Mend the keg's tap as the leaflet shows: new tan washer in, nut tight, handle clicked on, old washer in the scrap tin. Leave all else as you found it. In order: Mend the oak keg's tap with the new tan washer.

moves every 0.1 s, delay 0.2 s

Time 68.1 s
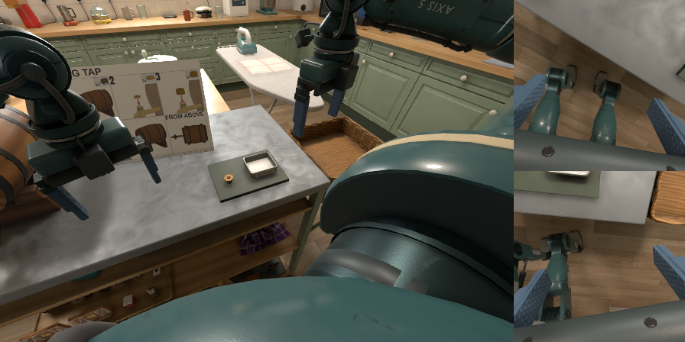C545 R532558344500600500575500566110e600516315 L442570305500600500576500566110e396522244

hold
B500501500
B501504500
B502508499
B503513498
B503517498
B504521498
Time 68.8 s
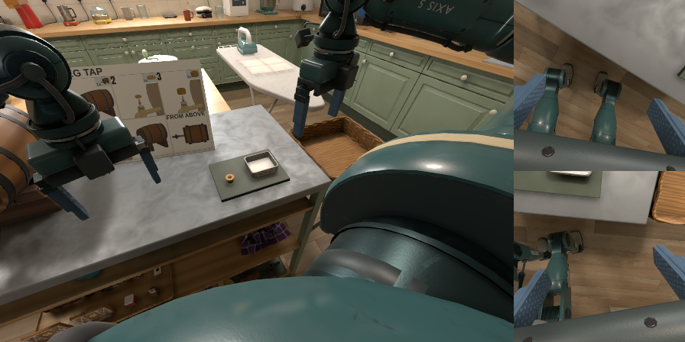C545 R532558344500600500575500566110e600516314 L442570305500600500576500566110e396522244

B505525497
B506528496
B506530496
B507533496
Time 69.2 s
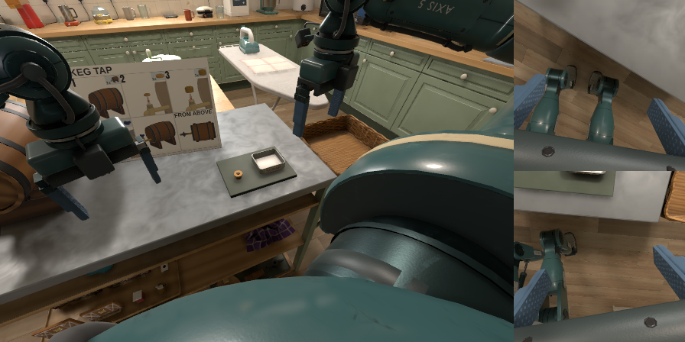C545 R532558344500600500575500566110e600516314 L442570305500600500576500566110e396522244

B507535496
B507536496
B508537496
B508539495
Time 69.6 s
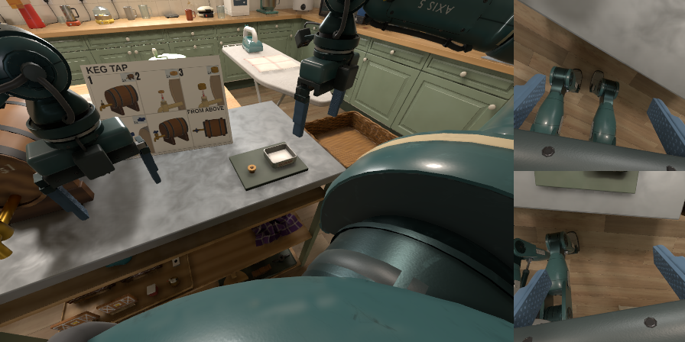C545 R532558344500600500575500566110e599516313 L442570305500600500576500566110e395522243

B508539495
B508539495
B508538496
B507536496
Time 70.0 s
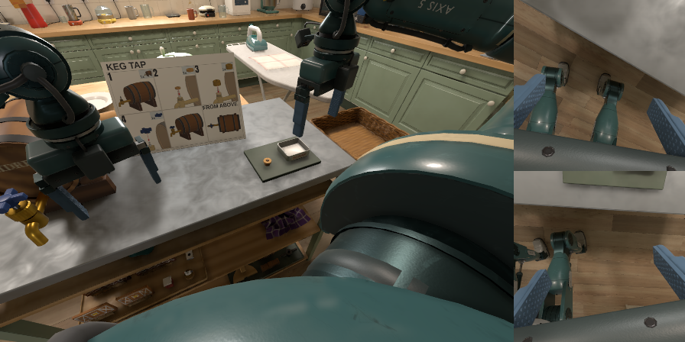C545 R532558344500600500575500566110e600516314 L442570305500600500576500566110e397522244

B507534496
B507532496
B506530496
B505527497
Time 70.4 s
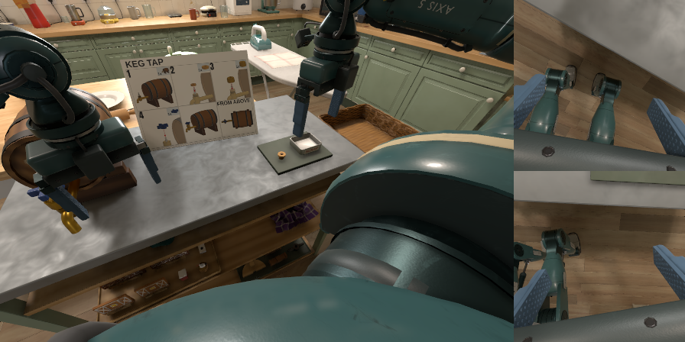C544 R532557344500600500575500566110e600516315 L442570305500600500576500566110e397522244

B505524497
B504520498
B503516498
B502512498
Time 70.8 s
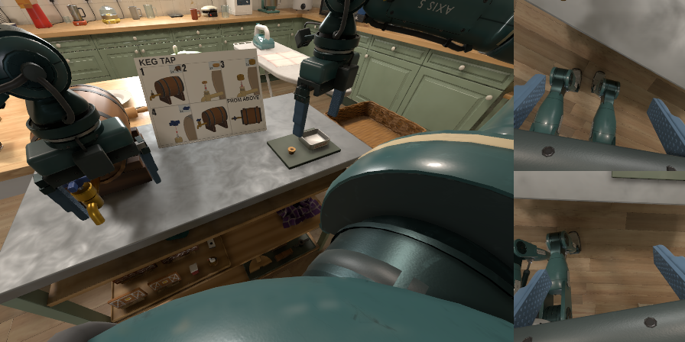C544 R532557344500600500575500566110e600516315 L442570305500600500576500566110e396522244

B502508499
hold
hold
hold
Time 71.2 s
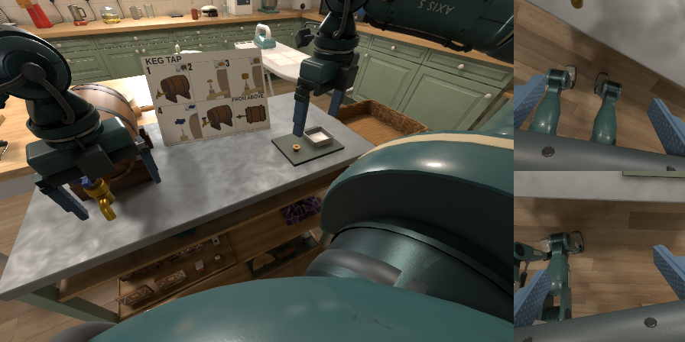C544 R532557344500600500575500566110e600516315 L442570305500600500576500566110e396522244

hold
hold
hold
hold
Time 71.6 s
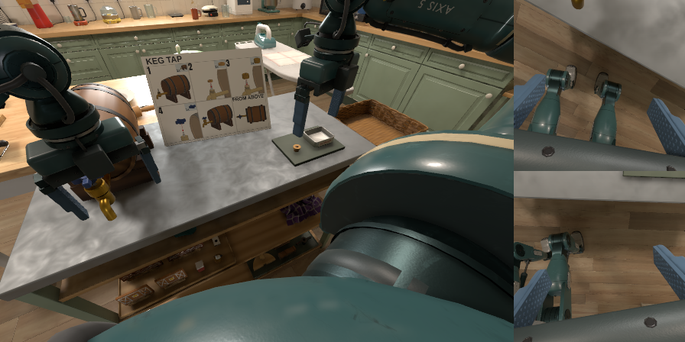C545 R532558344500600500575500566110e600516315 L442570305500600500576500566110e396522244

R500501500499502501500
R499503501499505502500e501506501
R498505501498507503500e501511503
R497507501497509503500e502514504
R495508501496511504500e501515505
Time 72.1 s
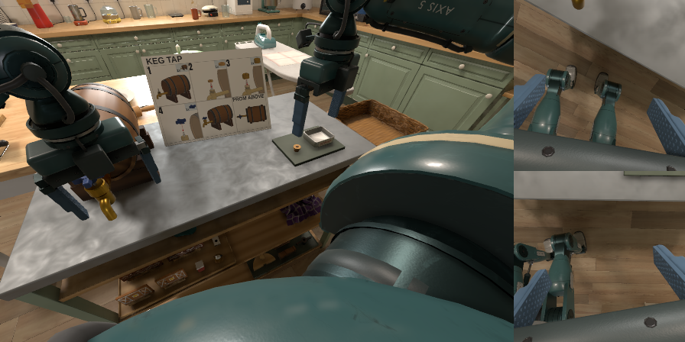C545 R532558344499600499577501563110e600517315 L442570305500600500576500566110e396522244

R492509501496513505500e500518506
R490511501495515505500e499519507
R487512500494516505500e496522510
R483511500493516504500e493522513
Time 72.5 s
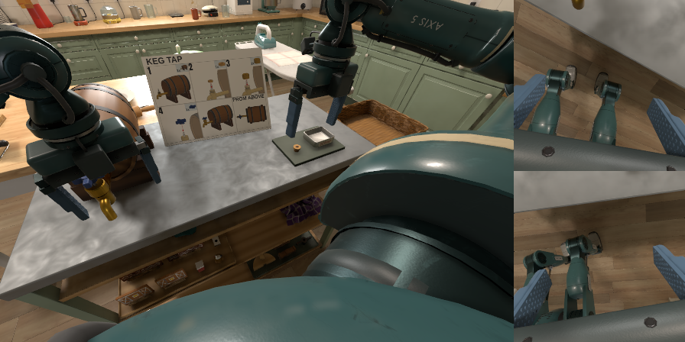C545 R530562345492600495586509550110e601524317 L442570305500600500576500566110e396522244

R480511499493516503500e490521516
R477511499492516502500
R474509498493515502500e484518518
R472508497493515500500e481513518 Le501499500
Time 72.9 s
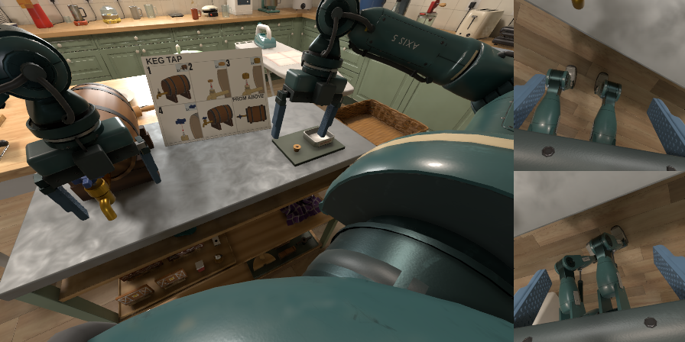C545 R522567344483598487595519523110e596535324 L442570305500600500576500566110e396522244

R470506496494515498500e478508519 Le500501500
R468503496495515497500e475504522
R469501495497514495500e474500521
R473500495498513494500e474494518 Le500500500
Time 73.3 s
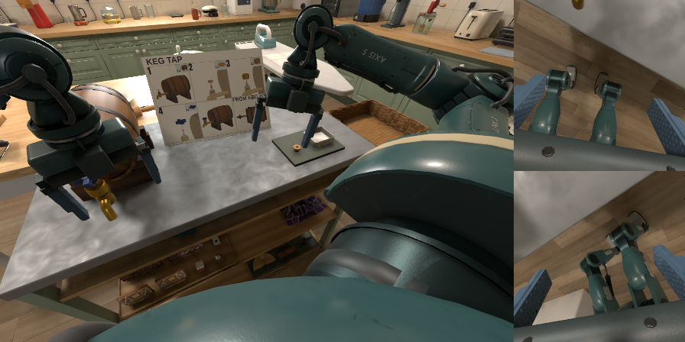C545 R511570343480596482598520503110e590539330 L442570305500600500576500566110e396523244

R475498496500513494500e474490516 Le500501500
R477497497502513493500e475487513
R480497498503513493500e477484511
R483496499504513493500e478482509
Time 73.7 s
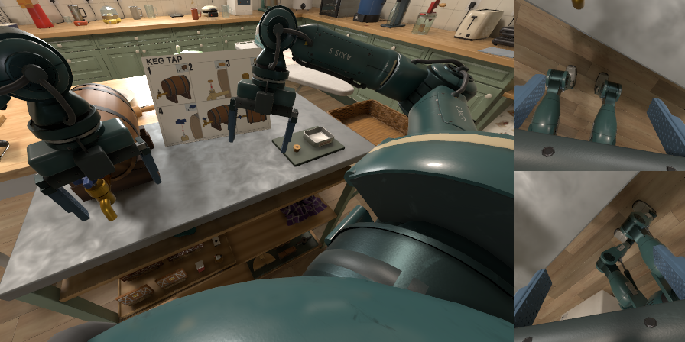C545 R499570341485597482598512482110e578537338 L442570305500600500576500566110e396523244

R486495501505512494500e481480506
R489495502505511494500e483482505
R492495502505510495500e486484503
R494496502505509496500e488483501
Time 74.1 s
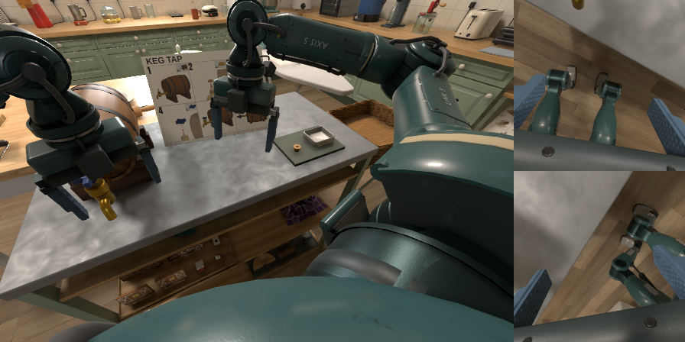C545 R491568341492599490593503465110e569529342 L442570305500600500576500566110e396523244

R495496503505507497500e491486500
R497496502504506497500e493489500
R499497501503504498500e495493500
R499498501
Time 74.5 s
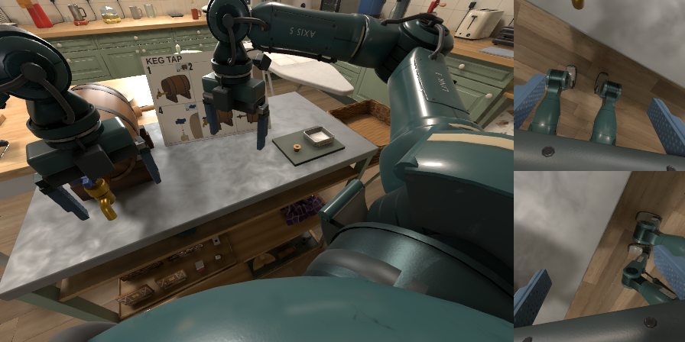C545 R488567342498600497588500453110e564523343 L442570305500600500576500566110e396523244

hold
hold
hold
R493501497500502500460 L499493501500492500460
R485502495500505500460 L497486502500485500460
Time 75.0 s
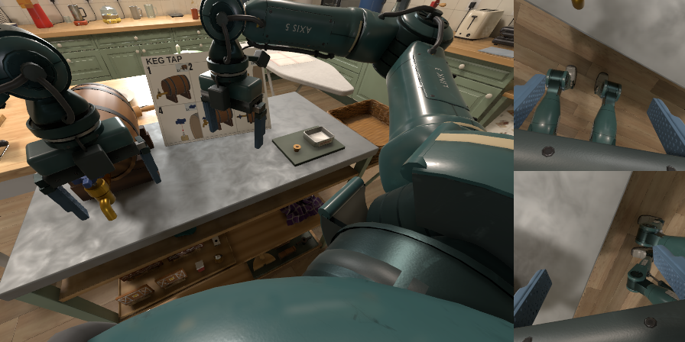C545 R488566342500600500586500450110e562521343 L442570305500600500576500566110e396523244

R478503492500508500460 L494483503500482500460
R474503491500509500460 L488485506500481500460
R477502492500507500467 L474490514500483500464
R484502494500509500500 L460494522500485500500
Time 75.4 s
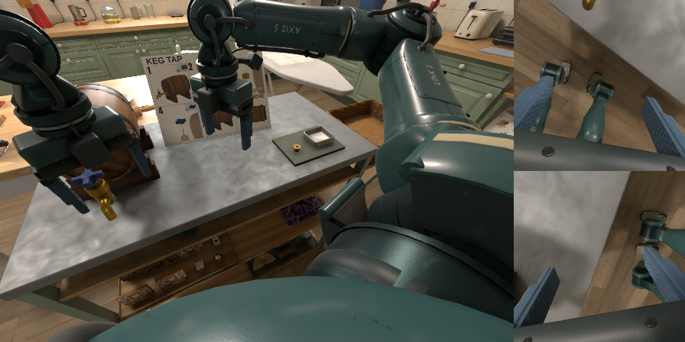C545 R482567340500600500583500444087e557520344 L440565305500600500563500578090e397520244

R492501497500526500500 L453498526500486500500
R498500500500545501500e499493498 L454500525500487501500
R500500500501554501500 L463500520500490501500
R500500500501552501500 L474500514500493501500
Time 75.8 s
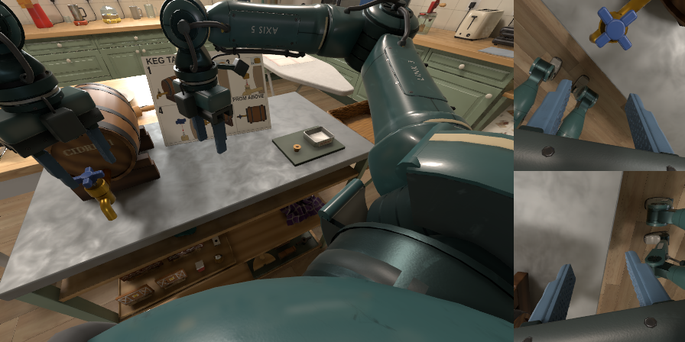C545 R475568337500600500562499421054e550517344 L423562315501600500540500591054e398520245

R500500500500534500500 L487501508
R500500500500513500500 L496501503
R500500500
hold
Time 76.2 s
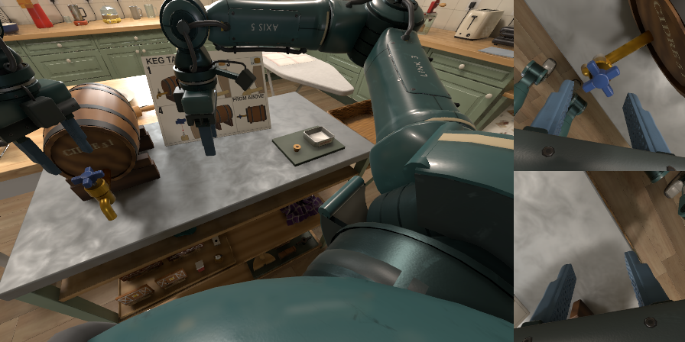C545 R475568338500600500507500400054e550516344 L414562320500600500532500595054e400520247

R500500500500503500500 L500501500
R500500500500523500500 L500506500
R500500500500544500500e501494498 L501512500
R500500500501555501500 L502517500
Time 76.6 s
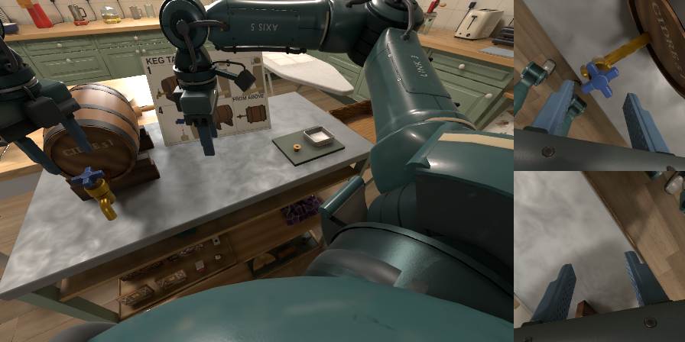C545 R475568338500600500504500400054e550516344 L414562320500600500533500595054e400520247

R500499500501556501500 L502520500
R501500500500556500500 L501519499
R500500500500557500500e500492498 L500517499
R500500500501557500500 L500515500
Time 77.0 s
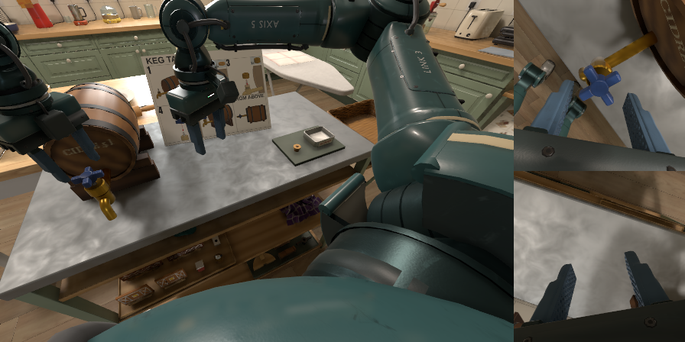C545 R475567338500600501437500422054e550514343 L414568320500600500532500595054e399523247

R500500500501553501500 L501513500
R500500500500533501500 L501508500
R500500500500512500500
R500500500
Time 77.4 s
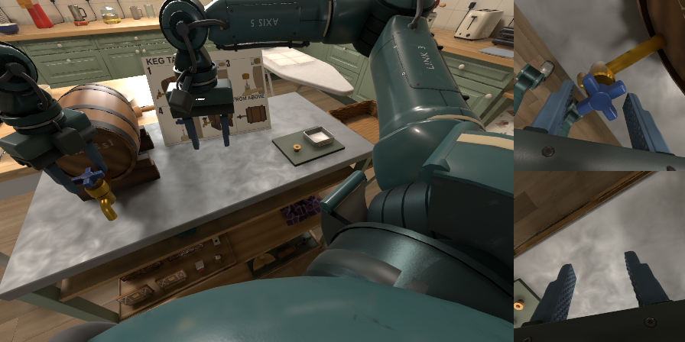C545 R475568338500600501400500493054e550512343 L415575320500600500532500595054e398527247

L500500500500500500460
L500500500500500500460
L500500500500500500460
L500500500500500500460
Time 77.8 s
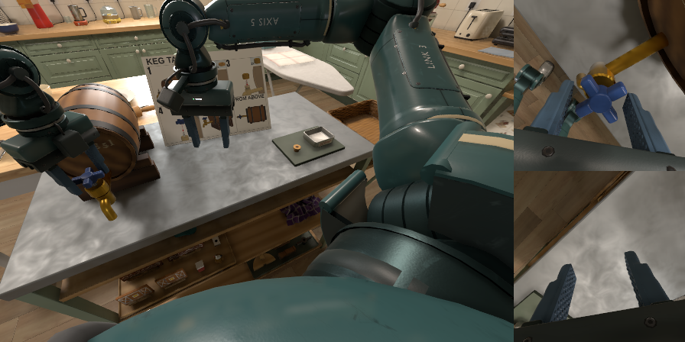C545 R475568338500600500400500504054e550511343 L415576320500600500532500595052e398527247

L501500500500501499490
L501500499500500500490
L501500499500500500490
L501500499500500500490
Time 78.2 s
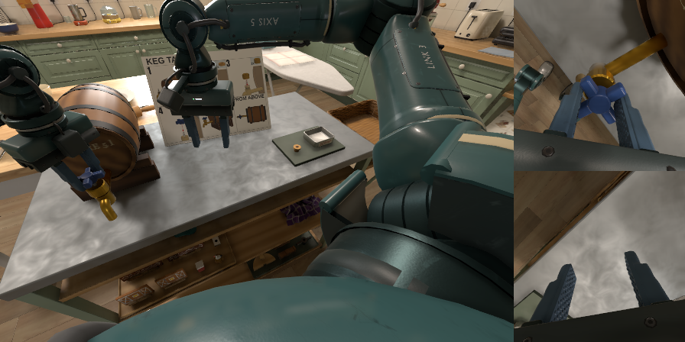C545 R475568338500600500400500504054e550511342 L414576320500600500533500594034e398527247

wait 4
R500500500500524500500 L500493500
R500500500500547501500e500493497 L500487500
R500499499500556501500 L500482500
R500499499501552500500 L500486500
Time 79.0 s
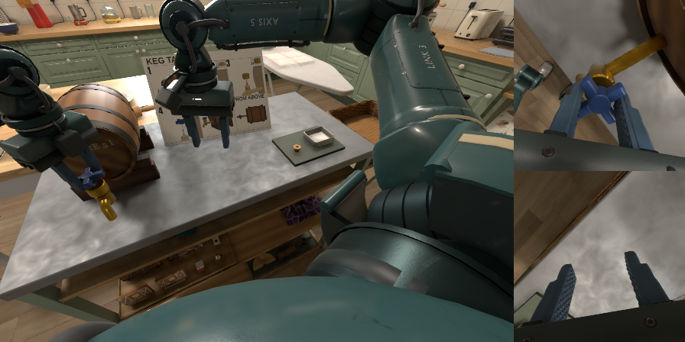C545 R475568338500600500401500516054e550511342 L415576320500600500533500595034e398527246

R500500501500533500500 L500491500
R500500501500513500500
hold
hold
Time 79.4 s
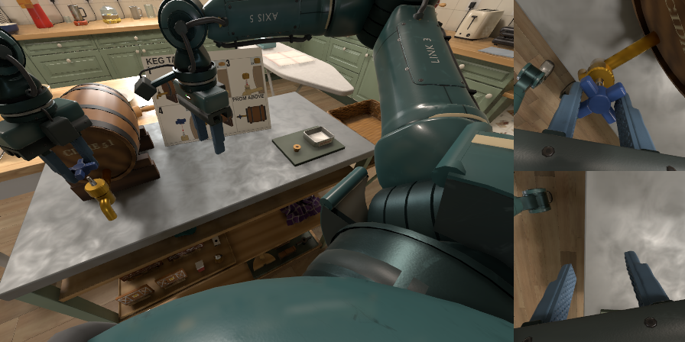C545 R475568338500600500434500575054e550508341 L414570320500600500533500595036e398524247

R490500497 L490498495
R478501494500500500500 L480496488
R465501490500501500500e465491498 L468494481
R457501488 L461495477
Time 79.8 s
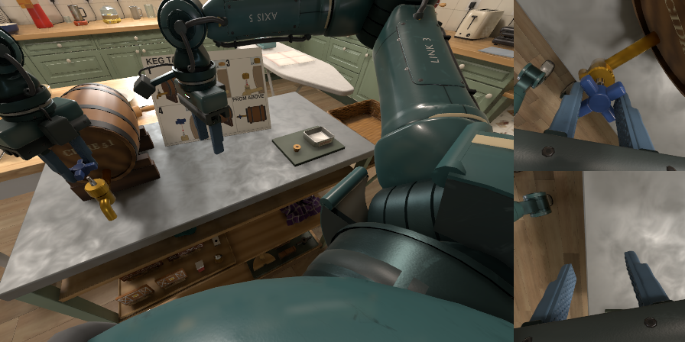C545 R472568337500600500436500577054e545507341 L412569319499600500533500594034e396524244

R453501487500502500500 L457496475
R452502487 L457499474499500500500
R452502487500502501500 L457500474e485499473
R452501487 L458501475e487500474
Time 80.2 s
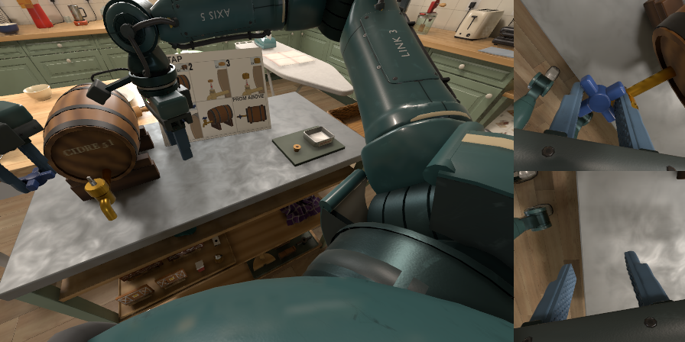C545 R457568333501600500438501578054e531505340 L398567310500600501533499594034e390523236

R452501486501502501500 L458500475e489500477
R451501486 L460500476
R452501487500502500500 L469499481
R455501488 L480500488
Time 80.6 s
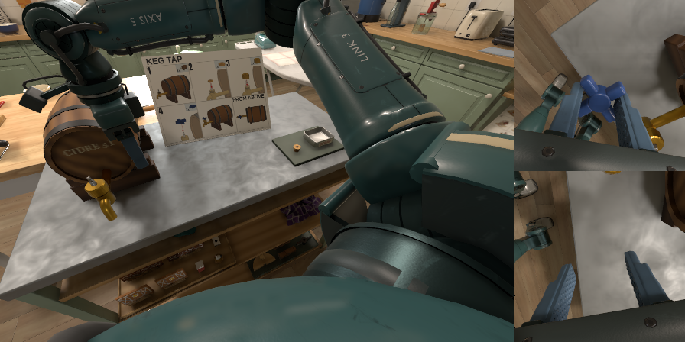C545 R436569327500600500440500580054e510506334 L380567300500600500533500594034e384524225

R464501491500501501500 L490500494
R475501494
R487500497
hold
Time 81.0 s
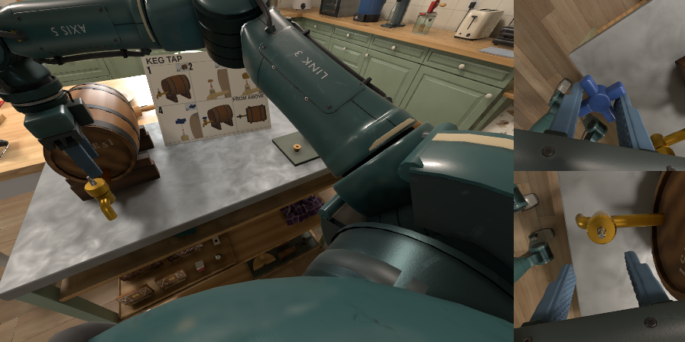C545 R418569322501600500441501581054e492510324 L370567294500600500533500595034e382524220

hold
hold
hold
R499507500500502500500
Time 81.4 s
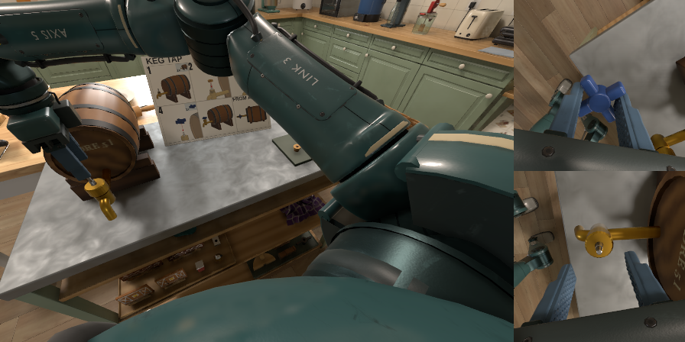C545 R414569321500600500441500581054e489511322 L370567294500600500533500594034e382524220

R498515500500503500500
R498522499500504500500
R498523499500505500500
R499521499500505500500
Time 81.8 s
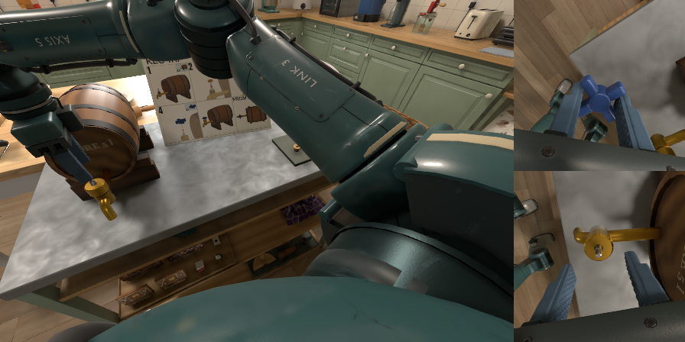C545 R414573321500600500443500582054e489512322 L370567294500600500533500594034e382524220

R499517500500504500500
R500515500500504500500
R500512500500503500500
R500507500500502500500
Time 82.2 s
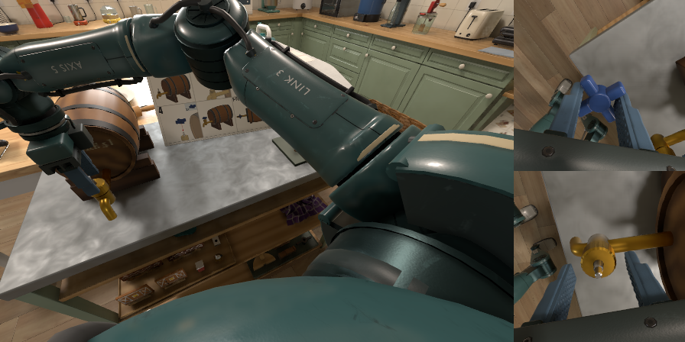C545 R413581320500600500449500586054e488516323 L370567294500600500533500594034e382524220

hold
hold
R500500500500500500460
R500500500500500500460
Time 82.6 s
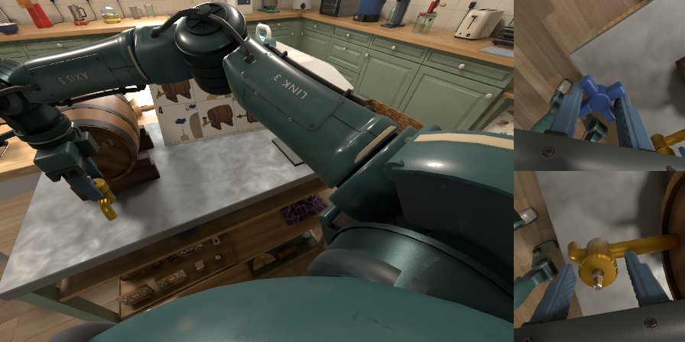C545 R413585320500600500452500588054e487517323 L370567294500600500533500594034e382524220

R500500500500500500460
R500500499500500500460
hold
hold
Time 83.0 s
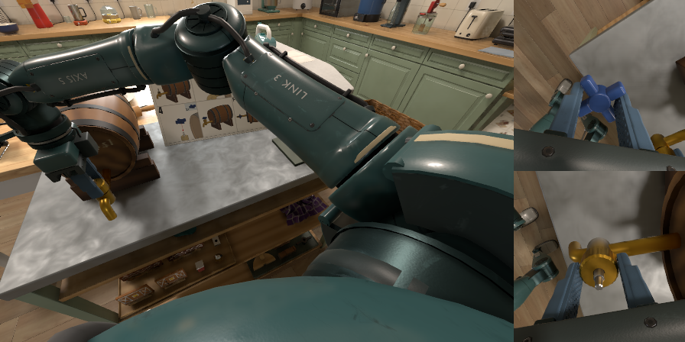C545 R413585320501600500452501588038e487517323 L370567294500600500533500594034e382524220

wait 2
R499500501500478500500
R499500501500456500500
R499500500500446500500
R500500500500445500500
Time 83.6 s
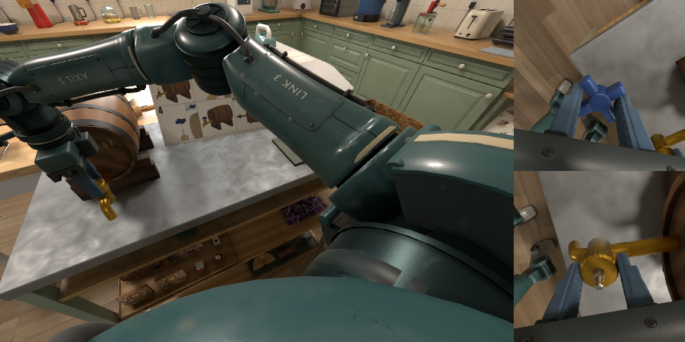C545 R413585320501600500442500581037e487518323 L370567294500600500533500594034e382524220

R500500500499445500500
R500500500499446499500
R500500500500446499500
R500500500500445499500
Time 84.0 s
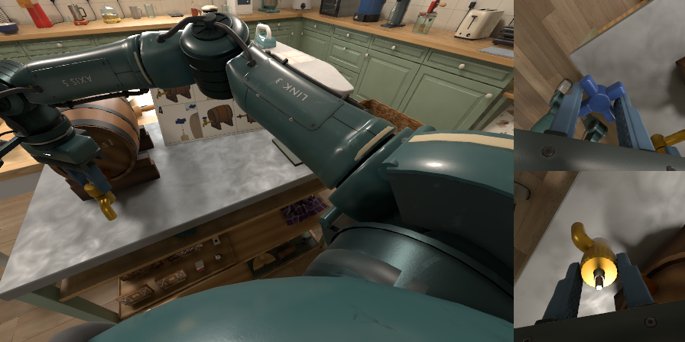C545 R413585320500600500401500515037e488520325 L370567294500600500533500594034e382524220

R500500500500445499500e499501500
R501500500500446499500
R501500500500446498500
R501500500500445498500
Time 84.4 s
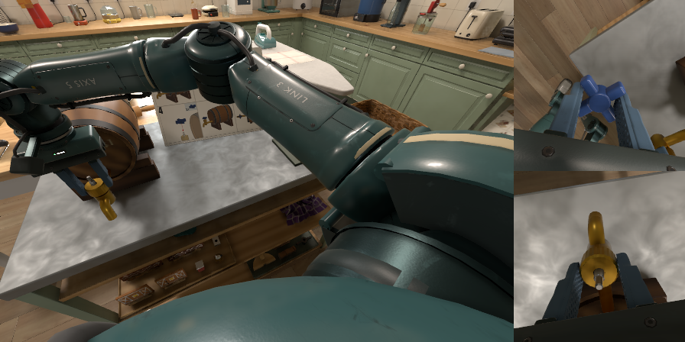C545 R413585320499600500420499440037e488522326 L370567294500600500533500594034e382524220

R501500500500445499500 L500500500
R501500500500446499500
R501500501500446499500
R501500501500445499500
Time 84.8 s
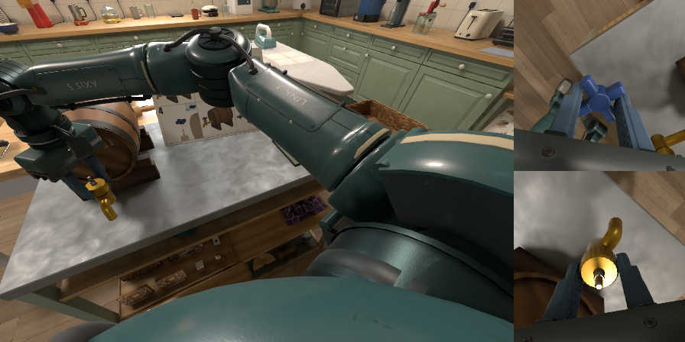C545 R413585320500600499488499401037e488524326 L370567294500600500533500594034e382524220

R501500501500446499500
R501500501500446499500
R501500501500446499500
R501500501500446499500
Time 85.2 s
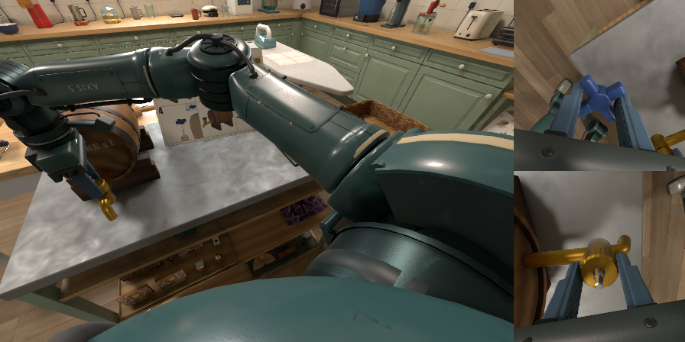C545 R413585320500600500570500428037e488526326 L370567294500600500533500595034e382524220

R501500501500446499500
R500500502500445499500
R500500502500445499500
R500500502500446498500
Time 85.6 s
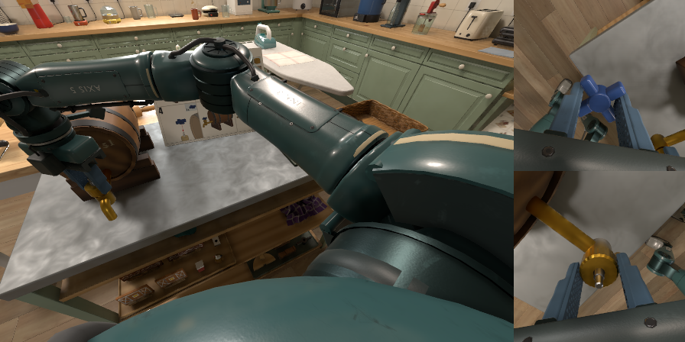C545 R413585320499600500599501490037e488527327 L370567294500600500533500594034e382524220

R500500502500446498500
R500500501500446499500
R500500501501446499500
R499500501501449499500
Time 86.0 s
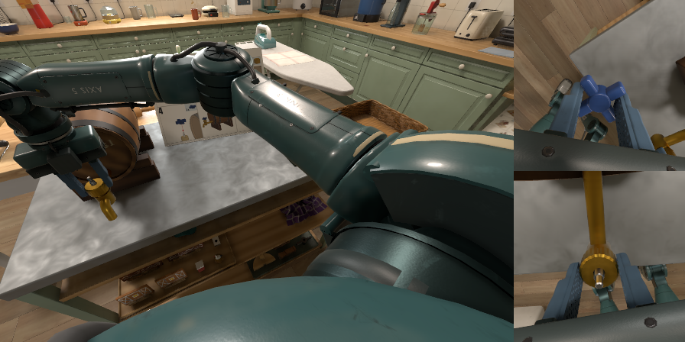C545 R413585320500600499576501565037e488529327 L370567294500600500533500594034e382524220

R499500501501468499500e499498498
R499500501501488499500
hold
hold
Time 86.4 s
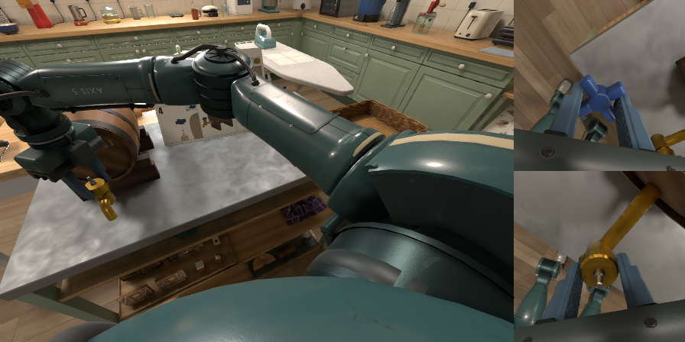C545 R413585320500600499518501598037e488529327 L370567294500600500533500594034e382524220

R499500501501501500510
R499500501501501500509
hold
hold
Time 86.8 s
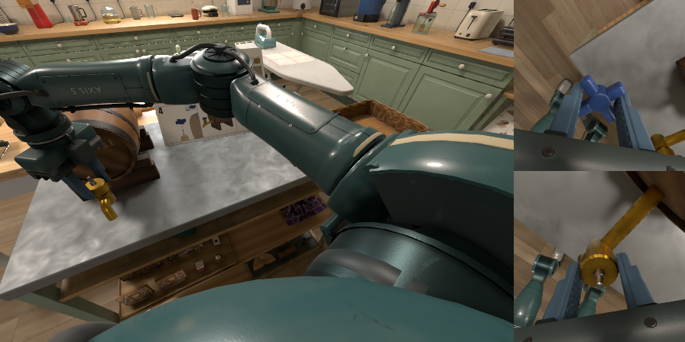C545 R413585320500600500517500598041e488529327 L370567294500600500533500594034e382524220

R500500499500504500500
R500500500500523501500
R500500500500544501500
R500500500500554500500
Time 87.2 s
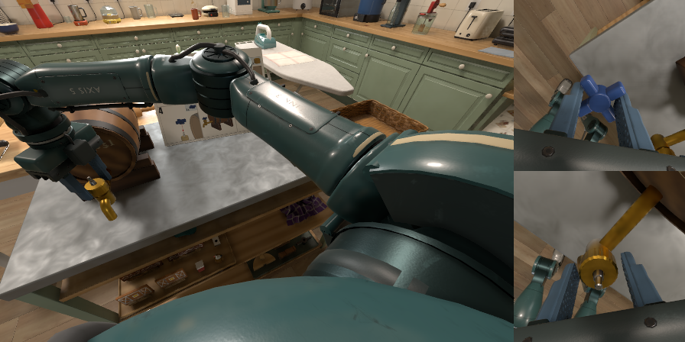C545 R413585320501600500520500598046e488529327 L370567294500600500533500594034e382524220

R500500500500556500500
R500500500501556501500
R500500500501556501500
R500500500500557500500
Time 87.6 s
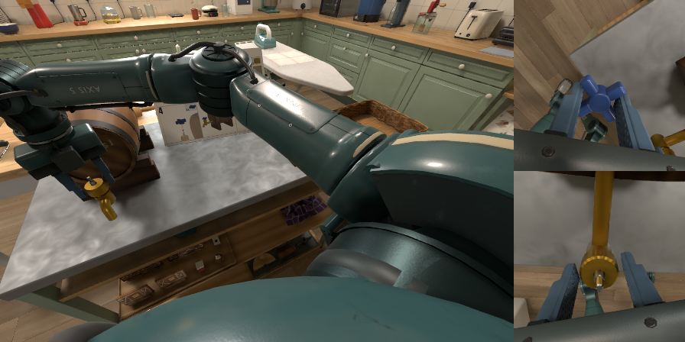C545 R413585320500600500586500552046e488528327 L370567294500600500533500594034e382524220

R500500500500557500500
R500500500500556501500e500492499
R500500500501556501500
R500499500501556501500
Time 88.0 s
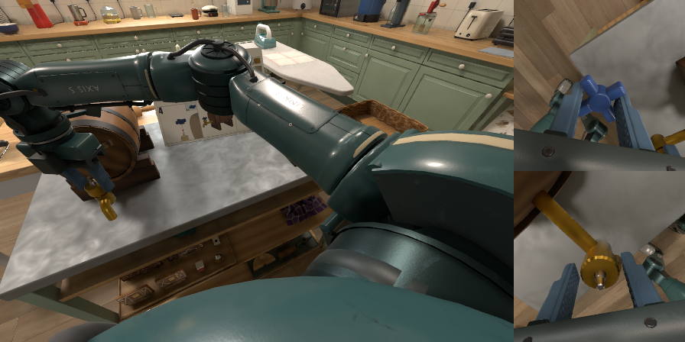C545 R413585320501600500598499482046e488527326 L370567294500600500533500594034e382524220

R500500499500556501500
R500500500500556501500
R500500500500557500500
R500500500500557500500
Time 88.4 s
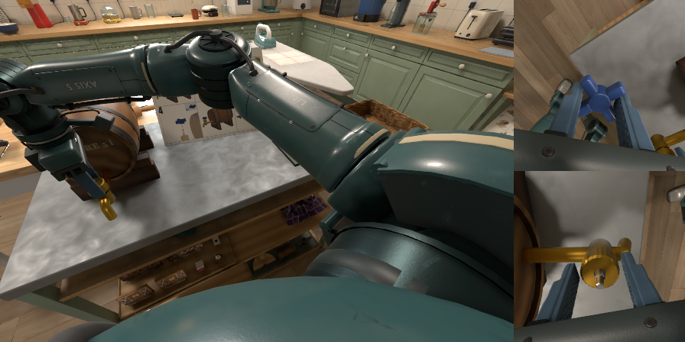C545 R413584320500600500544500410046e488524326 L370567294500600500533500594034e382524220

R500500500500556501500
R500500500501556501500
R501500500501556500500
R500500500500556500500
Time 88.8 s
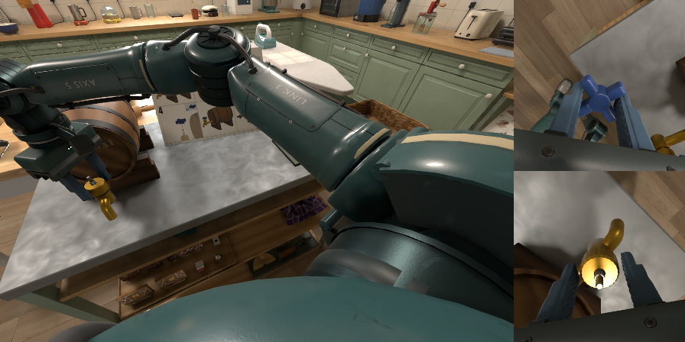C545 R413584320500600500473500404046e488523326 L370567294500600500533500594034e382524220

R500500500500556501500
R500500500501557501500
R500500500500553500500
R500499500500533500500
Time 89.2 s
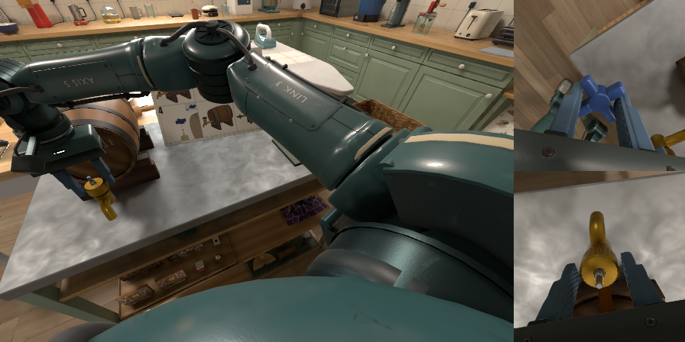C545 R413584320500600500411500455046e488521325 L370567294500600500533500594034e382524220

R500500501500512500500
R500500500500502500500
R500500500500500500460
R500500500500500500460
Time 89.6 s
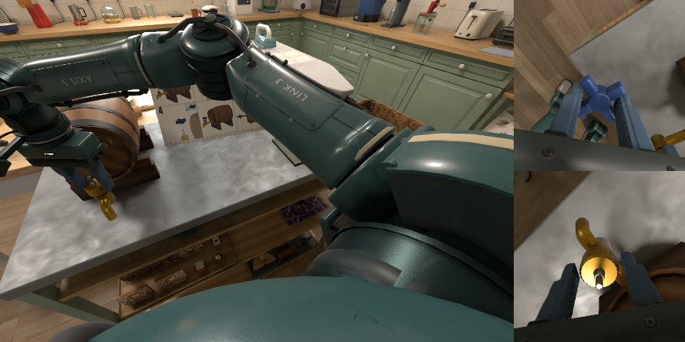C545 R413584320500600500400500503046e488520325 L370567294500600500533500594034e382524220

R500500500500500500460
R500500500500500500490
R500500500500496500490
R500500500500477500490
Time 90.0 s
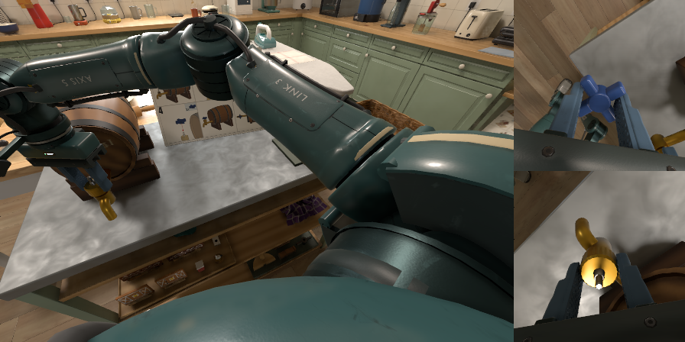C545 R413584320500600500400500504037e488520325 L370567294500600500533500594034e382524220

R500500500500456500500
R500500500500446499500
R500500500500444499500
R501500500500443499500
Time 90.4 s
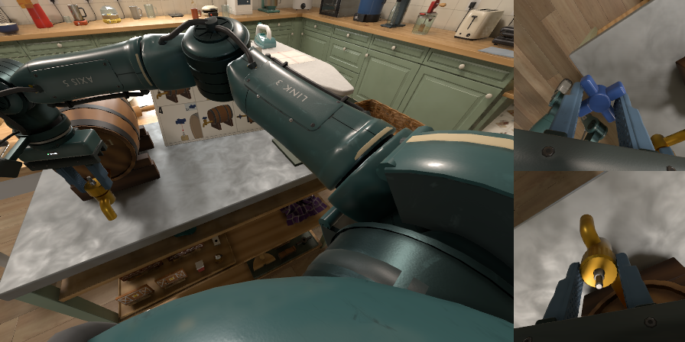C545 R413584320500600500408500462036e488522325 L370567294500600500533500594034e382524220

R501500500500443499500
R501500500500444498500
R501500500500444498500
R501500501500443498500
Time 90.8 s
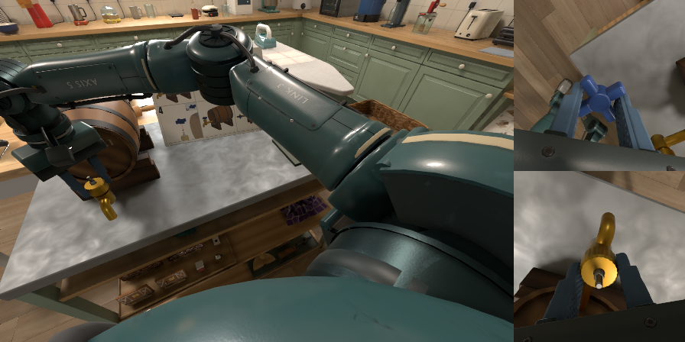C545 R413584320499600500466500406036e488524326 L370567294500600500533500594034e382524220

R501500501500443499500
R501500501500444499500e498499499
R501500501500444499500
R501500501500444499500
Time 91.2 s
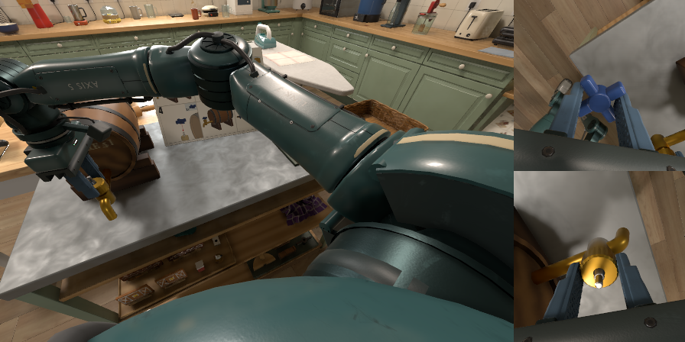C545 R413584320499600500537500407036e488525327 L370567294500600500533500594034e382524220

R501500501500444499500
R501500501500443499500
R500500501500444499500
R500500501500444499500
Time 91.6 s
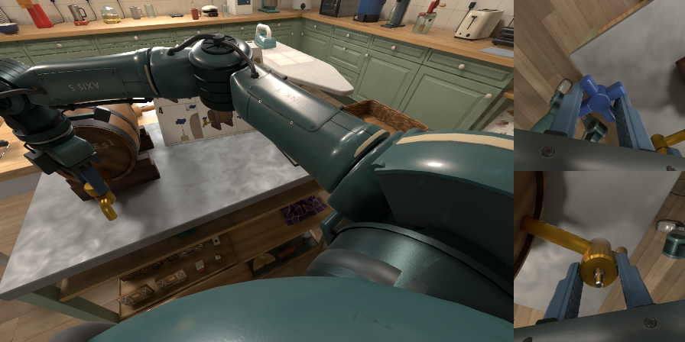C545 R413584320499600500594500465036e488526327 L370567294500600500533500594034e382524220

R500500502500444499500
R500500502501443498500
R500500501501443498500
R500500501501444499500
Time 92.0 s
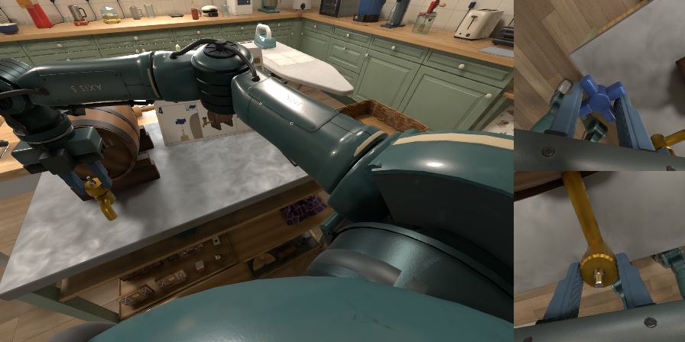C545 R413584320499600499589501545036e488528327 L370567294500600500533500594034e382524220

R500500501501448499500
R499500501501466499500
hold
hold
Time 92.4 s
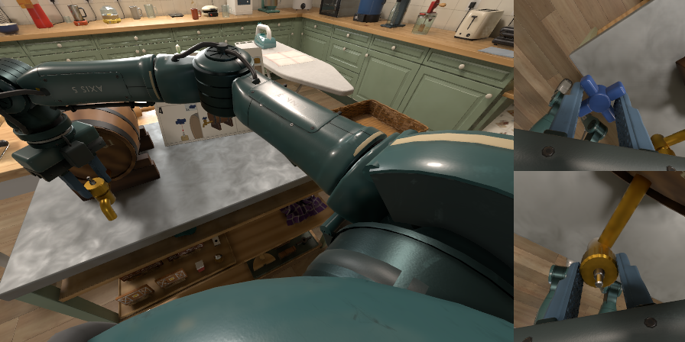C545 R413584320499600499529501596036e488529327 L370567294500600500533500594034e382524220

hold
R499500501501500499510
hold
hold
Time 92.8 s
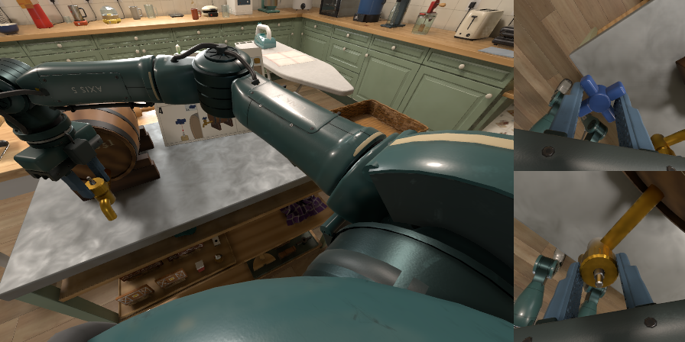C545 R413584320500600499518501598036e488529327 L370567294500600500533500594034e382524220

hold
R501500499500513500500
R500500500500535501500
R500500500501550501500
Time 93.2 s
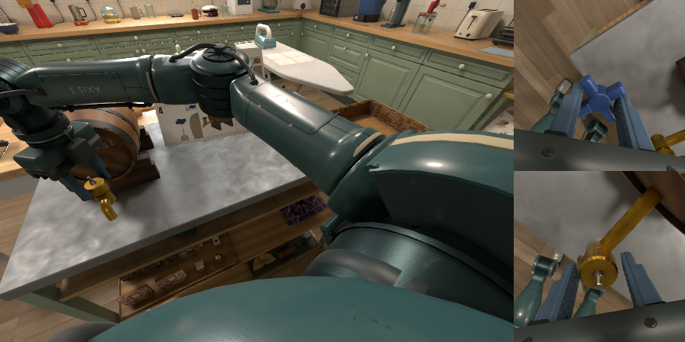C545 R413584320501600500519500598046e488529327 L370567294500600500533500594034e382524220

R500500500501555500500
R500500500500557500500
R500500500500557501500e502494500
R500500500500556501500
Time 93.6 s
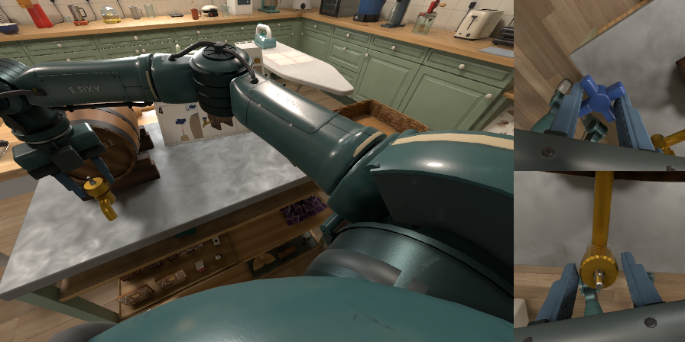C545 R413584320501600500585499552046e488528327 L370567294500600500533500594034e382524220

R500500500500556501500
R500500500500556501500
R500500500500557500500
R500500500500557500500
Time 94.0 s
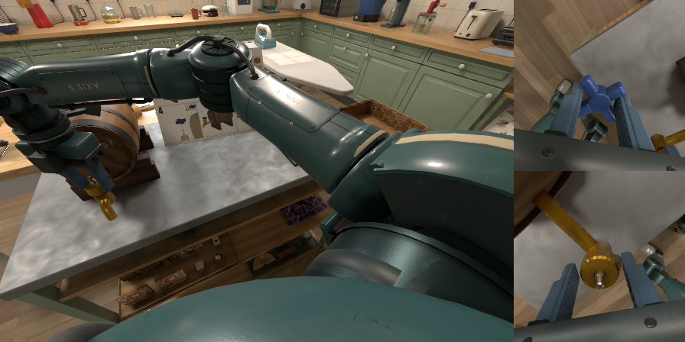C545 R413584320500600500598500482046e488526326 L370567294500600500533500594034e382524220

R500500500501556500500
R500500500501556501500
R500500500501556501500
R500500500500556500500
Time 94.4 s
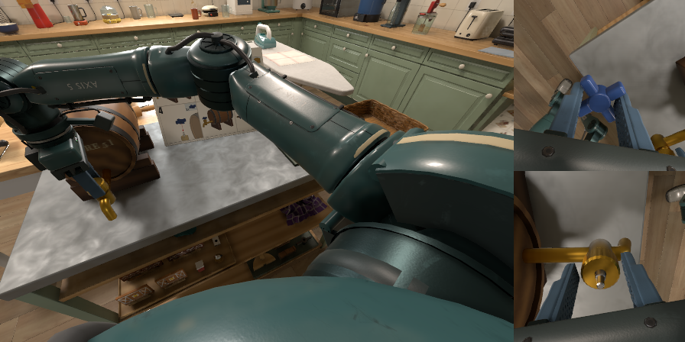C545 R413584320500600500553500415046e488525326 L370567294500600500533500594034e382524220

R500500500500556500500
R500500500501556501500
R500500499501556501500
R500500500500557501500
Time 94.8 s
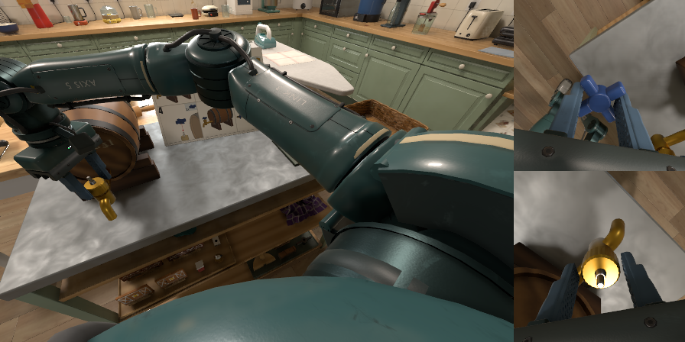C545 R413584320500600500473500404046e488524326 L370567294500600500533500594034e382524220

R500500500500557501500e500492498
R500500500500556500500
R500500500500556500500
R500500500500544500500
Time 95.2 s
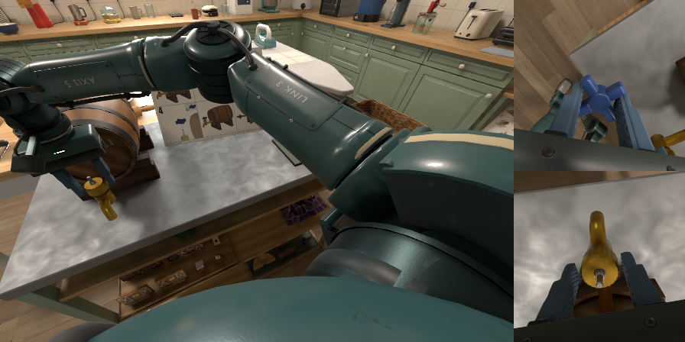C545 R413584320500600500411500455046e488522325 L370567294500600500533500594034e382524220

R500499500500522500500
R500500500
hold
R500500500500500500460
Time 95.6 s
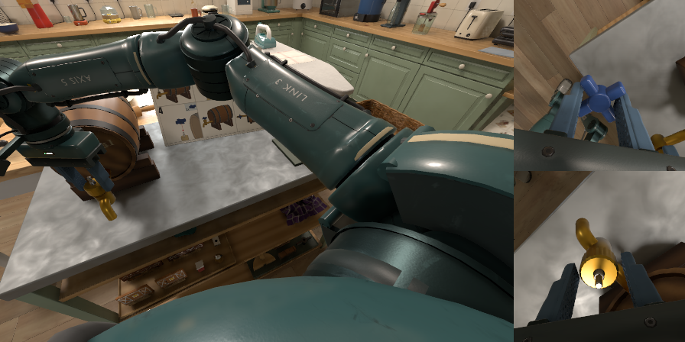C545 R413584320500600500400500504046e488520325 L370567294500600500533500594034e382524220

R500500500500500500460
R500500500500500500460
R500500500500500500462
hold
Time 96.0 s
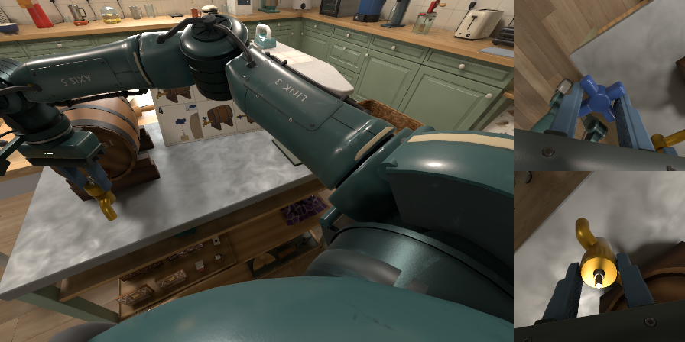C545 R413584320500600500400500504037e488520325 L370567294500600500533500594034e382524220

hold
R500500500500487500500
R500500500500465500500
R500500500500450500500
R500500500500444500500
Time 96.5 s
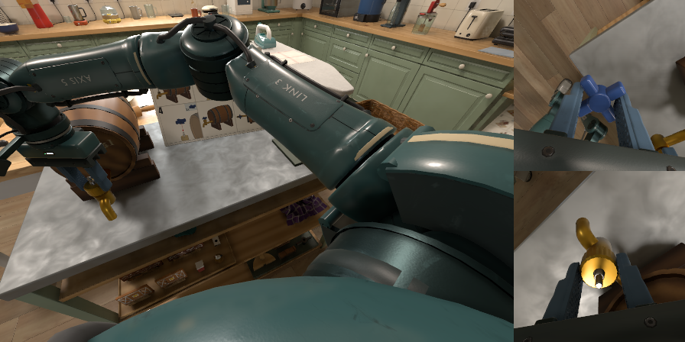C545 R413584320500600500400500497037e488520325 L370567294500600500533500594034e382524220

R500500500500444499500
R500500500500444499500
R501500500500443499500
R501500500500443499500
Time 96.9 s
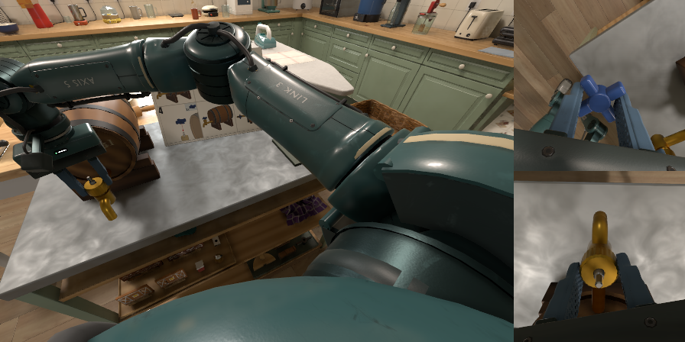C545 R413584320500600500431500428037e488522325 L370567294500600500533500594034e382524220

R501500500500444499500
R501500501500444499500
R501500501500444499500
R501500501500443499500
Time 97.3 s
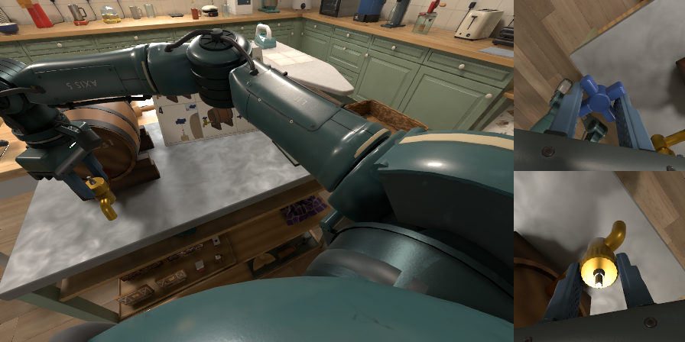C545 R413584320500600500507500400037e488524326 L370567294500600500533500594034e382524220

R501500501500443499500
R501500501500443499500
R501500501500444498500
R500500501500444498500e499500498
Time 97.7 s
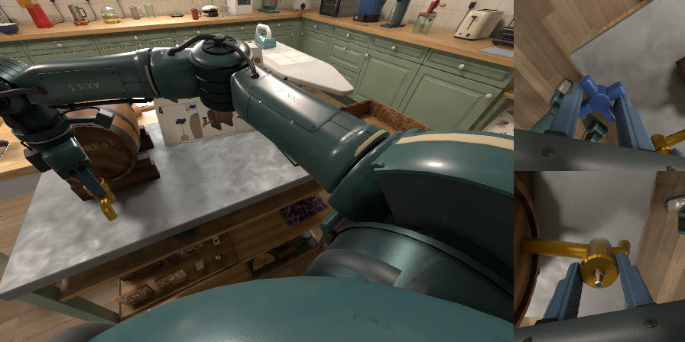C545 R413584320499600500578501438037e488526327 L370567294500600500533500594034e382524220

R500500501500444498500
R500500501500444499500
R500500501500444499500
R500500501500443499500
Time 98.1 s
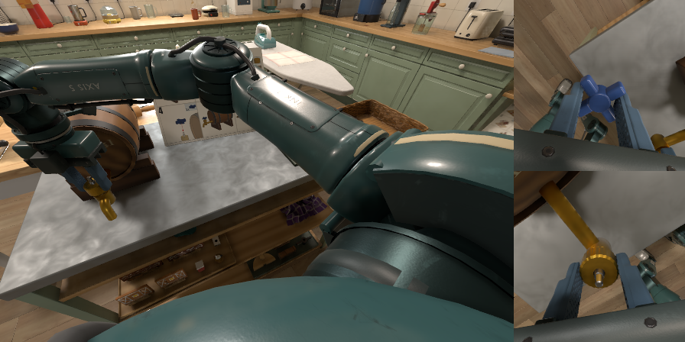C545 R413584320499600500597501526037e488527327 L370567294500600500533500594034e382524220

R500500501500443499500
R500500501500444499500
R500500501501456499500
R500500501501478499500
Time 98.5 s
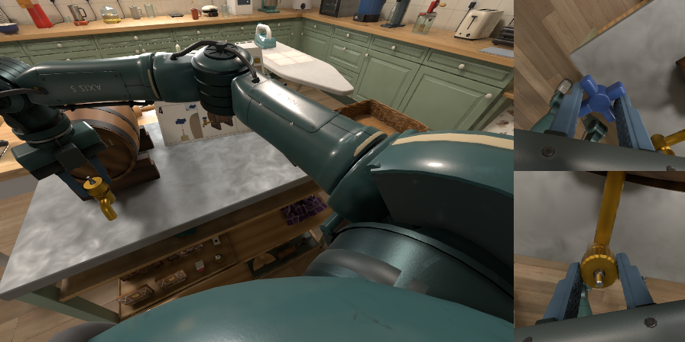C545 R413584320500600499555501584037e488528327 L370567294500600500533500594034e382524220

hold
hold
R499500501501500500510
R499500501501500500509
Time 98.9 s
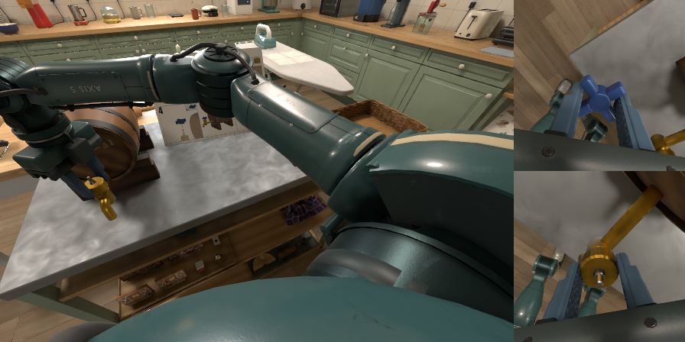C545 R413584320500600500518500598037e488529327 L370567294500600500533500594034e382524220

R500500500
hold
R500500500500504500500
R500500500500523500500
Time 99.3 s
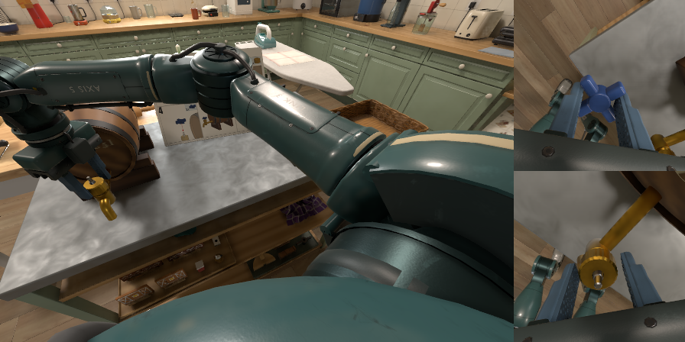C545 R413584320500600500518500598046e488529327 L370567294500600500533500594034e382524220

R500500499500544500500
R500500499500554501500
R500500500500556501500
R500500501500556501500e501494500
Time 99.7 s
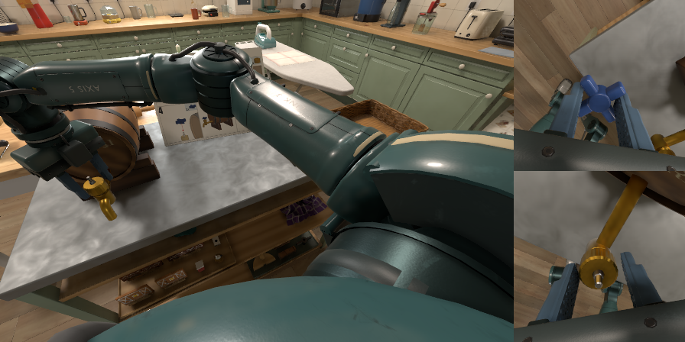C545 R413584320501600500549500587046e488528327 L370567294500600500533500594034e382524220

R500500500501557500500
R500500499501557500500
R500500500500556501500
R500500500500556501500
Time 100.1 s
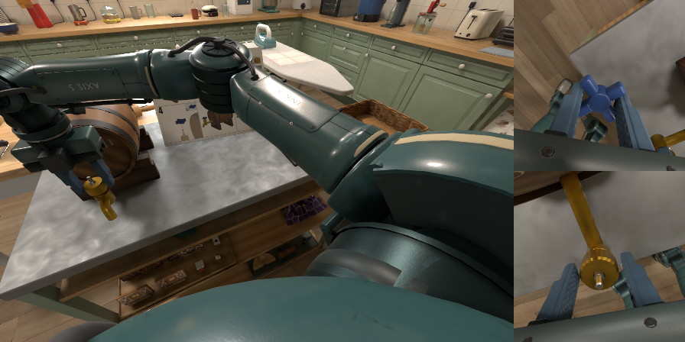C545 R413584320500600500597500523046e488526326 L370567294500600500533500594034e382524220

R500500500500556501500
R500500500500557501500
R500500500500556500500
R500500500501556500500
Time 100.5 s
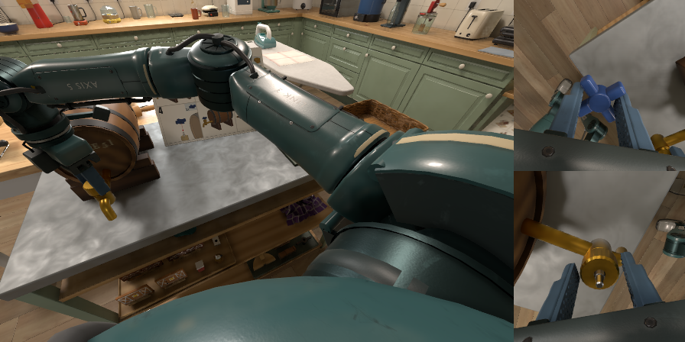C545 R413584320500600500583500444046e488525326 L370567294500600500533500594034e382524220

R500500500501556500500
R500500500500556501500
R500500500500556501500
R500500500501557501500
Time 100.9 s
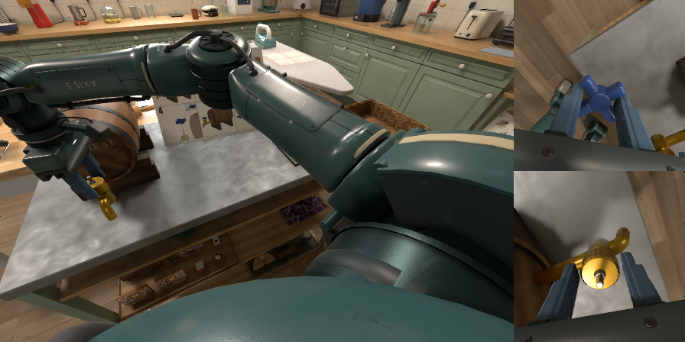C545 R413584320500600500515500401046e488524326 L370567294500600500533500594034e382524220

R500500500501557500500
R500500500500556500500
R500500500500556501500
R500500500500557501500e500492498
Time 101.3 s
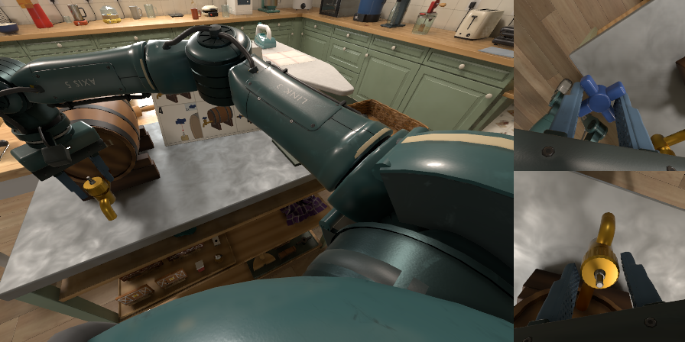C545 R413584320500600500429500430046e488523325 L370567294500600500533500594034e382524220

R500500500500553500500
R500499500500533500500
R500500500500512500500
hold
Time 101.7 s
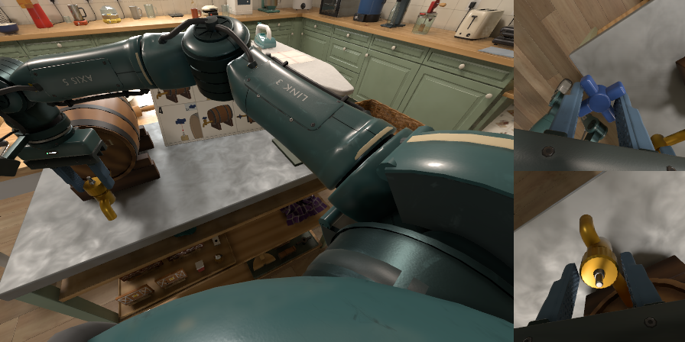C545 R413584320500600500400500493046e488520325 L370567294500600500533500594034e382524220

R500500500500500500460
R500500500500500500460
R500500500500500500460
R500500500500500500490
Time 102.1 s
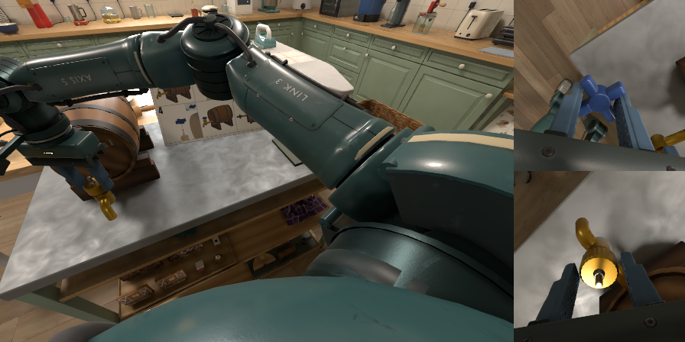C545 R413584320500600500400500504043e488520325 L370567294500600500533500594034e382524220

R500500500500496500490
R500500500500477500490
R500500500500456500500
R500500500500446499500
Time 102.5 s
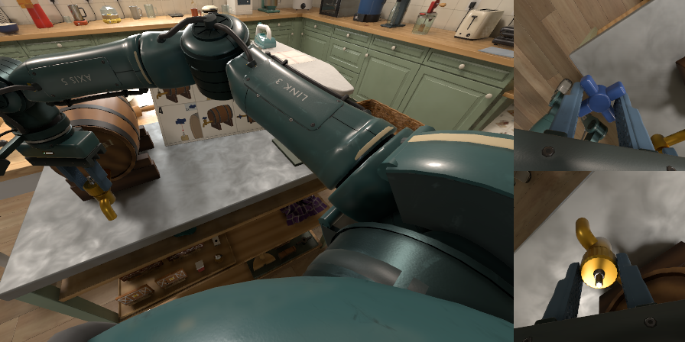C545 R413584320500600500400500498037e488520325 L370567294500600500533500594034e382524220

R500500500500444499500
R500500500500443499500
R501500500500443499500
R501500500500444499500
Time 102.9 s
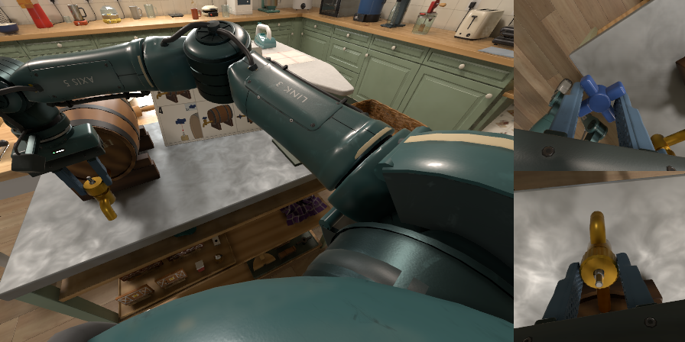C545 R413584320499600500431500428037e488523326 L370567294500600500533500594034e382524220

R501500500500444499500
R501500501500444499500
R501500501500443499500
R501500501500443499500
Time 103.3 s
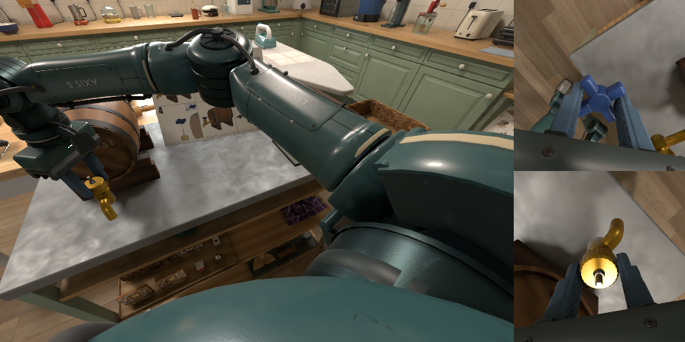C545 R413584320499600500496500400037e488524326 L370567294500600500533500594034e382524220

R501500501500444499500
R501500501500444499500
R501500501500444499500e498499499
R500500501500443499500
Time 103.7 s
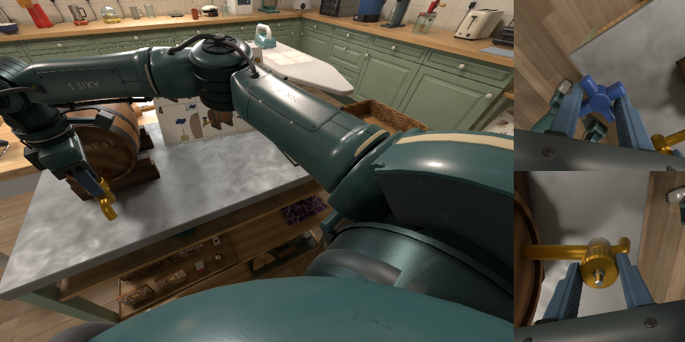C545 R413584320499600500578500438037e488526327 L370567294500600500533500594034e382524220

R500500501500444499500
R500499501500444498500
R500498501500444498500
R500498501500443499500
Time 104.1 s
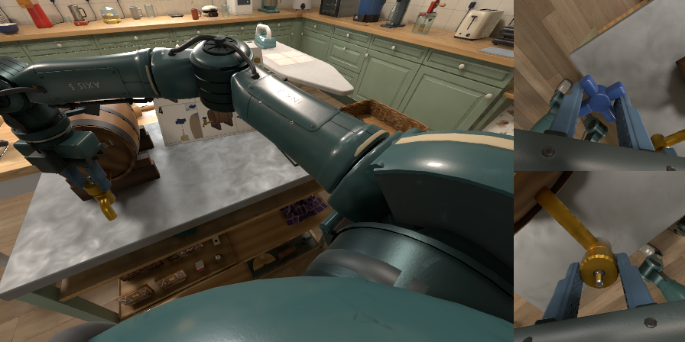C545 R413584320499600500600501505037e488526327 L370567294500600500533500594034e382524220

R500497501500443499500
R500497501501444499500
R500496501501448500500
R500497501500467500500
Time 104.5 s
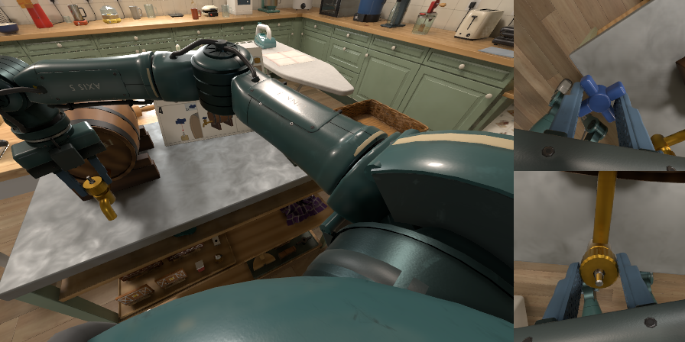C545 R413583320500600499555501584037e488528327 L370567294500600500533500594034e382524220

R500499500500487500500
hold
hold
R500492500
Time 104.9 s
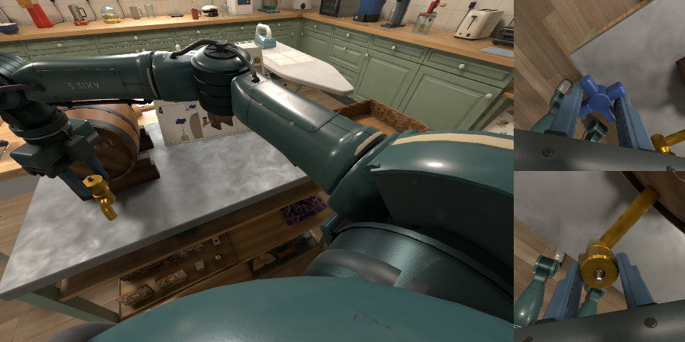C545 R413582320500600500518500598037e488528327 L370567294500600500533500594034e382524220

R500484500
R500477500
R502476500
R515479506500503499500
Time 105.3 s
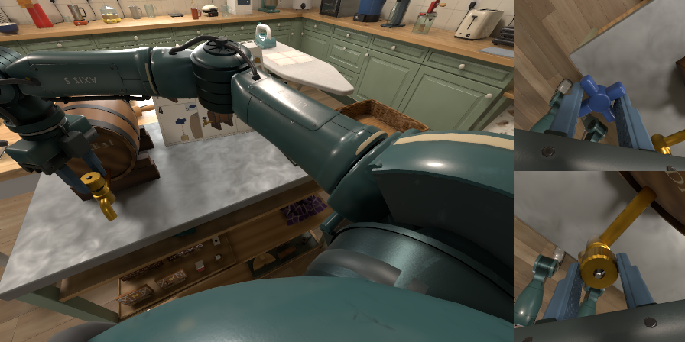C545 R413579320500600500518500598037e488526327 L370567294500600500533500594034e382524220

R527484513500507499500
R532493516499512500500
R530500514500516500500
R527503513500519500500
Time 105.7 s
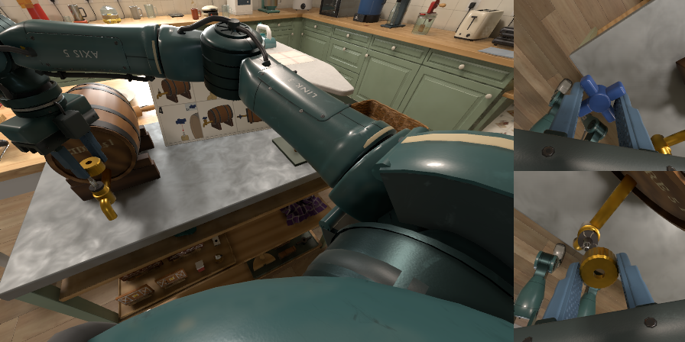C545 R421570324500600500525500597037e497522332 L370567294500600500533500594034e382524220

R527503513500519500500e526496514
R528504514500519500500
R528504513500519500500
R526504513499519500500
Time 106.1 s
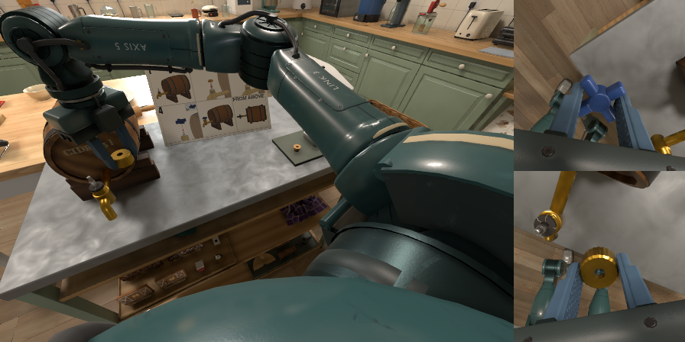C545 R433571330500600500550500587037e509521339 L370567294500600500533500594034e382524220

R525504513499519500500
R525506512500519500500
R523508511500519499500
R520511509500519499500
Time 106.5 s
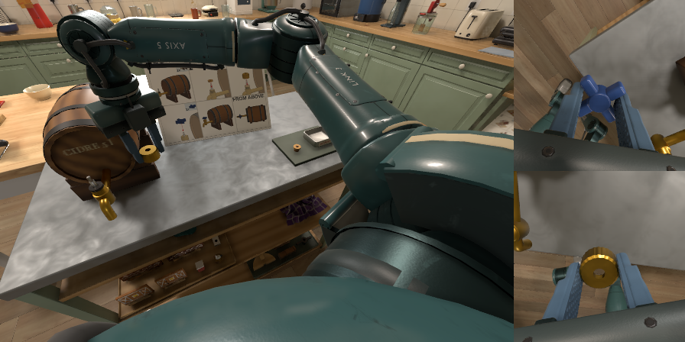C545 R443573335500600500570501571037e517522343 L370567294500600500533500594034e382524220

R517513508500519500500
R514515507500519500500
R512516507500519500500
R509517505500519500500
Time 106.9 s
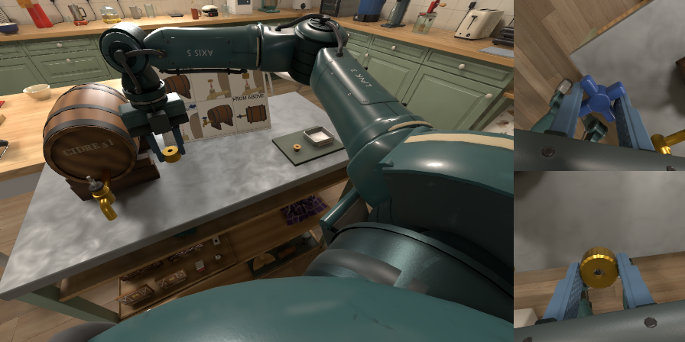C545 R451577339500600500587500549037e526524345 L370567294500600500533500594034e382524220

R507519504500519500500
R506521503500519500500
R504522502500519500500
R502524501500519500500
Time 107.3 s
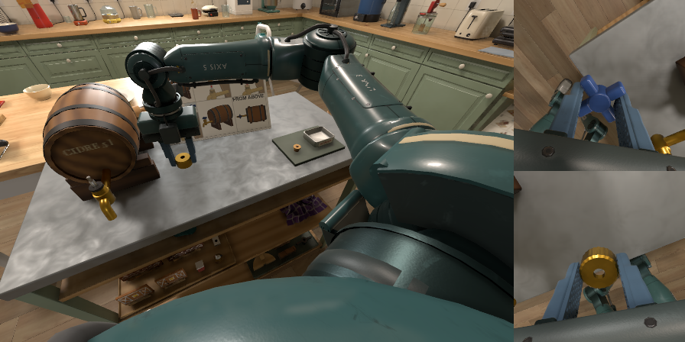C545 R456585341500600499597500522037e530527346 L370567294500600500533500594034e382524220

R500525501501519501500
R500526500501519501500
R500526500500519500500e497507500
R500527500500519500500
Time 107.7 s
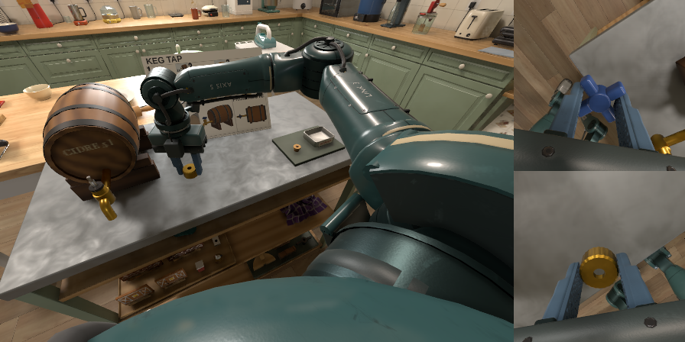C545 R457595342500600500600500494037e531531347 L370567294500600500533500594034e382524220

R499526501500519500500
R500524500500517500500
R500522500500514501500
R500518500500508501500
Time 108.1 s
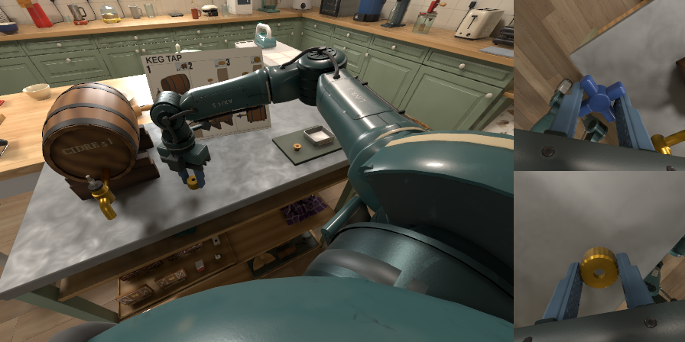C545 R457608342500600500593499463037e530536347 L370566294500600500533500594034e382524220

R500514500500503500500
R500508500
hold
hold
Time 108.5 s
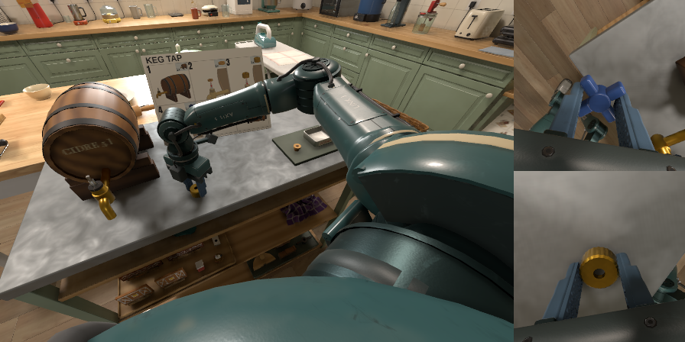C545 R457614341500600499588500453037e529539347 L370566294500600500533500594034e382524220

hold
R500502500500500500511
hold
hold
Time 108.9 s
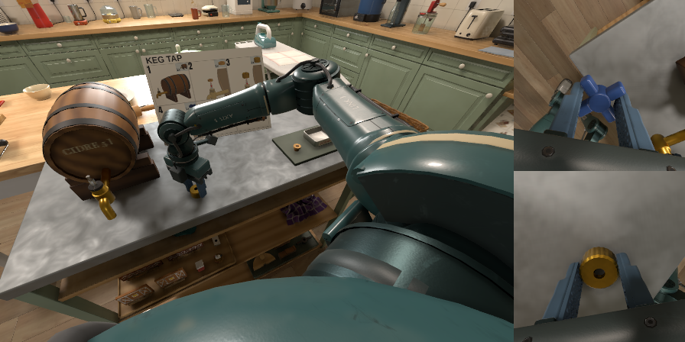C545 R457615342500600500588500453042e529539347 L370566294500600500533500594034e382524220

hold
R501497500
R501492500
R500486500
R500482500
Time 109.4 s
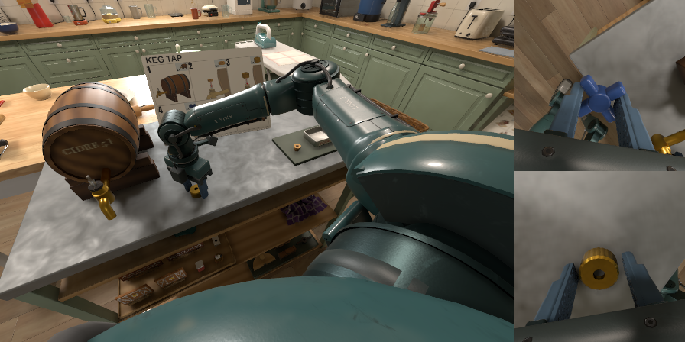C545 R457615341500600500588500453048e529539347 L370566294500600500533500594034e382524220

R500473500500500500492
R500461499
R500453499
R500450499
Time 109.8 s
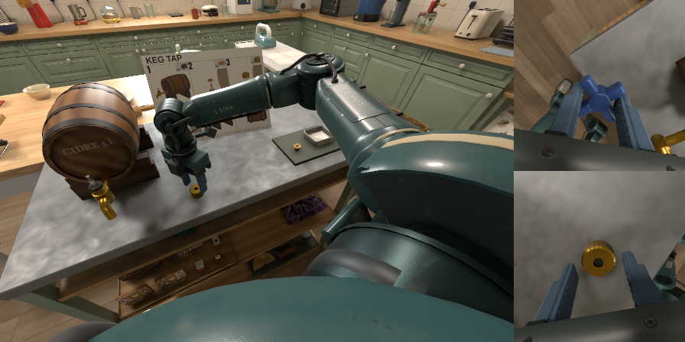C545 R457607342500600500588500453045e530535347 L370566294500600500533500594034e382524220

R497451498
R491453495e491477496
R481459490e480479494
R470469485e468482491
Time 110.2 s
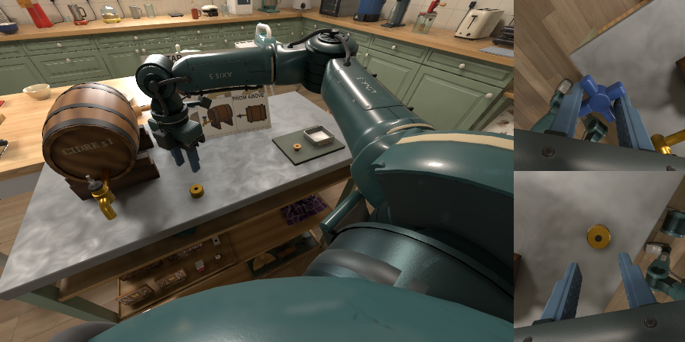C545 R456586341499600500588500453040e531527347 L370566294500600500533500594034e382524220

R461482481
R457491479
R456498478
R455501478
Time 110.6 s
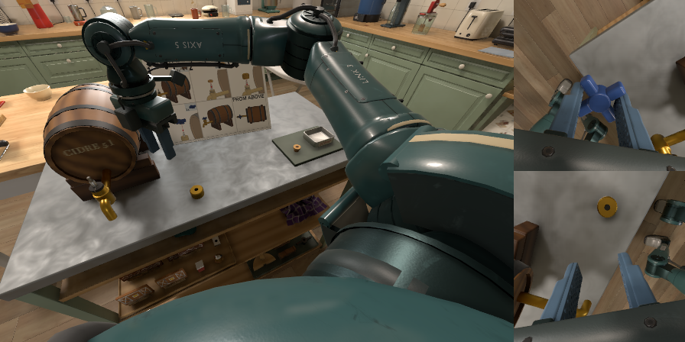C545 R445573336500600499588500453040e519520343 L370567294500600500533500595034e382524220

R455502479
R456501479
R463501482
R473501487
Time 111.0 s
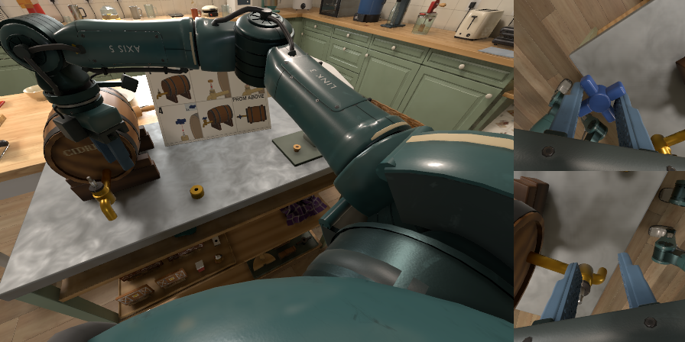C545 R426573326500600499588499453040e500520334 L370567294500600500533500594034e382524220

R485501493
R494500497
hold
hold
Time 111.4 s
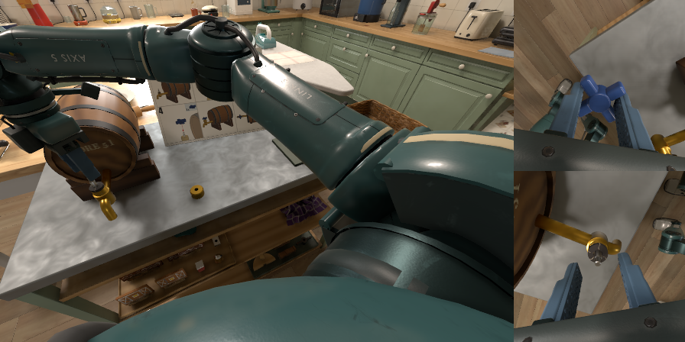C545 R414573320500600499588499453040e488521326 L370567294500600500533500594034e382524220

R499509500
R499517500
R500520500
R500518500
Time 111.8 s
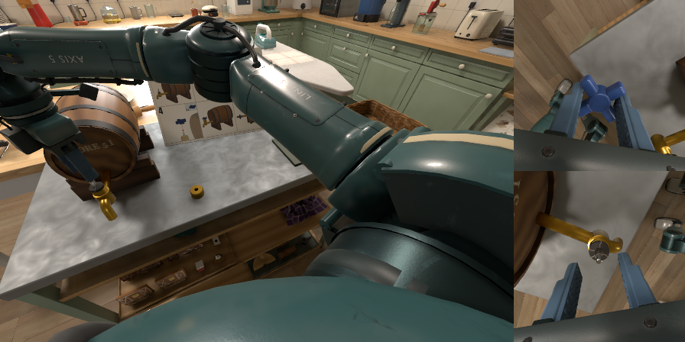C545 R413574320500600499588500453040e488522326 L370567294500600500533500594034e382524220

R500516500
R500513500
R500508500
hold
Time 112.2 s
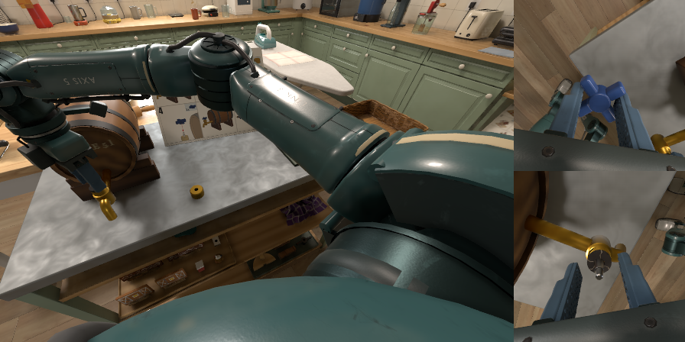C545 R413582320500600499588500453040e488526326 L370567294500600500533500594034e382524220

hold
R500499500500500500497
hold
R500500500500500500497
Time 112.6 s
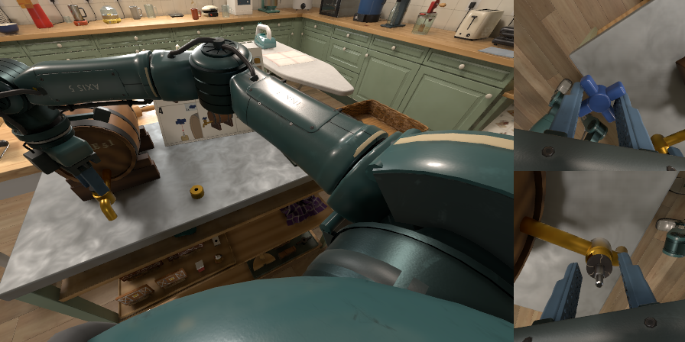C545 R413584320500600499588500453040e488527327 L370567294500600500533500594034e382524220

R500500500500500500497
R500500500500500500497
R500500500500500500497
R500500500500500500497
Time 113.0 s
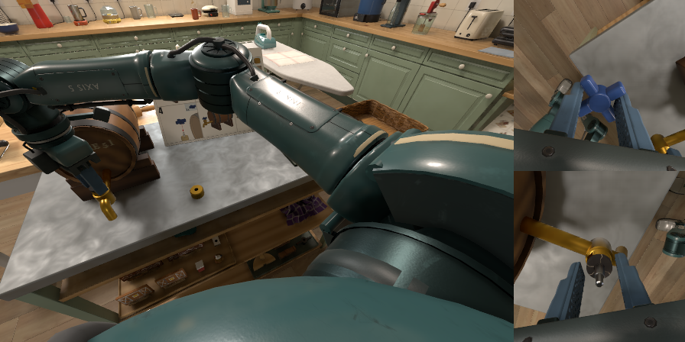C545 R413584320500600499588500453033e488527327 L370567294500600500533500594034e382524220

R500500500500500500497
R500500500500500500497
R500500500500500500497
R500500500500500500497
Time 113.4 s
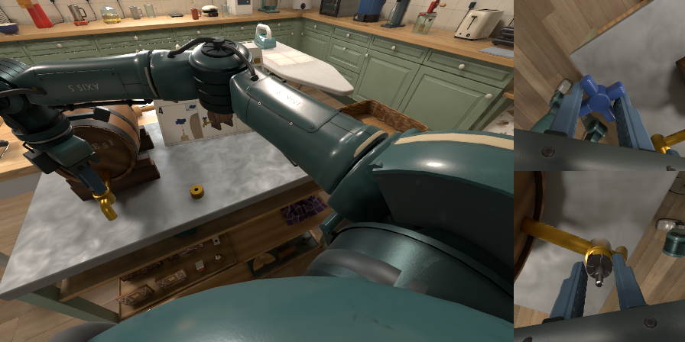C545 R413584320500600499588500453027e488527327 L370567294500600500533500594034e382524220

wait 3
R500491500
R500482500
R500477500
R503477501
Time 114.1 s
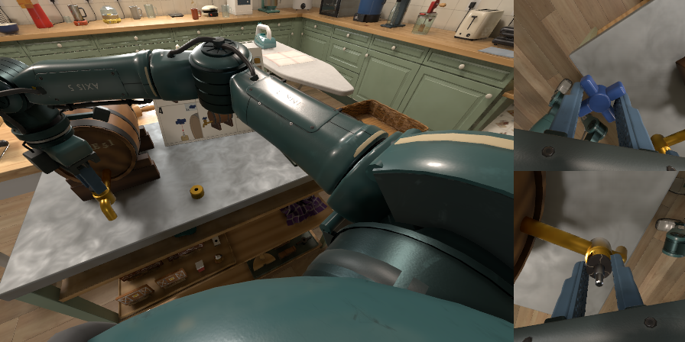C545 R413583320500600499588500453026e488526326 L370567294500600500533500594034e382524220

R515480508
R529485517
R540494525
R545503527
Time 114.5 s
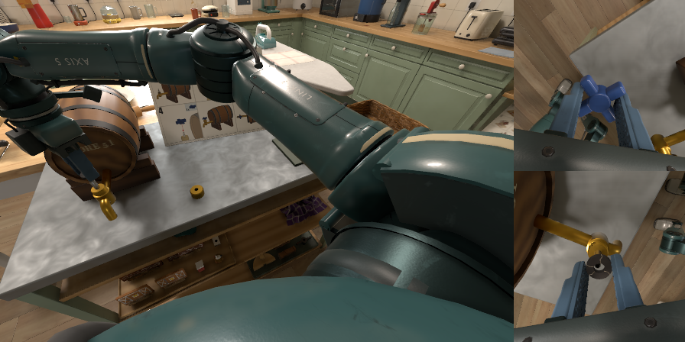C544 R415574321500600499588500453026e491522328 L370567294500600500533500594034e382524220

R546508527e544499524
R546509527
R545509527
R545510527
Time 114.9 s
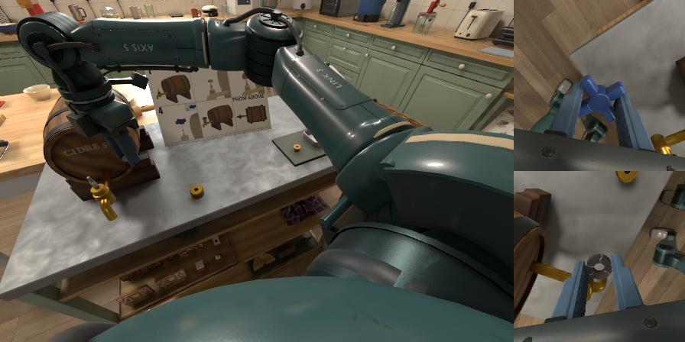C545 R436574334500600500588500453026e514520341 L370567294500600500533500594034e382524220

R545510527
R545510527
R545510527
R545510527
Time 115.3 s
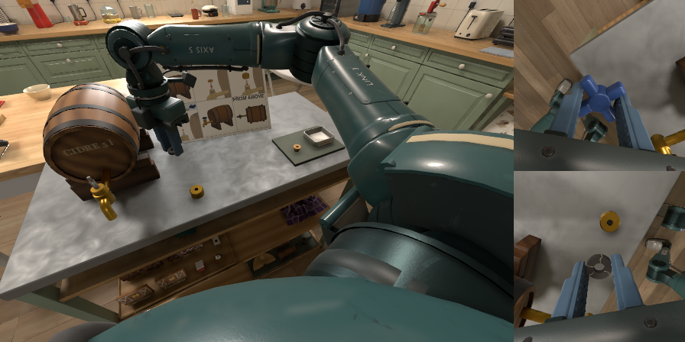C545 R455577345499600500588500453026e533524346 L370567294500600500533500594034e382524220

R545509527
R545509526
R545510526e538506495
R545510527e536505493
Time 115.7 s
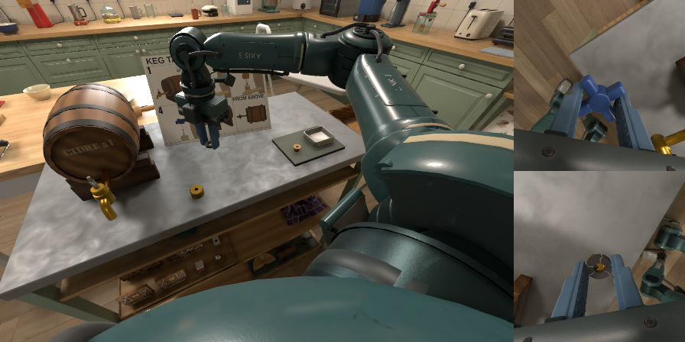C545 R472581355500600500588500453026e547527347 L370567294500600500533500594034e382524220

R545509527e536506491
R545509527500500500500e533506490
R544510527
R544510527
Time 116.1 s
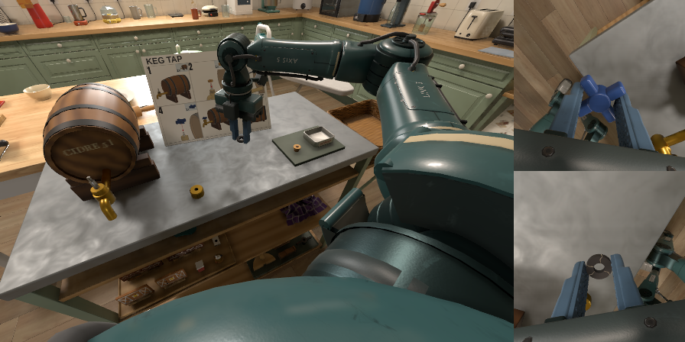C545 R492585367500600500588500453026e563530344 L370567294500600500533500594034e382524220

R544510527
R545509527500500500500
R544509527
R544510527
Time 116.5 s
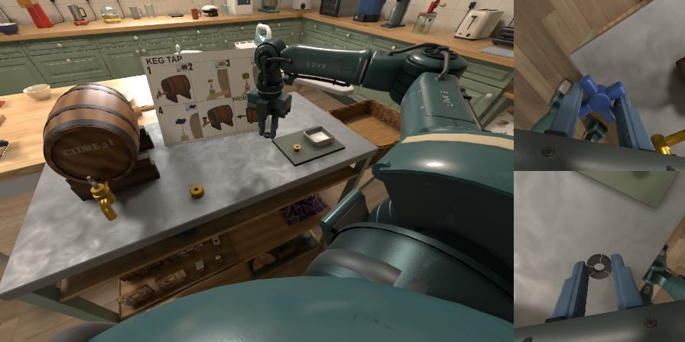C545 R511589379500600500588500453026e575533339 L370567294500600500533500594034e382524220

R544510527500500500500
R544510527
R545509528
R545509527500500500500
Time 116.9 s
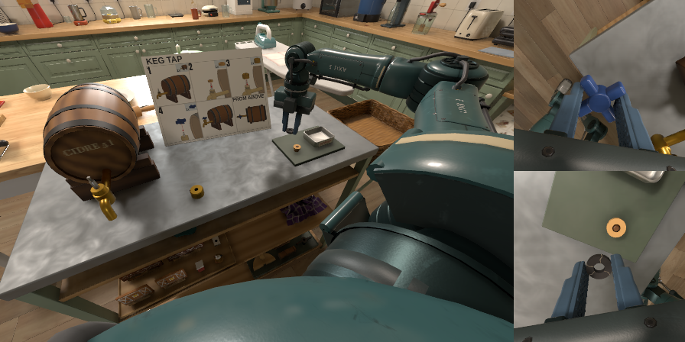C545 R530594390500600500589500454026e582535336 L370567294500600500533500594034e382524220

R543509526
R538509524
R527506517501500500500
R516503510
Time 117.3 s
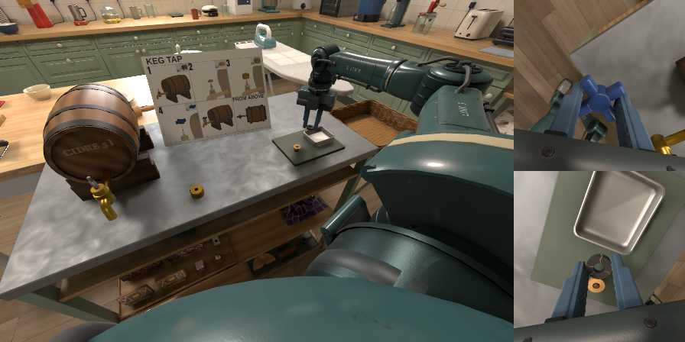C545 R550597402500600499589500454026e583537335 L370567294500600500533500594034e382524220

R507501505
hold
hold
hold
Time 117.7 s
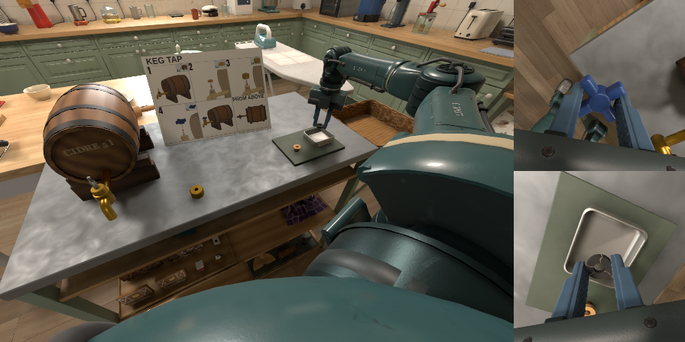C545 R558599407500600500589500454026e582537336 L370567294500600500533500595034e382524220

R502509498
R504518496
R504522497
R501521499e499501502
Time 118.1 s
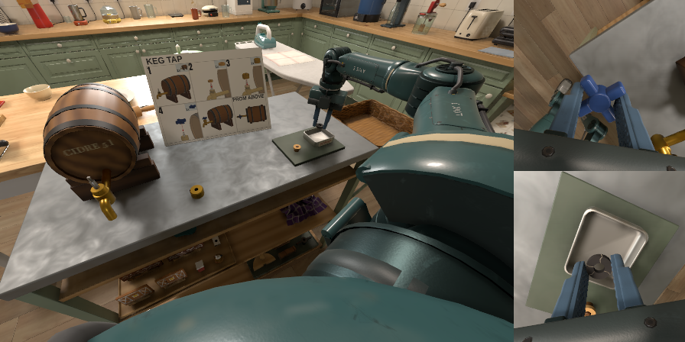C545 R559601406500600500589500454026e582537336 L370567294500600500533500594034e382524220

R500519500e497501502
R499516500500500500512e497502502
R500511500e498502501
hold
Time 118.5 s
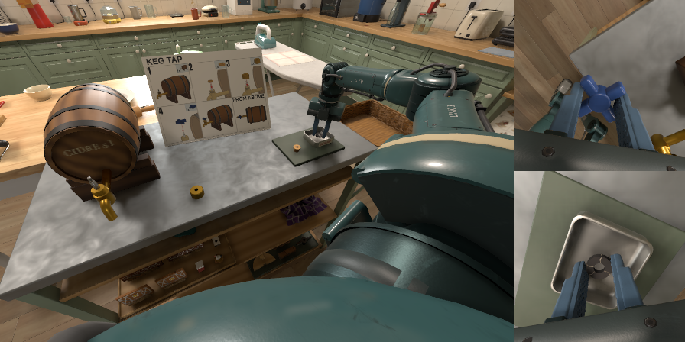C545 R560610406500600500589500454026e581539336 L370567294500600500533500594034e382524220

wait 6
R501501500
hold
hold
hold
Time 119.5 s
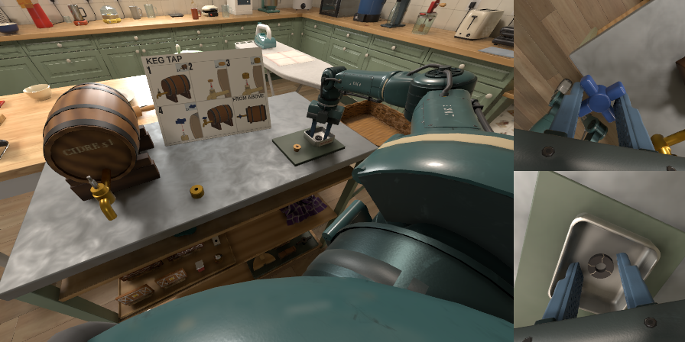C545 R560612406500600500589500454038e581539336 L370567294500600500533500594034e382524220

R500489500
R499477498
R489474491
R478480483
R471490477
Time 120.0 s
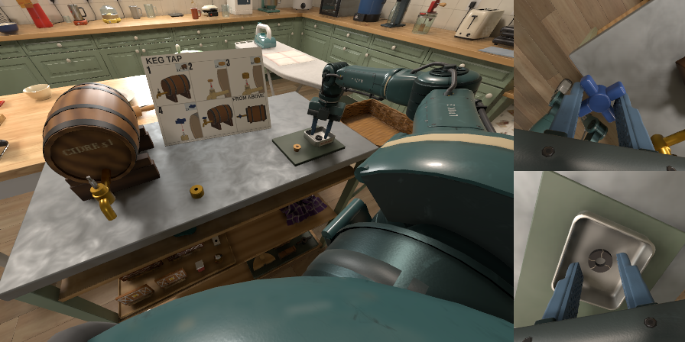C545 R559606405500600500589500454038e583537335 L370567294500600500533500594034e382524220

R468497474
R468500474
R470501476
R477501481
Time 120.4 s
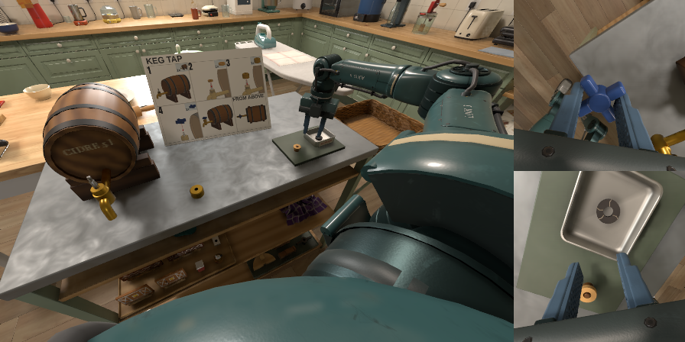C545 R548602397500600500589500454038e586537333 L370567294500600500533500594034e382524220

R485501487
R492500494
hold
hold
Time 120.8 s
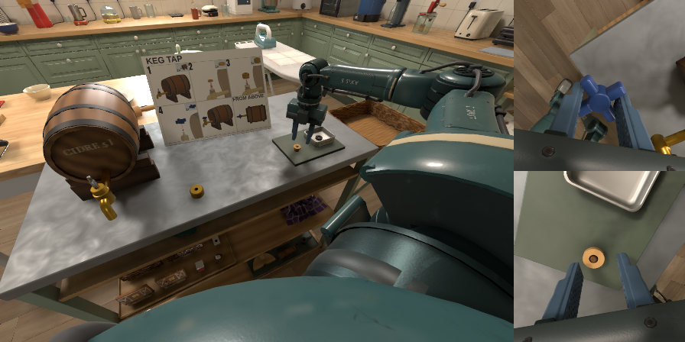C545 R538602388500600500589500454038e587537332 L370567294500600500533500594034e382524220

hold
R499507502
R498515504
R498519503
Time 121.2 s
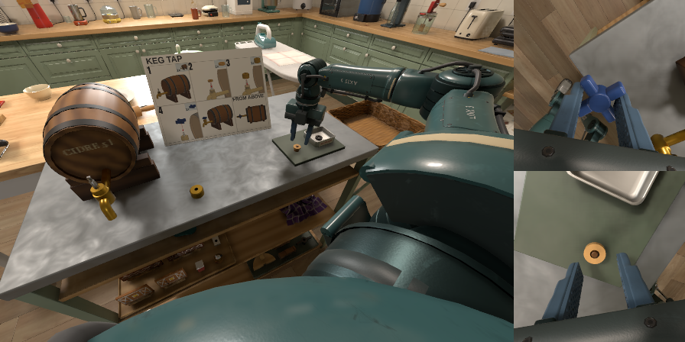C545 R537602388500600500589500454038e587537332 L370567294500600500533500594034e382524220

R499517501
R500511500
R501504500
hold
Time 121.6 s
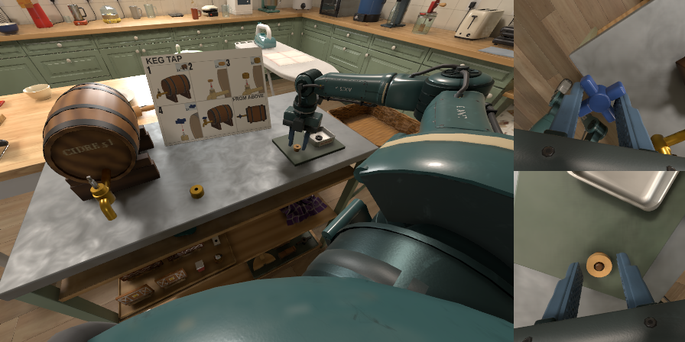C545 R537610389500600500589500454038e585538334 L370567294500600500533500594034e382524220

R500499500500500500494
hold
R500500500500500500494
R500500500500500500494
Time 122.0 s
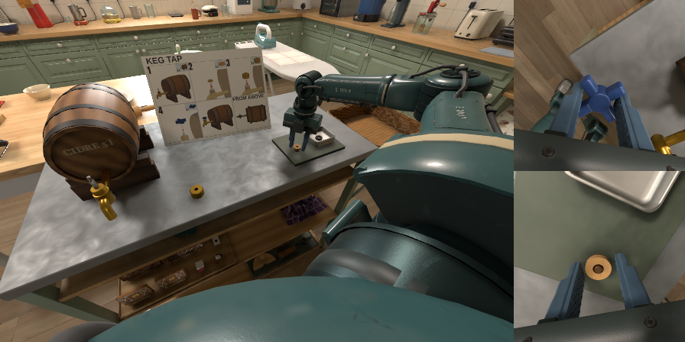C545 R537610389500600500589500454032e585538334 L370567294500600500533500594034e382524220

R500500500500500500494
hold
R500500500500500500494
hold
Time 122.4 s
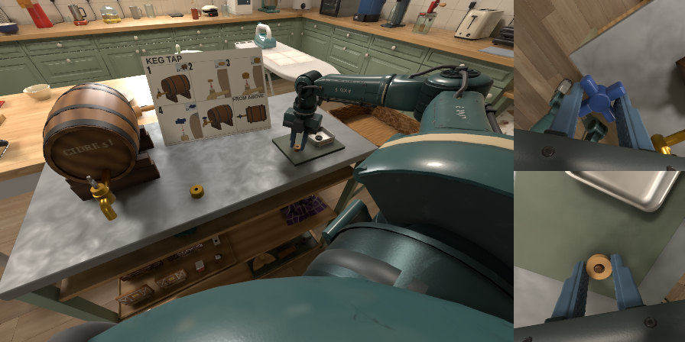C545 R537610389500600500589500454025e585538334 L370567294500600500533500594034e382524220

hold
R500492500
R499482499
R492474494
R482471488
R470475481e494493503
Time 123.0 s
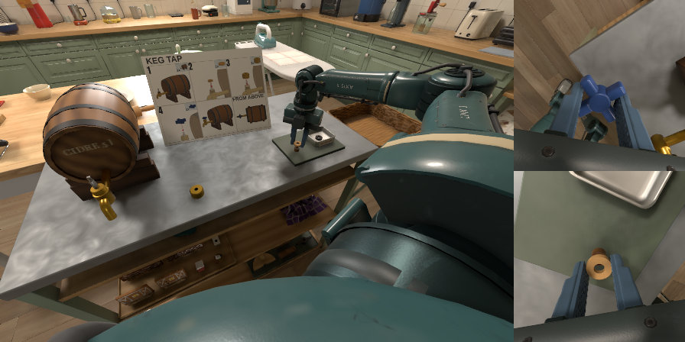C545 R535603388500600500589500454025e585538333 L370567294500600500533500594034e382524220

R462483475500500499500e490493506
R459489472e486494509
R458490472e484496510
R457490473e481495511
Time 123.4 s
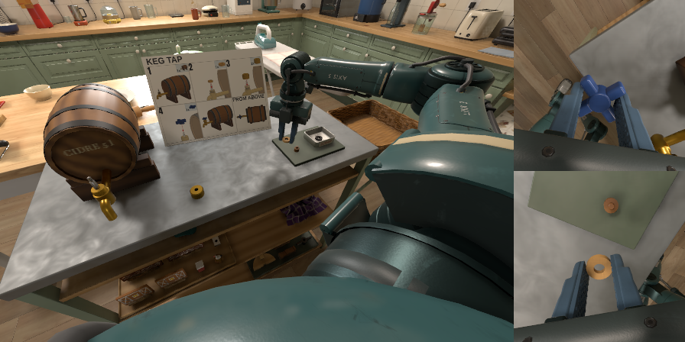C545 R520595378500600500588500453025e582535336 L370567294500600500533500594034e382524220

R458491472e477494512
R457490472e475494512
R457490472500500500500e472493512
R457490472e468493512
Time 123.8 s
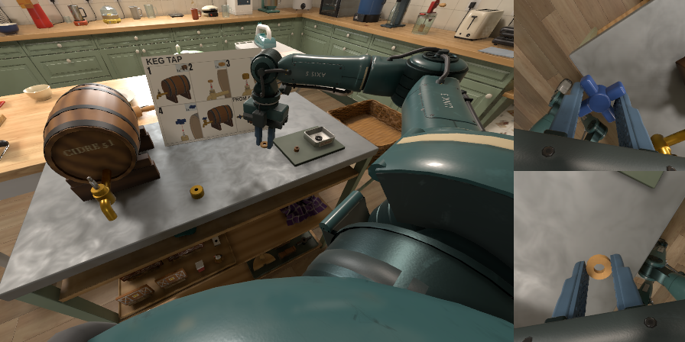C545 R502591366500600500588500453025e572533341 L370567294500600500533500595034e382524220

R457490473e465493511
R458491473500500500500e464492509
R458491473e463490507
R458491472
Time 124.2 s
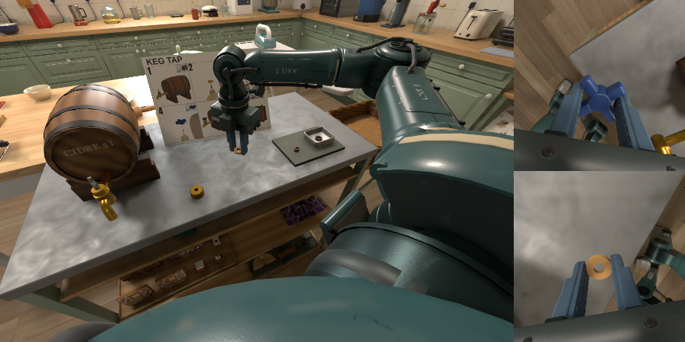C545 R485588356500600500588500453025e561531344 L370567294500600500533500594034e382524220

R457490473
R457490473
R457490473
R456490474
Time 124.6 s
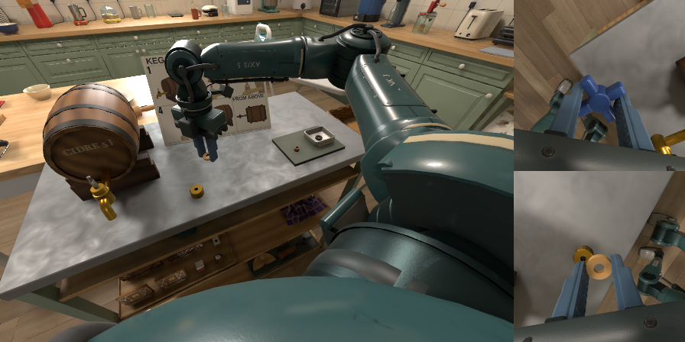C545 R467583344500600499588499453025e544526347 L370567294500600500533500594034e382524220

R455489476501500500500
R454489479
R453488480
R453488481e454491481
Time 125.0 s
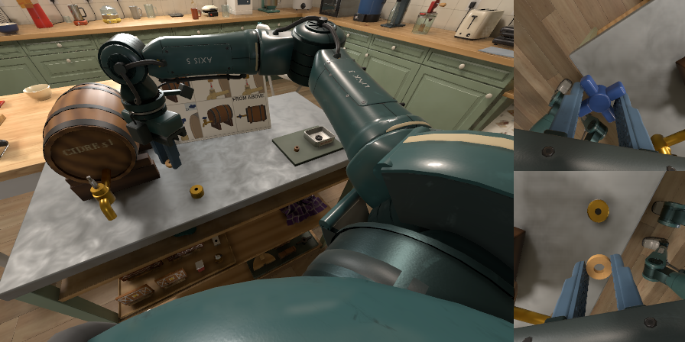C545 R445578332501600500588499453025e519523343 L370567294500600500533500594034e382524220

R453488482
R453491482
R455494482
R462497486
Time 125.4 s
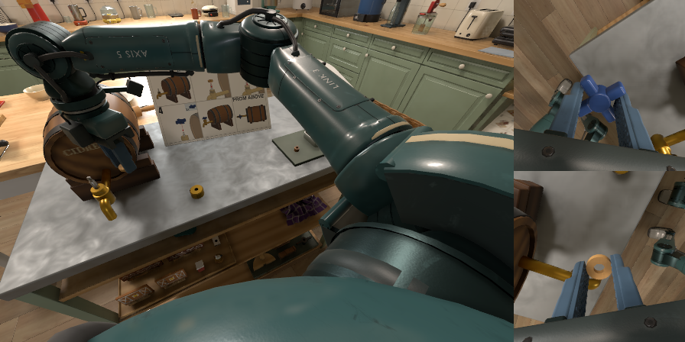C545 R425574324501600500588499453025e499521334 L370567294500600500533500595034e382524220

R474500490
R487502496
R496501499
hold
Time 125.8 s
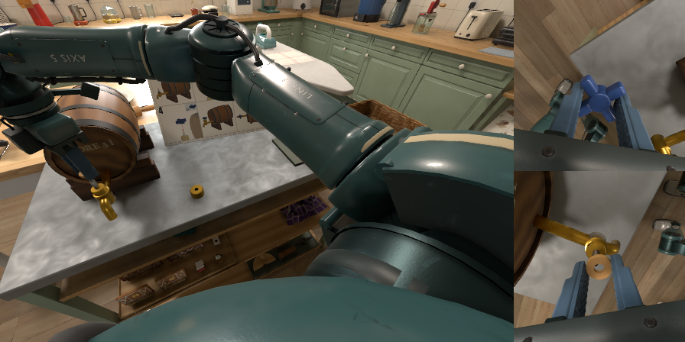C545 R414573320501600500588499453025e489521326 L370567294500600500533500594034e382524220

hold
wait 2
R500504500
R500508500
R500510501
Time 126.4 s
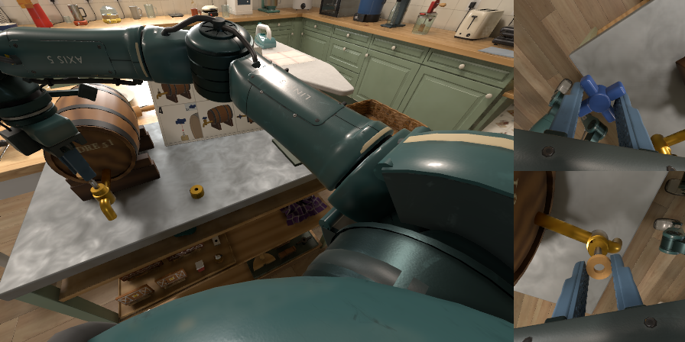C545 R413573320500600500588500453025e488521325 L370567294500600500533500594034e382524220

R500510501
R500510500
R500510500
R500511500
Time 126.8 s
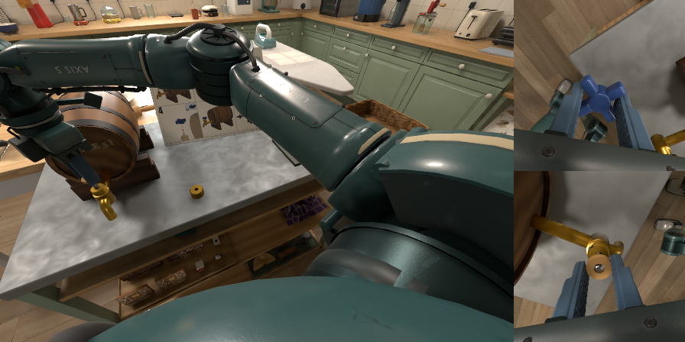C545 R413578320500600500588500453025e488523326 L370567294500600500533500594034e382524220

R500512500
R500512500
R500512500
R500508500
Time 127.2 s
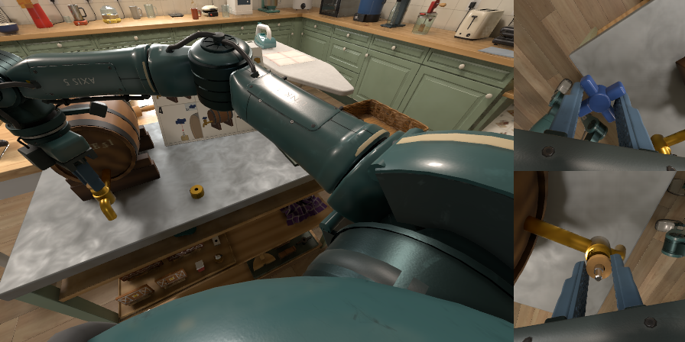C545 R413582320500600500588500453025e488525326 L370567294500600500533500594034e382524220

hold
hold
R500503500499500500511
hold
hold
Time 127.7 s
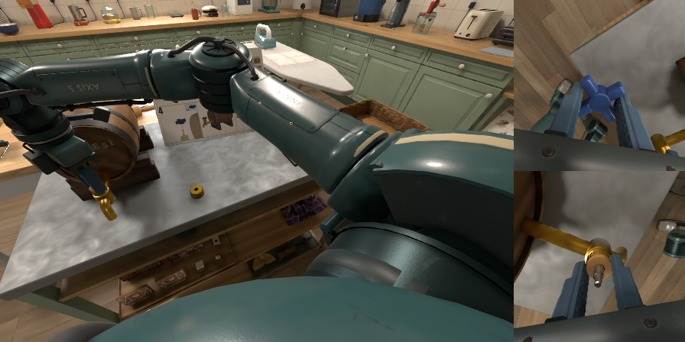C545 R413584320500600500588500453025e488527327 L370567294500600500533500594034e382524220

hold
R500498500
R500492500
R500485500
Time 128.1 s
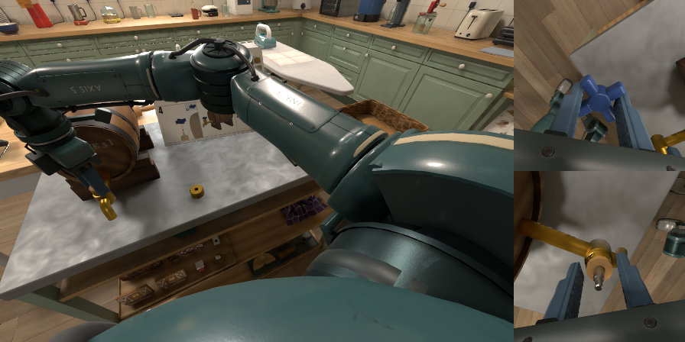C545 R413585320500600499588500453036e488527327 L370567294500600500533500595034e382524220

R500477500
R503473501500500500518
R518476508
R536485517
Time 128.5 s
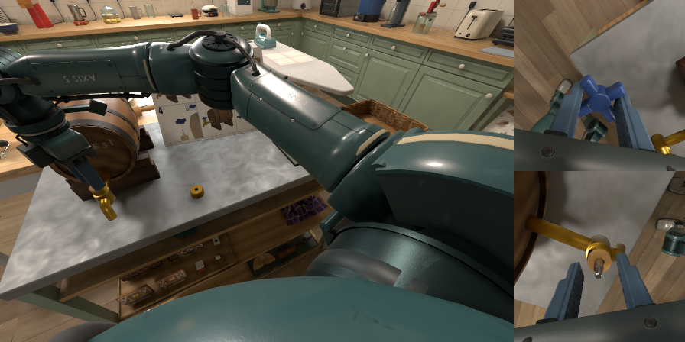C545 R413578320500600499588500453036e489523326 L370567294500600500533500594034e382524220

R546496523
R548504524500500499500
R547507523
R547509523e548502520
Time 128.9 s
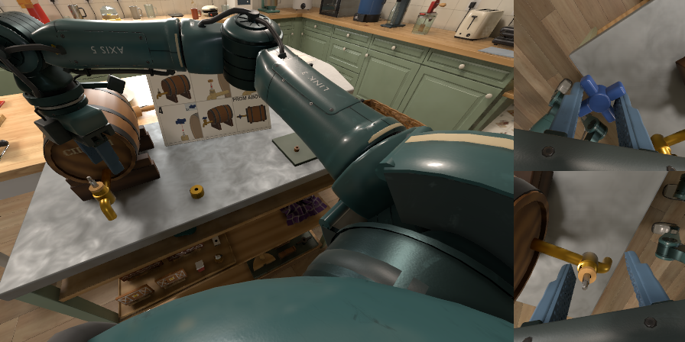C545 R426572326499600500588501453054e501520335 L370567294500600500533500594034e382524220

R547514523e545503516
R543520521
R534531517
R524541513
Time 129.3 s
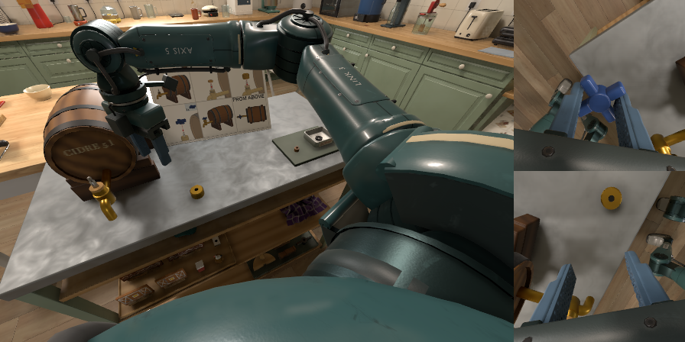C545 R446576336499600500588500453054e520522344 L370567294500600500533500594034e382524220

R514548507
R506548503
R501540501
R499528501
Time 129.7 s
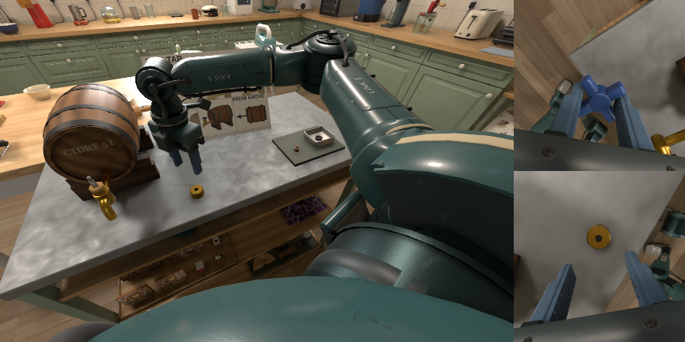C545 R457592341500600500588500453054e531529347 L370567294500600500533500594034e382524220

R500514500
hold
hold
hold
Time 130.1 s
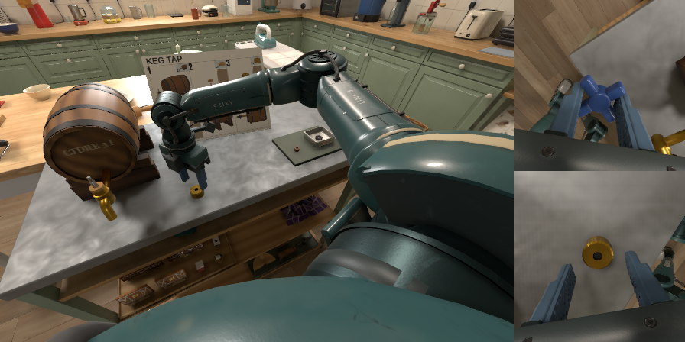C545 R457605341500600500588500453054e531535347 L370567294500600500533500595034e382524220

hold
hold
R499499500
hold
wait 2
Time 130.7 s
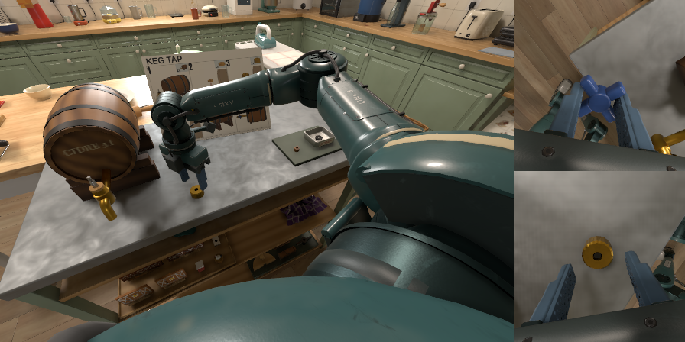C545 R457605341500600500588500453054e531535347 L370567294500600500533500594034e382524220

R500507501
R499515501
R499519501
R499518500
R500516500
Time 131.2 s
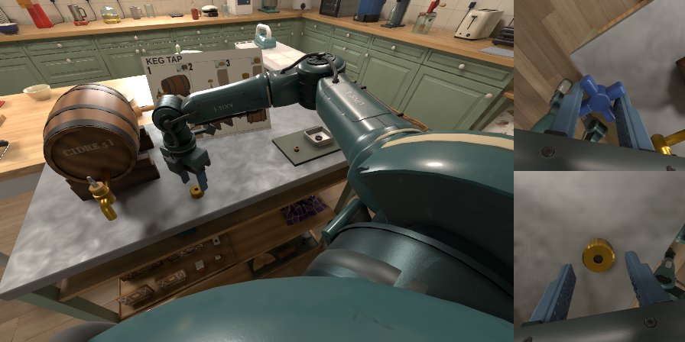C545 R457608342500600500588500453054e530537347 L370567294500600500533500594034e382524220

R500514500
R500508500
R501503500
hold
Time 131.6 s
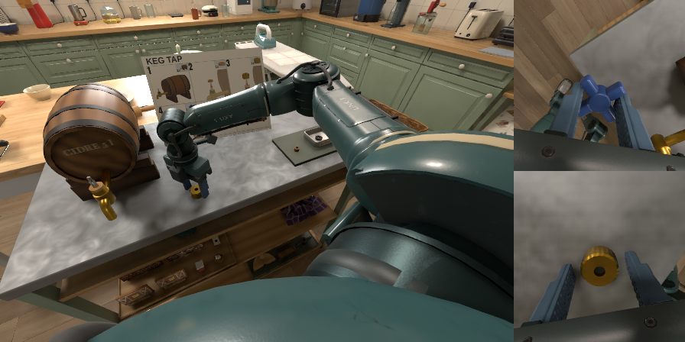C545 R457615342500600500588500453054e529540347 L370567294500600500533500594034e382524220

R500500500500500500460
R500500500500500500460
R500500500500500500460
R500500500500500500461
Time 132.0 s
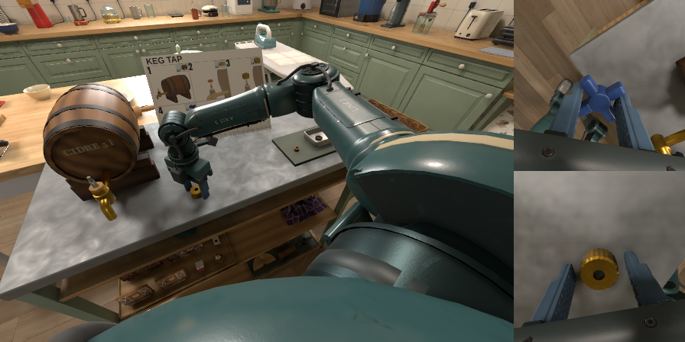C545 R457615342500600500588500453048e529540347 L370567294500600500533500594034e382524220

hold
hold
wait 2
R500489500500494500500
R500478500500487500500
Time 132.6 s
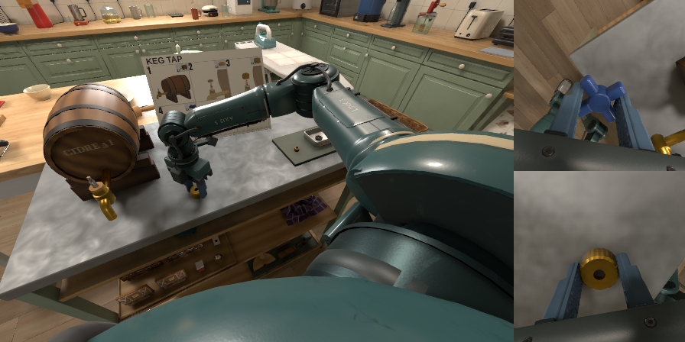C545 R457615342500600500588500453037e529540347 L370567294500600500533500594034e382524220

R500471500500483500500
R500469499500482500500e503482500
R500468500499482500500
R501468500499481500500
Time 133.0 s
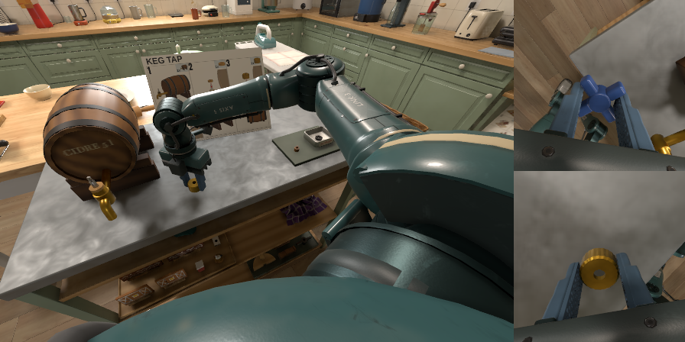C545 R457606342500600500596500471037e530537347 L370567294500600500533500594034e382524220

R501468500500481500500
R500469499500481499500
R499469499500481499500
R498471499500482500500
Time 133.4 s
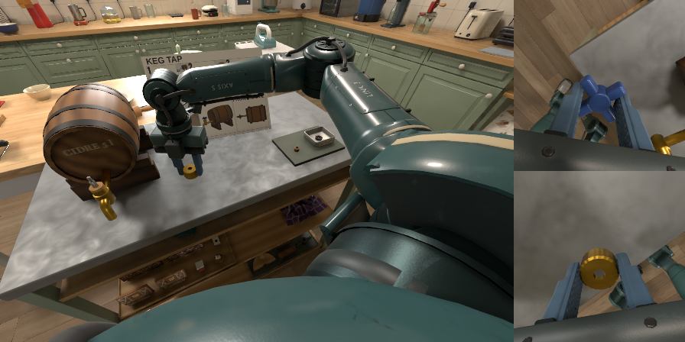C545 R457593342500600500600500498037e532531347 L370567294500600500533500594034e382524220

R496473498500482500500
R494476496500481500500
R491479495500481500500
R489481494500482499500
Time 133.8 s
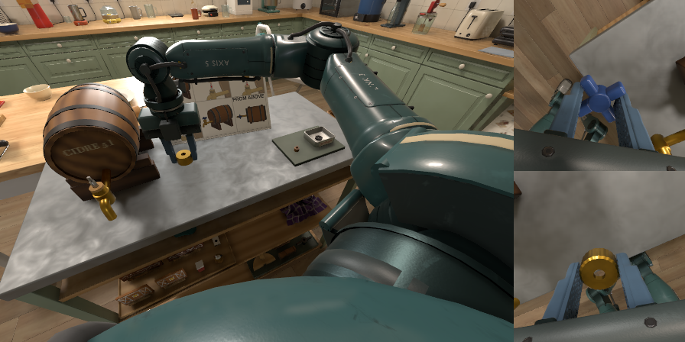C545 R456581341500600500597500526037e531526346 L370567294500600500533500594034e382524220

R486484493500482499500
R483487492500482500500
R479491490500482500500
R476493488500481500500e475493492
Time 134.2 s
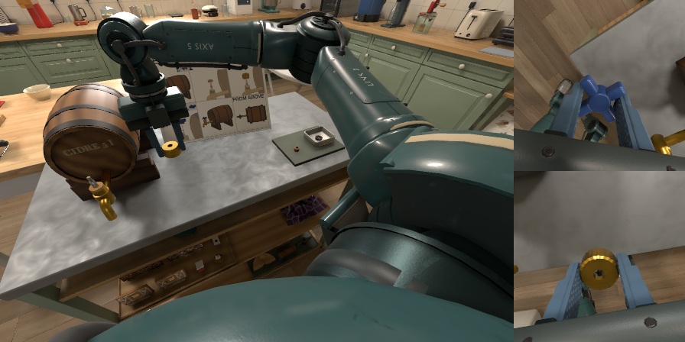C545 R449573338500600500584500554037e524522344 L370567294500600500533500594034e382524220

R473496486500481500500
R471498486500481501500
R471500486500482500500
R470501486500482500500
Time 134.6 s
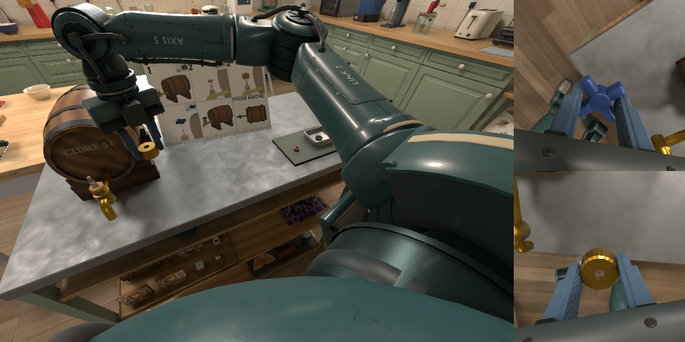C545 R440571333501600500568500573037e515521342 L370567294500600500533500594034e382524220

R470501485500481500500
R470501485500481501500
R470501485500482501500
R470501485500482500500
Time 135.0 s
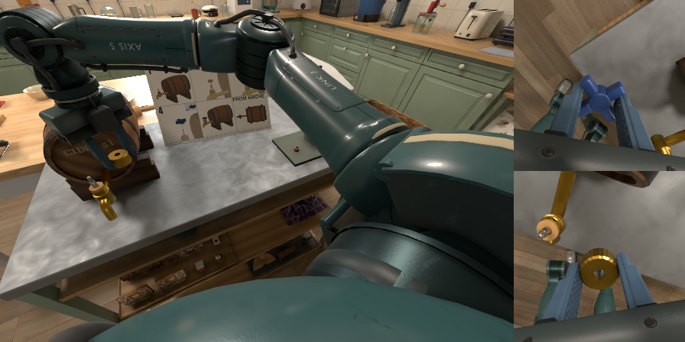C545 R427571327501600500545500589037e503521336 L370567294500600500533500594034e382524220

R474500487501484500500
R479500490501487501500
R489500495500493501500
R496500498
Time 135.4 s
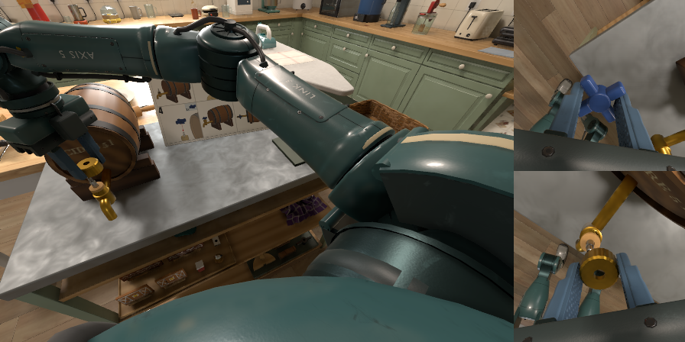C545 R415571321501600500522500598037e491522328 L370567294500600500533500594034e382524220

hold
hold
R501507499
R501514499500501500500
R501518500500502500500
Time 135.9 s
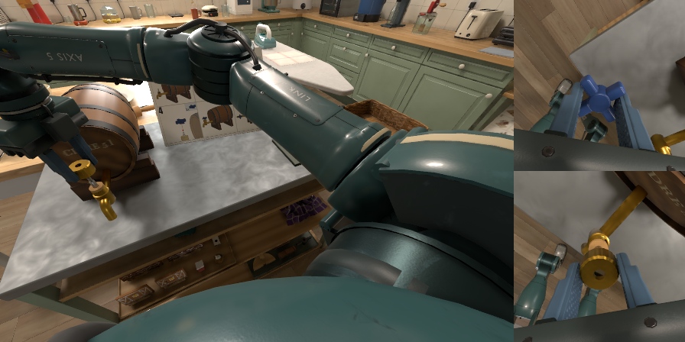C545 R413572320500600500518500598037e488523326 L370567294500600500533500594034e382524220

R500517500500502500500
R500515500
R500513500
R500511501
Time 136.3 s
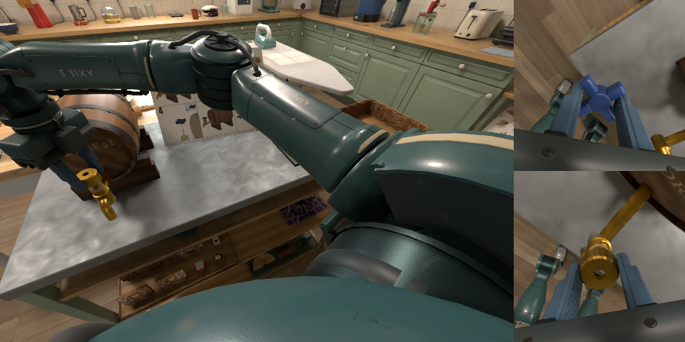C545 R414578320500600500520500598037e488526327 L370567294500600500533500594034e382524220

R500511501
R501508500
hold
hold
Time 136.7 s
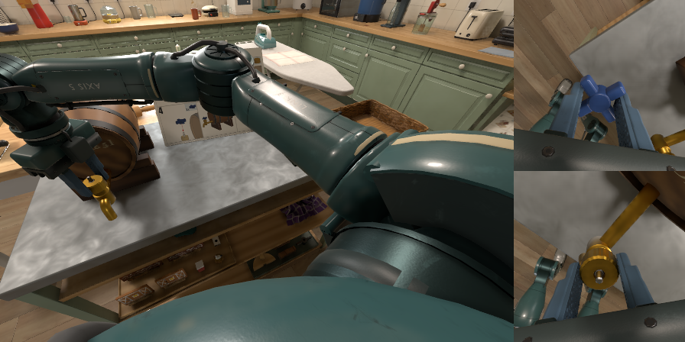C545 R413584320500600500520500598037e488529327 L370567294500600500533500594034e382524220

R501501500500522499500
R501501500500544500500
R501501500500554500500
R501501500500555500500
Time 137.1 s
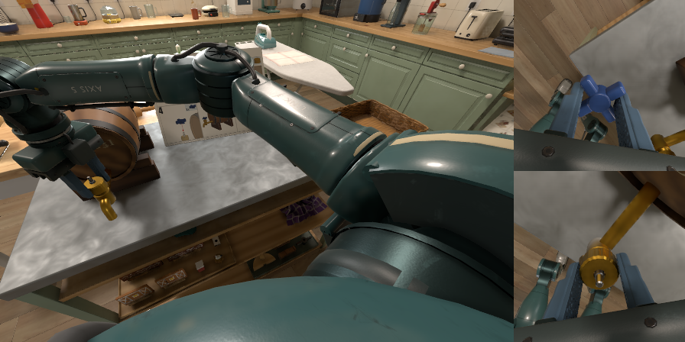C545 R413584320500600500541500591037e488529327 L370567294500600500533500594034e382524220

R501501500500555500500
R501501500501555500500
R501501500501555500500e501494499
R502501500500555500500
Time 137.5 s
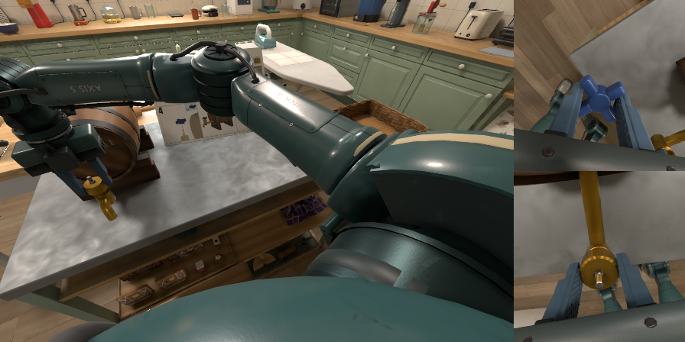C545 R413584320500600500590500544037e488528327 L370567294500600500533500594034e382524220

R502501500500556501500
R502501500501555501500
R502501500501555500500
R502501500500555500500
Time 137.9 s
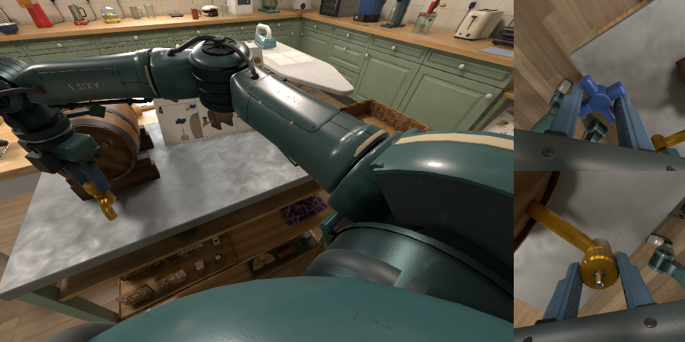C545 R413584320500600500594500466037e488526327 L370567294500600500533500594034e382524220

R502501500501555500500
R502501500501555500500
R502501500501555500500
R502501500501556500500
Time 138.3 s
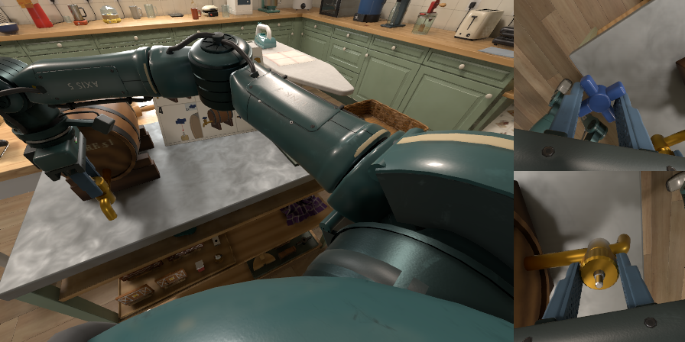C545 R413584320500600500542500409037e488525326 L370567294500600500533500594034e382524220

R502500500501555500500
R502500500501555500500
R502500500501555500500
R502500500501555500500
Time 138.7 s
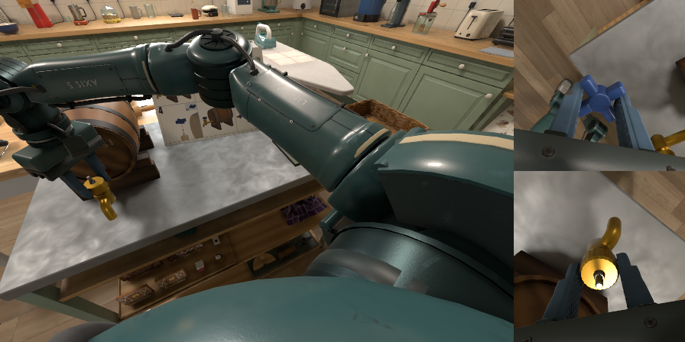C545 R413584320500600499464499407037e488524326 L370567294500600500533500594034e382524220

R502500500501555500500
R502500500501555500500e499493498
R502500500501555500500
R502500500501555500500
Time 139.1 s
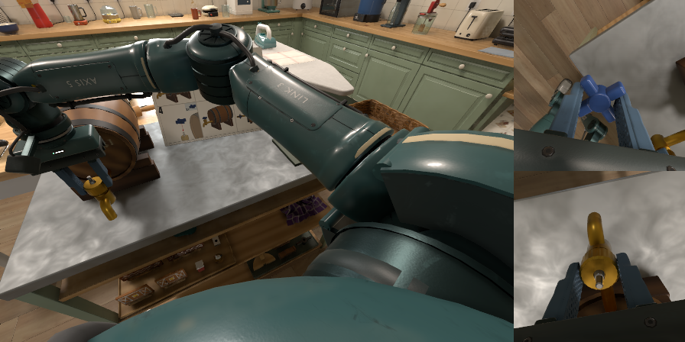C545 R413584320499600500404499471037e488522326 L370567294500600500533500594034e382524220

R502500500500555500500
R502500500500555500500
R502500500500555500500
R502500500500552500500
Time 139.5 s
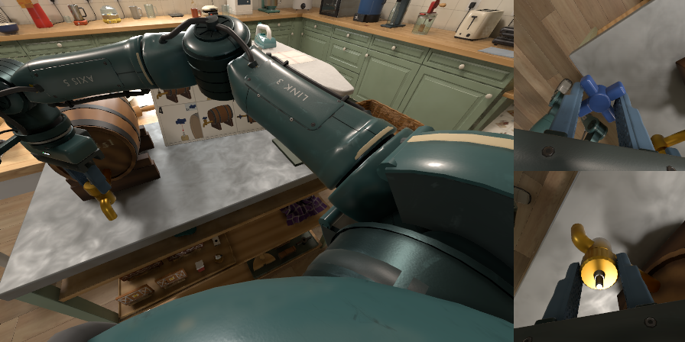C545 R413584320500600500408500539037e488520325 L370567294500600500533500594034e382524220

R502500500501533500500
R502500500501513500500
hold
hold
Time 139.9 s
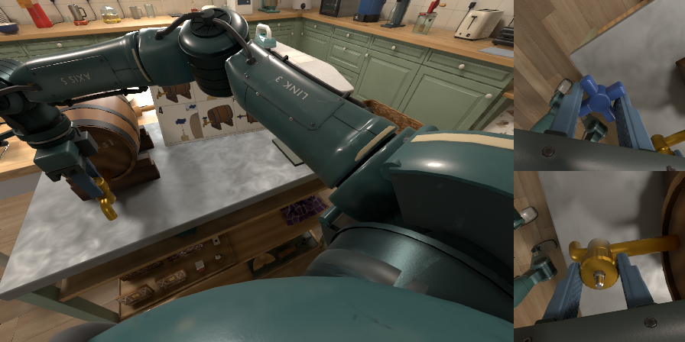C545 R413584320500600500452500588037e488519324 L370567294500600500533500594034e382524220

R502500500501500500510
R502500500501500500509
hold
R499499500500500500500
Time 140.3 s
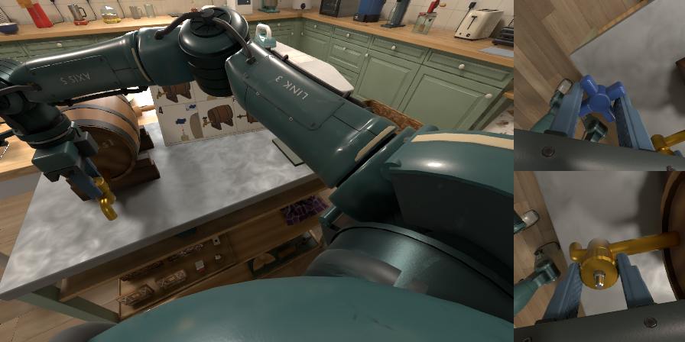C545 R414584320500600500454500589041e488518324 L370567294500600500533500594034e382524220

R499500500500496500500
R500500500500477500500
R500500500500456500500
R500500500499445499500
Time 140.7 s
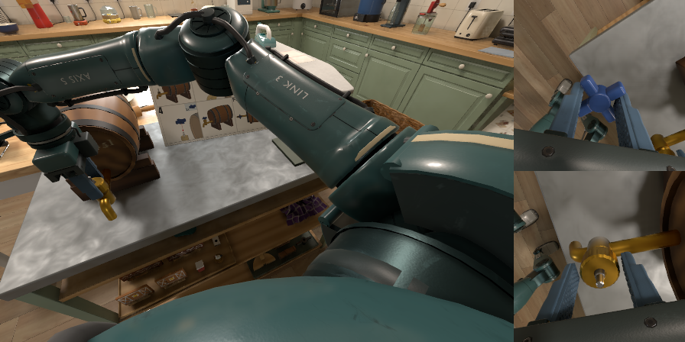C545 R414584320500600500449500586046e488519324 L370567294500600500533500594034e382524220

R500500500500443499500
R500500500500443500500e500501501
R500500500500444500500
R500500500500443499500
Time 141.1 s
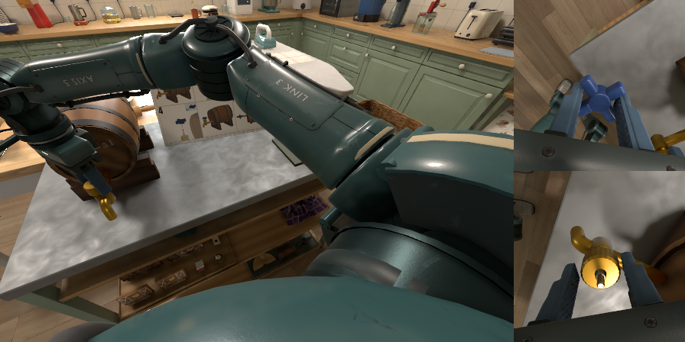C545 R414584320500600500406500534046e488521325 L370567294500600500533500594034e382524220

R500500500499443499500
R500500499499443499500
R500500500500444500500
R500500500500443500500
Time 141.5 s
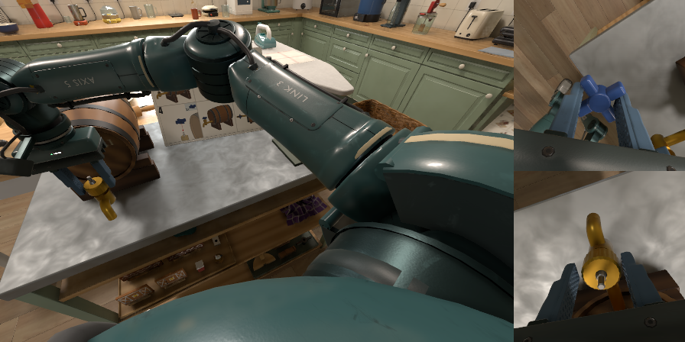C545 R414584320500600500412500453046e488522326 L370567294500600500533500594034e382524220

R500500500500443500500
R500500500499443499500
R500500500499443499500
R500500500500444500500
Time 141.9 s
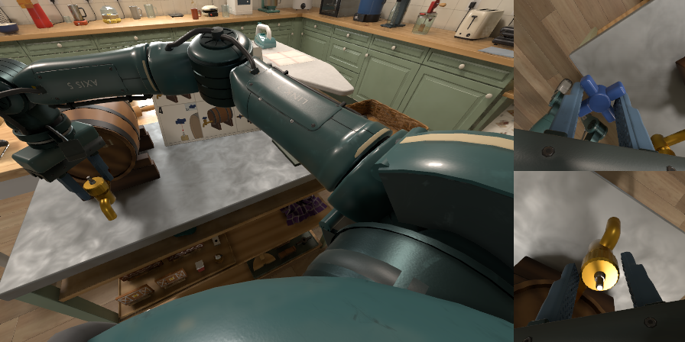C545 R414584320500600500486500401046e488525326 L370567294500600500533500594034e382524220

R500500500500444500500
R500500500500443499500
R500501500500443499500
R500500500499443499500
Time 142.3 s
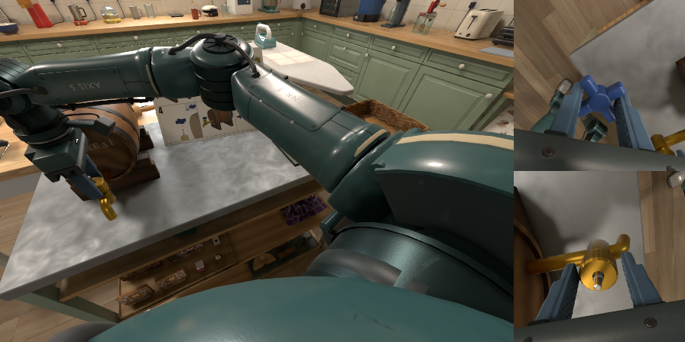C545 R414584320500600500555500417046e489526327 L370567294500600500533500594034e382524220

R500500500499443499500
R500500500500443500500
R500500500500447500500e502499501
R500500500500467500500
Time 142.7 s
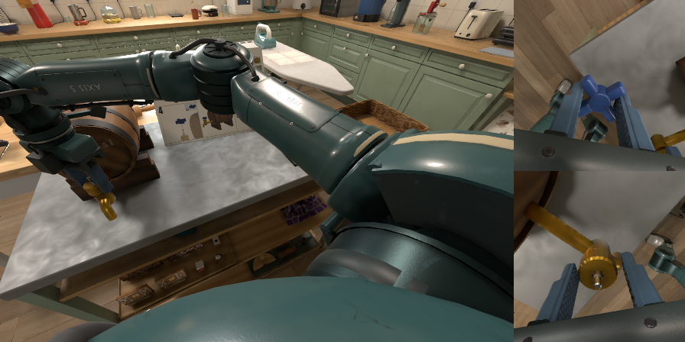C545 R414584320500600500599499485046e488527327 L370567294500600500533500594034e382524220

R500500500500488500500
hold
R500500500500500499460
R500500500500500499460
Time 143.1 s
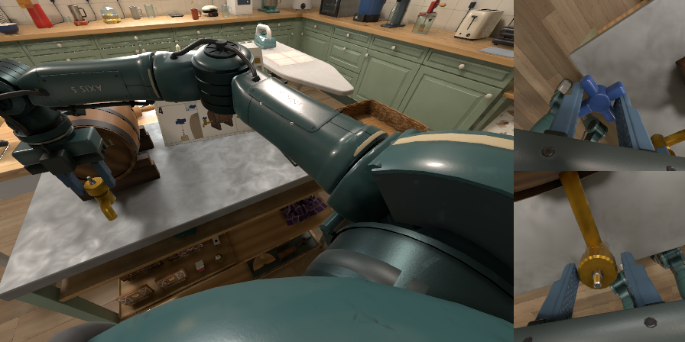C545 R414584320500600500593500536046e489527327 L370567294500600500533500594034e382524220

R500500500500500500460
R501500501500500500490
R501500501500504500490
R501500500500524500490
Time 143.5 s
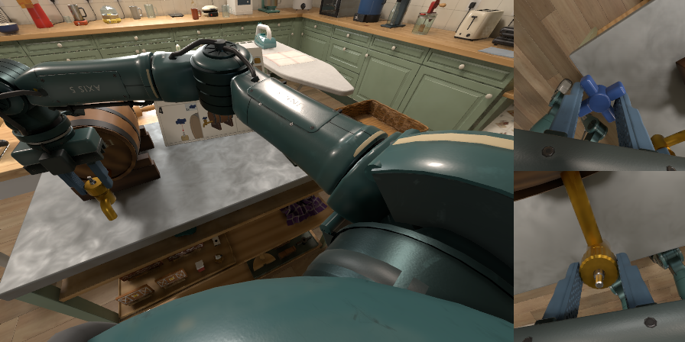C545 R414584320500600500593500536037e488527327 L370567294500600500533500594034e382524220

R501500501500545500500
R501500501500555501500
R501500501501557501500
R502500501501557500500
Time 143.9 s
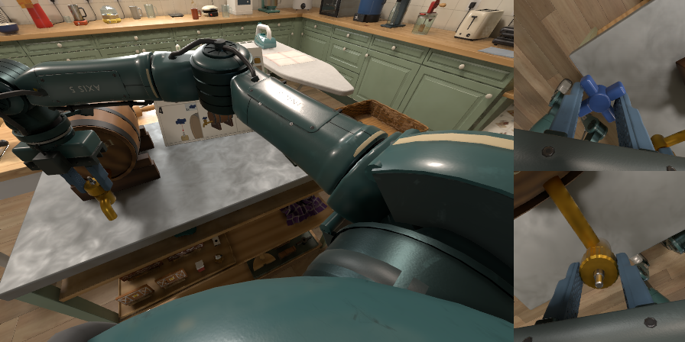C545 R413584320500600500600500504037e488527327 L370567294500600500533500594034e382524220

R502500501500558500500
R502500501501558501500
R502500500501558501500
R502500500501558500500
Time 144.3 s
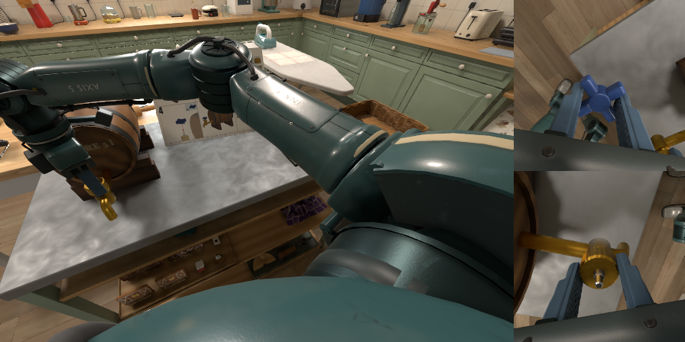C545 R413585320500600500570499429037e488526327 L370567294500600500533500594034e382524220

R502500500500558500500
R501500500501558500500e500493498
R501500500501557500500
R501500500501557500500
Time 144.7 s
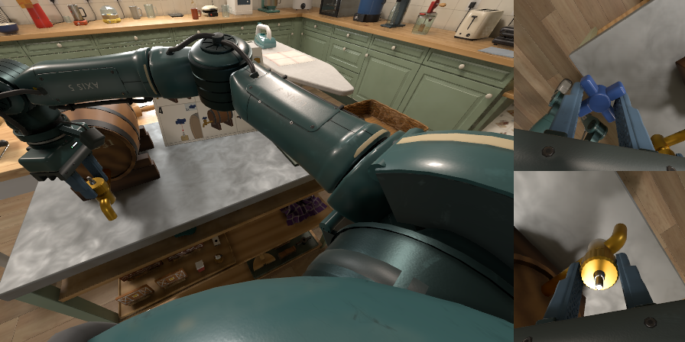C545 R413585320500600500494500400036e488525326 L370567294500600500533500594034e382524220

R501500500501558500500
R501500500501558500500
R501500500501557500500
R501500500501557500500
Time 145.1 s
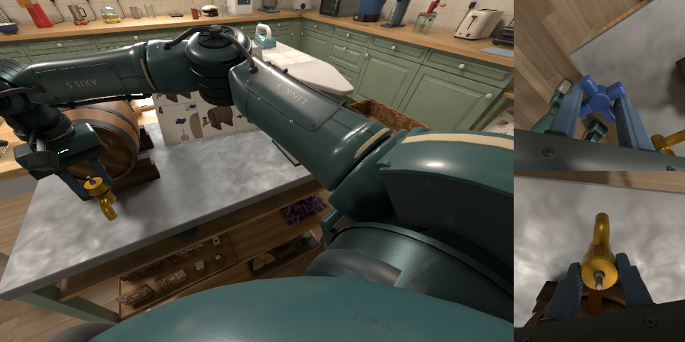C545 R413584320500600499422499438036e488523326 L370567294500600500533500594034e382524220

R502500500501557500500
R502500500501558500500
R502500500501558500500
R502500500501558500500
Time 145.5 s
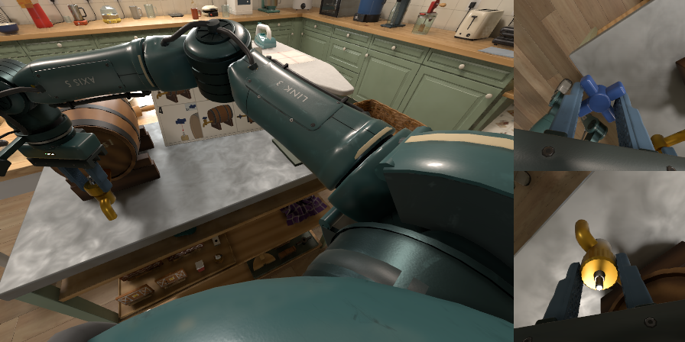C545 R413584320500600499401500516036e488521325 L370567294500600500533500594034e382524220

R502500500501554500500
R502500500501534500500
R502500500501513500500
hold
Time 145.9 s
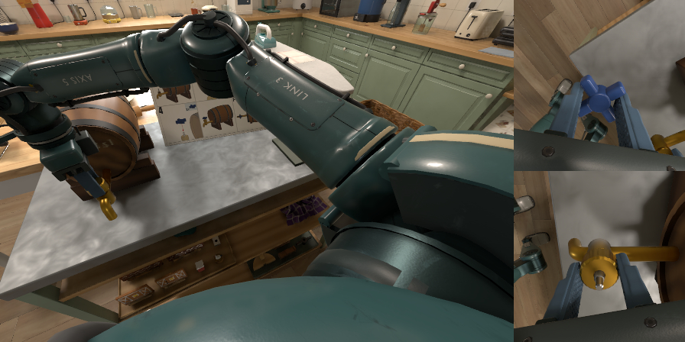C545 R413585320500600499445500583036e488519324 L370567294500600500533500594034e382524220

hold
R502500500501500500510
hold
hold
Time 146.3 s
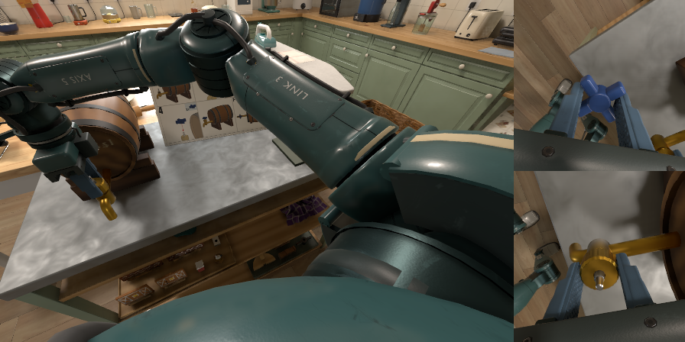C545 R413585320500600499454500589036e488519324 L370567294500600500533500594034e382524220

hold
R499500500500496500500
R500499500500477499500
R500500500500456499500
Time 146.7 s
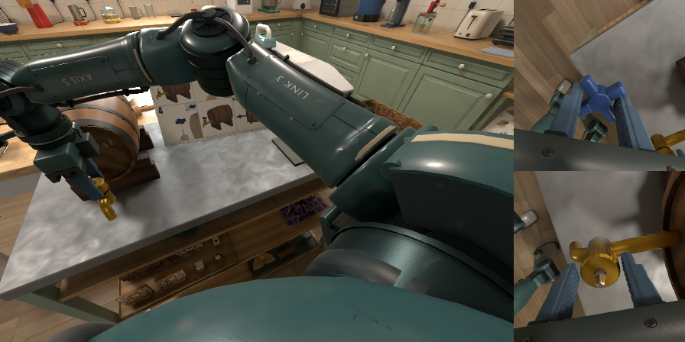C545 R414585320500600500454500589046e488519325 L370567294500600500533500594034e382524220

R500500500500445500500
R500500500499444500500
R500500500499444499500
R500500500500443499500e499502500
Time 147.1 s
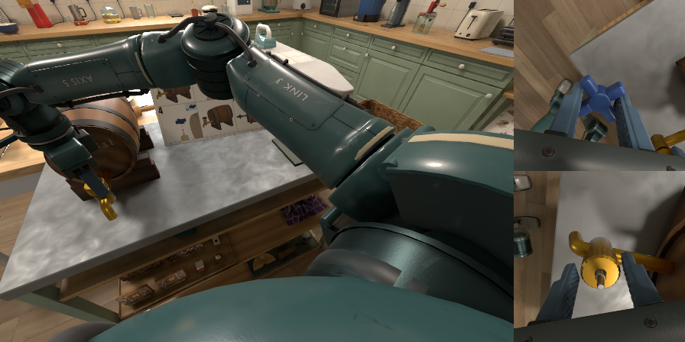C545 R414584320500600500415500553046e488520325 L370567294500600500533500594034e382524220

R500501499500443500500
R500500500500443500500
R500500500500443499500
R500500500500443499500
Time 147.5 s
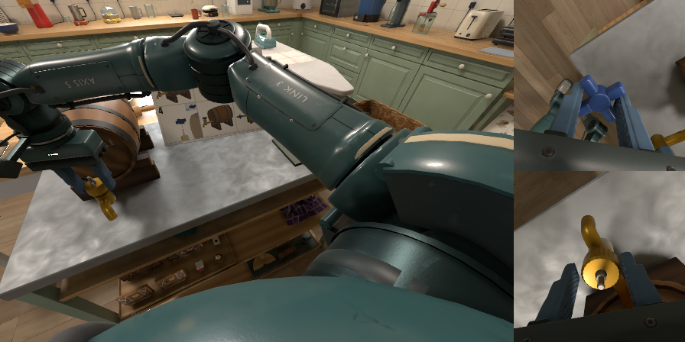C545 R414585320500600500404500473046e488522326 L370567294500600500533500594034e382524220

R500500500499443500500
R500500500499444500500
R500500500500444499500
R500500500500443499500
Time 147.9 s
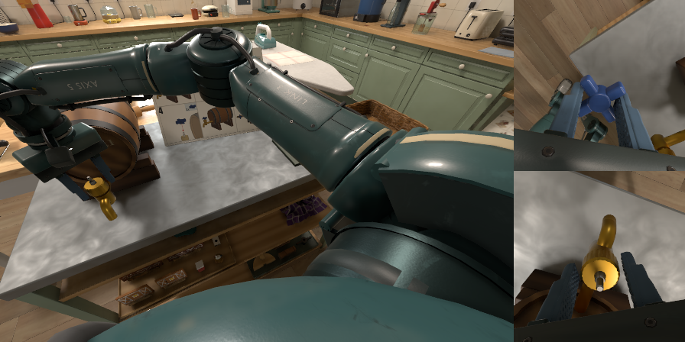C545 R414585320500600500456500410046e488524326 L370567294500600500533500594034e382524220

R500500500499443500500
R500500500499443500500
R500500500500443499500
R500500500500444499500
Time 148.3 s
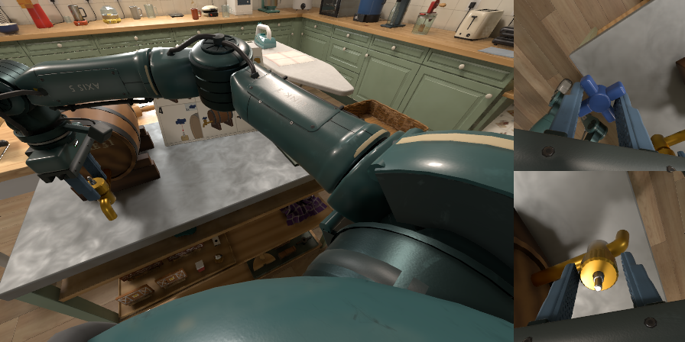C545 R414585320500600500547500412046e489526327 L370567294500600500533500594034e382524220

R500500500500444500500
R500500500499443500500
R500500500499443499500e499500499
R500500500500447499500
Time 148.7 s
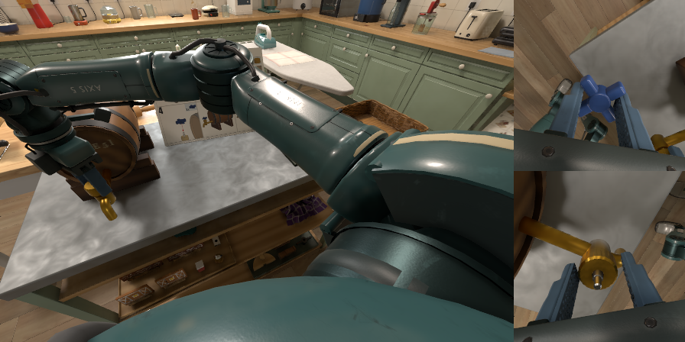C545 R414585320500600500597500475046e489528327 L370567294500600500533500594034e382524220

R500500500500466500500
hold
hold
R500500500500500500460
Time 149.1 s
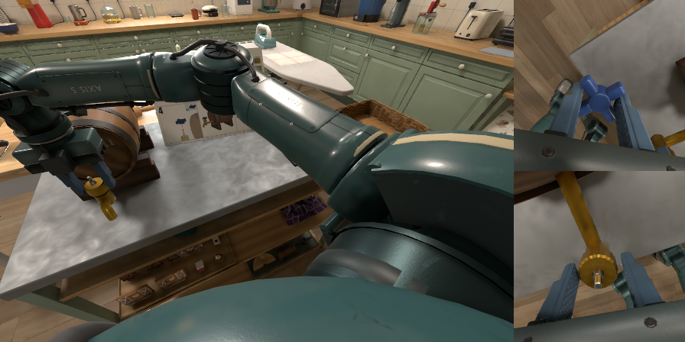C545 R414585320500600500594500534046e488528327 L370567294500600500533500594034e382524220

R500500500500500500460
R500500500500500500460
R501500500500500499462
R501500500500504500500
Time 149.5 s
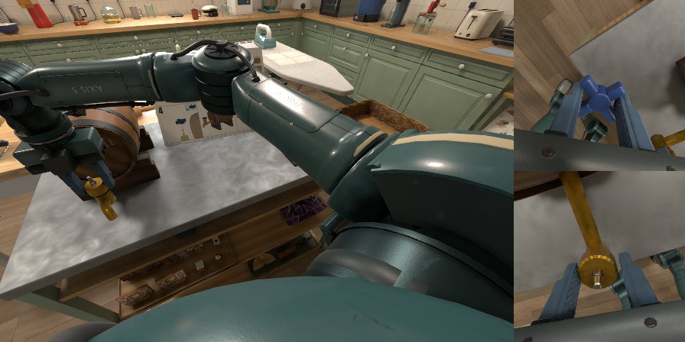C545 R413585320500600500593500536038e488528327 L370567294500600500533500594034e382524220

R501500500500524500500
R501500500501545500500
R501500500501555500500
R501500500500557500500
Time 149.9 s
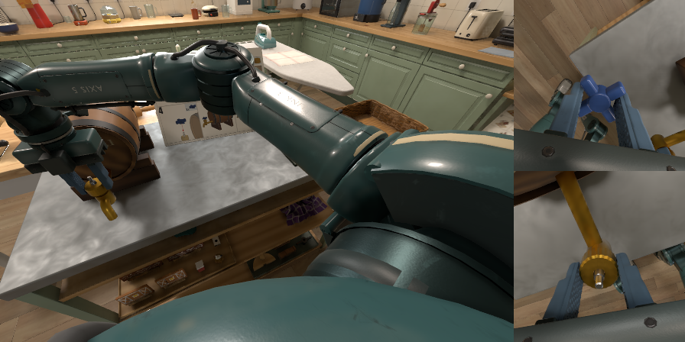C545 R413585320500600500597500523037e489528327 L370567294500600500533500594034e382524220

R501500500500557500500
R501500500500557500500
R502500500501558500500
R502500500501558500500
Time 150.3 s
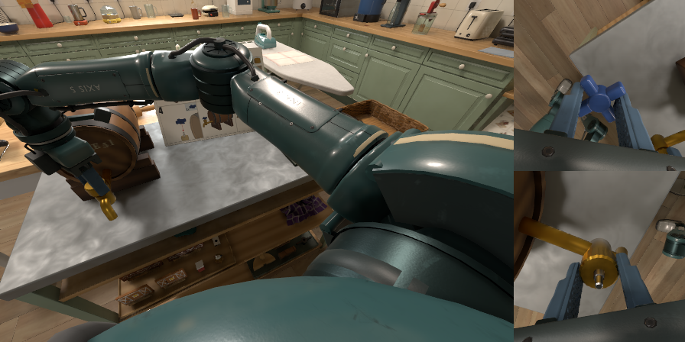C545 R413585320500600500583500445037e488527327 L370567294500600500533500594034e382524220

R501500500501558501500
R501500500501557501500
R501500500501557501500e501492499
R501500500501558500500
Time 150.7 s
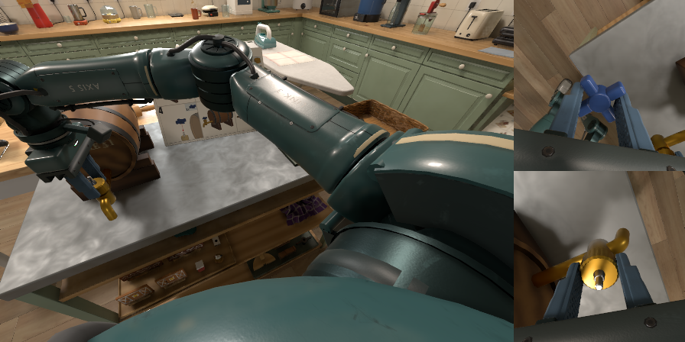C545 R413585320500600500515500401036e488526327 L370567294500600500533500594034e382524220

R501500500501558500500
R501500500501557500500
R501500500501557500500
R501500500501558500500
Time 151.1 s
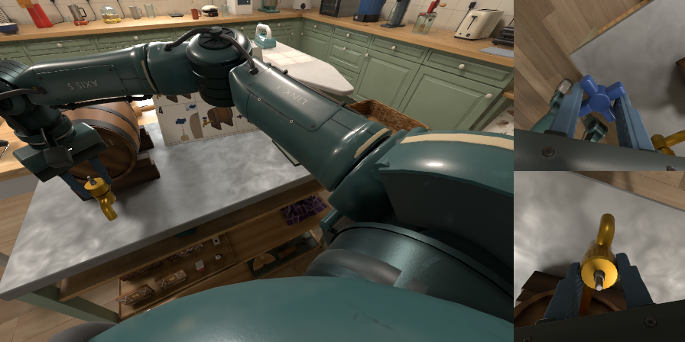C545 R413585320500600500436500423036e488523326 L370567294500600500533500594034e382524220

R501500500501557500500
R501500500501557500500
R501500500501557500500
R501500500501557500500
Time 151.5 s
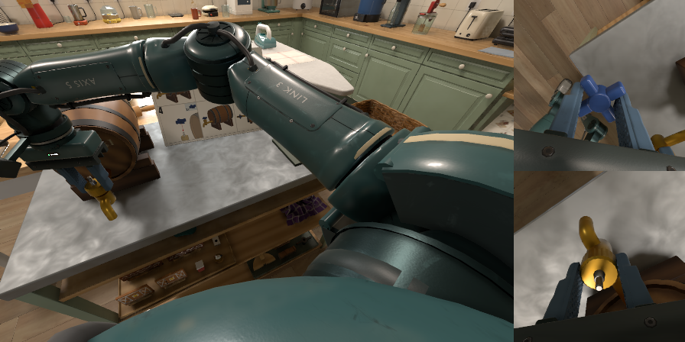C545 R413585320500600499400500496036e488522325 L370567294500600500533500594034e382524220

R501500500501557500500
R501500500502554500500
R501500500502535500500
hold
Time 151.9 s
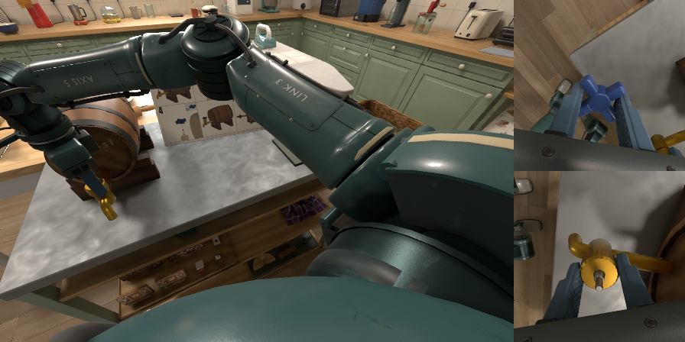C545 R413585320500600499429501571036e488520325 L370567294500600500533500594034e382524220

R501500500501502500500
hold
R501500500501500500510
hold
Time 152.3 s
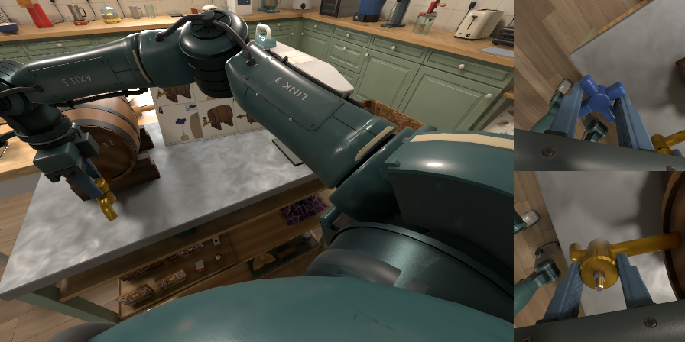C545 R413585320500600499454501589036e488519324 L370567294500600500533500594034e382524220

hold
hold
R500500500500496500500
R500499500500477500500
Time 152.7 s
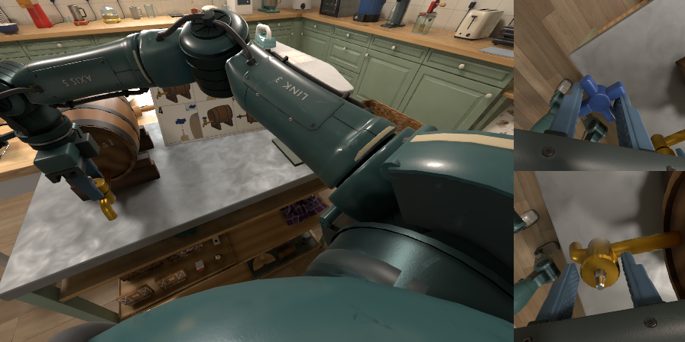C545 R414585320500600500454500589046e488519324 L370567294500600500533500594034e382524220

R500500500500456500500
R500500500500445500500
R500500500500443499500
R500500500500443499500
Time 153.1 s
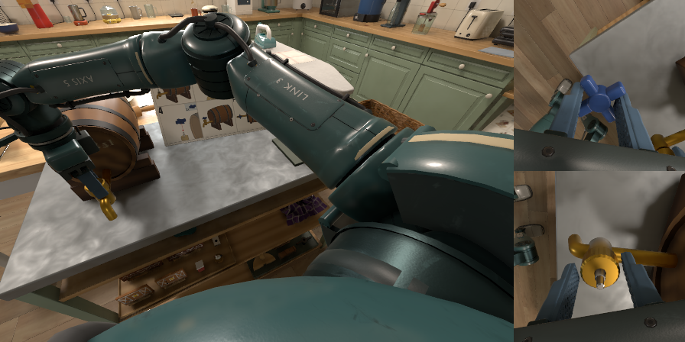C545 R414585320500600500421500562046e488520325 L370567294500600500533500594034e382524220

R500500499500443499500
R500500500499444500500
R500500500499444500500
R500500500500443500500
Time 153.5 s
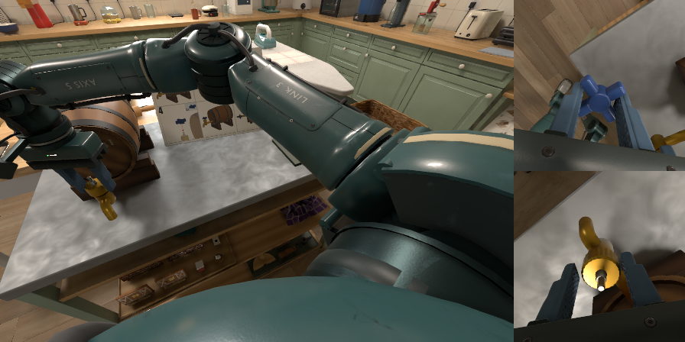C545 R414585320500600500402500482046e488522326 L370567294500600500533500594034e382524220

R500500500500443499500e501501500
R500500500500443499500
R500500500500444499500
R500501500499443500500
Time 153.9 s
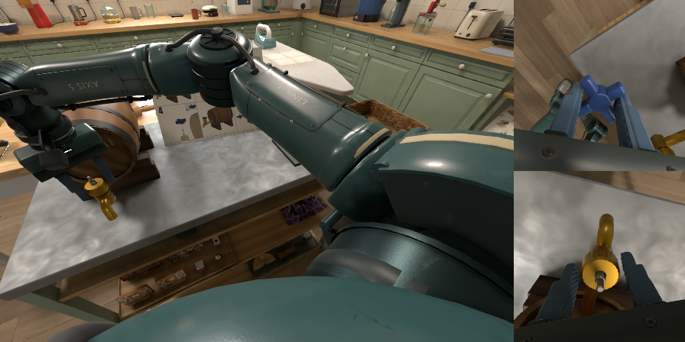C545 R414585320500600500447500415046e488524326 L370567294500600500533500594034e382524220

R499500500499443500500
R500500500500443500500
R500500500500444499500
R500500500500444499500
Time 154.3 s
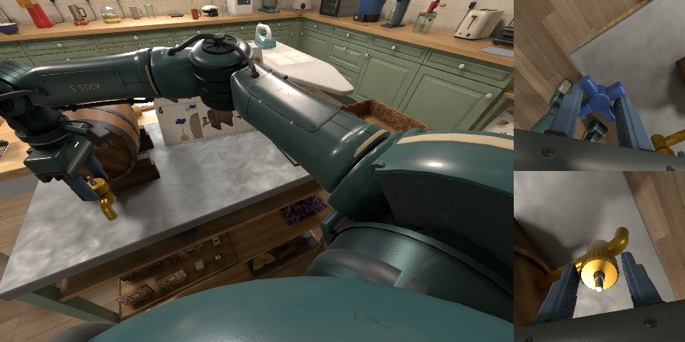C545 R413585320500600500527500404046e488526327 L370567294500600500533500594034e382524220

R500500500499443499500
R500500500499443500500
R500500500500443500500
R500500500500443499500
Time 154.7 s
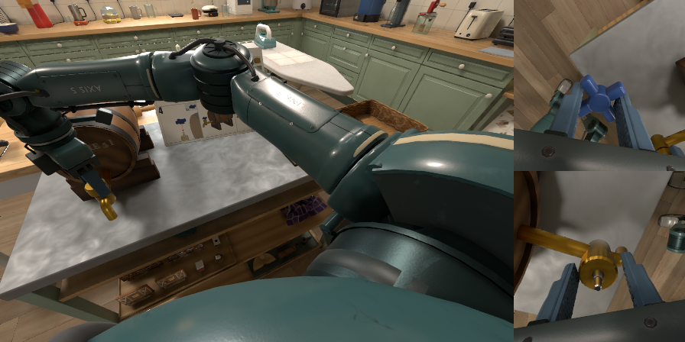C545 R414585320500600500590500456046e488527327 L370567294500600500533500594034e382524220

R500500500500447499500
R500500500500466500500
hold
hold
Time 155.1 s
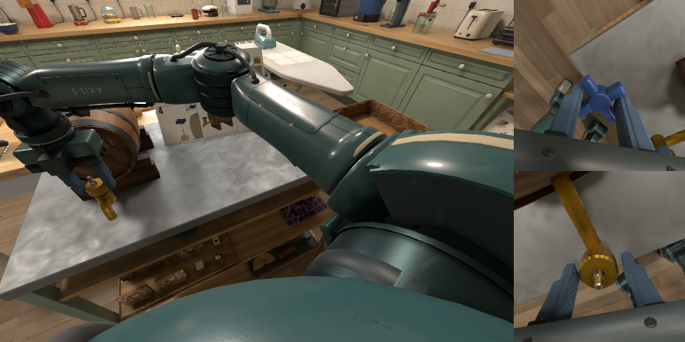C545 R414585320500600500595500532046e488528327 L370567294500600500533500594034e382524220

R500500500500500500460
R500500500500500500460
R500500500500500500460
R501500500500501499463
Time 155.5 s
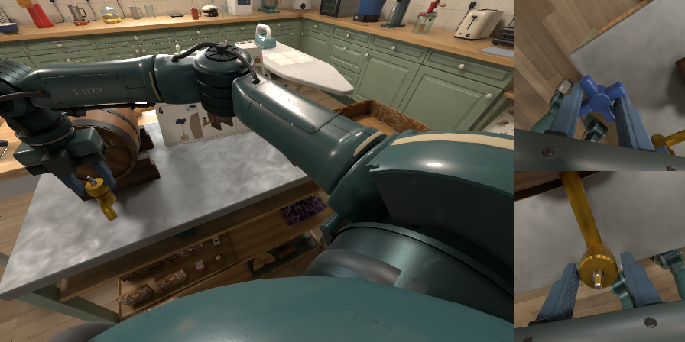C545 R414585320500600500593500536041e488529327 L370567294500600500533500594034e382524220

R501500500500504499500
R501500500500523500500
R501500500500544500500e499495499
R501500500500555500500
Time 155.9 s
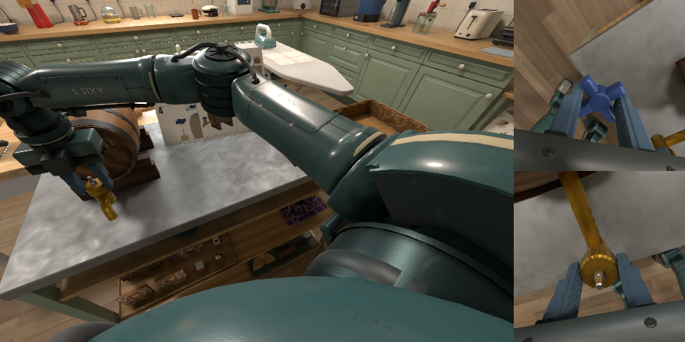C545 R413585320500600500595500530037e488529327 L370567294500600500533500594034e382524220

R501500500500558500500
R501500500500558501500
R501500500501557501500
R501500500501557500500
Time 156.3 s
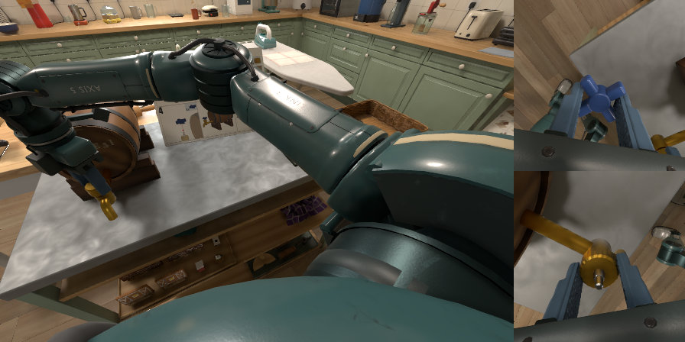C545 R413585320500600500588500453037e488527327 L370567294500600500533500594034e382524220

R502500500501557500500
R502500500501558500500
R502500500501558500500
R502500500501558500500
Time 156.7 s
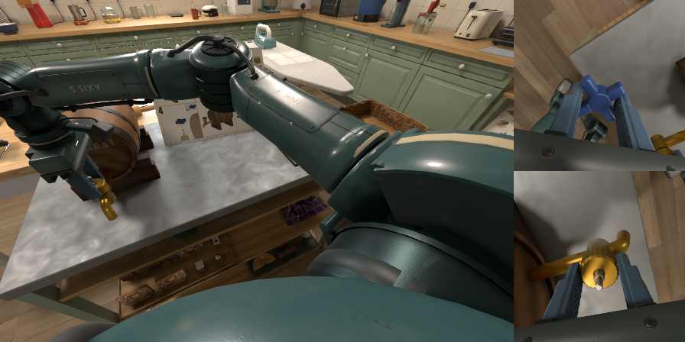C545 R413585320500600499525499403037e488526327 L370567294500600500533500594034e382524220

R502500500501557500500
R502500500501557500500
R502500499501557500500e500492498
R502500499501557500500
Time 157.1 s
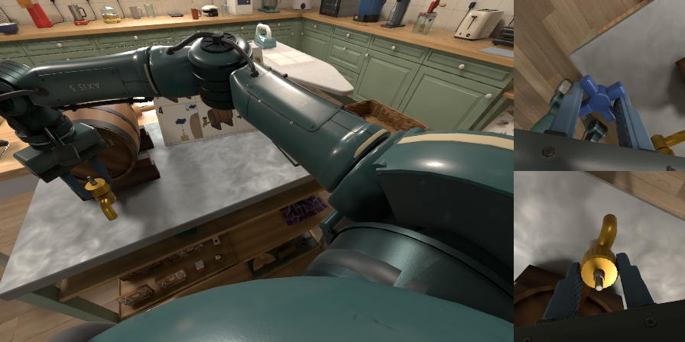C545 R413585320500600500445499417037e488525326 L370567294500600500533500594034e382524220

R502500499500557500500
R502500499500558500500
R501500499500558500500
R501500499500557500500
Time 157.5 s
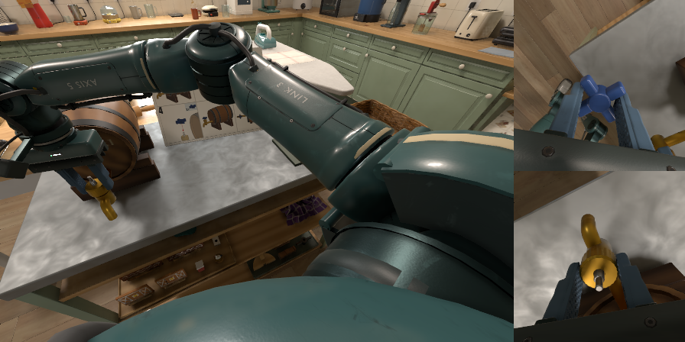C545 R413585320500600500401500485037e489522326 L370567294500600500533500595034e382524220

R501500499501557500500
R501500499501557500500
R501500499501554501500
R501500499501535501500
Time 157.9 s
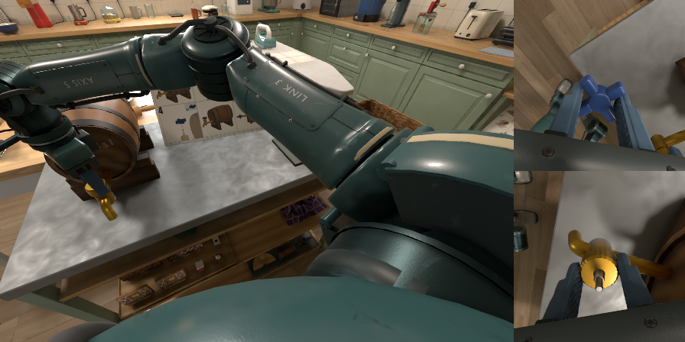C545 R414585320501600500429501570037e488520325 L370567294500600500533500594034e382524220

R501500499500515500500
hold
R500500499
R500500499500502500500
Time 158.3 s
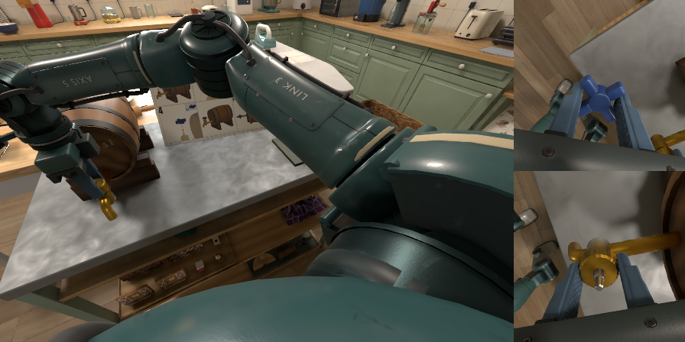C545 R414585320500600500454500589037e488519324 L370567294500600500533500594034e382524220

R500500499500507500500
R500500499500512500500
R500500499500510500500
R500500499500504500513
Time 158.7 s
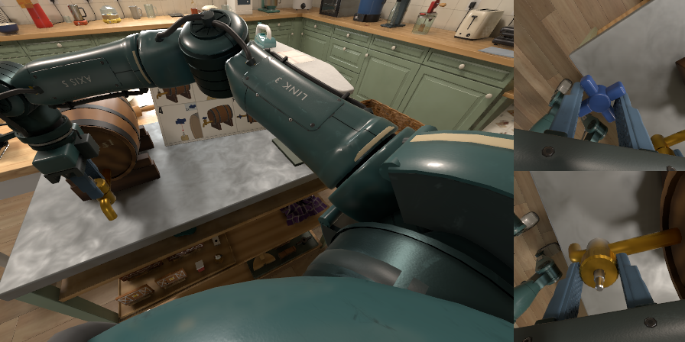C545 R414585320501600500460500592037e488519324 L370567294500600500533500594034e382524220

hold
hold
hold
hold
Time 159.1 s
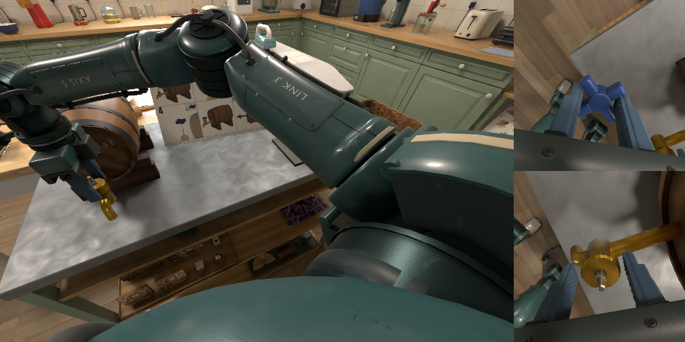C545 R414585320501600500465500594050e488519324 L370567294500600500533500594034e382524220

hold
R500491501
R501482500
R501474500
R503470500500500500540 L501500501
R516471504500499500500 L509500506
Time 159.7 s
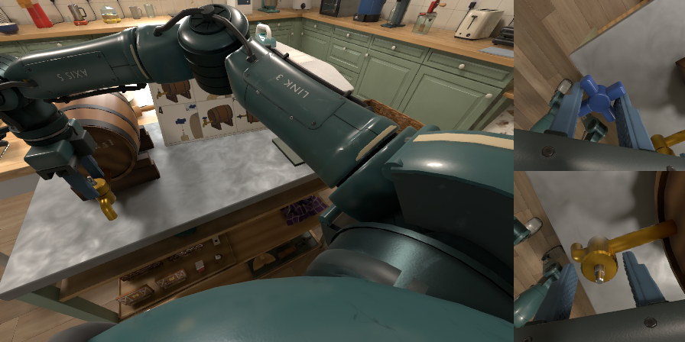C545 R414581320501600500466500594050e488517324 L370567294500600500533500594034e382524220

R531477509500498500500 L519500511
R542486512500496500500 L531500518
R546495513500494500500 L538500523
R547500513499493500500 L542500525
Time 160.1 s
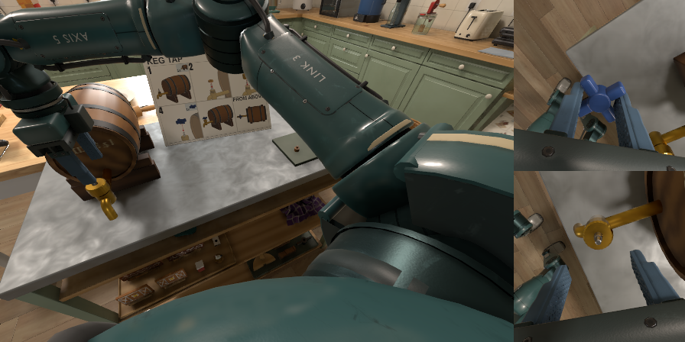C545 R422569323500600501464499593074e500509330 L375567297500600500533500595034e384524224

R548501513499493499500e545494518 L543500526
R547500512500493499500 L543501526
R547500512500493499500 L542501526
R548501513500493499500 L542503525
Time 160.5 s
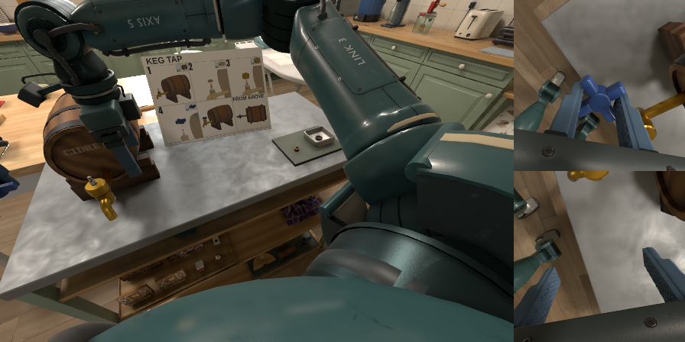C545 R440568327500600500456500590090e514507336 L391567306500600500533500594034e387523231

R547501513499494499500 L540504524
R545500512499494499500 L532505519
R542500511500494499500 L522504513
R533500508500495500500 L511502506
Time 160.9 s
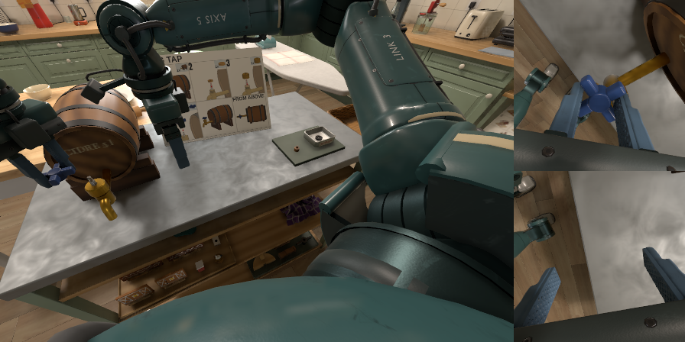C545 R460568333500600500447500585090e535507341 L409568317500600499533501595034e395523243

R521500505500497500500
R510500503
L499500500
hold
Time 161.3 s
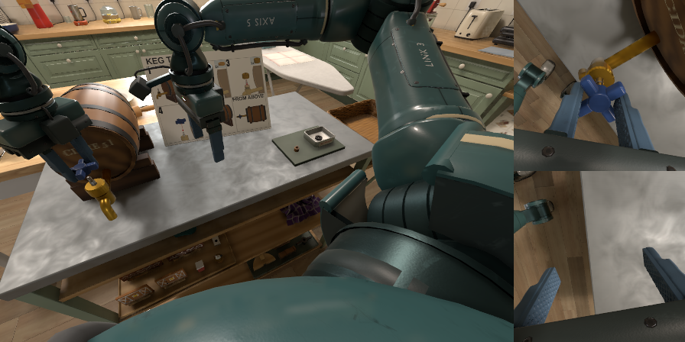C545 R474568336499600500441500581090e549510342 L415569320500600500533500595034e399524247

hold
L500505500
L500509500
L499511500
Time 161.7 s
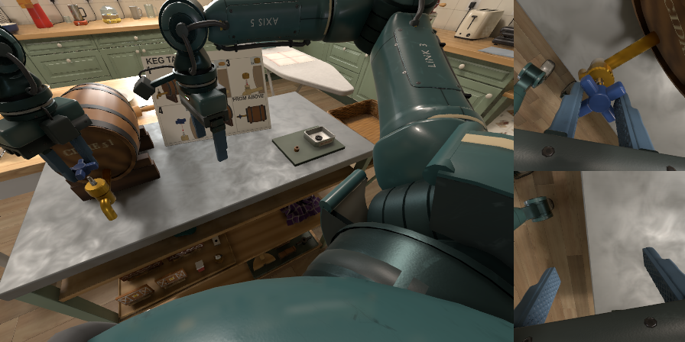C545 R475568337500600500441500581090e550511342 L415569320500600500533500595034e399524247

L500509500
L500506500
R500500500
hold
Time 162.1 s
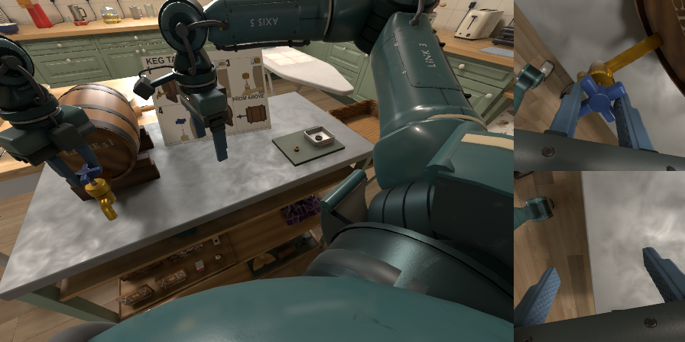C545 R475568337500600500441500581090e550511342 L414573320500600500533500594034e398525247

hold
L500505500
L500510500
L500514500
L500517500
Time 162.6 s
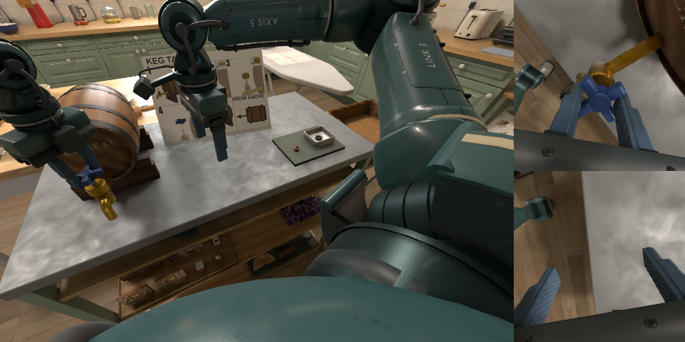C545 R475568337500600500441500581090e550511342 L414575320500600500533500595034e398526247

L500518500
L499516500
L499512500
L499507500
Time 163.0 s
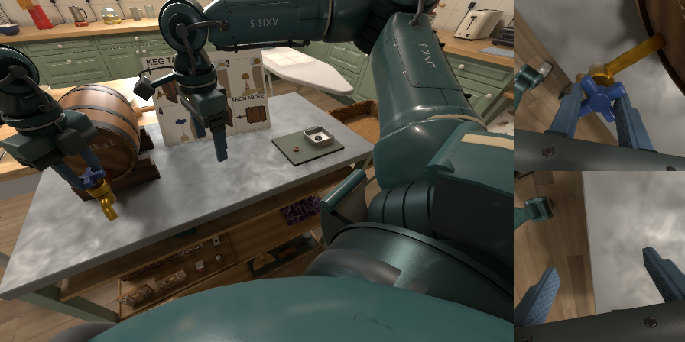C544 R475568337500600500441500581090e549511343 L414575321500600501533499595034e397527247

L499502500
L499498500
hold
L499497500
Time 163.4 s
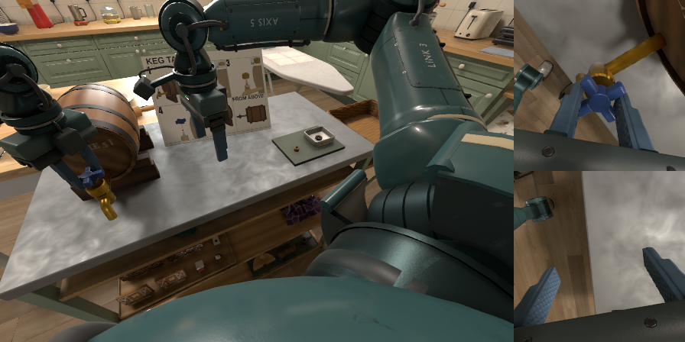C545 R475568337500600500441500581090e550511342 L415575320500600500533500595034e398527247

hold
hold
L499499500
L499500500500500500520
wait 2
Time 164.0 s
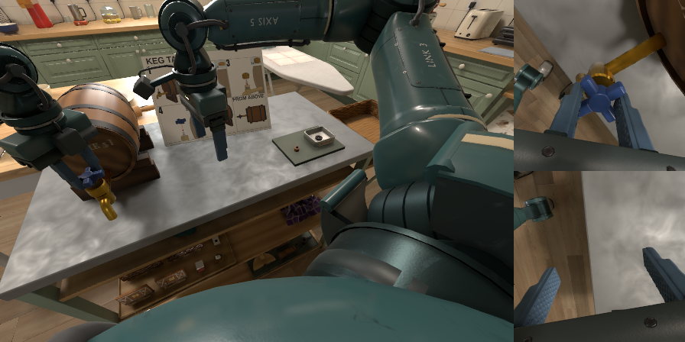C545 R475568337500600500441500581090e550511342 L415575320500600500533500595034e398527247

hold
L501500500
L501496500
L500490500
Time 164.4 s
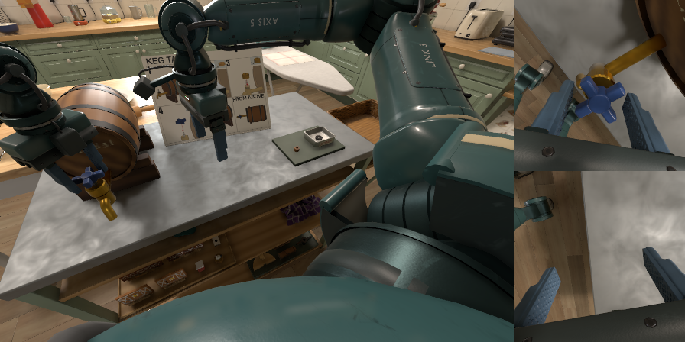C545 R475568337500600500441500581090e550511342 L414575320500600500533500595054e397527247

L500485500
L499481499500500500536
L493476489
L486473478
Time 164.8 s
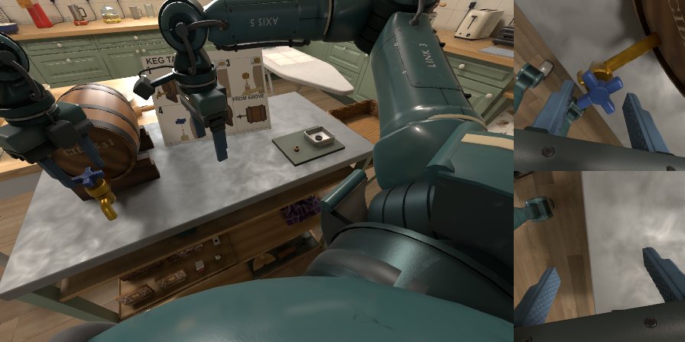C545 R475568337500600500441500581090e550511342 L414571320500600500533500595054e398525247

L479479466e479487470
L476487460
L474492458
L476492459
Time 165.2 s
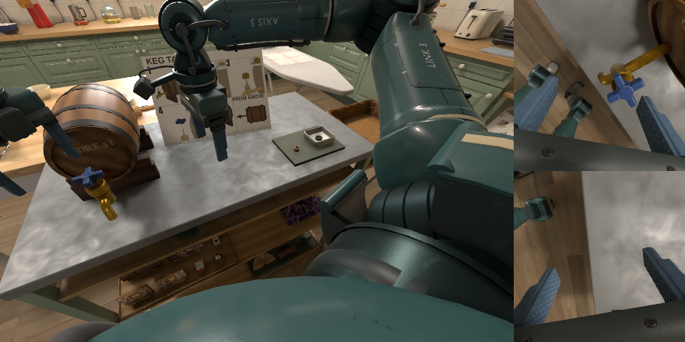C545 R475568337500600500441500581090e550511342 L408561309500600501533499595089e393520239

L481494467
L487496478
L493498489
hold
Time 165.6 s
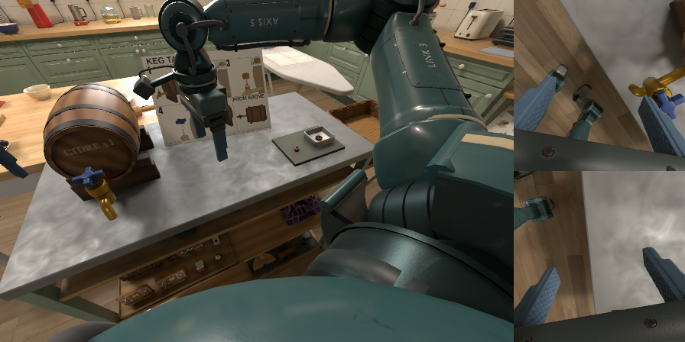C544 R475568337500600500441500581090e550511342 L399558294500600501533499594090e384519223

hold
hold
hold
hold
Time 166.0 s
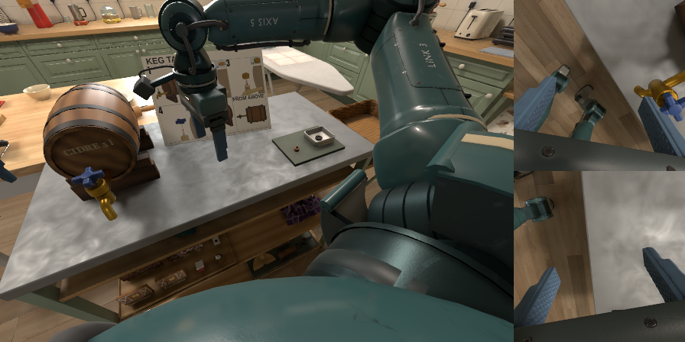C545 R475568337500600500441500581090e550511342 L398558292500600500533500594090e383519220

hold
hold
hold
hold
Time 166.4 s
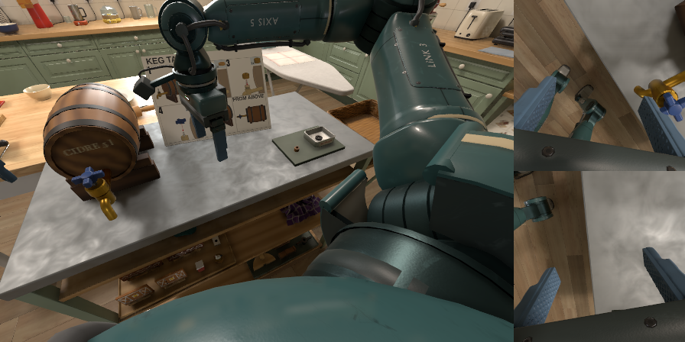C545 R475568337500600500441500581090e550511342 L398558292500600500533500594090e383519220

hold
hold
hold
hold
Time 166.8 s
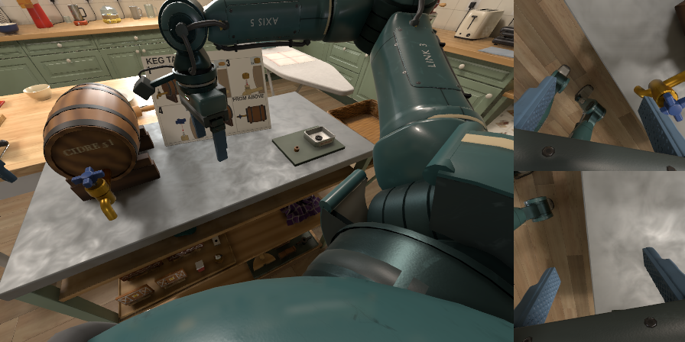C545 R475568337500600500441500581090e550511342 L398558292500600500533500594090e383519220

done
